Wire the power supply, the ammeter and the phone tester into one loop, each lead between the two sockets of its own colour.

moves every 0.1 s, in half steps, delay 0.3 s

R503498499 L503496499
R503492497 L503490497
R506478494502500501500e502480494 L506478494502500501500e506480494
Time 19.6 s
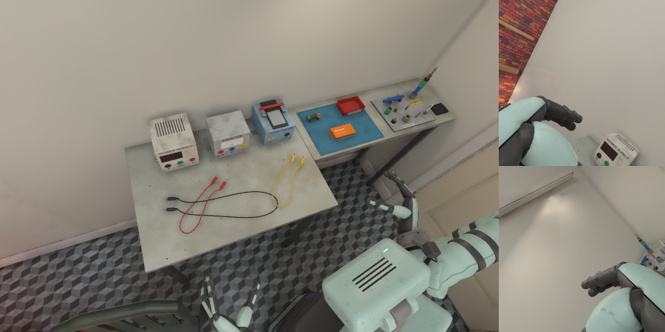C560 R587634316426497567567500574081t513490603i518589604m503590605e668628297 L501644264508522597600503492080t513510603i518411604m503411605e482662164

R508462494e503456490 L508462494e513458485
R509450492501500503500e504440489 L509448492501500503500e519440479
R508446494e501440490 L506444494e521436479
R503450499e500442494 L501450498e521436479
R501456503e497444495 L500458500500500500500e521438479
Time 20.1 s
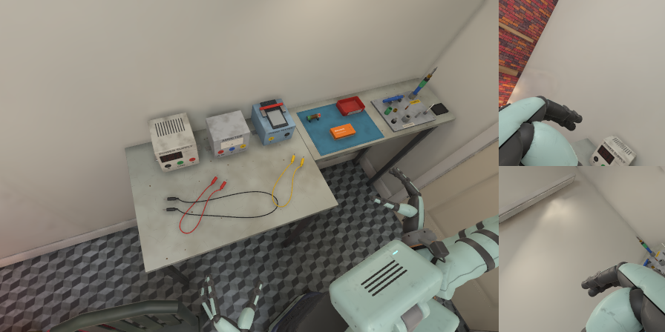C560 R587628315426496567567500574081t513490603i518589604m503590605e669624295 L502638263508521597600503491080t513510603i518411604m503411605e484657162

R505456497500500500500e500444494 L500460500e521438479
R513442485503500503500e511446485 L500456500e525432481
R522434476507500504500e518448476 L503456499e527430481
R526434472507500504500e521450475 L503458497e527430481
R522438476504500506500e518450476 L501462498e527430481
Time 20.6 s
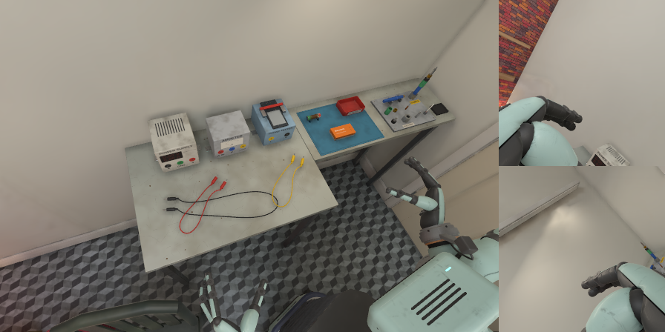C560 R588615313426495567568500574081t513490603i518589604m503590605e670608292 L502625263508521597600504491080t513510603i518411604m503411605e490640156

R522434476504500506500e520452477 L499462502e530428484
R522434476505500504500e521454475 L499462504498500499500e531424487
R522438476505500504500e520454477 L499464502e531426487
R519448479505500504500e515452480 L499470502e528428490
R512466487503500503500e507458485 L499482502498500499500e523438495
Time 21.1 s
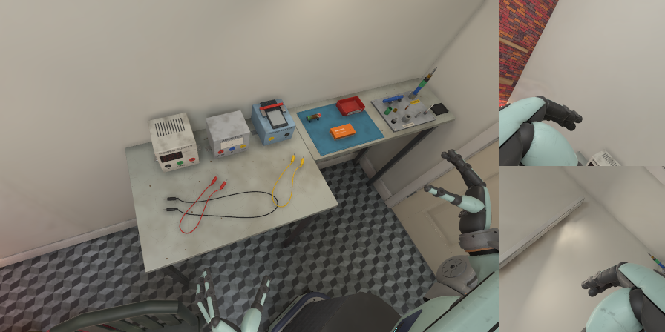C560 R594596306427488567568499574081t513490603i518589604m503590605e676594285 L502614263508521597600504491080t513510603i518411604m503411605e498620151

L499496502e513468500
hold
R500498500
hold
hold
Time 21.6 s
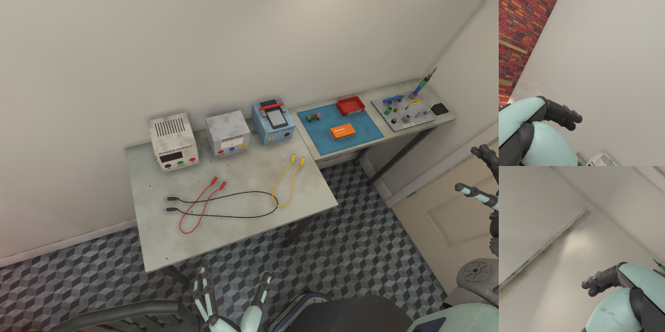C560 R598588303427484567568498574081t513490603i518589604m503590605e679583281 L502610263508522597600503491080t513510603i518411604m503411605e504604149

B501501499
L503494497 B508503496
B520507490
B533512483
B544516477
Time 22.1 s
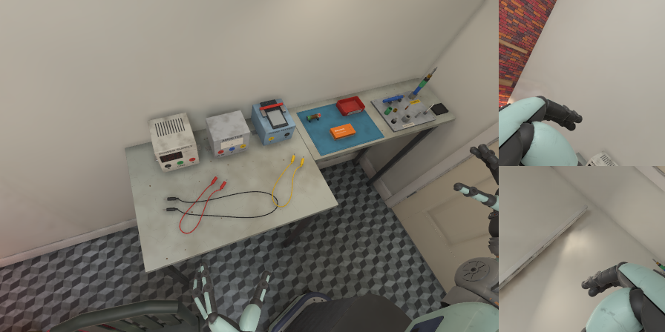C560 R598587303427484567568498573081t513490603i518589604m503590605e679583281 L501610264508522597600503491080t513510603i518411604m503411605e504604149

B551519473
B556520471
B557520470
L507494498500500500500 B555520471
B551518473
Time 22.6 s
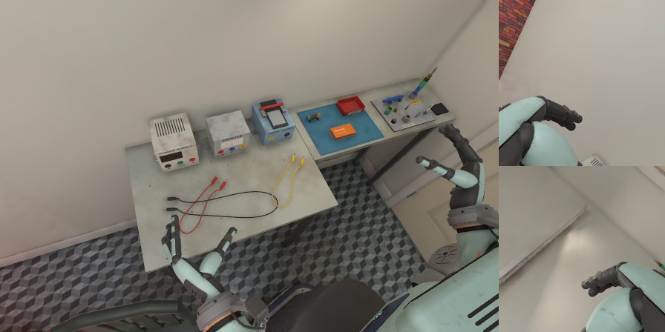C560 R584588316433485573574498568081t513490603i518589604m503590605e666583286 L485610285516523596599503483080t513510603i518411604m503411605e482604167

B544516477
B534512483
B522508489
B510504495
hold
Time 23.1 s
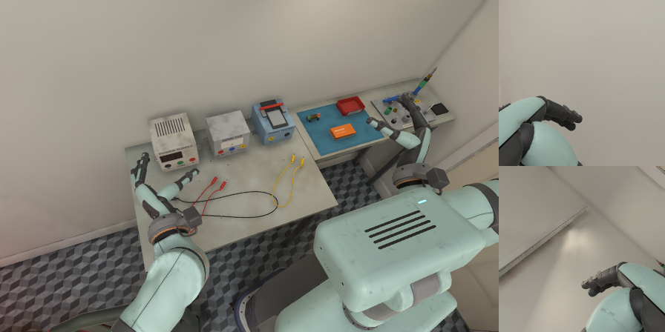C560 R569588334440485579580498560081t513490603i518589604m503590605e648584296 L468610313525523594596502473080t513510603i518411604m503411605e452604197

hold
hold
hold
hold
hold
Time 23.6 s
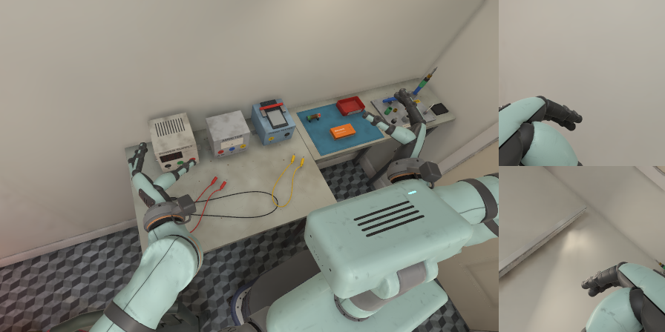C560 R569587335442484580581498559081t513490603i518589604m503590605e644584298 L467609316527522594596503472080t513510603i518411604m503411605e446605203

hold
hold
hold
hold
Li499500500m500504500
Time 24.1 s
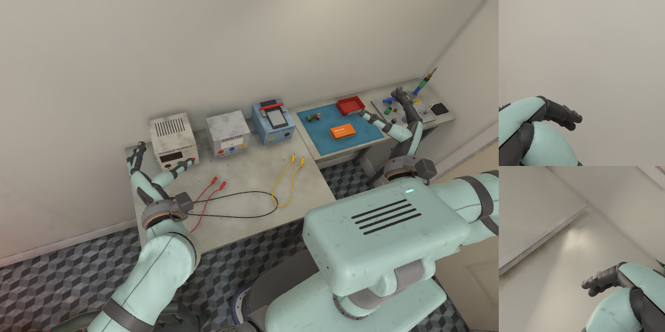C560 R568587336442485580581498559081t513490603i518589604m503590605e644583298 L466610317527523594596503472080t513510603i518411604m503411605e447604203

Li498500500m500524497
Li496500500m501545480
Li496500500m501545466
Lm501527462
Lm500508478
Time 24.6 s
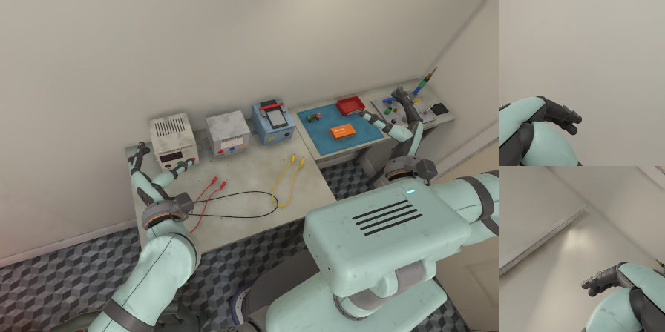C560 R568587336442485580581498559081t513490603i518589604m503590605e644583298 L466610317527523594596503472079t513510603i516411604m504426604e447604203

Lm501502490
Lm501501496
hold
L492496498502498494500
L470492497505492478500
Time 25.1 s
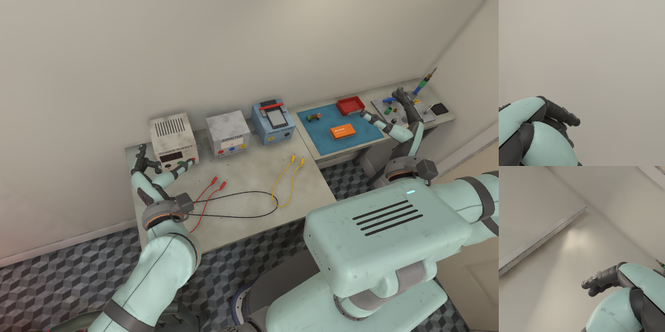C560 R568587336442485580581498559081t513490603i518589604m503590605e644583298 L466610317527523594596503472060t513511603i513412604m505463564e447604203

L438492497510484455500
L404502499514476431500e466552500
L378522501515470408500e458570506
L366550505513466387500e449590521
L372590518510464371500e448604538
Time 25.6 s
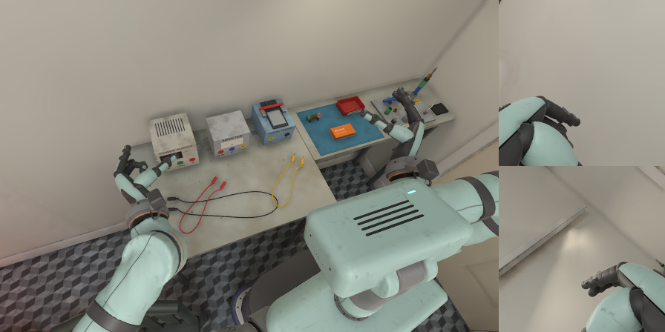C560 R569587336442485580581498559081t513490603i518589604m503590605e644583298 L456609317523511597596480480060t513511603i513412604m506463562e443609203

L503496499500500500500e500500500
Le523450480
L537474489
hold
hold
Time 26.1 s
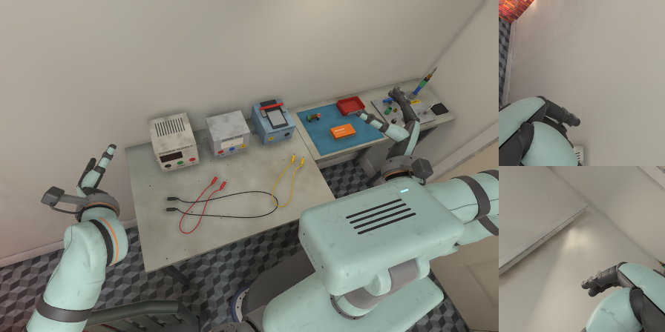C560 R567587337441485580581498559081t513490603i518589604m503590605e644584298 L436615318510496599575434490060t513511603i513412604m506464562e434626206

R497498503497500501500 L492502499501500498500i500501500
R509504518490502505500 L485506501502496488500t500494501i500506501
R525512533479504512500 L476516503502492473500t500491499i500511494
R538520552469506519500 L467528506503488459500t500488495i500510491
R543530564460508525500 L458542512502486448500t500487488i500507488e484532518
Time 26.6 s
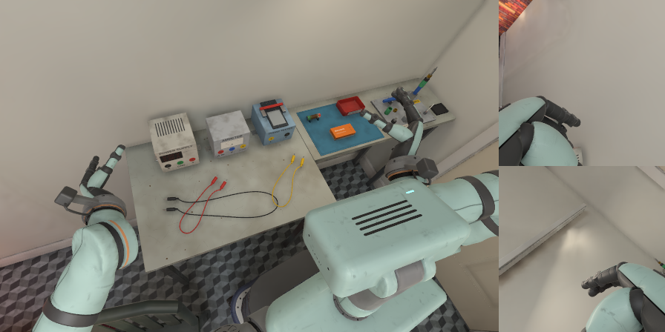C560 R568587337442485580581500559081t513490603i518589604m503590605e644584299 L436614318510496599575435490059t513510603i513415605m506464562e434624206

R539540567458508526500 L457552516499486443500t500489488i500508490e478546529
R536544564456506526500 L460560519498486441500t500489491i500510494
R534550559455506528500 L469568524496486440500t501489496i501510497
R531554554455506528500 L481572527494486439500t501490499
R527558548455506528500 L494574532492488441500t501496500i501505500
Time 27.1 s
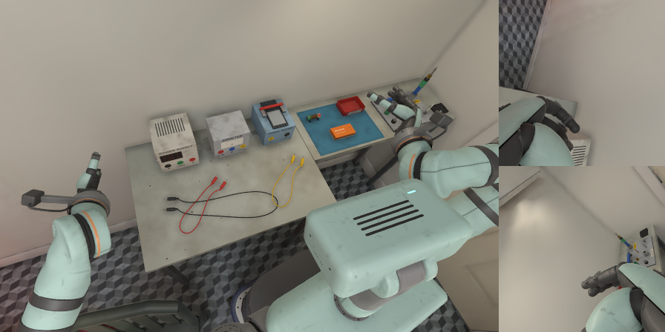C560 R578597353448502585580535548081t513490603i518589604m503590605e651591311 L425626322496494600540408496031t513491593i513432593m506464562e431632210

R523562545456506526500 L504578535489490442500t500499500i500504500
R519564540458506526500 L513582538485492441500
R514566536457506528500 L523584539483492442500t500499500
R509570530455504528500 L537584543480494443500t500500499i500502499
R505572525456504526500 L549584545478496445500t500493498i501507497m500500498
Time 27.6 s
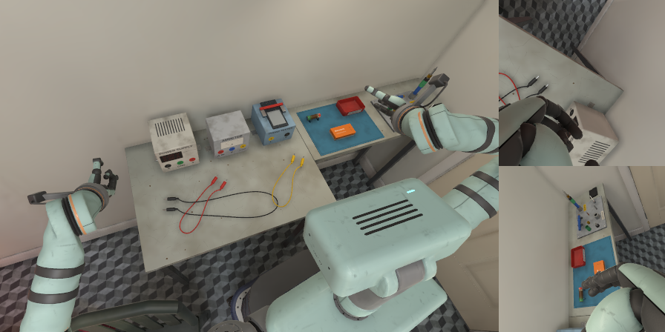C560 R585614368449525582568571521081t513490603i518589604m503590605e658606323 L421648331485509598483402506017t514482591i514442592m506464562e427646221

R500570521456504526500 L561582545475498446500t500499500i500501500m499500500
R497570516456504526500 L570582543471498447500t501494499i501504499m500500499
R493572510456506526500 L579578542468500450500t500501501i499496502m500500501
R489574507454506525500 L588574539467502454500i499496501
R486572504454506525500 L596570535465504457500i499496501e534544576
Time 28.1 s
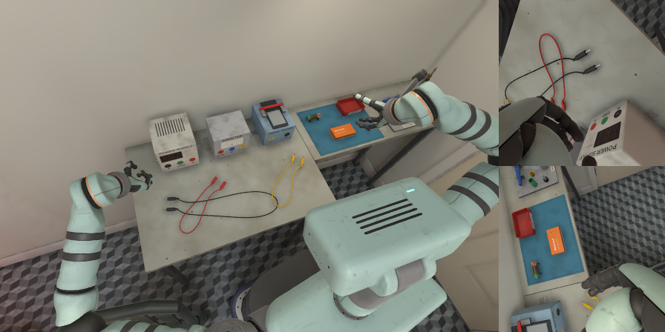C560 R585635375443544570547587484081t513490603i518589604m503590605e663618329 L435673344493537593434428523011t514479590i515446591m505464561e427660239

R482570498456506526500 L597568531464504461500t500501500
R477566493457504524500 L601564526463504465500
R478562491458504520500 L599562519464506468500
R482546490467504517500 L586560515470506476500
R486528491477504512500 L570556510474506481500
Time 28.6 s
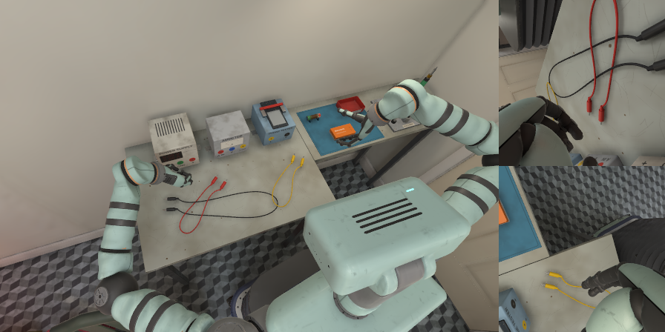C560 R580657377434555552523580445081t513490603i518589604m503590605e664623330 L461695354516565575414473542013t514479591i514442592m505464562e435671260

R494512494 L545546504483504488500
R498502493 L523534499493502496500
L509518497498500499500
hold
hold
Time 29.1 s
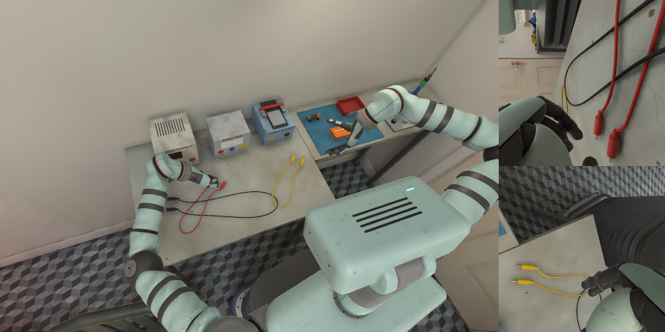C560 R576666375430558541513567427081t513490603i518589604m503590605e661618331 L480711357532576556413500550013t514479591i514442592m505464562e446678273

hold
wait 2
R502494494 L499494496
R502492492 L499492496
hold
hold
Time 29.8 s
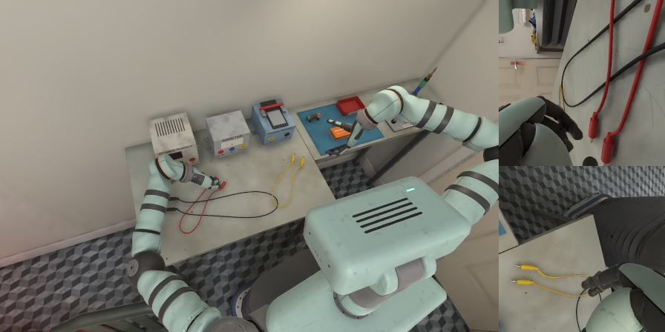C560 R576666375430558541513567427081t513490603i518589604m503590605e661618331 L481713356532577556413500550013t514479591i514442592m505464562e447679273

L501500498i500501500
L505512504500498500500t500498499i500502499
L510526507t501493498i501507497m500500498
L509532505500498500500t500498499i500502499m499500500
L506530502t501494498i501506498m500500499
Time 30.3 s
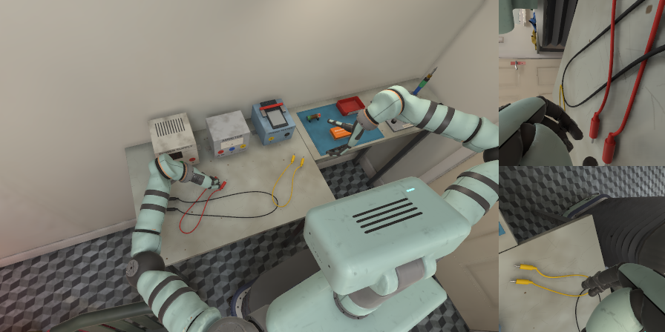C560 R576666375430558541513568427081t513490603i518589604m503590605e661619331 L481713357532577556413500550013t514479590i514443592m505464562e447679273

L503522499t500502501i500498501m500500501
L501512498
L499504497i499496502
hold
Lt500503502
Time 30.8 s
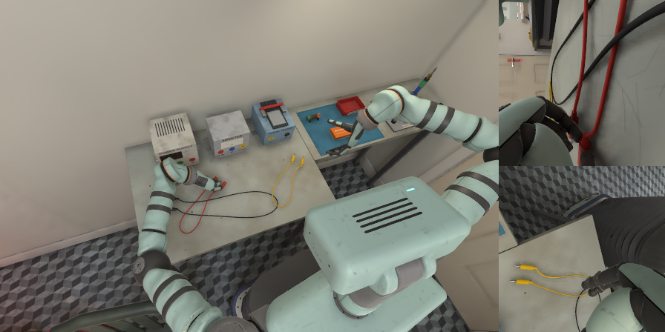C560 R576666375430558541513567427081t513490603i518589604m503590605e661619331 L483721358532577556413501549006t515474589i515447590m505464561e450682275

Li499497502
Lt501500502i500501502
L501500498t500497501i500504501
L501498498
Lt501496500i501505500
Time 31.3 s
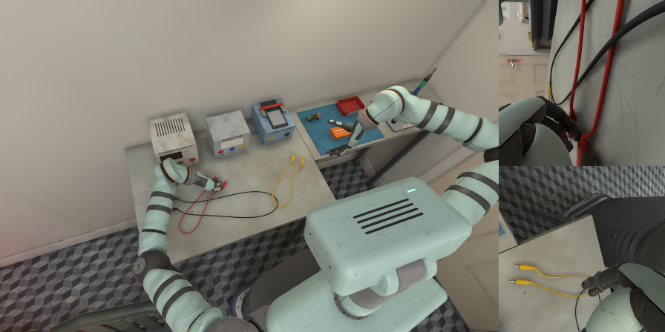C560 R576666374430558541513568427081t513490603i518589604m503590605e661618331 L483721358531577556413500549009t514476590i515446591m505464562e450682275

Li501505500
Li501505500
Lt501502500i500501500
Lt501496497i501505497m500500499
L498498499500498500500t501490494i502510494m500500497
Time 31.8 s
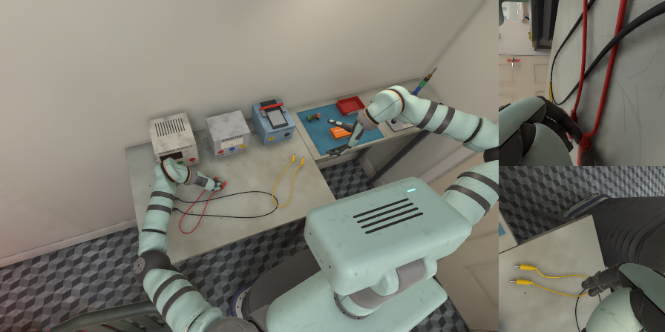C560 R576666375430558541513567427081t513490603i518589604m503590605e661618331 L483721358531577556413501549003t514472591i515450592m505464562e450682275

L498480499500496500500t502486492i503513492
L496462499501490503500i502512493m500500497
L494454498499476502500t501490495i501510495m500500497e490508480
L492452499498460499500t500494498i501506498
L486456504498452499500i501506497m500500497
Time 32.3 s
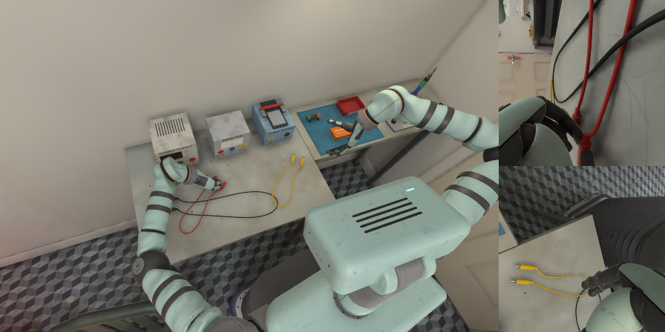C560 R576666375430558541513567427081t513490603i518589604m503590605e661619331 L482718358530577557411500546002t515472590i515452591m505464559e449682274

L481462507498450499500
L472472510498450499500t501494497m500500498
L467482512498450499500
L466486514498452499500m500499498
L466488514498454499500
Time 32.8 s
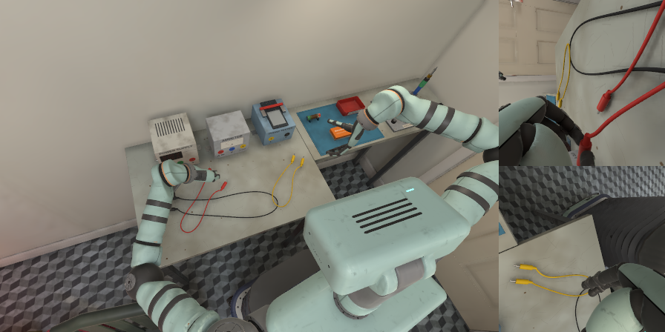C560 R576666374430558541513568427081t513490603i518589604m503590605e661619331 L478708360505578562400500508002t514472590i515452591m505463555e446685267

L471490512498464499500
L481494507498476499500t501493497i502507497
L491496501500488500500t501494497i501506497
hold
hold
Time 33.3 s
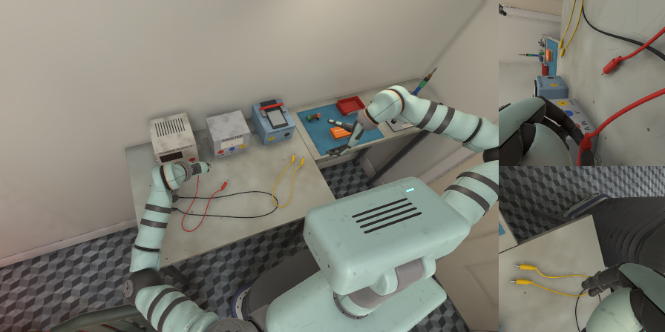C560 R576666374430558541513567427081t513490603i518589604m503590605e661619331 L468705364481580557405500468002t514472590i515452591m505462553e445686264

hold
hold
L501498498
hold
hold
L494516500498502499500
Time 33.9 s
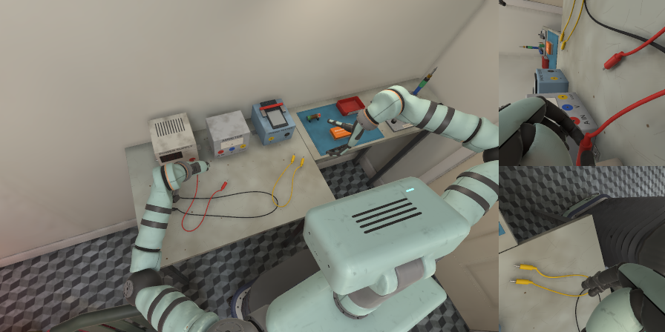C560 R576666375430558541513567427081t513490603i518589604m503590605e661619331 L468705365479580557406500465002t515472590i515452591m505462553e445687264

L488532505494504498500
L487530508
L489518509498502499500
L493508508498502499500
L496500507
L498496508
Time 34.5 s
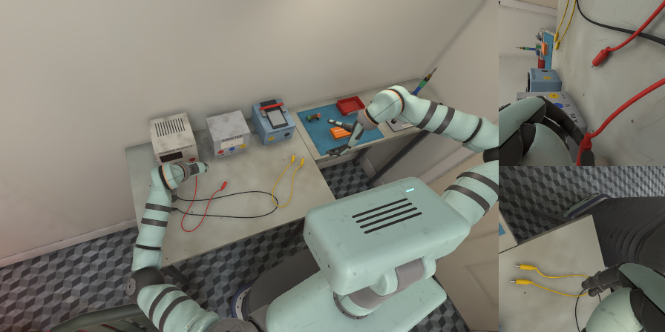C560 R576666375430558541513567427081t513490603i518589604m503590605e661619331 L466711366481581555406500467002t515472590i515452591m505462553e447687265

L498496508
hold
hold
hold
hold
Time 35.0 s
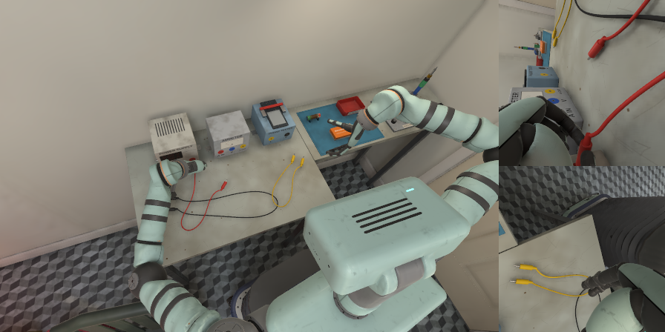C560 R576666374430558541513568427081t513490603i518589604m503590605e661619331 L464712369482582554405500468002t515472590i515452591m505462553e448686268

hold
L498496499
hold
hold
Lt500492497i502508496
Lt499494497i501506496
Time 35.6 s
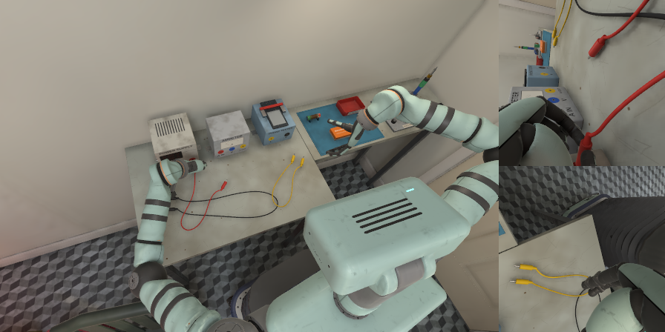C560 R576666374430558541513567427081t513490603i518589604m503590605e661619331 L464712369482582554405500468002t515472590i515452591m505462553e448686268

Lt499492497i501508496
Lt500494497i501506496
Lt500492497i501507496
Li502508495
Lt500493497i501507496
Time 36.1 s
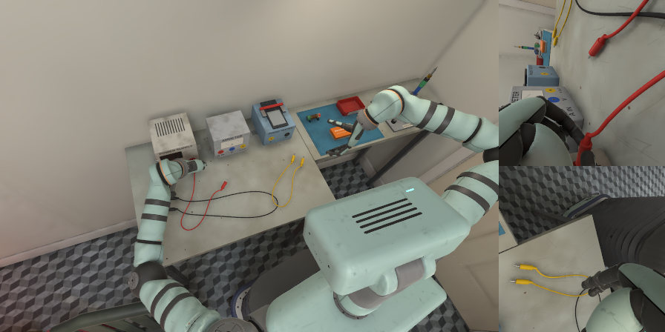C560 R576666374430558541513567427081t513490603i518589604m503590605e661619331 L464712369482582554405500468002t515473590i515452591m505462553e448686268

hold
hold
Li501506497
Li501507496
Lt501491496i502508495
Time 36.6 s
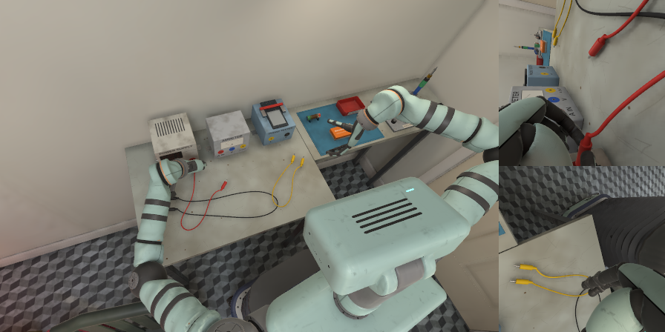C560 R576666374430558541513568427081t513490603i518589604m503590605e661619331 L464712369482582554405500468002t514473590i515452591m505462553e448686268

Lt501487494i502511493
Lt501484492i503514491
L499498502t501488494i501511493m500500499
L496498505t501486493i501512492
L493496510t501484491i502514490
L492496512t501482490i503516489
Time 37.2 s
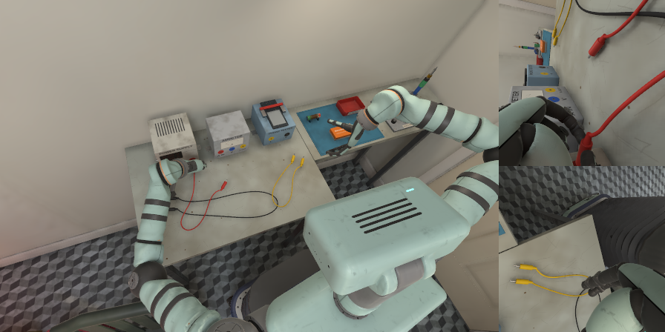C560 R576666374430558541513567427081t513490603i518589604m503590605e661619331 L464712369482582554405500468002t515472590i517453591m505462553e448686268

L492498512t502481489i504518487
L493498510t502480488i504518486
L493496510t501481489
L495496509i504519485
Lt500484492
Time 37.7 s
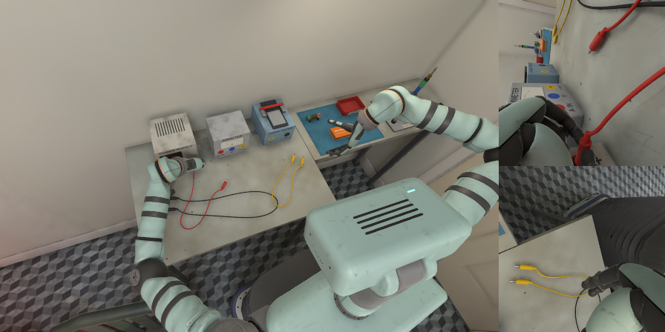C560 R576666374430558541513568427081t513490603i518589604m503590605e661619331 L463712371482582554405500468001t516471589i516452591m505462552e448685270

hold
hold
L497496501t500490496i502512493
L499498497t500498499i500502499
Lt500501500i500499500
L501498498498500499500t500501500i500499500
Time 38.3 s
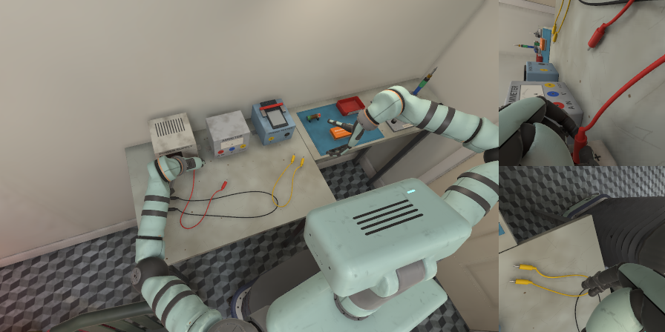C560 R576666374430558541513568427081t513490603i518589604m503590605e661619331 L462713372482582554405500468000t516469588i516453591m505462552e449685271

L502494492489498496500t500502500i500499500
L504492487478498491500i500499500
L508492482468498488500i500499499
L509490478464498487500t500501499
L506492481468498488500
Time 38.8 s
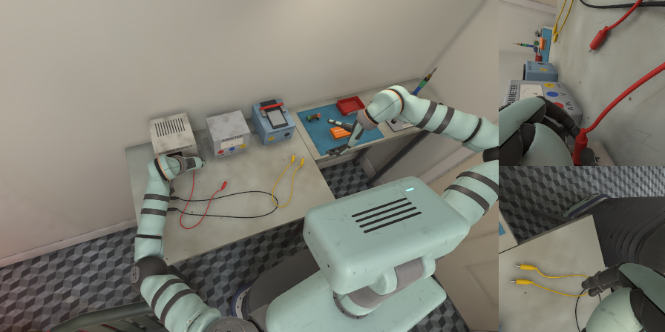C560 R576666375430558541513567427081t513490603i518589604m503590605e661619331 L463713371483585549406500467003t516472589i516450591m505463552e448684271

L504492487477498493500i500498500m500500502
Lt499500502i499498501m500501505
L499496496496500499500t499501502i499498501m500501507
Lt499501502m500501506
Lm500500505
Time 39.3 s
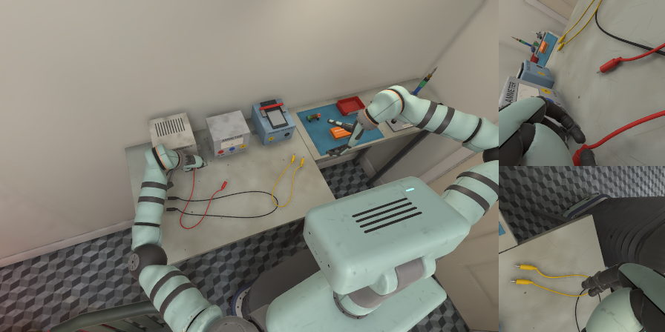C560 R576666375430558541513567427081t513490603i518589604m503590605e661619331 L465712366491596525406500466005t516473588i516449590m505463553e448676277

L501498498t499498501i500502501m500500504
L503498499t499495500i500504500
L503498499i501505500
Li501505500
Lt500498500i500505500
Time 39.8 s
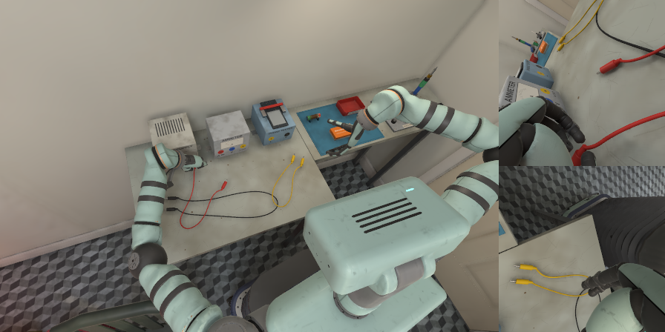C560 R576666375430558541513567427081t513490603i518589604m503590605e661619331 L465712366491597524406500466004t515473590i515448592m505464562e448676278

Lt500498500i500505500
Lt501496498i501506497m500500499
L498500499t503484490i504517488m500500498
L497502501t505474479i507524477m500500497
L496500505t505472477i507525475m500500497
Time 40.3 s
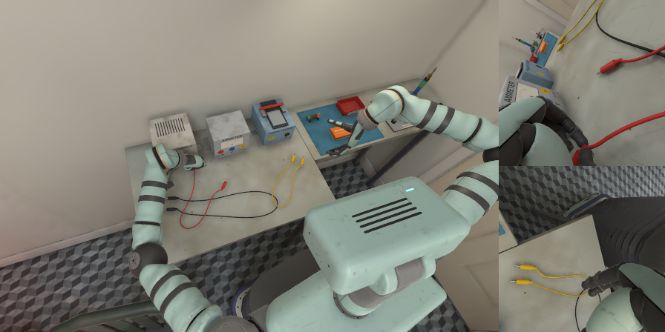C560 R576666375430558541513567427081t513490603i518589604m503590605e661619331 L465712366491597524406500466000t514469591i515454593m505464563e448676278

L493500508m500500497
L492498512m500500497
L491498514
L491500514m500500497
L493500510
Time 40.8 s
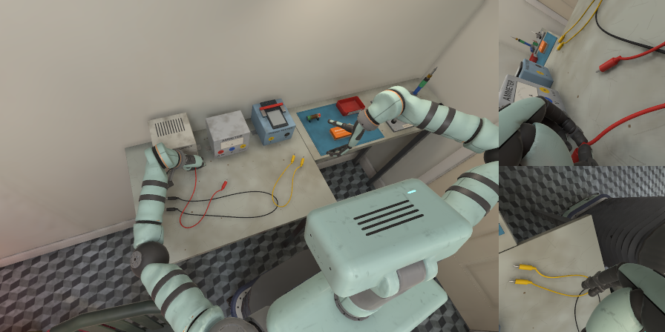C560 R577666374429558541513568428081t513490603i518589604m503590605e661619331 L465712367491597524406500466000t516467589i516455591m506464558e449676279

hold
Lm500499498
L495498509
hold
Lt504474479m500499499
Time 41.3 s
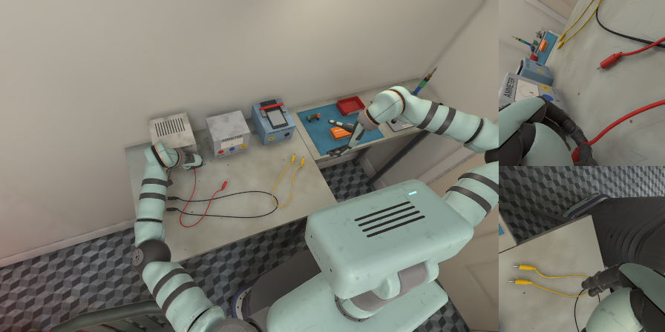C560 R577666374430558541513568428081t513490603i518589604m503590605e661618331 L464713368491597524406500466000t516467589i516455591m506463554e450675280

L497498503t503480486i505519484m500500501
L501498498t500495496i501505495m500500505
L501498498t499506501i499493500m500502507
L501498498t499507502i499491501m500500503
L502494492t499508502i499491502m500501503
R502496494 L504492487t499505501i499495501m500500502
L504494489t500501500i500499500m500500504
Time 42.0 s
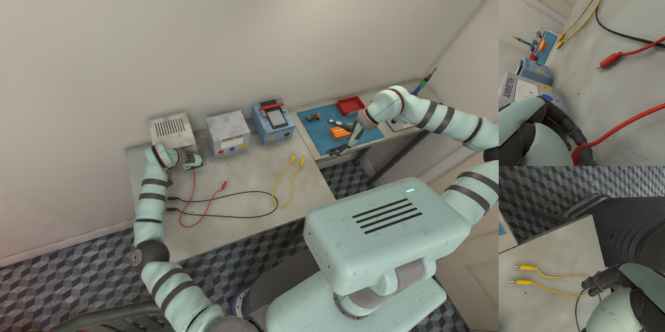C560 R576666375430558541513567427081t513490603i518589604m503590605e661618331 L464713368491597524406500466000t516470589i516452590m506464559e450675280

Lt500499500i500501500
hold
hold
L512482489502502501500t500502500i500498500
L529464480504506501500e495506488
L555450478508512502500
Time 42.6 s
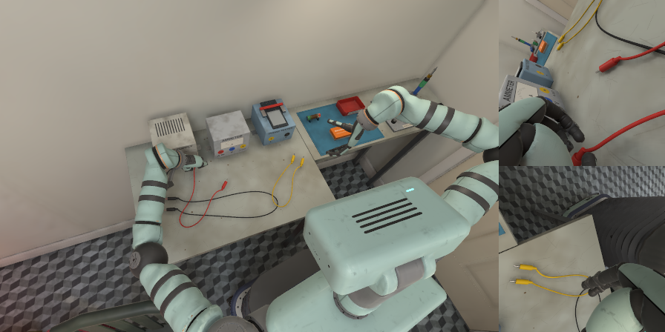C560 R576666374430558541513568427081t513490603i518589604m503590605e661619331 L465712367491597524406500466007t515475591i515446592m506464563e449676278

L581446482512518502500
L602448491514522502500
L613456501516526503500
L617476514516526503500
L618496525515526500500
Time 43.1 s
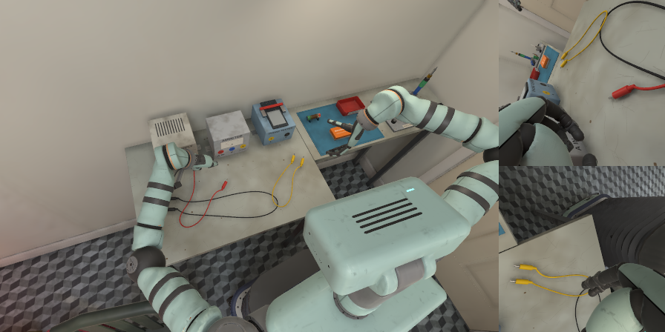C560 R576666374430558541513568427081t513490603i518589604m503590605e661619331 L477703363492595530404500474010t515476590i515444592m506464563e448677276

L616506531515526499500
L616512533517524499500
L615516535517524499500
L614516537515524499500
L614518537516524497500e590506539
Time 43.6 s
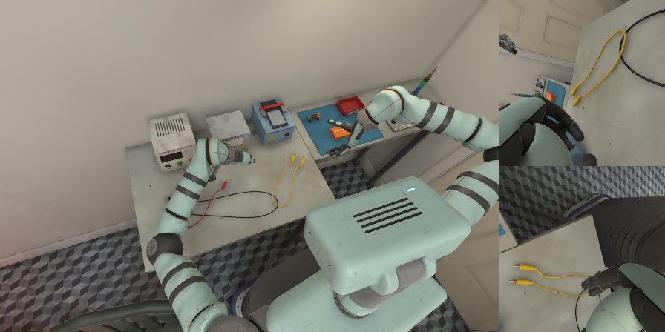C560 R576666375430558541513567427081t513490603i518589604m503590605e661618331 L509698369499589545400500498010t515477591i515444592m506464563e459678287

L612522532518524497500
L603532525516522497500
L589540518514520496500
L564534510511514497500e556494514
L541524505507508498500e534488511
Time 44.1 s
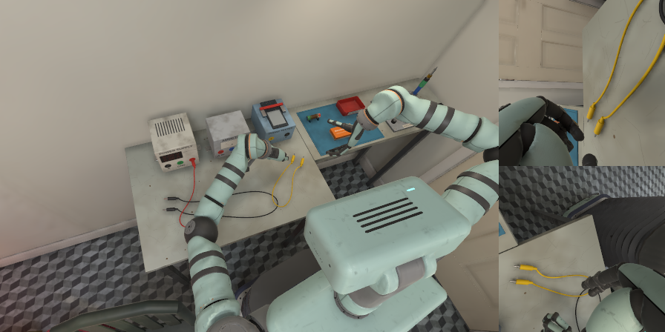C560 R576666375430558541513567427081t513490603i518589604m503590605e661619331 L541704379512582556402500521010t515477591i515444592m506464563e481679298

L518510502503504497500e519492506
L503502499503502499500
hold
hold
hold
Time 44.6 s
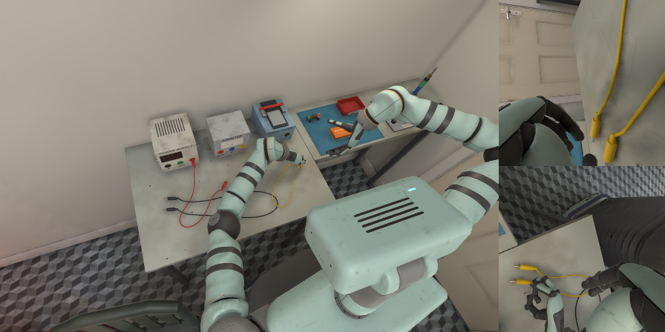C560 R576666374430558541513567427081t513490603i518589604m503590605e661618331 L558712383521577560405500533010t515477591i515444592m506464563e494678301

hold
L504520506e519488506
L508540513e538480512
Re497500503 L505538510e533486508
L502526501
L499512496
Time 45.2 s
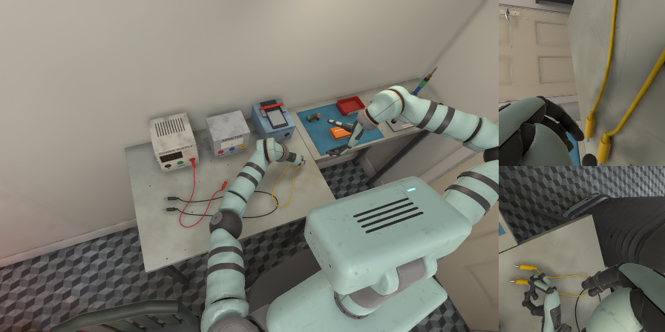C560 R576666374430558541513568427081t513490603i518589604m503590605e661618331 L559716384521576561406500533010t515477591i515444592m506464563e496677302

L497500495
hold
hold
Lt500498500i500503500
L499500496499500502500t500495500i500505500
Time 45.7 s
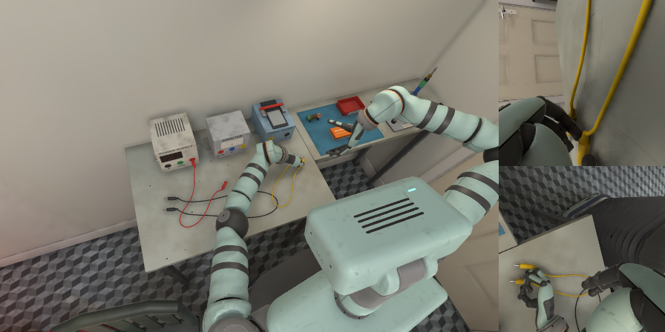C560 R576666374430558541513568427081t513490603i518589604m503590605e661619331 L559721385521576561406500533010t514476590i515444591m506464563e500676302

hold
Li501505500
Li501505500
Li501505500
Lt500499500i500505500
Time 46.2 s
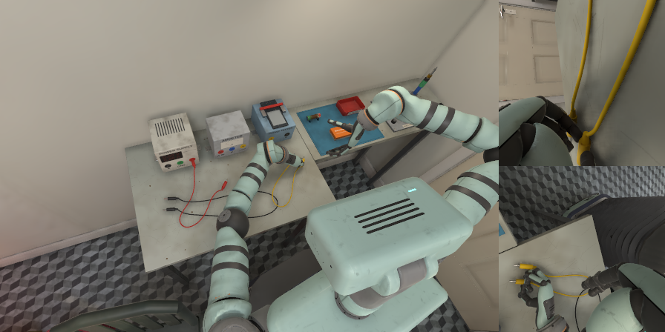C560 R577666374430558541513568427081t513490603i518589604m503590605e661619331 L559721385521577561406500533004t514472590i515447592m506464563e500676302

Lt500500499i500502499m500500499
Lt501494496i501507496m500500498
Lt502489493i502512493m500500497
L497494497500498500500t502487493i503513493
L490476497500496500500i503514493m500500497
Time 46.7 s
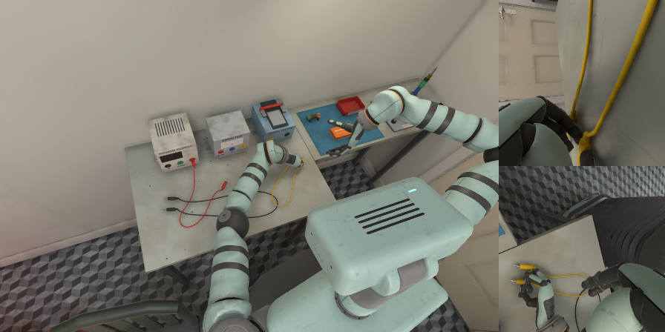C560 R577666374430558541513568427081t513490603i518589604m503590605e661619331 L559721385521577561406500533002t514472590i515450591m506464562e500676302

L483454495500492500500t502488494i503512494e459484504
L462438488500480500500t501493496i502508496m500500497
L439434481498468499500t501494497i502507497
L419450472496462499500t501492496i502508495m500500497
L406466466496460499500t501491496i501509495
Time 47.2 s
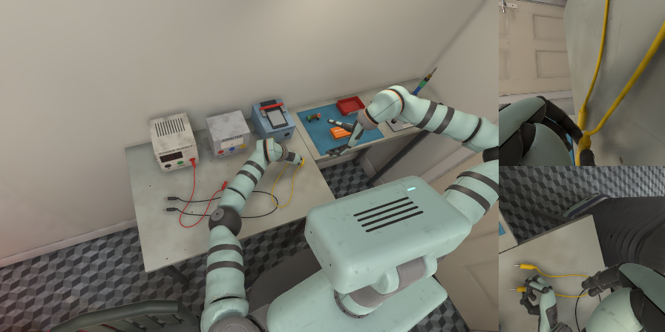C560 R576666375430558541513567427081t513490603i518589604m503590605e661619331 L556715385517577562404499527001t515471590i515451591m506463558e495674303

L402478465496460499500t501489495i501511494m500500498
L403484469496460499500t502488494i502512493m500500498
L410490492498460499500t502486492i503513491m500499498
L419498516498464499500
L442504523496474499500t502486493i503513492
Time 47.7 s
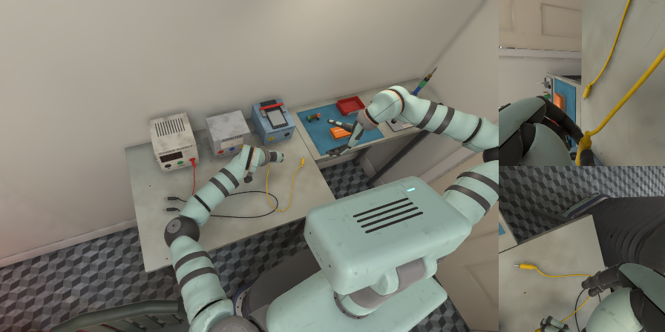C560 R576666374430558541513567427081t513490603i518589604m503590605e661619331 L532705378495579562400500491001t515471590i515451592m506463555e467673295

L462502521497482501500t501491496i502509496m500499499
L482498511499490502500t500492497i501507497
Lt500493497
hold
hold
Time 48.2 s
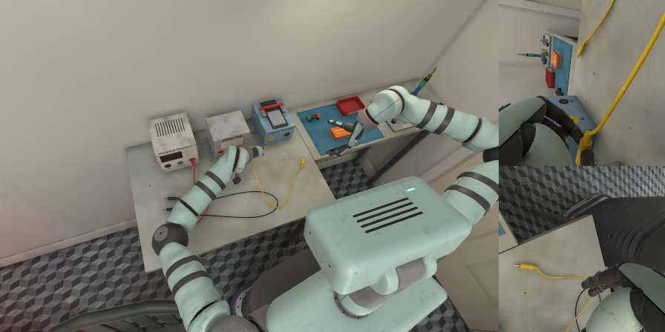C560 R576666375430558541513567427081t513490603i518589604m503590605e661619331 L515705382480580556406500466002t515471590i516452592m506462553e460673290

L493516502498500499500
L485532508495502496500
L484530510495502496500
L489518509496500499500
L492508506498500499500
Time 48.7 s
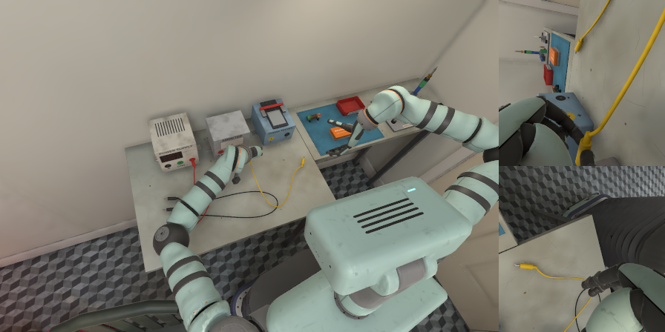C560 R576666374430558541513568427081t513490603i518589604m503590605e661619331 L513708383480581555406500466002t515471590i515451592m506462552e461674290

L494500506
L496496507
L498496508
hold
hold
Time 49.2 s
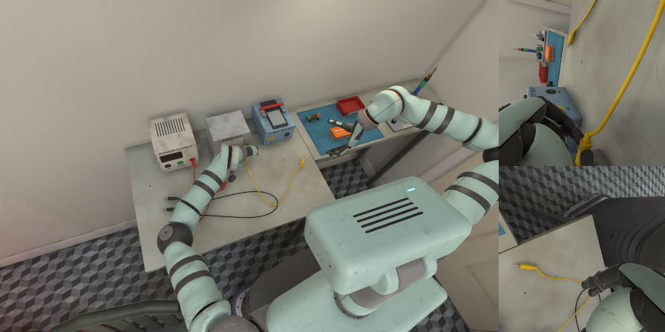C560 R576666374430558541513568427081t513490603i518589604m503590605e661619331 L511712386481583553406500466002t515471590i515451592m506462552e463675291

L499496497t501491496i502509495
Lt500493497i501507496
Lt501491496i502509495m500501501
Lt501489495i502511494
L496496499i502510494
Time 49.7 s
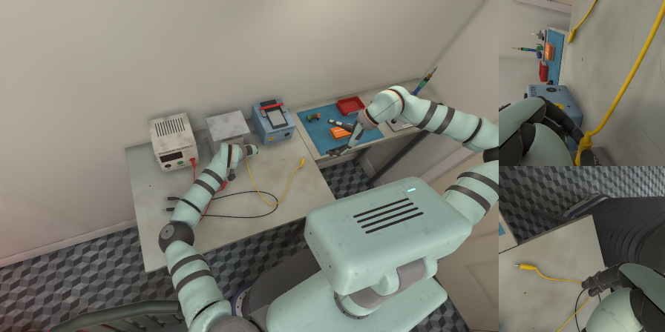C560 R576666374430558541513567427081t513490603i518589604m503590605e661619331 L511712387481582553406500466002t515471590i515452592m506462552e464675292

L495498503
L491498508t501488494i502511493
L490496512t501486493i503513492
L490496512t502485491i503515490
L491498510t501483490i502516489
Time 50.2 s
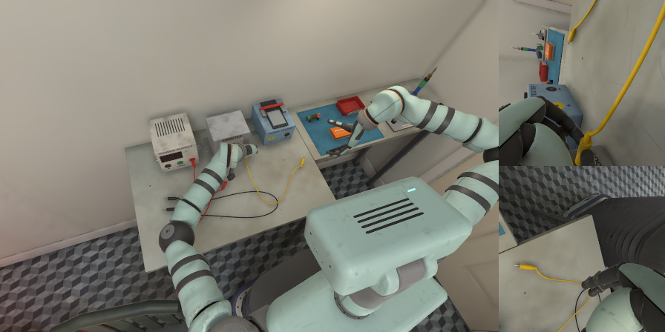C560 R576666374430558541513568427081t513490603i518589604m503590605e661619331 L510712387481583553406500466001t515471590i515452592m506463553e464675292

L491498510t501482489i504518486
Lt502480488i505520484
hold
Li504520485
Lt502481489
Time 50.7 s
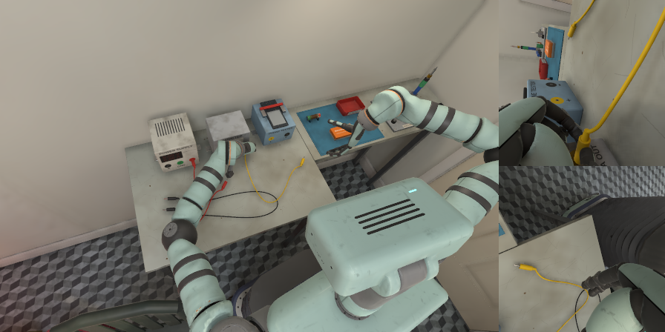C560 R577666374430558541513568427081t513490603i518589604m503590605e661619331 L509712389481583553406500466000t516470589i516451592m506463553e466674293

hold
Lt501486492i503516489
L496494501t500495498i501506497
L496494499t500501500i499500500
Lt500502500i500499500
L497496495t500502500i500499500
L499488489500500500500t500502500i500499499
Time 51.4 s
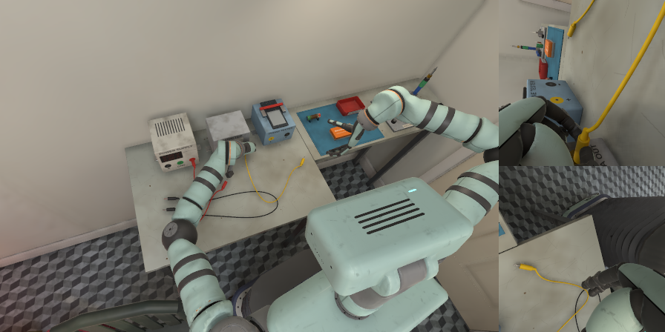C560 R577666374430558541513568427081t513490603i518589604m503590605e661619331 L509712390481583553406500466000t516469589i516451592m506463553e466674293

L500478479500502500500t499505501i499495499m500500501
L501468458502514501500i499495499m500501505
L499462439504528501500i499496499m500501506
L486460420504540501500i500499500m500501506
L473466407504548499500t499501500m500500505
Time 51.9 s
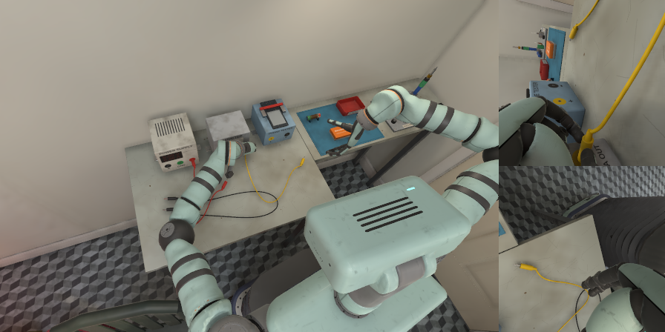C560 R576666375430558541513567427081t513490603i518589604m503590605e661619331 L509710388481582553406500467005t516473589i515447592m506463553e463673292

L452490407504552499500
L433518414504554499500
L432534424503550499500
L445536436503542497500
L465530453503530497500
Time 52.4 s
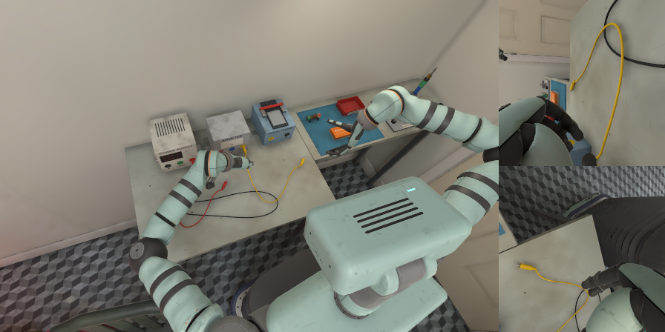C560 R576666374430558541513567427081t513490603i518589604m503590605e661619331 L503703367502580560400500503010t515476590i515444592m506464562e447672278

L481522469501520498500
L491510482
hold
hold
hold
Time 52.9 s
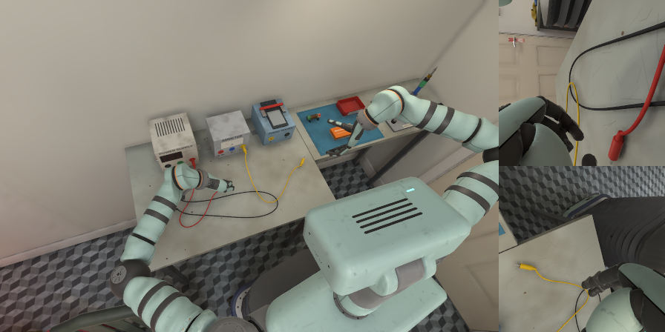C560 R576666374430558541513567427081t513490603i518589604m503590605e661619331 L491711352523577559407501536010t514477590i515444592m506464562e440674267

L504522506501502503500
L506544513501504503500
L506540508
L502526501
L499512497
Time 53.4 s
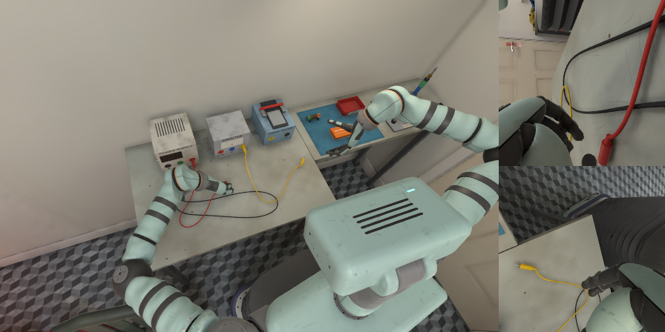C560 R576666374430558541513568427081t513490603i518589604m503590605e661619331 L492716353524578558408500538010t514477590i515444592m506464562e441675268

hold
hold
hold
Lt500498500i500503500
Lt500495500i500505500
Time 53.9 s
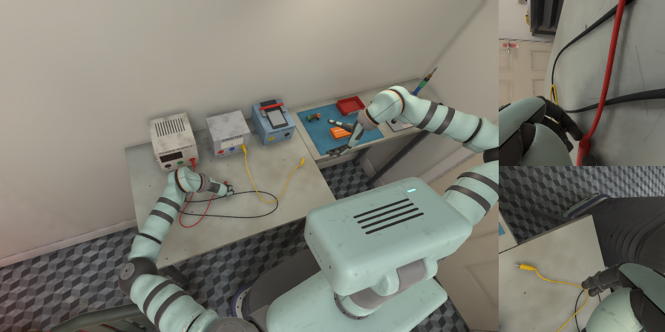C560 R576666374430558541513568427081t513490603i518589604m503590605e661619331 L492721353524578558408500539010t514477590i514444591m506464562e443678269

hold
Li500505500
Li500505500
hold
Lt500499500i500505500
Lt501500499i501502499
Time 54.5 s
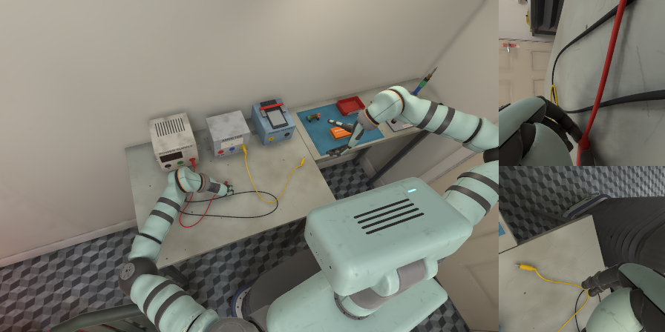C560 R577666374430558541513568427081t513490603i518589604m503590605e661619331 L492721353524578558408500539003t514472590i515448591m506464562e443678269

Lt501494496i501507496m500500498
Lt502488493i503512493m500500497
L499496497t502488493
L500478500500496500500t502486493i503513493m500500497
L501456504500488500500t501488494i502512494
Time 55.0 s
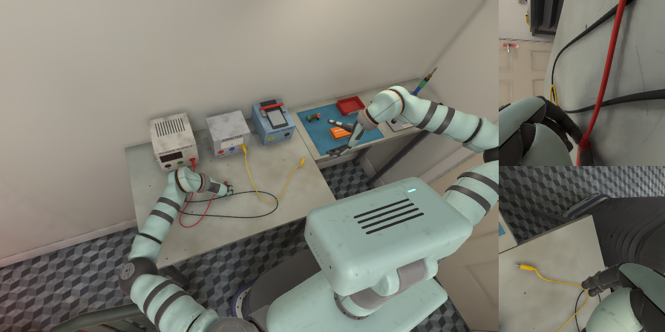C560 R576666374430558541513567427081t513490603i518589604m503590605e661619331 L492721353524578558408500539002t515472589i515451590m506464561e443678269

L502444513497470501500t500492497i501508497m500500497
L505442525497454501500t500494497i500506497
L509452538498446499500m500500497
L507466551496444499500
L506478559496446499500t502492496i502507496m500500498e522498536
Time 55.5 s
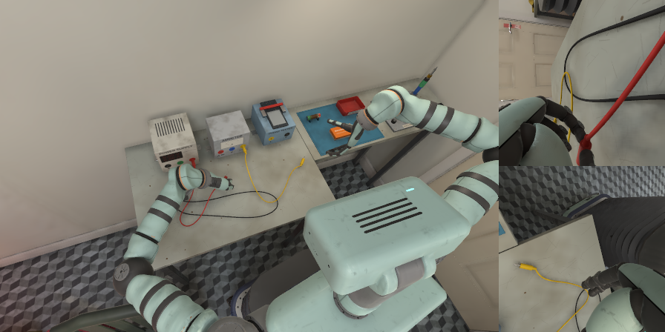C560 R576666374430558541513567427081t513490603i518589604m503590605e661619331 L492712356514579560403499523001t514471590i517451592m506464557e442675269

L508484561499448497500t502491495i502508495m500499498
L506490548501460498500t502489494i502510494
L505492531500474500500t502488494i502511493
L502496513500486500500t502486493i502512492
L499496502500494500500t501490495i502509495
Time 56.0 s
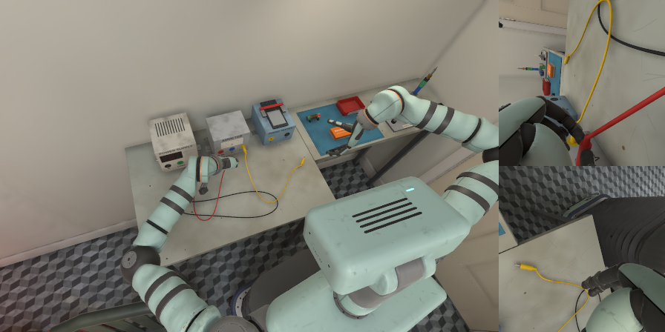C560 R576666375430558541513567427081t513490603i518589604m503590605e661619331 L493705371485581557403501474002t515472590i516452591m506463553e445673275

Lt500494497i501505497
hold
L499500497t501494497
L494514500500502500500
L487526502498504499500
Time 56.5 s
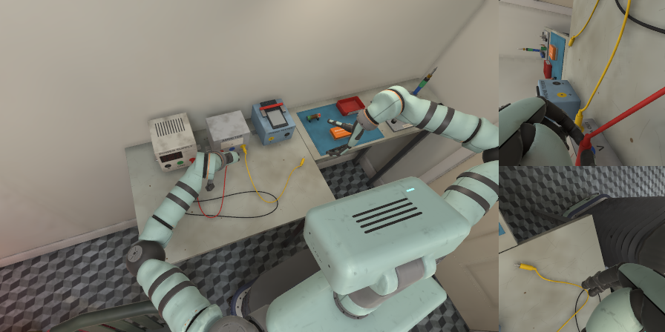C560 R576666374430558541513568427081t513490603i518589604m503590605e661619331 L494705374480581555406500465002t515472590i515451591m506463553e447673279

L484528503498506499500
L489524503498504499500
L494512500
hold
hold
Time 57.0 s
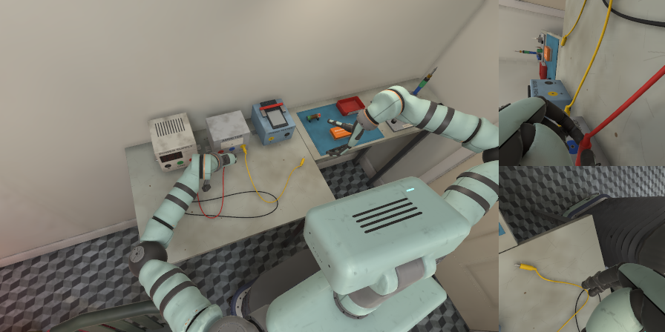C560 R576666375430558541513567427081t513490603i518589604m503590605e661619331 L491711376482582555405500468002t515472590i515451591m506463553e448674279

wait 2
L497496503498502499500
L494496506496504499500
L494496506
L496496507
hold
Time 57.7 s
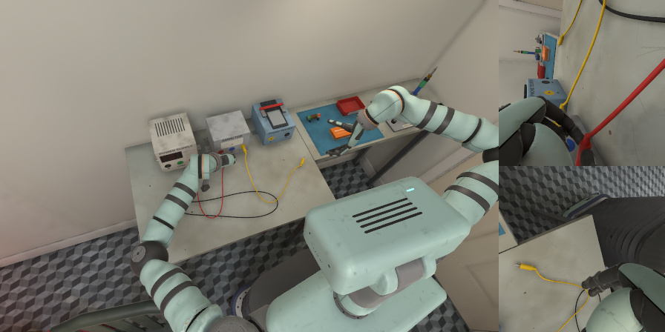C560 R576666374430558541513567427081t513490603i518589604m503590605e661619331 L490712376482582554405500469002t515472590i515451591m506463553e449675279

hold
hold
L500496500t500492496i502508496
L499496502t500491496
L496498505t500489494i502510494
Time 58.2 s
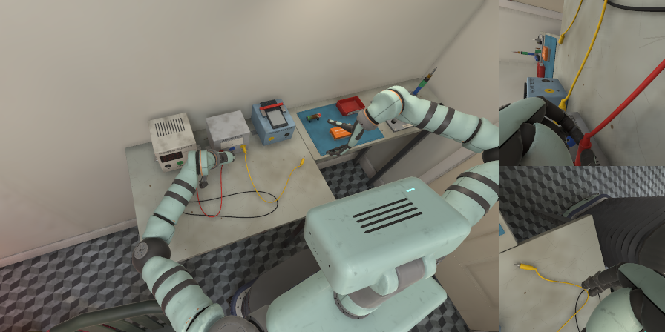C560 R576666374430558541513568427081t513490603i518589604m503590605e661619331 L490712378483583553405500470002t515472590i515451591m506463553e450674281

L493498508t500487493i501512493
L492496512t501485492i501514492
L491496514t501483490i501515490
L492498512t502481489i502517488
L493496510i503518487
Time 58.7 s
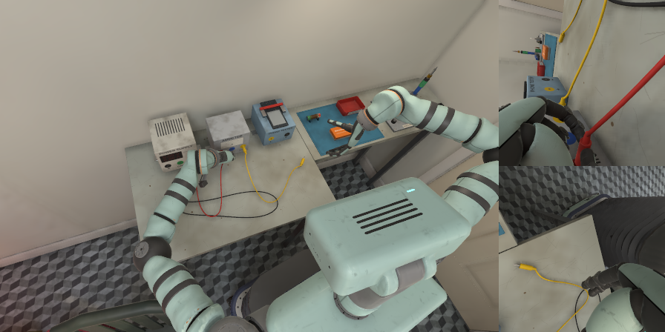C560 R576666374430558541513568427081t513490603i518589604m503590605e661619331 L489712379483583553405500470001t516471589i518452591m506463553e451674282

Lt501483491i504518487
Lt500484492
hold
L496494507500500500500
hold
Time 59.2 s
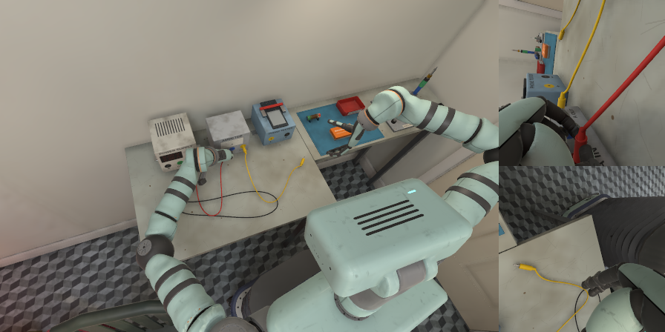C560 R576666374430558541513568428081t513490603i518589604m503590605e661619331 L488712381484583553405500470000t517469588i516452591m506463553e452674283

hold
L497496501t500488494i503514491
L499496497t500496498i501505497
L499496497t500501500i501500500
L501496498498500499500t500501500i500499500
L502496492489498496500t500502500i500499500
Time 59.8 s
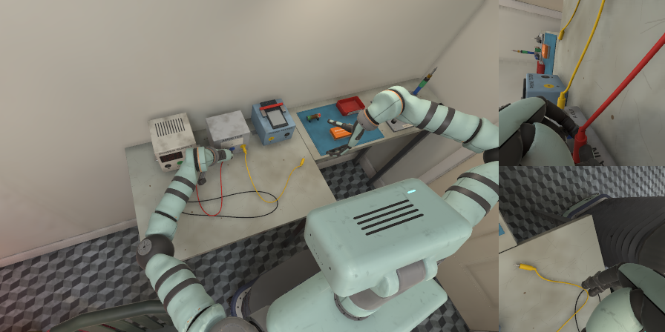C560 R576666374430558541513568427081t513490603i518589604m503590605e661619331 L488713381484583553404500471000t517469588i516452591m506463553e452674283

L504494487477496493500i500498500
L508492482470494488500t500501500
L509490480466494487500i500499499
L506490481471496491500
L504494487479498493500i499499500m500500501
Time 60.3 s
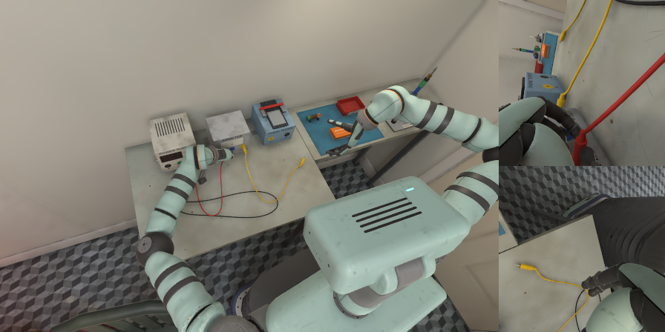C560 R576666375430558541513567427081t513490603i518589604m503590605e661619331 L489713380485588545405500469003t517472588i516449592m506463553e452672284

L502496492t499501501m500501505
Lt498501502i499498501m500502506
L499496496500498500500t498502502m500501506
Lt498502502m499500505
L499496497500500500500t499501501
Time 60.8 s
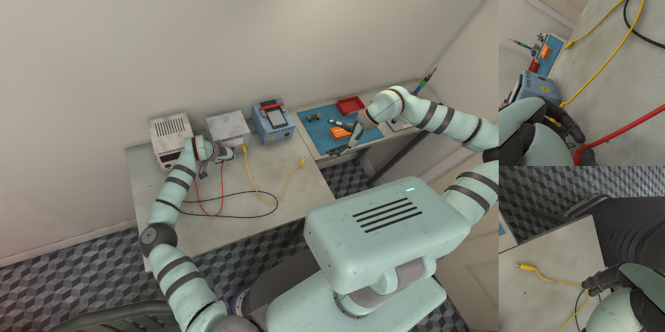C560 R576666375430558541513567427081t513490603i518589604m503590605e661619331 L491712376491597524406500466004t516473588i515448591m506463554e455668288

hold
hold
L501498498t500497500i500503500
L503498499t500495500i500505500
hold
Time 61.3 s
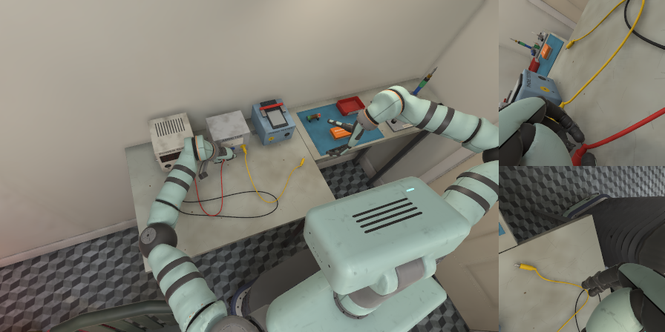C560 R576666375430558541513567427081t513490603i518589604m503590605e661619331 L490712375491597524406500465007t514475591i515446592m505464562e455667288

Li501505500
Lt501498500i501505500
L499498497t500497500i500505500
L498500499t500497499i500501499
L496500501t500500499i500502499
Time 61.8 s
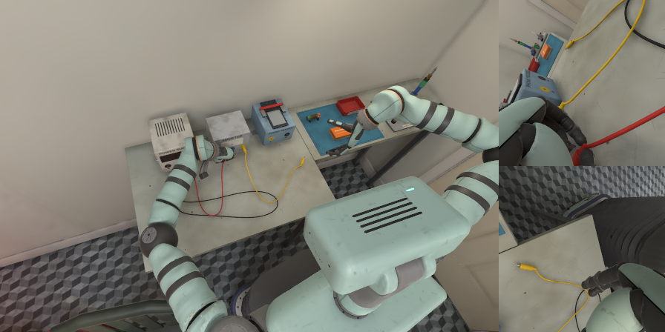C560 R576666374430558541513567427081t513490603i518589604m503590605e661619331 L491712376491597524406500465000t514470591i515452592m505464562e455667289

L494500504t502488493i503513492m500499499
L493498508t503478484i505522483m500500498
L491498510t505472476i507525475m500500497
L489496513
L489496513t504474478m500500497
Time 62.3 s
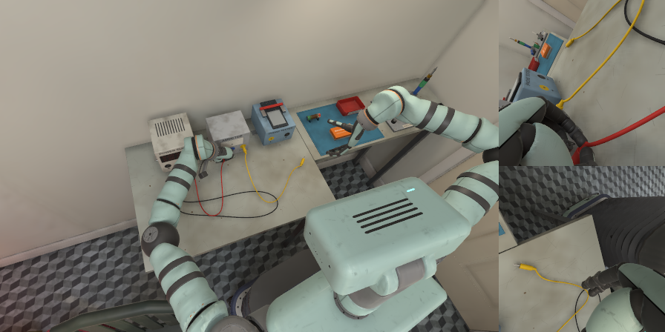C560 R576666374430558541513568427081t513490603i518589604m503590605e661619331 L490713376491597524406500466000t515469590i516455591m505464561e456668289

hold
Li506525476m500500497
L494496506
hold
Lt504474478m500500498
hold
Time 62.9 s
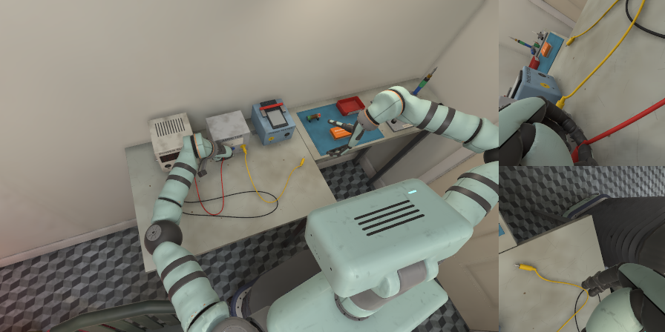C560 R577666374430558541513568428081t513490603i518589604m503590605e661619331 L489713378491597524406500466000t516467589i516455591m505464556e457667291

Ri499500500m500494500
Ri498500500m500472495 Li506526475m500499499
Ri496500500m501453477
Ri496500500m502457464
Rm503476467
hold
Rm500498493
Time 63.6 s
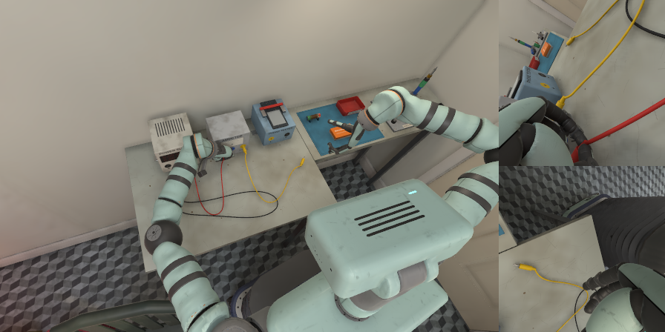C560 R577666374430558541513568428067t513490603i515589604m502551592e661619331 L489713378491597524406500466000t516467589i516455591m505463553e457667291

Rm500499495
R496496501499500502500t500502501i500497501m500500496 Li506526476m500499499
R485492501500504515500t500508501i500492499 L494496504t502481486i504519484m500500501
R473484506499508529500t500510498i500488493 L495496503t500496497i501504496m500501506
R463474511499514544500t500512494i500488489 L496496501t499509502i499491500m500500507
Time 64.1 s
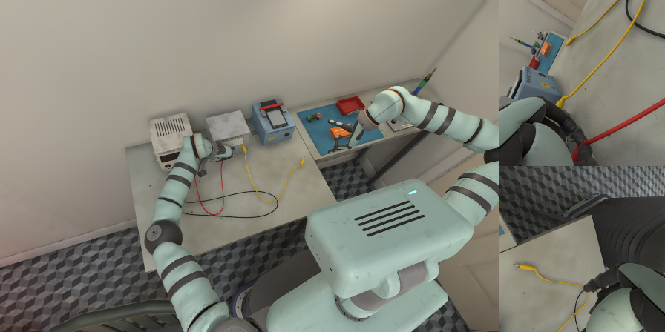C560 R576666374429558541513568427060t513489603i513588604m505536564e661619331 L489713378491597524406500466000t516467589i516455591m505463553e457667291

R458464514497522554500i500490488 L497496497t498511503i498489501m500500505
R460458519496526560500i500490492 L499490489t498512503i498488501m500500505
R468454521496528560500t497498492i501490496 L500480481t499506500i498493501
R478452524492532558500i501491499 L486466466504500501500t500501499i499499500
R485454527488534557500t499499488i501495500 L468454450508500502500
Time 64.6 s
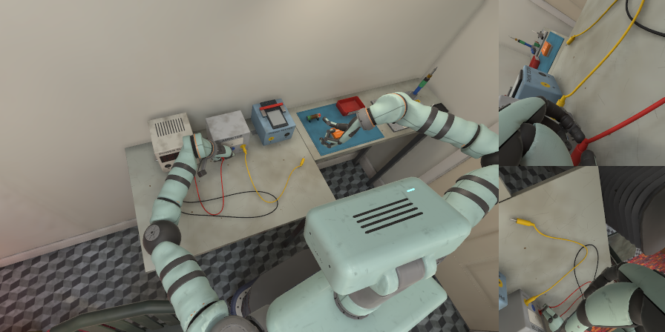C560 R567659378419531551479565427031t516509604i513569594m505537563e664624330 L489712378491597524406500465007t515475591i515446591m505463560e457667290

R492458531487536553500t499506492i500496500 L452446434510502503500i500502500
R501464536484536550500t500510495 L441442422511502504500t500499500
R509474538480538548500t501510497 L436442417511502504500
R515484538477540547500t501505499 L433448414511502504500
R521498538473542544500 L432452411511500504500
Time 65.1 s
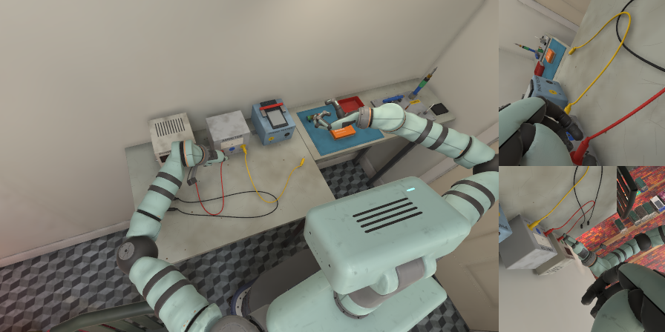C560 R563647388432497574430533437024t513511592i514559591m505537562e669636330 L481702366489595531406500466012t514478590i514443592m505463563e445665279

R523510539471542539500t500502500 L430456410511500504500
R523524535466542535500 L430458410511502504500
R522540530461542531500t500504499i501495499m500500499 L428458410511502504500
R518558523459540525500t500501500i500500501m500500499 L430458410511502504500
R515570513454540519500t500501500i500501500m500500501 L430460410511502504500
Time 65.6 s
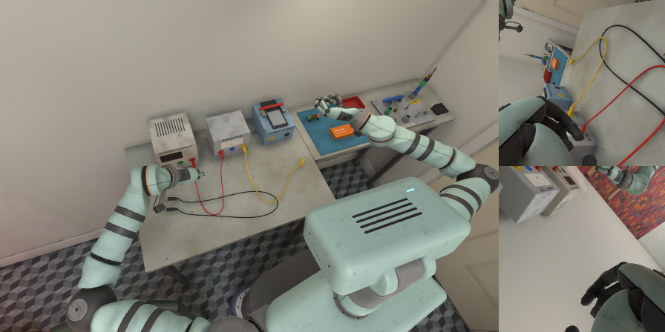C560 R569647400467498595407486467016t514518591i514558591m505537562e669650331 L463688343485590542406500466011t514477591i514444592m505463563e429659252

R509586499450538513500m500500501 L428466410511502504500
R501600484447534508500 L428476410511502506500
R492606466446528499500 L436500419511502506500
R486608453446522491500 L445522430510500503500
R478606438448514485500 L458526447508500502500
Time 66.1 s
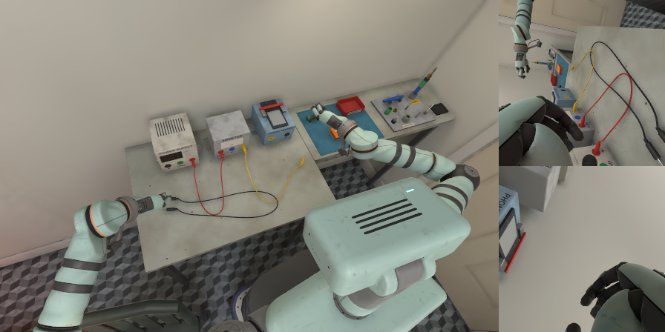C560 R573668404500537593408463515014t514521590i514557591m505537563e665659335 L443679319483583552405501467011t514477591i514444592m505463563e427648221

R474600429454508481500 L474520464
R478590432462504480500 L487510481501500503500
R481576441470500482500
R489558456481498488500 L503496497500500500500
R495540475492498493500
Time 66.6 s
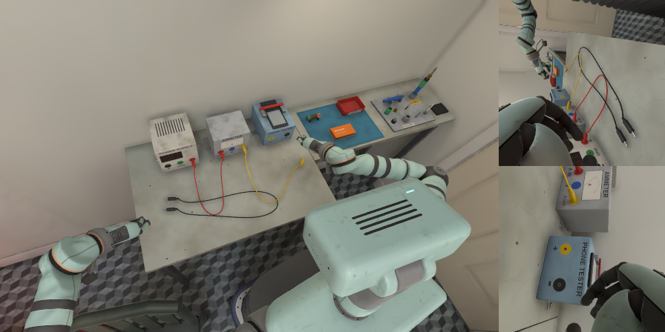C560 R568699388520573565410487542014t514521590i514558591m505537563e655673341 L431684305481579558405500468011t514477591i514444592m505463563e432638204

R501520490497498497500
hold
hold
hold
hold
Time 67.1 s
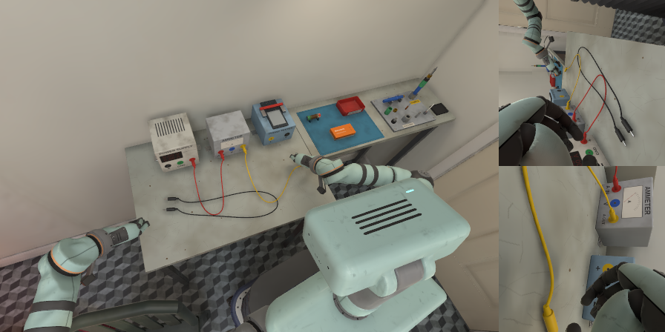C560 R566712380526579556409500541014t514521590i514558591m505537563e649681342 L431684305480579558405500468011t514477591i514444592m505463563e432638203

hold
R501498503 L503498497
hold
L503496497
R503496499 L503496497
hold
R503500499t500502500i500498500
R507512504500498500500t501505499i501496499m500500499
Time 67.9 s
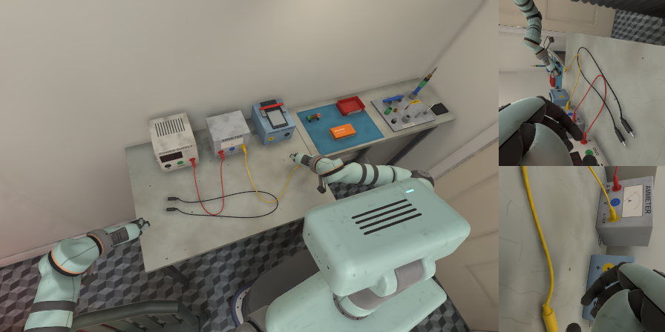C560 R566712380526579556409500541014t514521590i514558591m505537563e649681342 L431684304480579558405500468011t514477591i514444592m505463563e432638203

R512526510t500502500i500498500m500500499
R512532508t501505498i501495498
R508532502499498502500t500499501i500501501m500500501
R504524501m500500501
R502514501
Rt500499500
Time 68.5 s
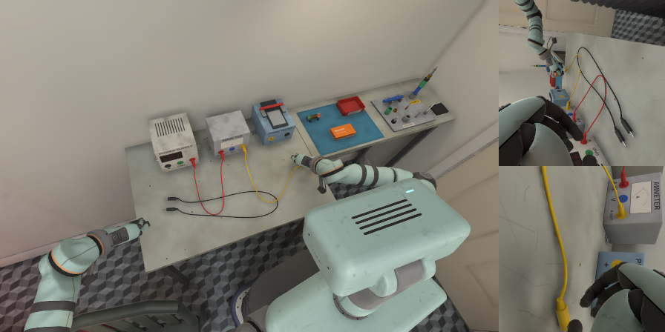C560 R567717382525579556409500540008t514524590i515554591m505537562e651681340 L431684304480579558405500468011t514477591i514444592m505463563e432638203

hold
Ri499500500
hold
Rt501502500i500498500
Rt501505500i501495500
hold
Ri500495500
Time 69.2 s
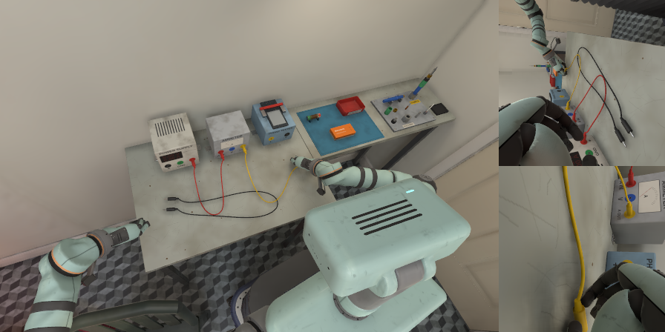C560 R568721382524579556408500540010t514523590i514555591m505537563e651683338 L431684304480579558405500468011t514477591i514444592m505463563e432638203

Ri500495500
hold
Rt500499499i500498499
Rt500505497i501494496m500500498
Rt501511494i502489493m500500497
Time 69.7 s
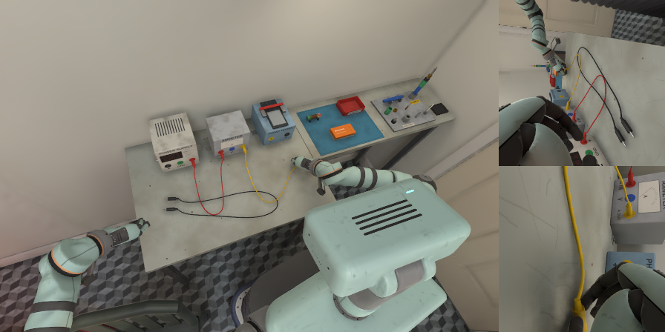C560 R567721382524579556408500540003t515528590i515550592m505537563e651683339 L431684304480579558405500468011t514477591i514444592m505463563e432638203

Rt502513493i503488493
R503496499t501511494i502490494m500500497
R501480498500498500500t501507497i501493497
R496460501500494500500t501504498i501496498m500500497
R482446505500480500500
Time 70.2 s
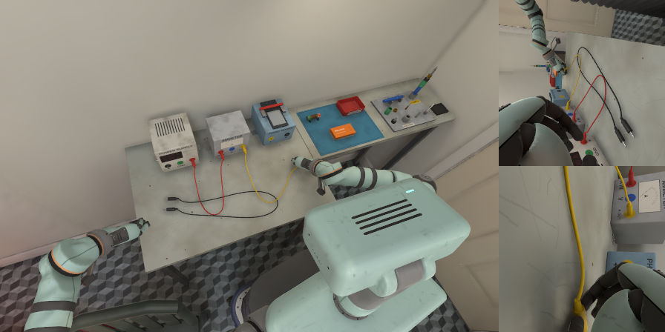C560 R568721382524579556408500540002t515528590i515549591m505537560e651683339 L431684304480579558405500468011t514477591i514444592m505463563e432638203

R468442507498464499500t500506498i501494498m500500497
R451448503497456501500
R437458501497452501500t500508497i501492497m500500498
R428470502496450501500t501510495i502491495m500500498
R425480505496450501500t502511494i502490494m500501498
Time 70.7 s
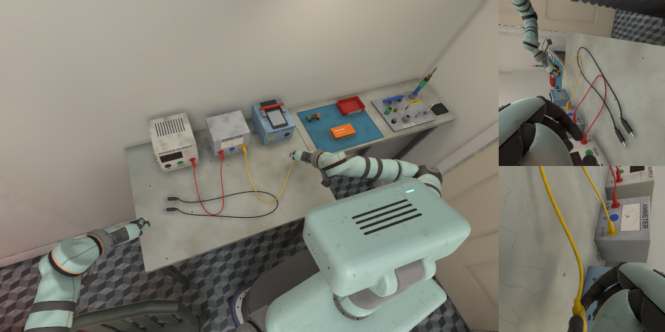C560 R562710383513580559402501521002t515528590i515548591m505537556e652674343 L431684304480579558405500468011t514477591i514444592m505463563e432638203

R436490517496454501500t502513493i502488493
R449498530497460501500t502514492i502487492
R466502529497472501500t502515492
R481500521497482501500t502516492i502486491
R493498510500490500500t502514493i502487493
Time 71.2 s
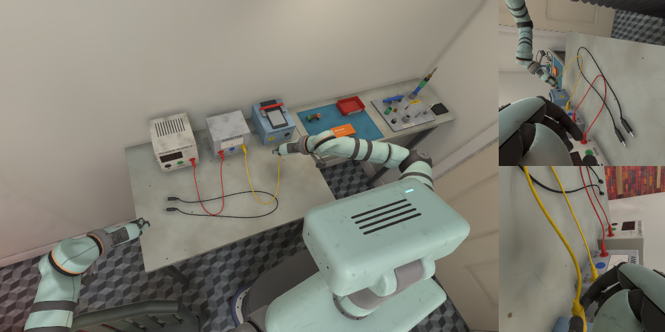C560 R542705387487582556403501477002t515528590i516548592m505538553e642668352 L431684305480579558405500468011t514477591i514444592m505463563e432638203

Rt501510495i501491495m500500499
Rt501508496i501493496
hold
R502500501
R504516506501498503500
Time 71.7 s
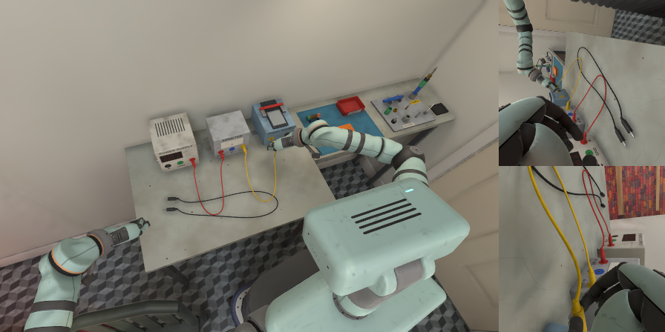C560 R538705390481582554406501465002t515528591i515548592m505538552e637667355 L431684304480579558405500468011t514477591i514444592m505463563e432638203

R505530512503496503500
R504528514504496501500
R502518513
R501508511502498501500
R499500510
R497496510
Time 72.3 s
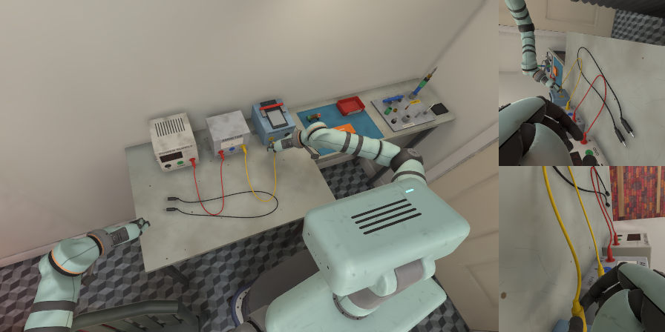C560 R538710393478581555407500463002t515528591i515548592m505538552e637670355 L431684305480579558405500468011t514477591i514444592m505463563e432638203

R498496508
hold
hold
hold
hold
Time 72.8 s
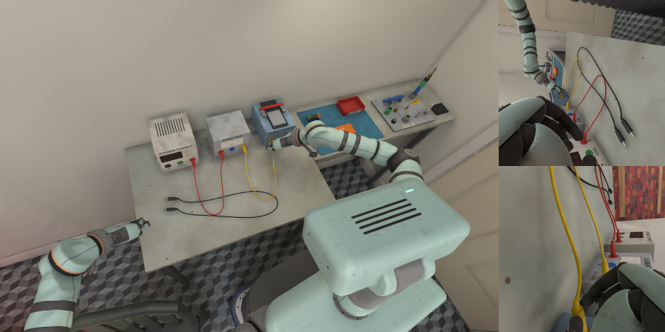C560 R537712396478581555407500462002t515528591i515548592m505538552e635671355 L431684305480579558405500468011t514477591i514444592m505463563e432638203

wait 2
Rt501510495i502491495m500500501
R501496503t501511495i502490495
R500498506
R498498512t501512494i502489494
R498498514t501514493i503487492
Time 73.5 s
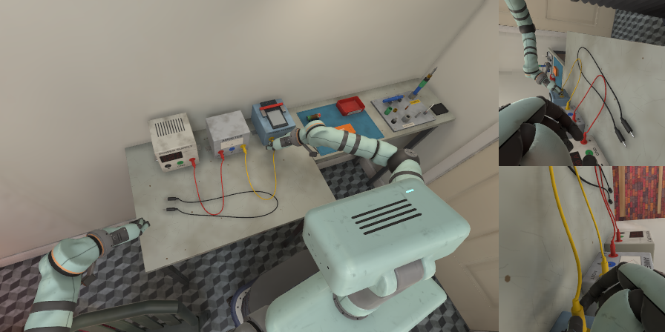C560 R537712396478580555407500462002t515528590i516548592m505538552e635671355 L431684304480579558405500468011t514477591i514444592m505463563e432638203

R500498515t500516491i503485490
R500498513t501517490i504484489
R499498508t501515491i503486491
Rt498498502i499501503m500499509
Rt499502502i500500502
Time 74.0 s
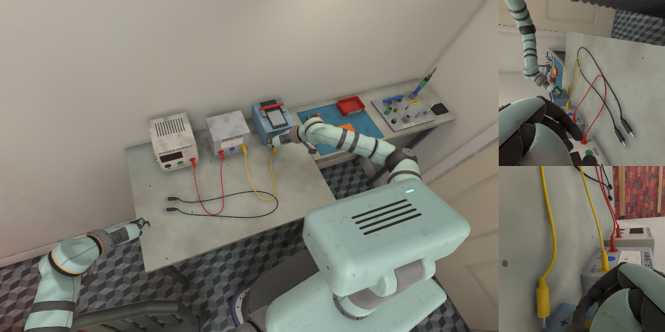C560 R537712400478580555407500462000t516534588i516542589m505538553e634671356 L431684305480579558405500468011t514477591i514444592m505463563e432638203

Rt499503501
Rt500502499i501498499
Rt501510493i502489493m500500499
Rt501505496i501493496m500500497
R504494495t500503498i500496498
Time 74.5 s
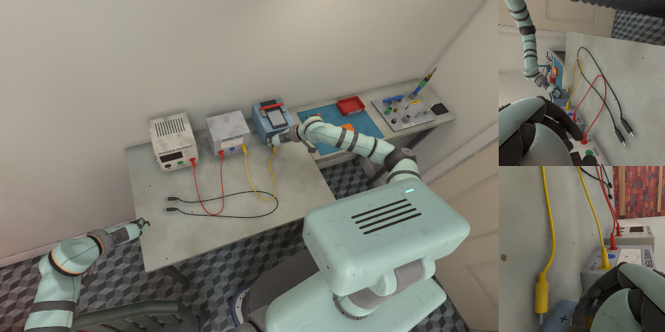C560 R537712400478580555407500462000t515534591i516543592m505536562e633671356 L431684305480579558405500468011t514477591i514444592m505463563e432638203

R510484476t500499499i500501499m500500499
R516474457t500494500i499509500m500500502
R523464442t500490501i499513500
R525460436
R521468448i499506500m500500502
R513478464
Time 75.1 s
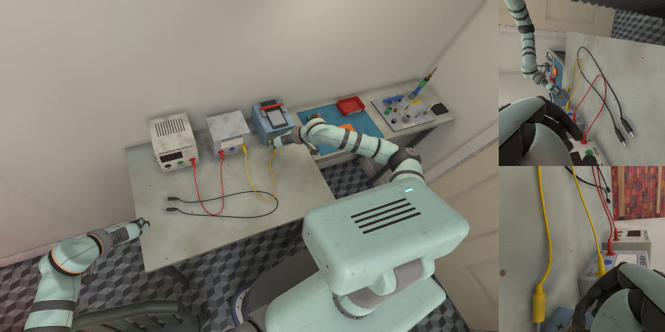C560 R538709396478580555407500462000t515532590i516545591m506536560e637669355 L431684305480579558405500468011t514477591i514444592m505463563e432638203

R508488482
hold
hold
hold
R498508506502514501500
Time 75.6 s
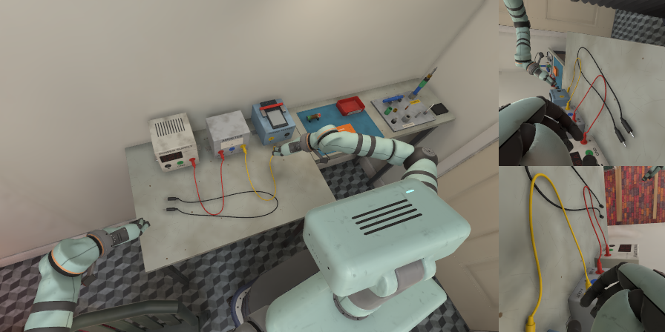C560 R543702384478580555407500462010t515524591i515556591m506536562e644663353 L431684304480579558405500468011t514477591i514444592m505463563e432638203

R493522515504530501500
R491532520504542501500
R490536524506546502500
R491528520506540502500
R496516513504530501500
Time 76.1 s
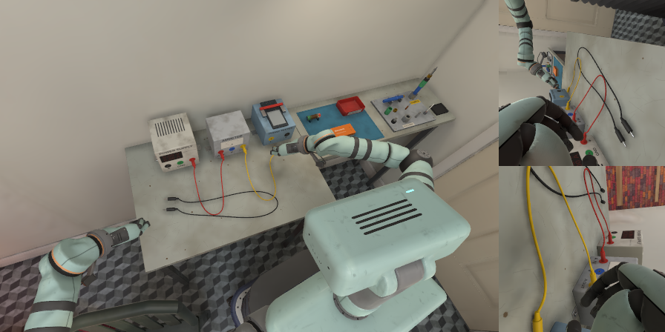C560 R542706387486580559403500476010t515523591i515556591m506536563e642667353 L431684304480579558405500468011t514477591i514444592m505463563e432638203

R500508506
R502502501502504501500
hold
R501496498
R500498500
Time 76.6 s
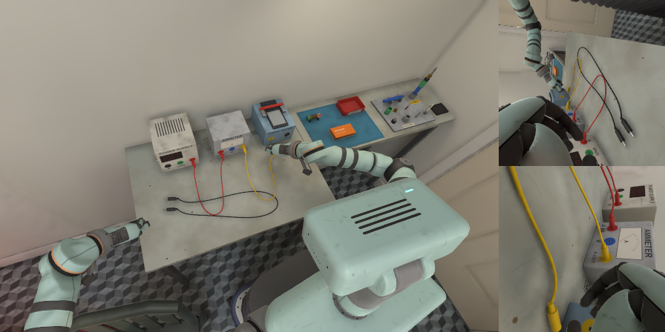C560 R541712391501578563400500503010t515523591i515556591m506536563e635679351 L431684305480579558405500468011t514477591i514444592m505463563e432638203

R499512510501500498500
R498524518499502497500
R501530517
R501532511
R501524504
R502512501
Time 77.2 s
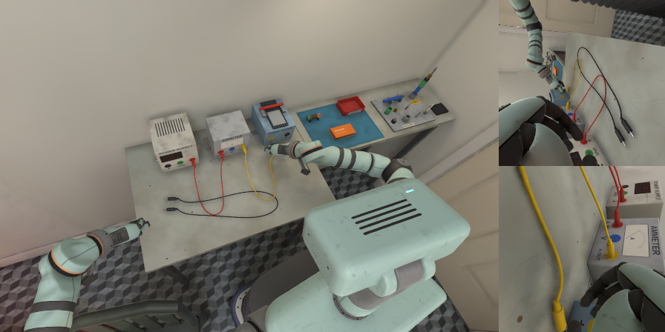C560 R540715393503578563400501504010t515523591i515556591m506536563e634680351 L431684304480579558405500468011t514477591i514444592m505463563e432638203

R501504498
hold
hold
Rt501503500i500498501
Rt501505500i500496501
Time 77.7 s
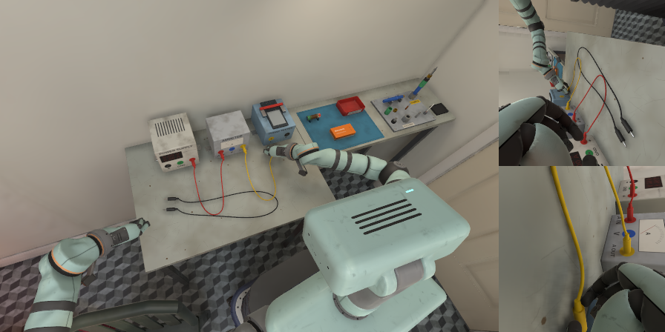C560 R540721395503578563400501504010t514523591i515556591m506536563e633683350 L431684304480579558405500468011t514477591i514444592m505463563e432638203

hold
Ri501495500
R504500499i501494500
hold
Rt500497500i500499500
Rt501503497i501495497m500500499
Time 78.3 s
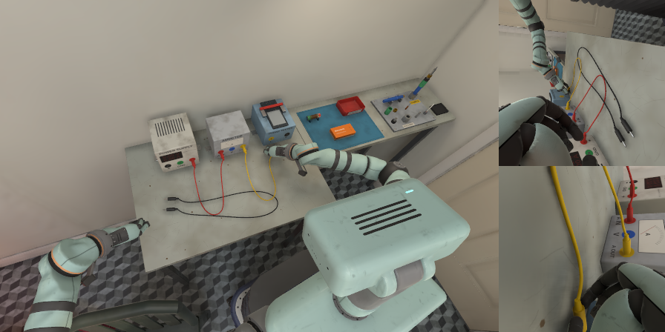C560 R540721395503578563400500504004t515528591i515552592m506536563e633683350 L431684304480579558405500468011t514477591i514444592m505463563e432638203

Rt501510494i502490494m500500497
Rt502514493i503487492
R503496499t501512494m500500497
R504482493500498500500t502514493i503486492m500500497
R506462487500494500500t501512494i502488493
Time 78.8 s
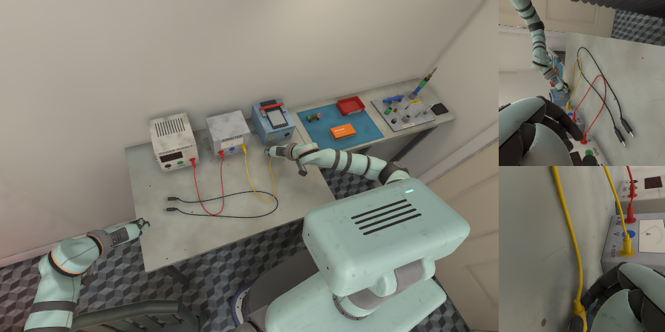C560 R540721395503578563400500504002t515528589i515549591m506536561e633683350 L431684304480579558405500468011t514477591i514444592m505463563e432638203

R510450476497480501500t501508496i502492496m500500497
R512446470496466501500t500506497i500494497
R503450478494460498500t501507497i499493496m500500497
R492456493494460500500t501509496i500491495
R486468506496468501500t501511495i502490494m500500498
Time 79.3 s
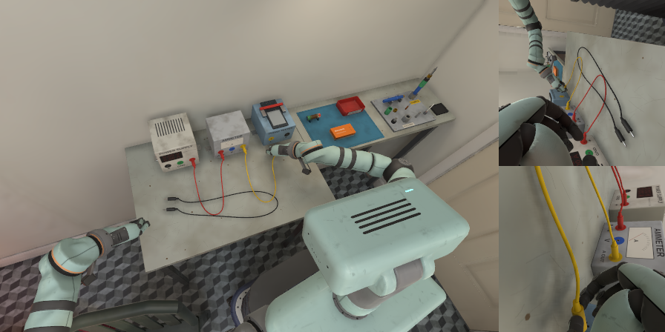C560 R541714392498578562400500497001t515528590i518548591m506537557e636678351 L431684305480579558405500468011t514477591i514444592m505463563e432638203

R486480510497480501500t501512494i502488493m500501498
R492490506498490499500t501508496i502492495
Rt501506498i500494497
hold
hold
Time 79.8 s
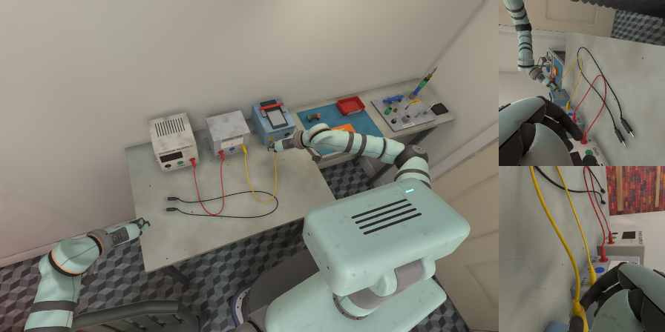C560 R538705390480581556406500467002t515528590i516548591m506537553e638665355 L431684305480579558405500468011t514477591i514444592m505463563e432638203

Rt501506497
R502500501
R504516508497502501500
R506530513498504499500
R506530514498504499500
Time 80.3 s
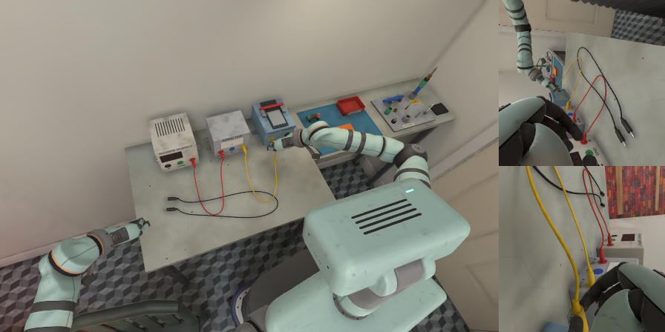C560 R538705390480581555406500465002t515528590i515548592m506538553e638665356 L431684304480579558405500468011t514477591i514444592m505463563e432638203

R501520515
R498508512
R499500510
R499496508
R498496508
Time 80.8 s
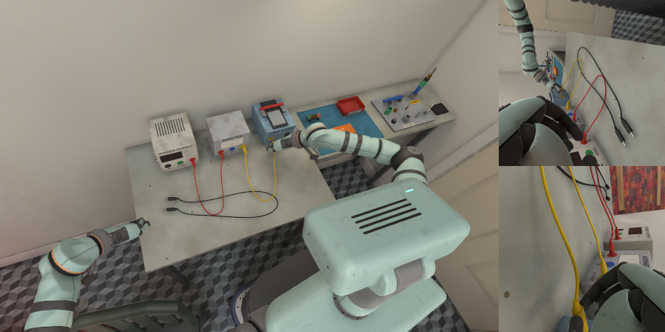C560 R538712394481582554405500468002t515528590i515548592m506538553e636668355 L431684305480579558405500468011t514477591i514444592m505463563e432638203

hold
hold
Rt501508497i502492496
Rt501509496i502491495
Rt501511495i502490494
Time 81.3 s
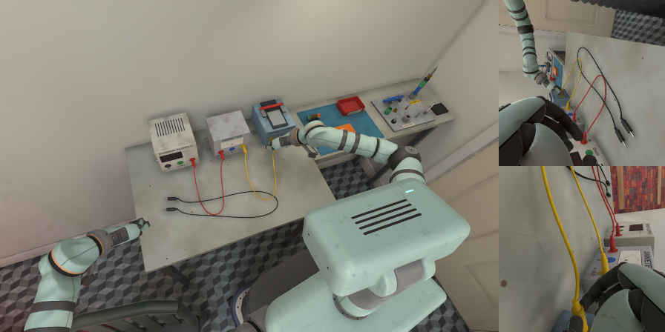C560 R537712396481582554405500467002t515528590i515548592m506538553e635668356 L431684304480579558405500468011t514477591i514444592m505463563e432638203

Rt500509496i501491495
Rt501514493i502487491
R502498501
R503498505t502516491i503485489
R501496511t502518489i504483488
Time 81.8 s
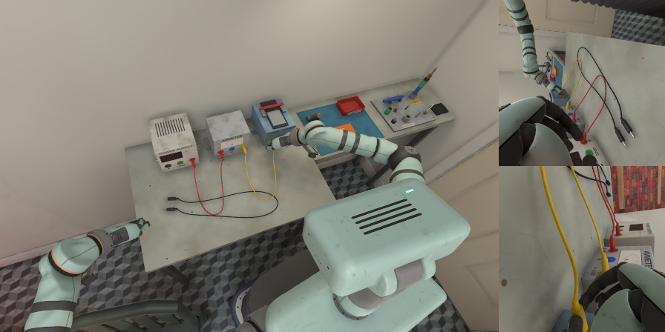C560 R537712396481582554405500468002t516528590i516548592m506538553e635668356 L431684304480579558405500468011t514477591i514444592m505463563e432638203

R500496515t502520487i504481486
R499498516
R499500516
R501498515t501519488i504481485
R501496515
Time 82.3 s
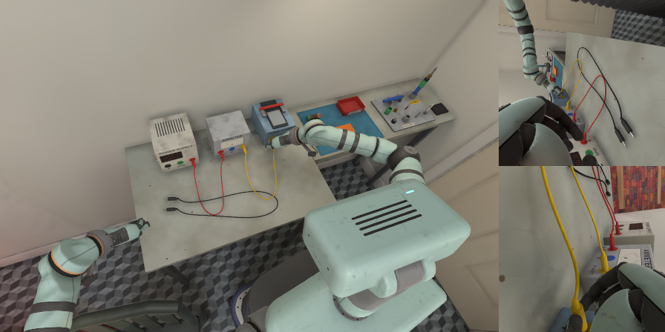C560 R537712398481582554405500467002t516528590i515548592m506538553e634668356 L431684304480579558405500468011t514477591i514444592m505463563e432638203

Rt500517490
hold
hold
R503496505t499509496i502488493
R502496501t500501500i500498500
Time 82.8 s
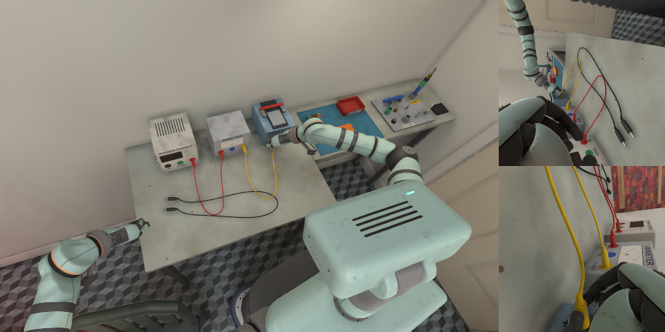C560 R537712399481582554406500467000t518531588i516548592m506538553e633669357 L431684304480579558405500468011t514477591i514444592m505463563e432638203

R503496499t500499500i500501500
R503498499498500499500t500499500i500501500
R504496495487500496500t500498500i500501500
R506494487478498491500t500498500i500502500
R508494482468498488500t500498500i500502499
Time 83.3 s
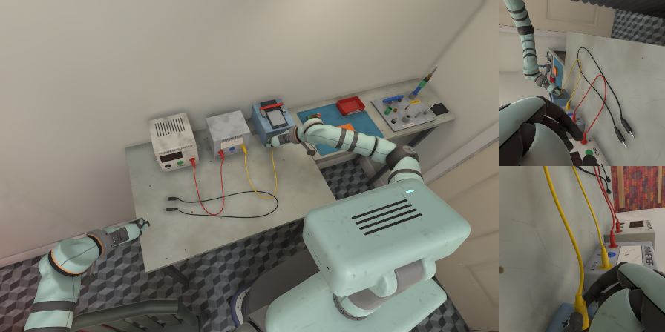C560 R537712399481582554405500467002t518529588i515550592m506538553e633668357 L431684304480579558405500468011t514477591i514444592m505463563e432638203

R509494480464498488500t500499500
R507492483470498490500t500501500
R506494487479498493500t499500501i499501500m500499503
R504496493489498496500t498499501m500499506
Rt498499501m500499507
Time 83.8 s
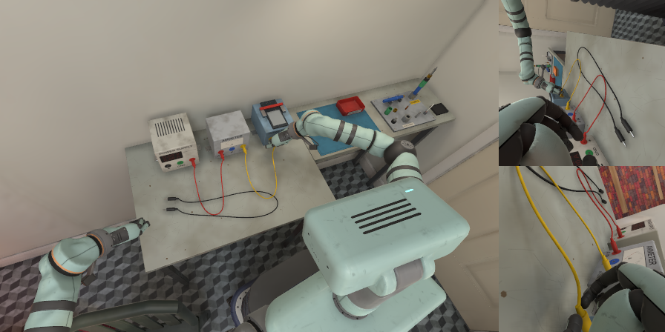C560 R538712395488594531406500466005t517527588i515552592m506538553e630665359 L431684305480579558405500468011t514477591i514444592m505463563e432638203

Rt498499501
Rt499499501m500500504
Rt499502501i500497500
R499498497t500504501i501495500
R497496497
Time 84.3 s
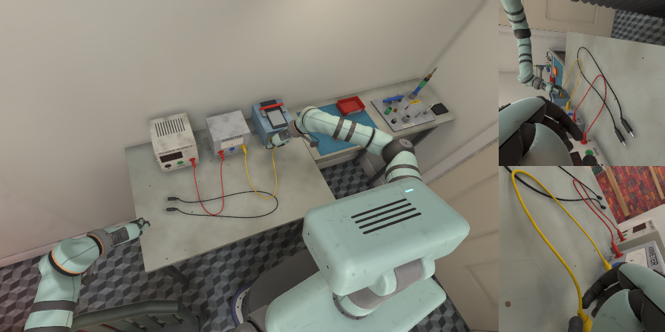C560 R539712393491597524406500465006t515526590i515553592m506536560e628664360 L431684305480579558405500468011t514477591i514444592m505463563e432638203

Rt500503500i501495500
Rt500502500i501495500
Rt500498500i501495500
R502498501i500494499
R503500503i500494498
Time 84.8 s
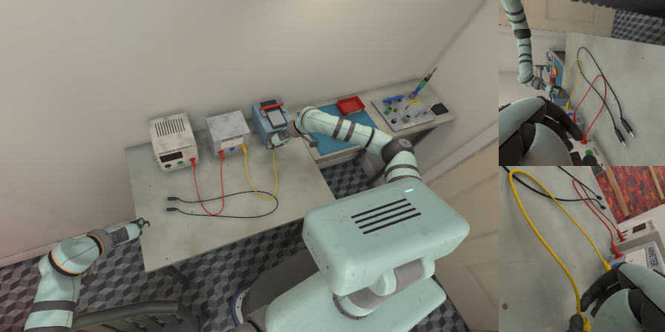C560 R538712393491597524406500465000t515530591i516548592m506536562e628664360 L431684305480579558405500468011t514477591i514444592m505463563e432638203

R503502503i501494498
R502502507i501495498
R501500511t501514494i502490493m500500499
R500498515t503525484i505481483m500500498
R499496516t505531475i507476472m500500497
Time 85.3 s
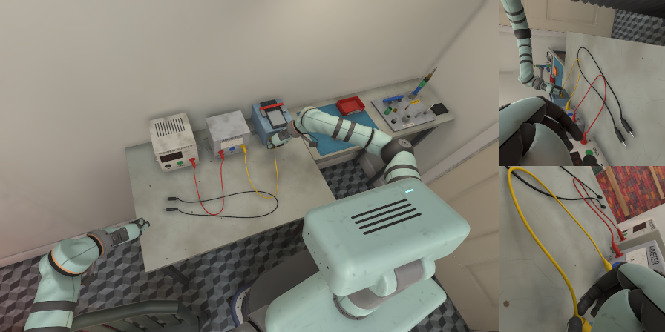C560 R538712394491597524406500465000t515527591i516542592m506536562e628664360 L431684304480579558405500468011t514477591i514444592m505463563e432638203

R499496516
R497498516500502500500t505528478i507476474m500500497
R497498516
Rt504527479m500500497
hold
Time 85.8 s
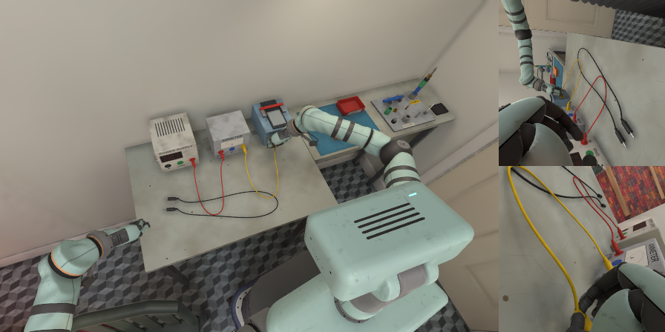C560 R538713395491597524406500465000t516531589i516543591m506536559e626665360 L431683304480579559405500468011t514477591i514444592m505463563e432638203

hold
R501496504m500500498
R500498500t503521486i505481483m499500500
R501498498t500507496i501496495m500500502
Rt499496501i499509500m500500507
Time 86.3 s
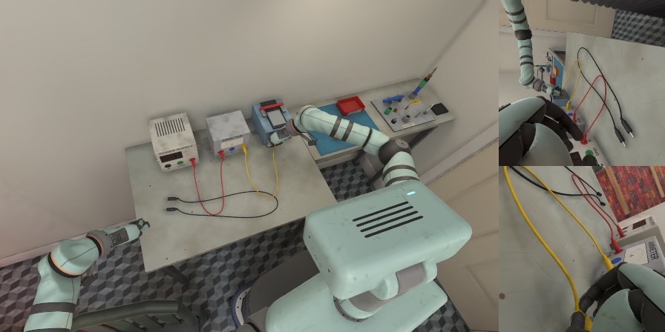C560 R538713396491597524406500465000t516531589i516543591m506536556e626665360 L431684304480579558405500468011t514477591i514444592m505463563e432638203

R506494494t499494502i499510501m500500506
R508492488t499493502i499510501
R506494489t499496501i499505501m500500502
Rt500499500i500501500
R503496497i500499500
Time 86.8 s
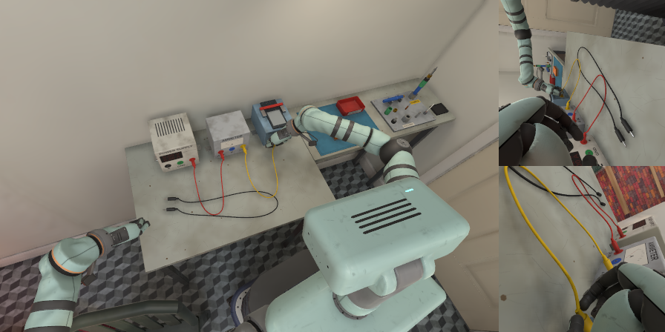C560 R538712395491597524406500466004t515527590i515551591m505536561e627665360 L431684305480579558405500468011t514477591i514444592m505463563e432638203

hold
R503494497t500498500i500502500
R507480485
R512460470
R520436452
R524418438
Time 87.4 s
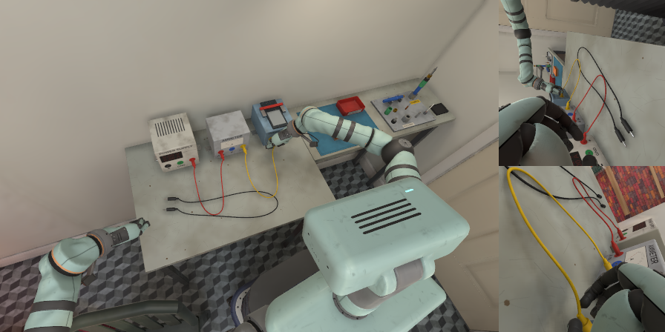C560 R539712394491597524406500466008t515525590i515554592m506536562e628664360 L431684305480579558405500468011t514477591i514444592m505463563e432638203

R526412433
R525416436
R520434450
R513456466
R507476483
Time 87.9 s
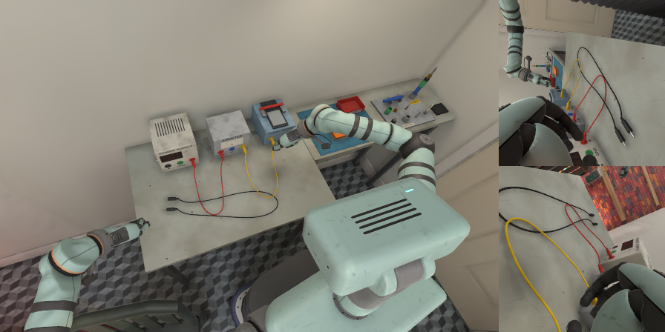C560 R544695381491596525406500466010t515523590i515556592m506536562e638653358 L431684304480579558405500468011t514477591i514444592m505463563e432638203

hold
hold
hold
B500500501
B500500510
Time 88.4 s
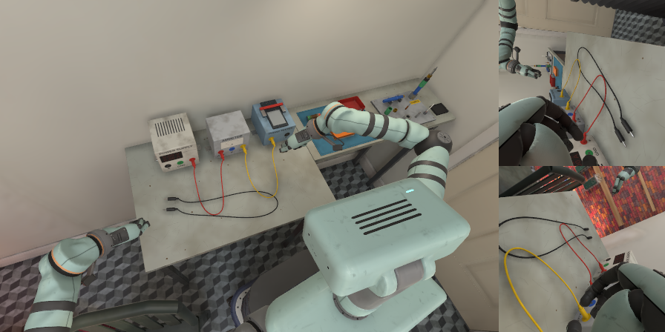C560 R547685373491597524406500466010t515523590i515556592m506536562e642646356 L431684304480579558405500468011t514477591i514444592m505463563e432638203

B500500527
B500500544
B500500555
B500500560
B500500557
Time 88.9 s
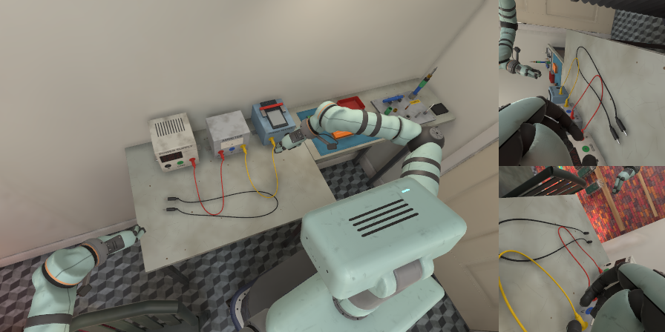C560 R540685372489597523408500460010t515523590i515556592m506536562e638646359 L428684297477579557407500463011t514477591i514444592m505463563e434638198

B500500549
B500500534
B500500515
hold
hold
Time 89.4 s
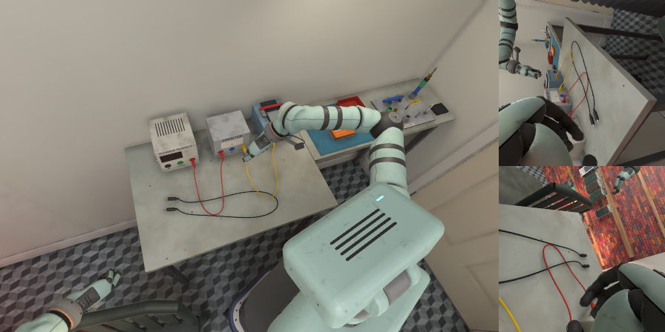C560 R513685364485597521418500442010t515523590i515556592m506536562e612646371 L419684268466579551417500445011t514477591i514444592m505463563e445638172

R482506490503492503500 B500500500
R458514480506482506500
R433522472510474509500
R413530464513466512500
R402536458514462515500
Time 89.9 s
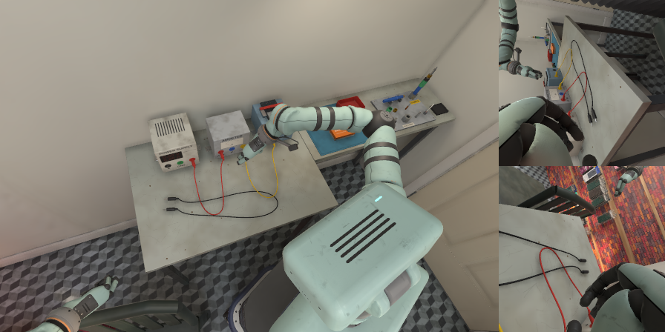C560 R509686362482596522422500438010t515523590i515556592m506536562e607647373 L419684266465579551418500443011t514477591i514444592m505463563e447638169

R399538455513460517500
R397536454513458519500
R396536456512458521500
R396540456510458522500
R400542459508458521500
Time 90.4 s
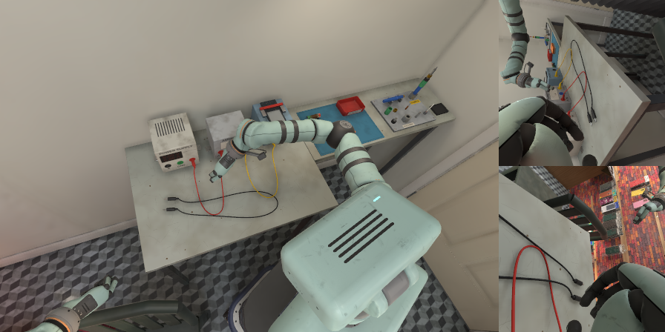C560 R482696352463590523447500415010t515523590i515556592m506536562e583661373 L419684266465579551418500443011t514477591i514444592m505463563e447638169

R411542463506462521500
R426540470504468520500
R448534477501476515500
R469522484501484509500
R487510494
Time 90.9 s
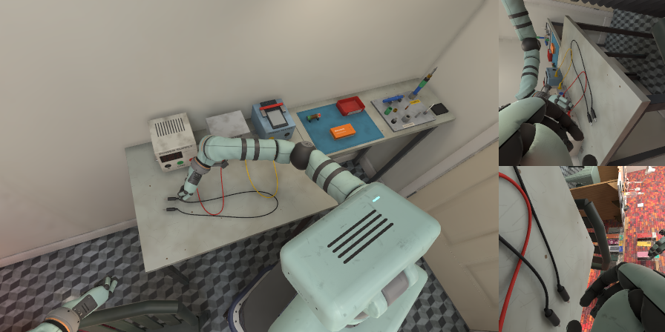C560 R454707341441580510483500401010t515523590i515556592m506536562e556675361 L419684266465579551418500443011t514477591i514444592m505463563e447637169

hold
hold
hold
R495520503499502502500
R488542505499506502500
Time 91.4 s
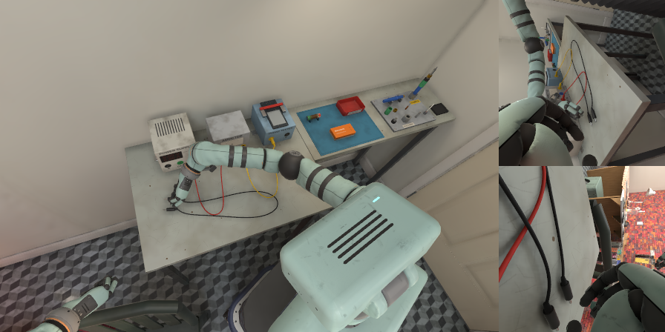C560 R448712338436577504493500400010t515523590i515556592m506536562e547678353 L419684266465579551418500443011t514477591i514444592m505463563e447637169

R492538504
R501524503
R504512499
hold
hold
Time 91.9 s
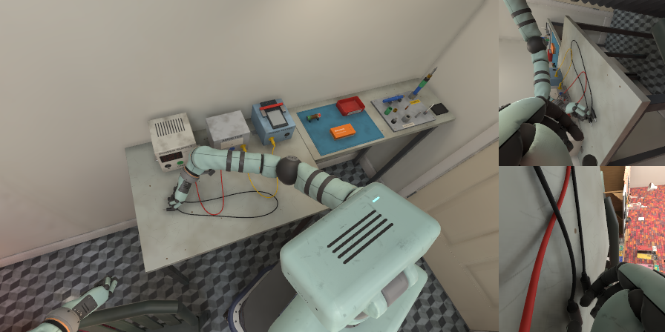C560 R446720339436577506491500400010t515523590i515556592m506536562e546680350 L419684266465579551418500443011t514477591i514444592m505463563e447637169

hold
Rt501503500i500497500
Rt500505500i500495500
hold
Ri501495500
Ri501495500
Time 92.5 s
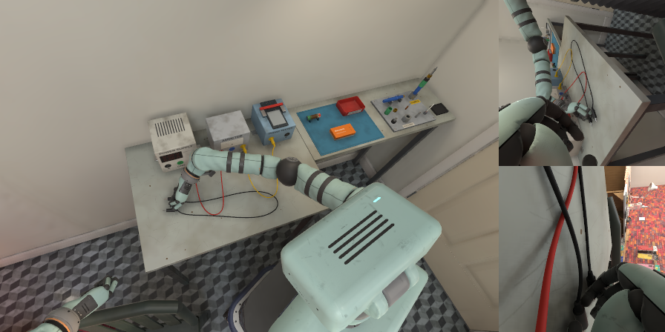C560 R446721339436576506491500400010t514523590i515556591m506536562e546681349 L419684266465579551418500443011t514477591i514444592m505463563e447638169

hold
Rt501497500i500499500
Rt501503498i501495498m500500499
Rt502510495i502490495m500500497
Rt502513493i503487492
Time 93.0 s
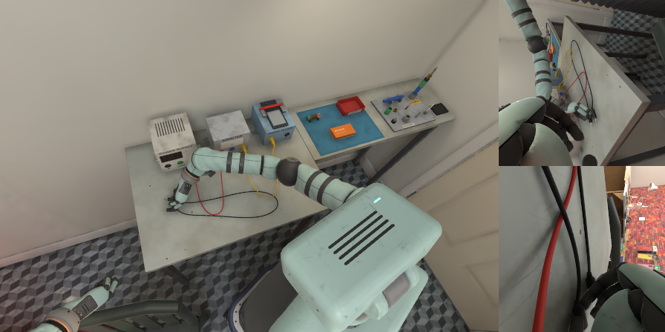C560 R446721338436576506491500400003t514528590i515550592m506536562e546681349 L419684266465579551418500443011t514477591i514444592m505463563e447638169

R504496501m500500497
R503480503500504500500t502513493i503486492m500500497
R501462503500512500500t501512495i503488494
R499456504500528500500t500507497i502492496m500500497
R498458506501544498500t499505498i501494497e520478529
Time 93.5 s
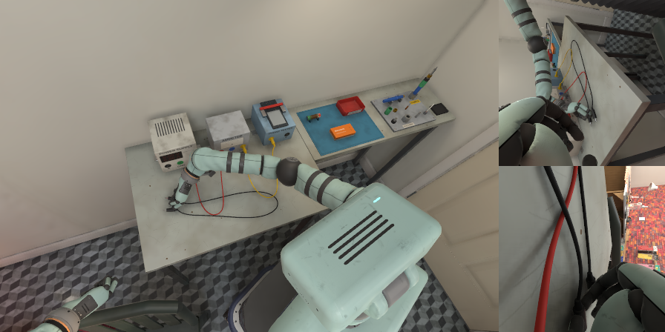C560 R446721339436576506491500400002t515528589i515549591m506536559e546681349 L419684266465579551418500443011t514477591i514444592m505463563e447638169

R498462508501550498500m500500497
R496466511499550497500
R495472517496552499500m500501498
R493476521498552499500
R491482527498552499500
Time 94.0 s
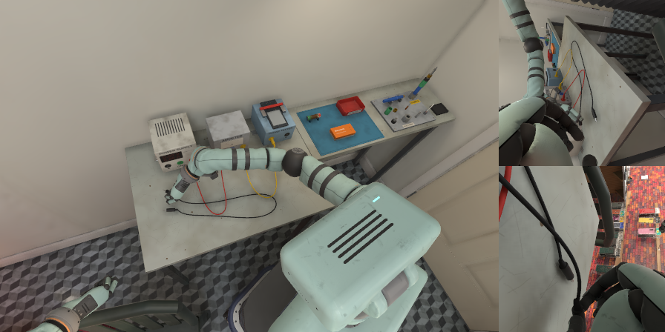C560 R445711341442577525461501408002t515528590i515549591m506536555e550676356 L419684266465579551418500443011t514477591i514444592m505463563e447637169

R488486530498552499500m500501499
R490490532498552499500t500506497i501493496
R490490530498550499500t501508496i502491495
R494492525498540499500t501509495i502490494
R496494518498528499500t501511494i503489493
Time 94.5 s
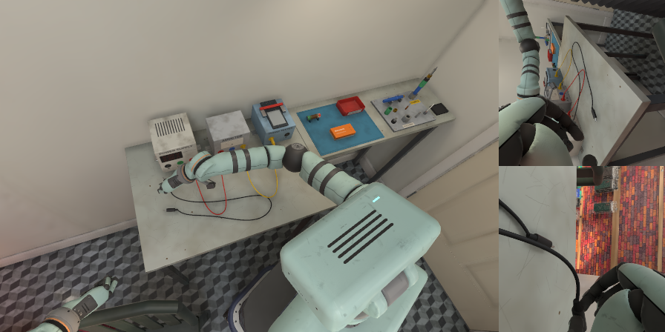C560 R442706348461579548422500437002t515528590i515549592m506537553e548673357 L419684266465579551418500443011t514477591i514444592m505463563e447637169

R499496508500514500500t500510495i502490494
Rt500505498i502494497
R504496501
hold
Rt500507497i500492496
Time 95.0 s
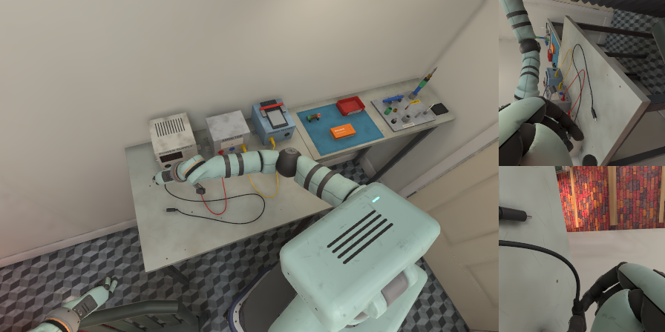C560 R441705354478580556407499464002t515528590i515549591m506538552e543673353 L419684266465579551418500443011t514477591i514444592m505463563e447637169

hold
hold
hold
hold
hold
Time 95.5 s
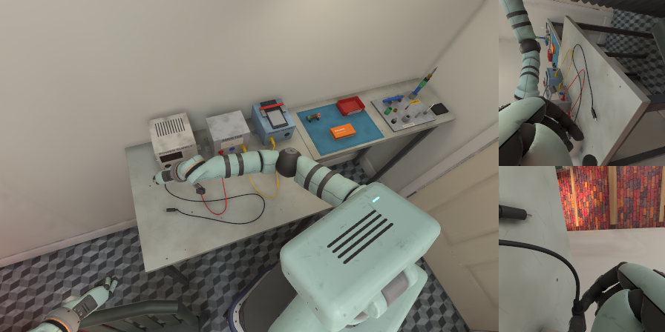C560 R441705354478580556407499464002t515528590i515549592m506538552e543673353 L419684266465579551418500443011t514477591i514444592m505463563e447637169

R508514509502502501500
R513530517
R513530519502500501500
R509520518502500501500
R504508514
R499500510
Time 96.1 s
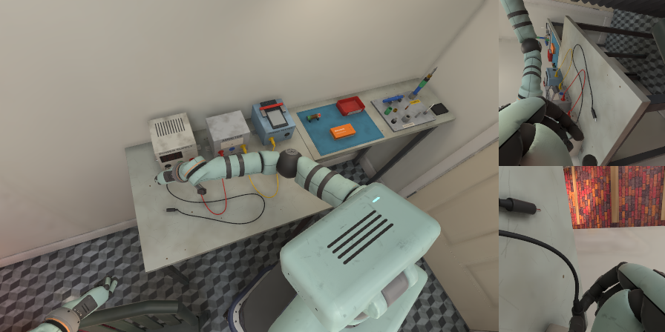C560 R442709356479579557406500465002t514528590i515549592m506538552e545675353 L419684266465579551418500443011t514477591i514444592m505463563e447637169

R498496508
R499496508
hold
R503496503
hold
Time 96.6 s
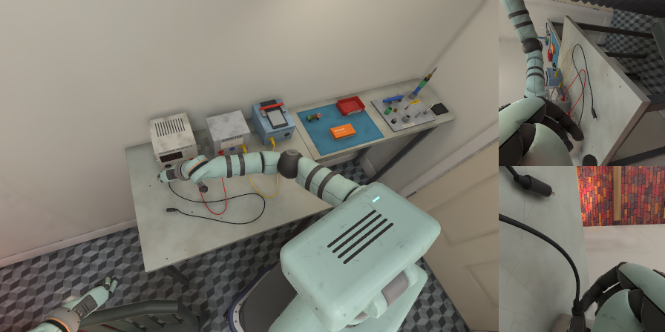C560 R442712360478579558406500465002t514528590i515549592m506538552e545676353 L419684266465579551418500443011t514477591i514444592m505463563e447637169

Ri502491495
Rt501509496i502490494
Rt501510495i502489493
Rt501512494i503487492
Rt501511495i501489493
Rt501508497i499492495
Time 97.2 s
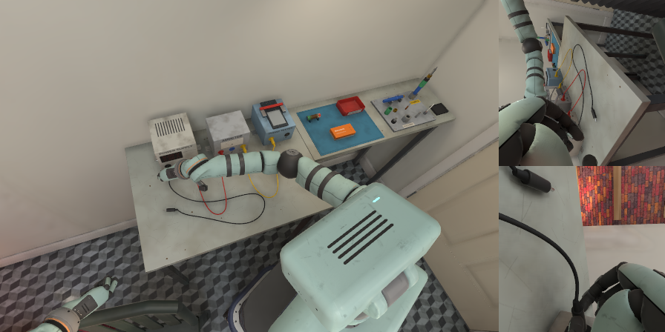C560 R442712361478579558406500465002t515528590i515548592m506538552e545675353 L419684266465579551418500443011t514477591i514444592m505463563e447637169

Rt502510496i501490494
Rt501507497i500493495
hold
Rt501509496i497493495
Rt501507497i499493496
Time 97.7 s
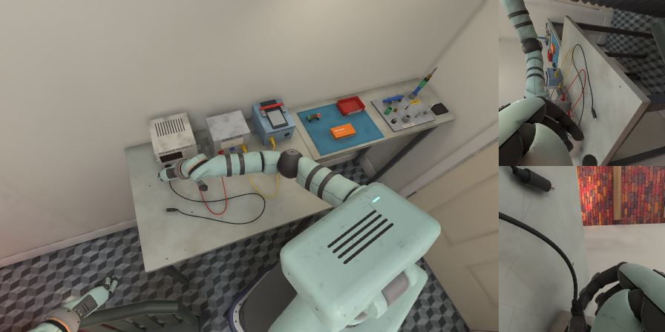C560 R442712361479579558406500465002t515528590i519547592m506538552e545675353 L419684266465579551418500443011t514477591i514444592m505463563e447637169

hold
hold
hold
hold
hold
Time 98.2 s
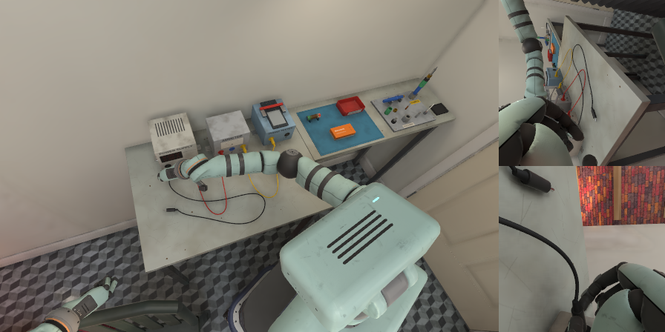C560 R442712361478579558406500465002t515528590i516548592m506538552e545675353 L419684266465579551418500443011t514477591i514444592m505463563e447637169

hold
Rt501509496i501491495
R501496503t501510495i501490494
R502498507t501512494i502488493
R502498513t502515492i503486491
R503498518t502517491i504485490
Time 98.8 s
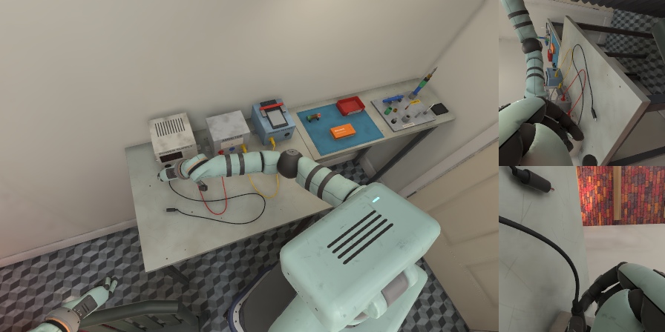C560 R442712361478579558406500465002t515528591i515548592m506538552e545675353 L419684266465579551418500443011t514477591i514444592m505463563e447637169

R502498520t502519489i503483487
R503498518t502520488i504481486
R501496515t502520488i505480484
R502496513
hold
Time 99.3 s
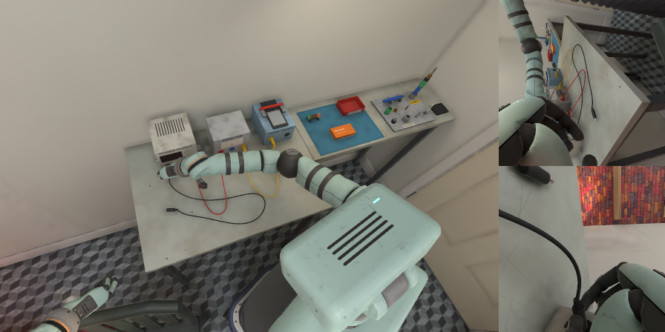C560 R441712363478579558406500465002t516529590i516549592m506538552e545675353 L419684266465579551418500443011t514477591i514444592m505463563e447637169

R504498514
hold
R505498512t500515492i503484489
R504498508t500505498i501494497
R504496501t500499500i500501500
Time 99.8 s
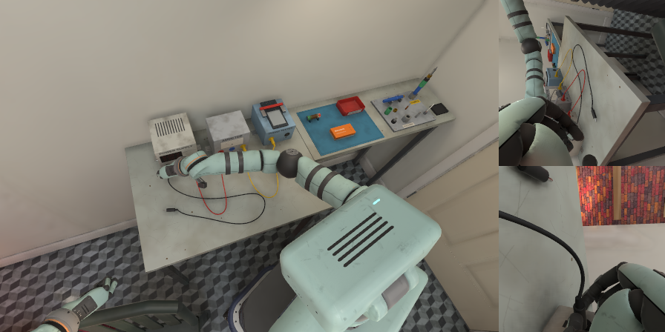C560 R441712363478579558407500465001t517529590i516549592m506538552e545674353 L419684266465579551418500443011t514477591i514444592m505463563e447637169

Rt500498500
R502498501498500499500t500497500i500502500
R504498495487500496500t500497500i500502500
R506496487474500490500
R507494483463500486500t499499500i499502499m500499502
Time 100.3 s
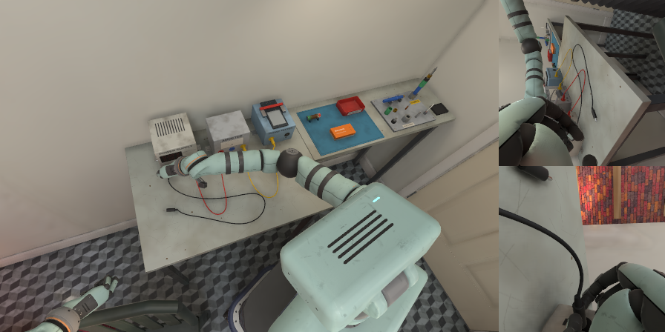C560 R441712364478579558406500465004t517528590i516550592m506538552e545674353 L419684266465579551417500443011t514477591i514444592m505463563e447637169

R509494484459500485500m500499505
R508494488466500489500t498500501i499501500m500498506
R505494491475500492500m500499506
R504496495487500496500m500500505
R503496497
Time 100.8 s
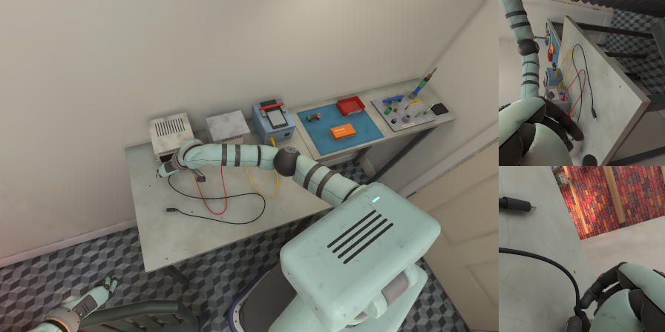C560 R442712360488594533406500465007t516526590i515553591m506537556e542671352 L419684266465579551418500443011t514477591i514444592m505463563e447637169

R504496499
R504496499500500500500
Rt499502500i500497500m500500501
R504496499t500504500i501495500
R507496498t500504500i501495500
Rt500503500i501495500
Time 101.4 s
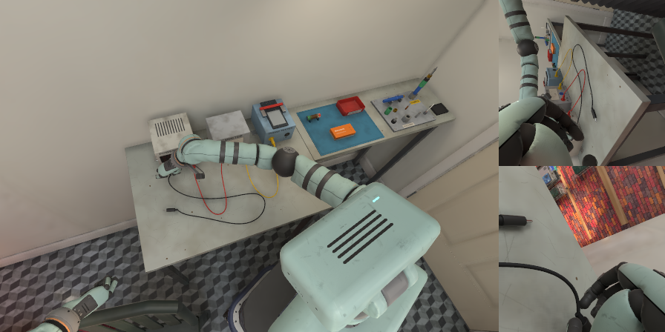C560 R442712358491597524406500465007t515526591i515553592m506536562e541670352 L419684266465579551418500443011t514477591i514444592m505463563e447637169

Rt500502500i501495500
Rt500502500i501495500
Rt500498500i501494499
R501498503i500494498
R503500505t500506497i500494496
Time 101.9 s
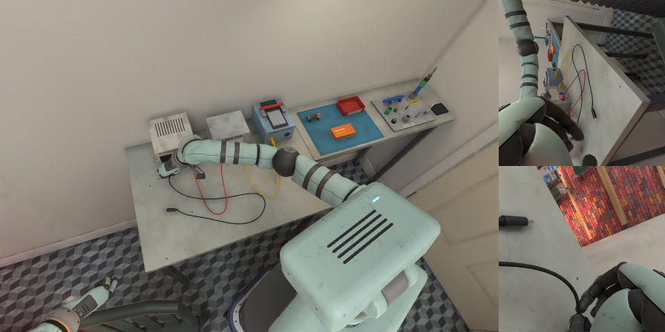C560 R443712358491597524406500465000t515530591i516547593m506536562e541670352 L419684266465579551418500443011t514477591i514444592m505463563e447637169

R503500509t502520488i503484487m500500498
R501500515t504529479i506478478m500500497
R500500519t505530476i507476475
R502498521m500500497
R501498523t505528478m500500497
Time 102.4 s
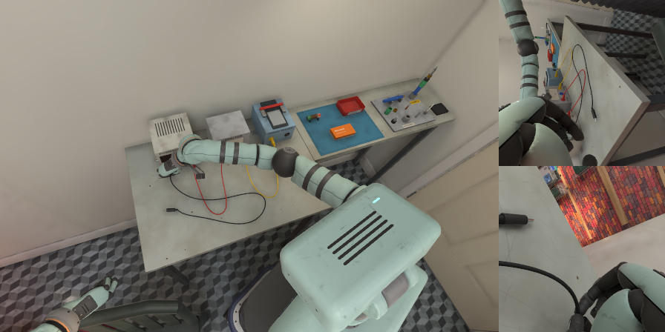C560 R443712358491597524406500465000t515530590i516543591m506536561e541670352 L419684266465579551418500443011t514477591i514444592m505463563e447637169

hold
Rt505527477m500500497
hold
hold
R503496509t504525480i506477479
R504496501t502515491i503488491m500500502
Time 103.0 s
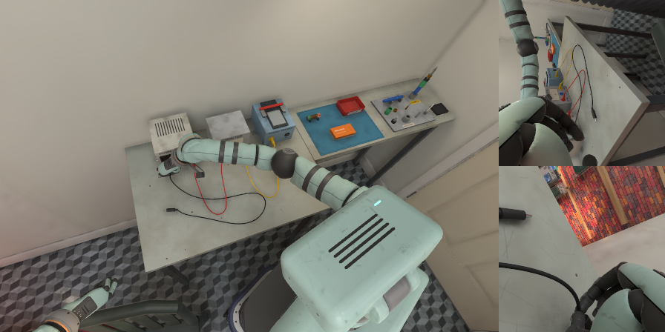C560 R442713360490596524406500465000t515532589i516544591m506537556e540670351 L419684265465579551418500443011t514477591i514444592m505463563e447638169

R504498501t500500499i500503499m499500505
R504498501t500494501i499509501m499500507
R505496497t499493501i499510501
R507494492t499493502i499508501m500500502
R507494492t499497501i499503500m500500501
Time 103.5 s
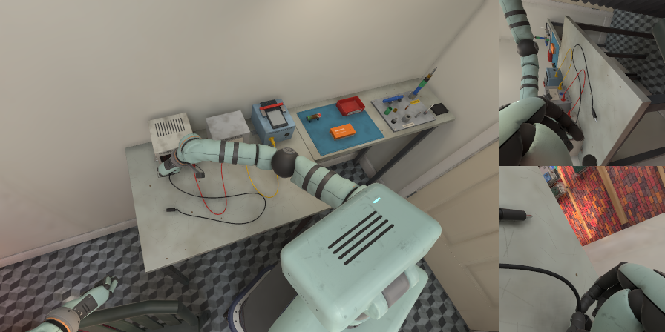C560 R442713360491596525406500465000t516531589i516547591m505536559e540670351 L419684266465579551418500443011t514477591i514444592m505463563e447638169

Rt499500500i500499500
Rt500501500
hold
R503494497t500498500i499502500
R506484487502496501500
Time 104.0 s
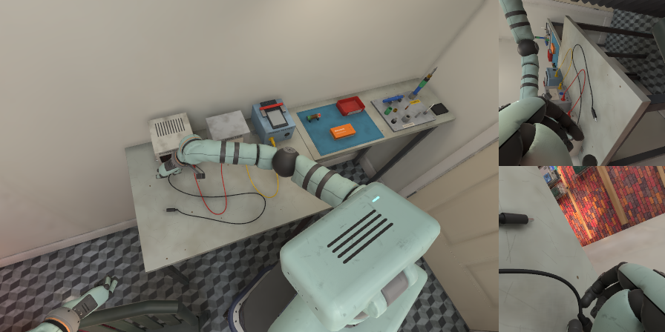C560 R443712358491597524406500465008t514525591i515554592m505536562e541671352 L419684266465579551418500443011t514477591i514444592m505463563e447637169

R511474478504486501500i500502500
R515470467509472505500
R517470459512458508500
R518470457514450509500
R518470457512448510500
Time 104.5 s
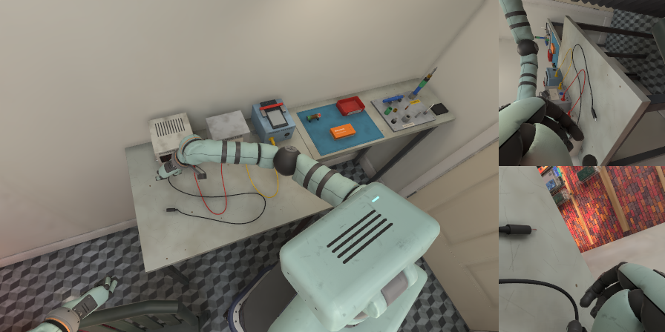C560 R444709355488596526409500458010t514523591i514556592m505536563e542670353 L419684266465579551418500443011t514477591i514444592m505463563e447637169

R518474457511450512500
R517478459510450514500
R515492461508448513500
R510506463508448513500
R505520466505450516500
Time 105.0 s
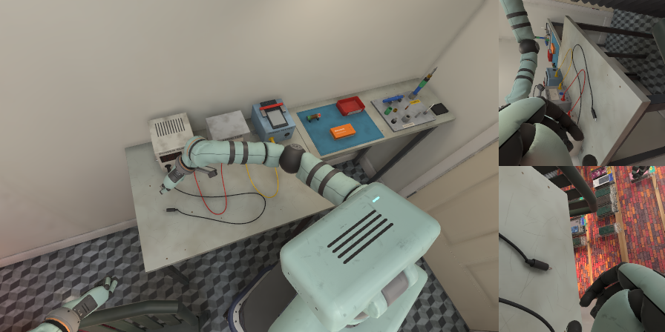C560 R447702343465590527438500422010t514523591i515556592m505536563e546672356 L419684266465579551418500443011t514477591i514444592m505463563e447637169

R503532465505450516500
R504534468503450516500
R507532471501452515500
R507524477502464513500
R507516483501476509500
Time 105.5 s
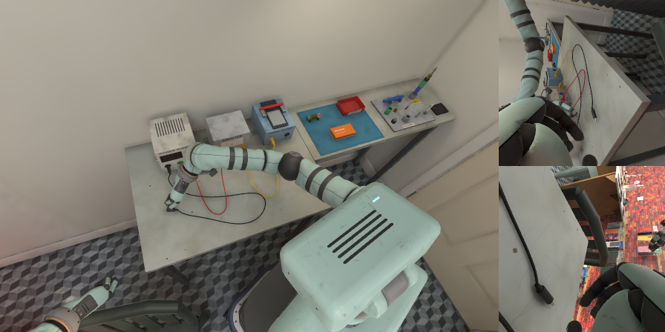C560 R448707333444582510482500402010t514523591i515556592m505536563e547678353 L419684266465579551418500443011t514477591i514444592m505463563e447637169

R505506491501486504500
R503500497499496502500
hold
hold
R496520501500504500500
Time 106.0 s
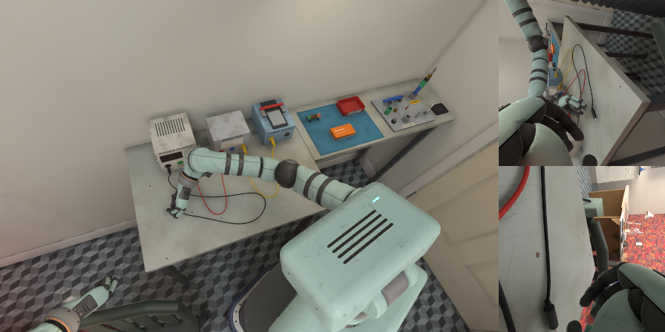C560 R448712328436577495508500400010t514523591i515556592m505536563e544682348 L419684266465579551418500443011t514477591i514444592m505463563e447637169

R490542499500508500500
R494540498
R500526500
R504512501
hold
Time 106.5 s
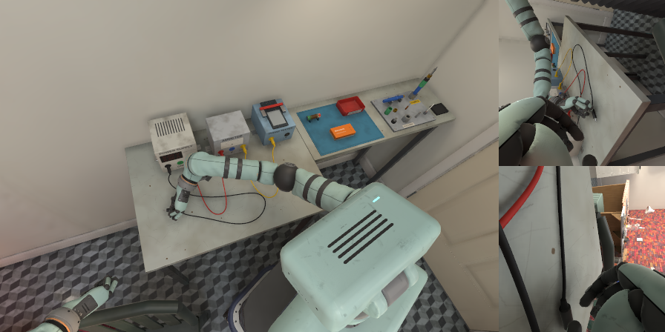C560 R447718328436577497504499400010t514523591i515556592m505536563e544684346 L419684266465579551418500443011t514477591i514444592m505463563e447637169

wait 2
Rt501503500i500497500
Rt501505500i500495500
hold
Ri501495500
Ri501495500
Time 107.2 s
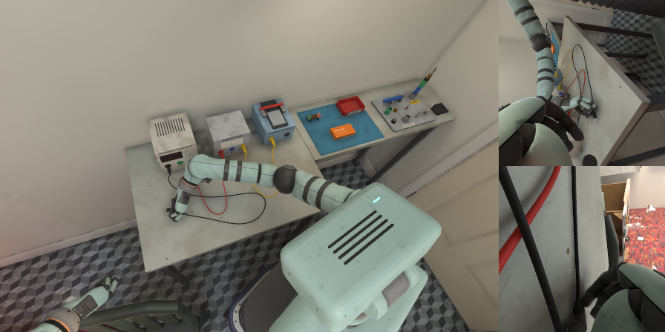C560 R447721328436577497504500400010t514523591i515556592m505536563e544685344 L419684266465579551418500443011t514477591i514444592m505463563e447637169

Ri500495500
R502500501t500501500i500495500
Rt500500499i500497499
Rt501506496i501493496m500500498
Rt502512493i503488492m500500497
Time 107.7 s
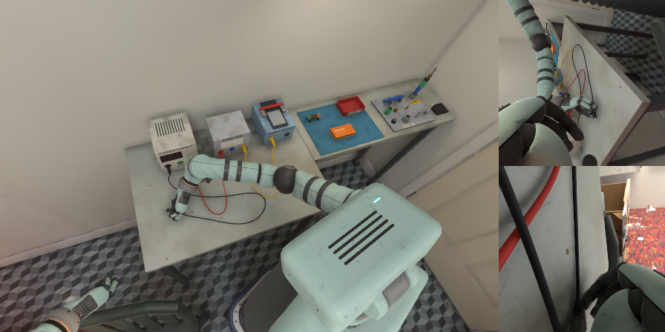C560 R447721328436577497504500400003t514528591i515550592m505536562e544685344 L419684266465579551418500443011t514477591i514444592m505463563e447638169

R504496501t502513493i503488492
R511480506502502501500t502514493i503486492m500500497
R520462511500506500500t501513494i502488493
R544456527500514500500t501508496i502492496m500500497
R569460541500522500500t500507497i500493497
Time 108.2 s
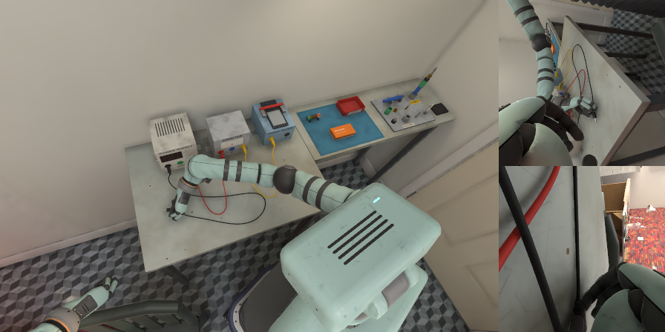C560 R447721328436577497504500400002t515528590i515549591m505536560e544685344 L419684266465579551418500443011t514477591i514444592m505463563e447638169

R583462548498528499500t502507496i499492495m500500497e591502556
R589466550499528497500t502509495i501490494
R592472548499528497500t502511494i502489493m500500498
R592478548498530499500t502512494i501488493m500501498
R595486545498530499500t503513493i499487491
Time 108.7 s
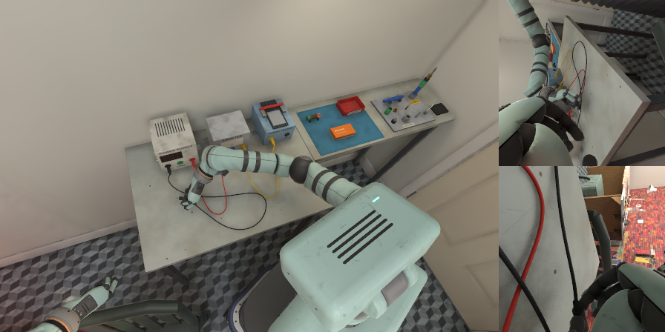C560 R460711337436577508487500401001t514529590i516549592m505536556e560686356 L419684266465579551418500443011t514477591i514444592m505463563e447637169

R597492544501528498500
R599492544501528498500m500501499
R597492544499528497500i503487492
R597492544498528499500e603484493
R597494544498530499500e604480485
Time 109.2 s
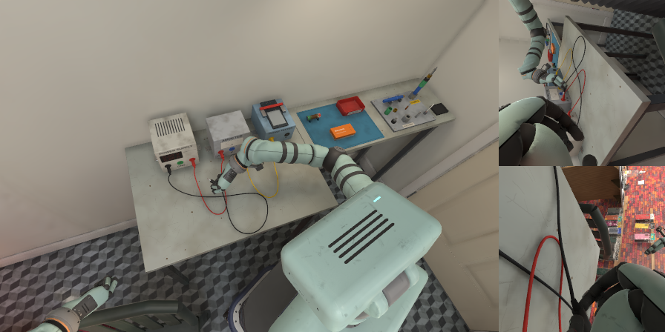C560 R486706350442578525460500408001t515529590i515548591m505537553e589685365 L419684266465579551418500443011t514477591i514444592m505463563e447638169

R597494544499530497500e600470482
R597492544499528497500
R597494544501530498500
R597494544500530500500
R594494549500530500500e582452461
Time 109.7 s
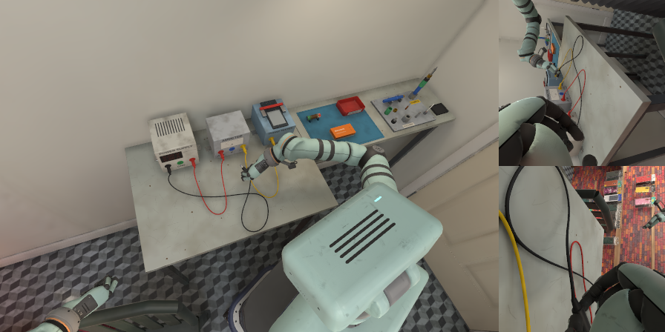C560 R512705362452579539437500422001t516529590i515548591m505538553e618678362 L419684266465579551418500443011t514477591i514444592m505463563e447638169

R587496555499530497500e565462462
R576498564499528497500
R565500571500528500500
R556502575500528500500t500514493
R546502573501526498500
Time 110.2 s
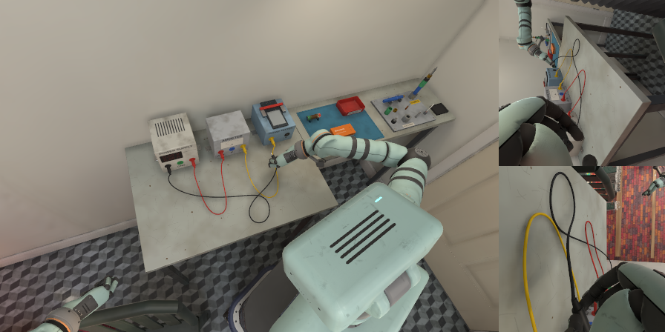C560 R538704375465579550418499443001t516529590i515548591m505538553e642665353 L419684266465579551418500443011t514477591i514444592m505463563e447638169

R534502559501520498500
R523500539500512500500
R513498519500506500500t500512494i502488492
Rt500507497i502492496
R503498499503502499500t500505498i501494497
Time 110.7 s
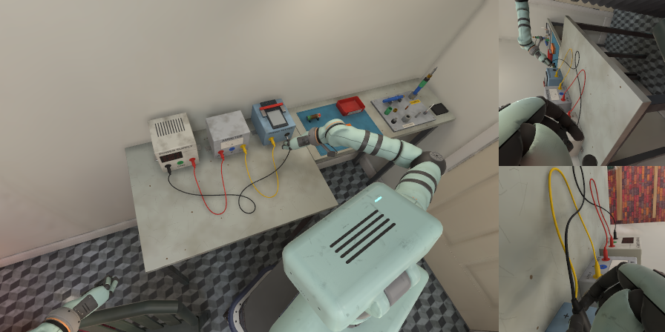C560 R552705394477580555407500463001t515529590i515548591m505538553e648662348 L419684266465579551418500443011t514477591i514444592m505463563e447638169

R503498499
hold
R502500501498500499500
R504512506489504496500
R508524513479508493500
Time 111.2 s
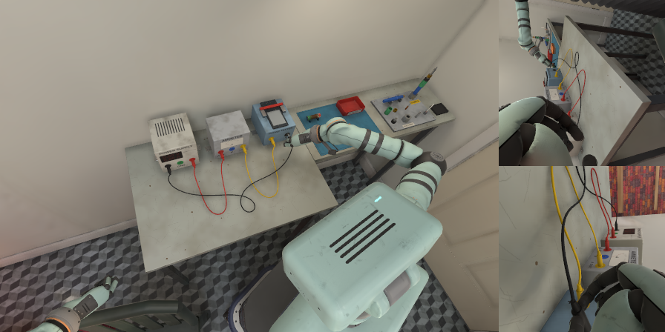C560 R554705397479580557406500466002t514528590i516548592m505538553e648662348 L419684266465579551418500443011t514477591i514444592m505463563e447638169

R509526518477510493500
R507522517482508492500
R502512513489504494500
R499502510496502499500
R497498510
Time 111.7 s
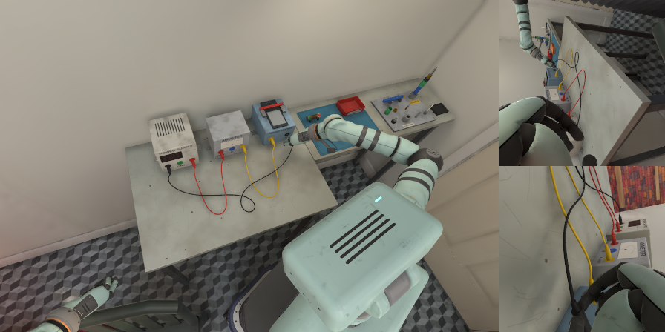C560 R555710399485587547405500470002t514528590i516548592m505538553e645662351 L419684266465579551418500443011t514477591i514444592m505463563e447638169

R497496510
Rt501507497i501493496
Rt501508496i501492495
Rt501510495i501491494
Rt501511494i502489493
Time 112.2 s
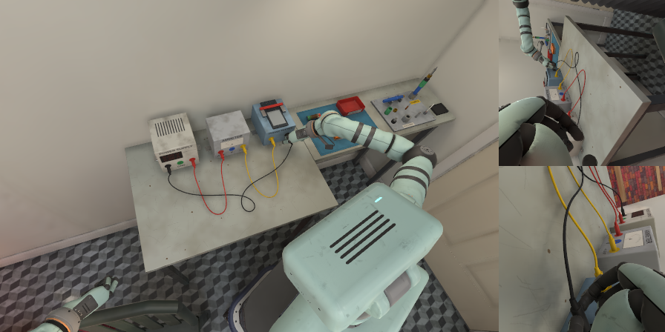C560 R555712402488590543404501472002t515528590i516548592m505538553e642663353 L419684266465579551418500443011t514477591i514444592m505463563e447638169

Rt501513494i503488493
Rt501514493i503487492
R504496495
R506498487
R507498485t500512494i502489493
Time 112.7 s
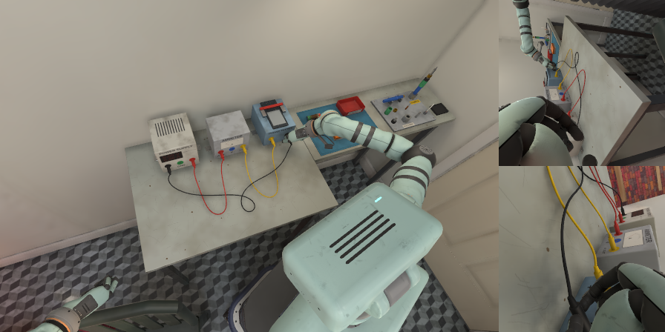C560 R554712403488590543404501472002t516528590i515547591m505538553e642663354 L419684266465579551418500443011t514477591i514444592m505463563e447638169

Rt500507497i502493496
Rt500505498i501494497
hold
hold
Ri500494496
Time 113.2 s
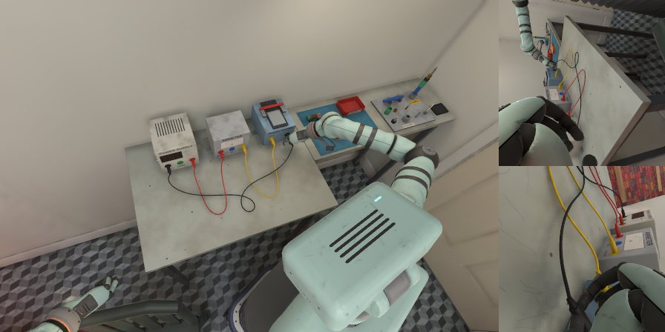C560 R555712401488590543404501472001t515529590i517548591m505538553e643662352 L419684266465579551418500443011t514477591i514444592m505463563e447638169

R500496500498498499500
R499496502489496496500
R501496504479494493500
R498496506483494495500
R498496508490496497500
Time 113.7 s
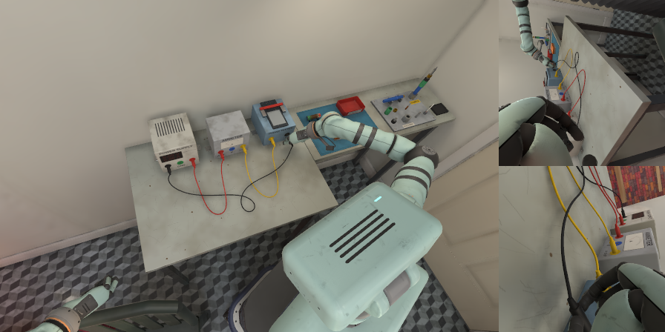C560 R555712401488590542404501472002t515528590i515548591m505538553e643662353 L419684266465579551418500443011t514477591i514444592m505463563e447638169

R498496508
R498496506
R500496506t500507497i501493496
Rt500509496i502492495
Rt500511495i502490494
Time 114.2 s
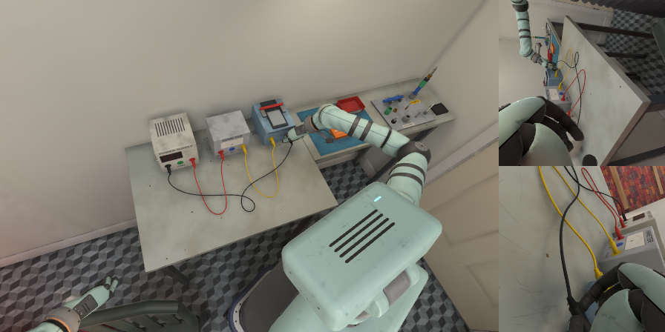C560 R554712402490595530405501468002t516528590i515548591m505538553e638662356 L419684266465579551418500443011t514477591i514444592m505463563e447638169

Rt499512494i502489493
Rt499514493i501487492
hold
R500498500
R502496492502500501500i501488492
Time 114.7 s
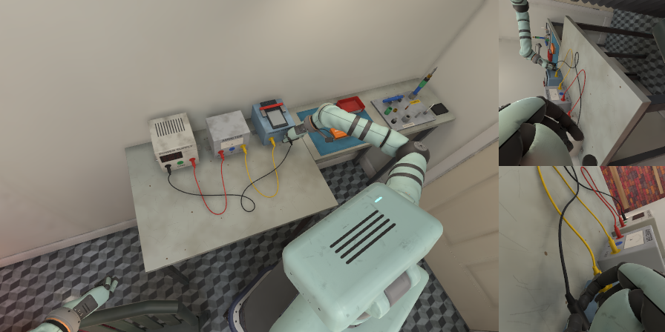C560 R554712403490595530405501468002t517528590i517547591m505538553e638662357 L419684266465579551418500443011t514477591i514444592m505463563e447638169

R506494481506498502500
R507484473517498505500t501512494i501489493
R503472470534498513500t501507497i501493496
R499468470537496516500t501505498i501495497
R499472477531496514500
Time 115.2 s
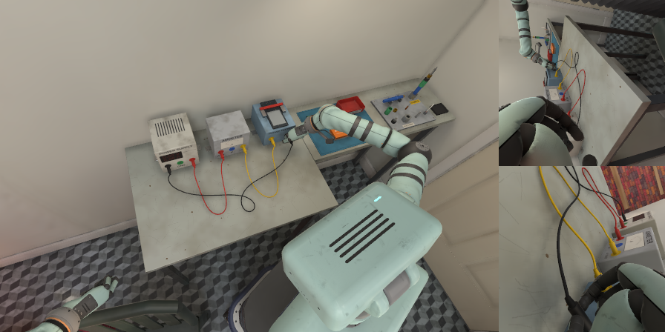C560 R555712401490594532405501467001t515529590i516547591m505538553e640661356 L419684266465579551418500443011t514477591i514444592m505463563e447638169

R497482489520498509500
R499492496
hold
Rt500506497
hold
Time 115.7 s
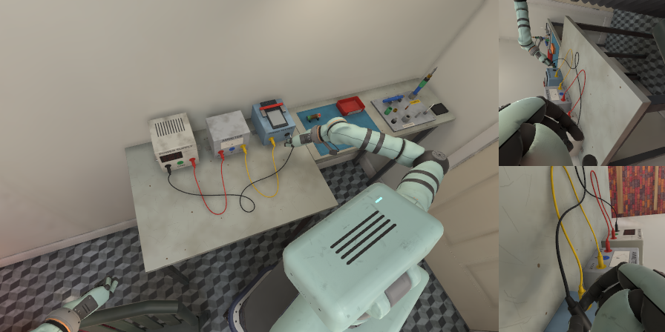C560 R554705396479580556406500465002t515528590i516548591m505538553e648661348 L419684266465579551418500443011t514477591i514444592m505463563e447638169

hold
hold
R501498498
hold
hold
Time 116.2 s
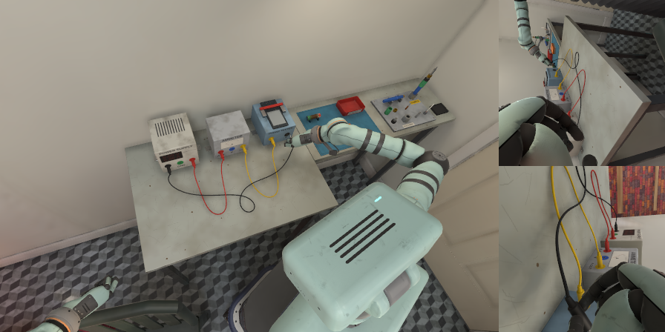C560 R554705396479580556406500465002t515529590i516548591m505538553e648661348 L419684266465579551418500443011t514477591i514444592m505463563e447638169

R503498499498500499500
R503504505485498495500
R503514511472498489500
R503520518461496485500
R504522520455496483500i501493496
R503516518463496486500t501508496i501492495
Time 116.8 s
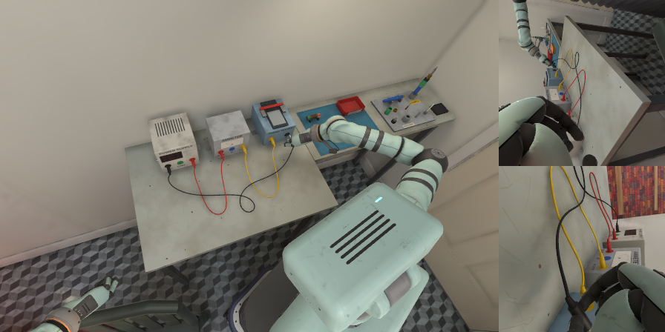C560 R554707397481585550407500464002t515529590i516548591m505538553e647660349 L419684266465579551418500443011t514477591i514444592m505463563e447638169

R500508513474498490500t501507497i501493496
R499502510487500496500t500506498i501494497
R499498510
R497498510
R497498510t501506497
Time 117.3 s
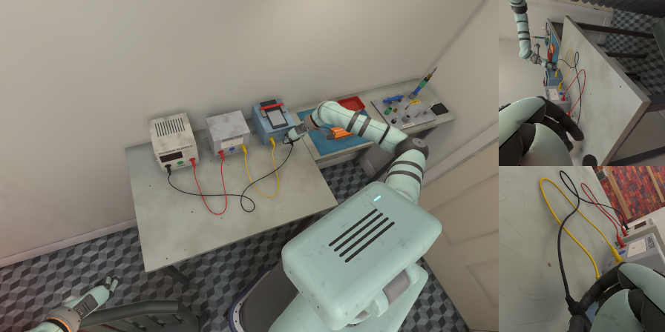C560 R555712401491598520408499462002t515529590i515548591m505538553e636660358 L419684266465579551418500443011t514477591i514444592m505463563e447638169

hold
hold
Ri501493496
Ri501494496
Rt501507497i502493496
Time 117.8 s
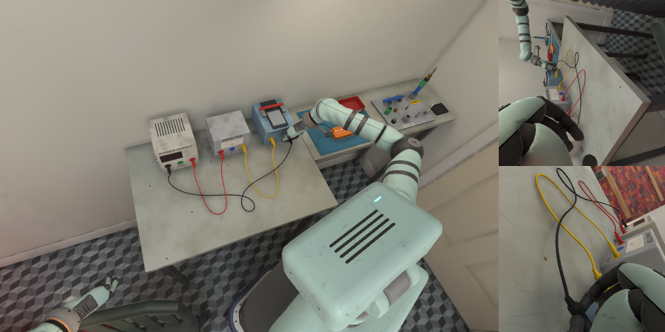C560 R554712403491598519408499462002t515529590i515548591m505538553e634662360 L419684266465579551418500443011t514477591i514444592m505463563e447638169

Rt501508496i502492495
R501496503i502491495
R500496506t501510496i501490495
R497498510t501511495i501489494
R496498513t501513494i501488493
R498498514t501515492i502486491
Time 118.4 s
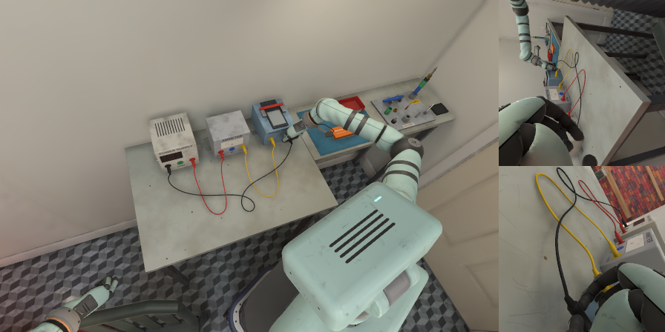C560 R554712403491598519407499462002t515529590i517548591m505538553e634662360 L419684266465579551418500443011t514477591i514444592m505463563e447638169

R500496515t501516491i504484489
R500498513t501518490i504482487
Rt501520488i504480485
Rt501519488
R502498507500500500500
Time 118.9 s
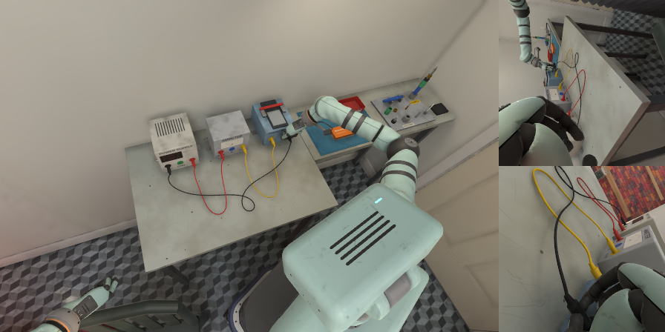C560 R553712406491598519408499462001t516530590i515548592m505538553e632663361 L419684266465579551418500443011t514477591i514444592m505463563e447638169

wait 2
R501498504t500515491i503484489
R503498503t500505498i501494497
R504498501t500499500i500501500
R503498499t500498500
R504494495t500498500i500501500
R507486490t500498500i500502500
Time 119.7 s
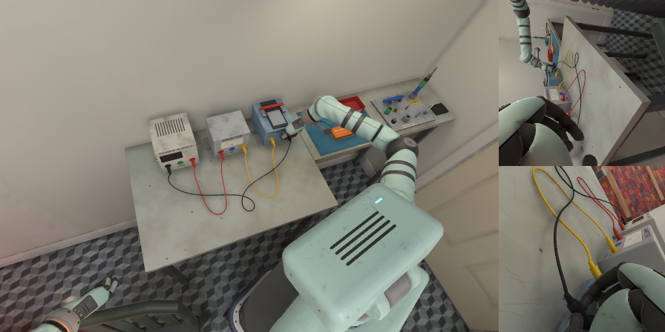C560 R553712406491598519408499462001t517530590i516548592m505538553e631663361 L419684266465579551418500443011t514477591i514444592m505463563e447638169

R512468476t499494500i499506499m500500501
R516448463t498490500i498512498m500499505
R520430450i498509499
R523420442t498495500i499505500m500500505
R521420440m500500505e535432469 Le497504503
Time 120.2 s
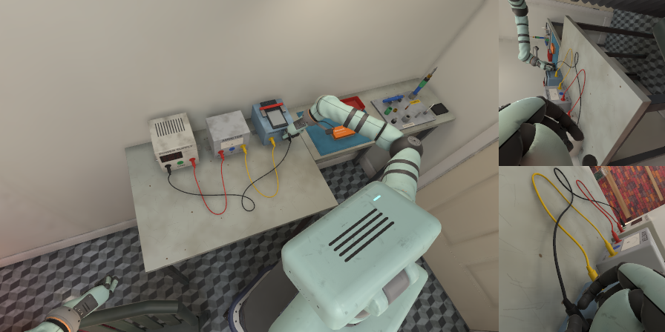C560 R554709404491598519408499462006t516526590i516552592m505538553e634660360 L419684266465579551418500443011t514477591i514444592m505463563e447638169

R520428445e531466470
R517444459m500499503e524488476
R512462475e515498486
R506480487e506502496
hold
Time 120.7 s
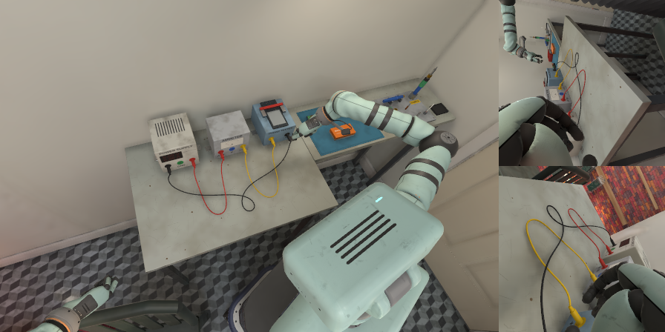C560 R559690389491598520408499462018t514518590i514561591m505537561e645643352 L419684266465579551418500443011t514477591i514444592m505463563e447638169

hold
hold
hold
hold
hold
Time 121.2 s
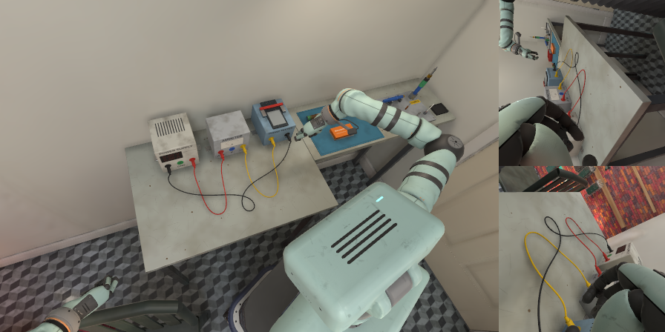C560 R561685386491598519408499462018t514518590i514561591m505536562e647644350 L419684266465579551418500443011t514477591i514444592m505463563e447638169

hold
hold
hold
hold
hold
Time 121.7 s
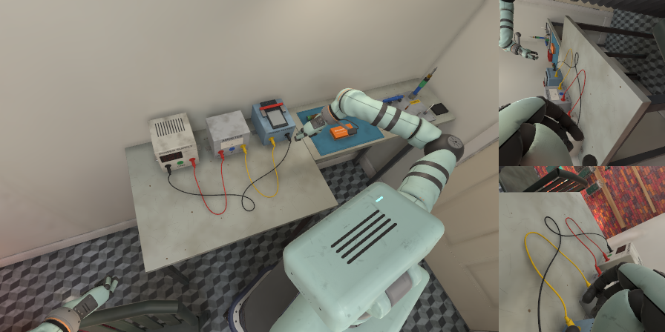C560 R561685386491598519408499462018t514518590i514561591m505536562e647644350 L419684266465579551418500443011t514477591i514444592m505463563e447638169

hold
hold
hold
hold
hold
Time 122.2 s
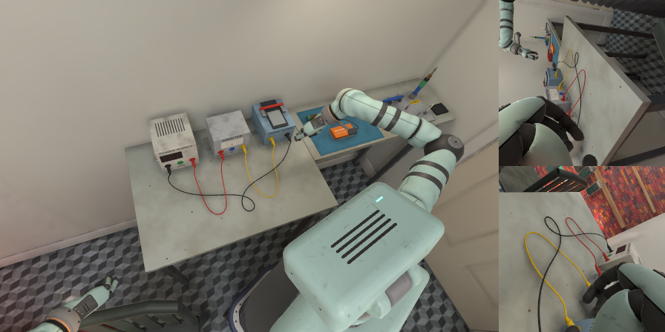C560 R561685386491598519408499462018t514518590i514561591m505536562e647644350 L419684266465579551418500443011t514477591i514444592m505463563e447638169

done
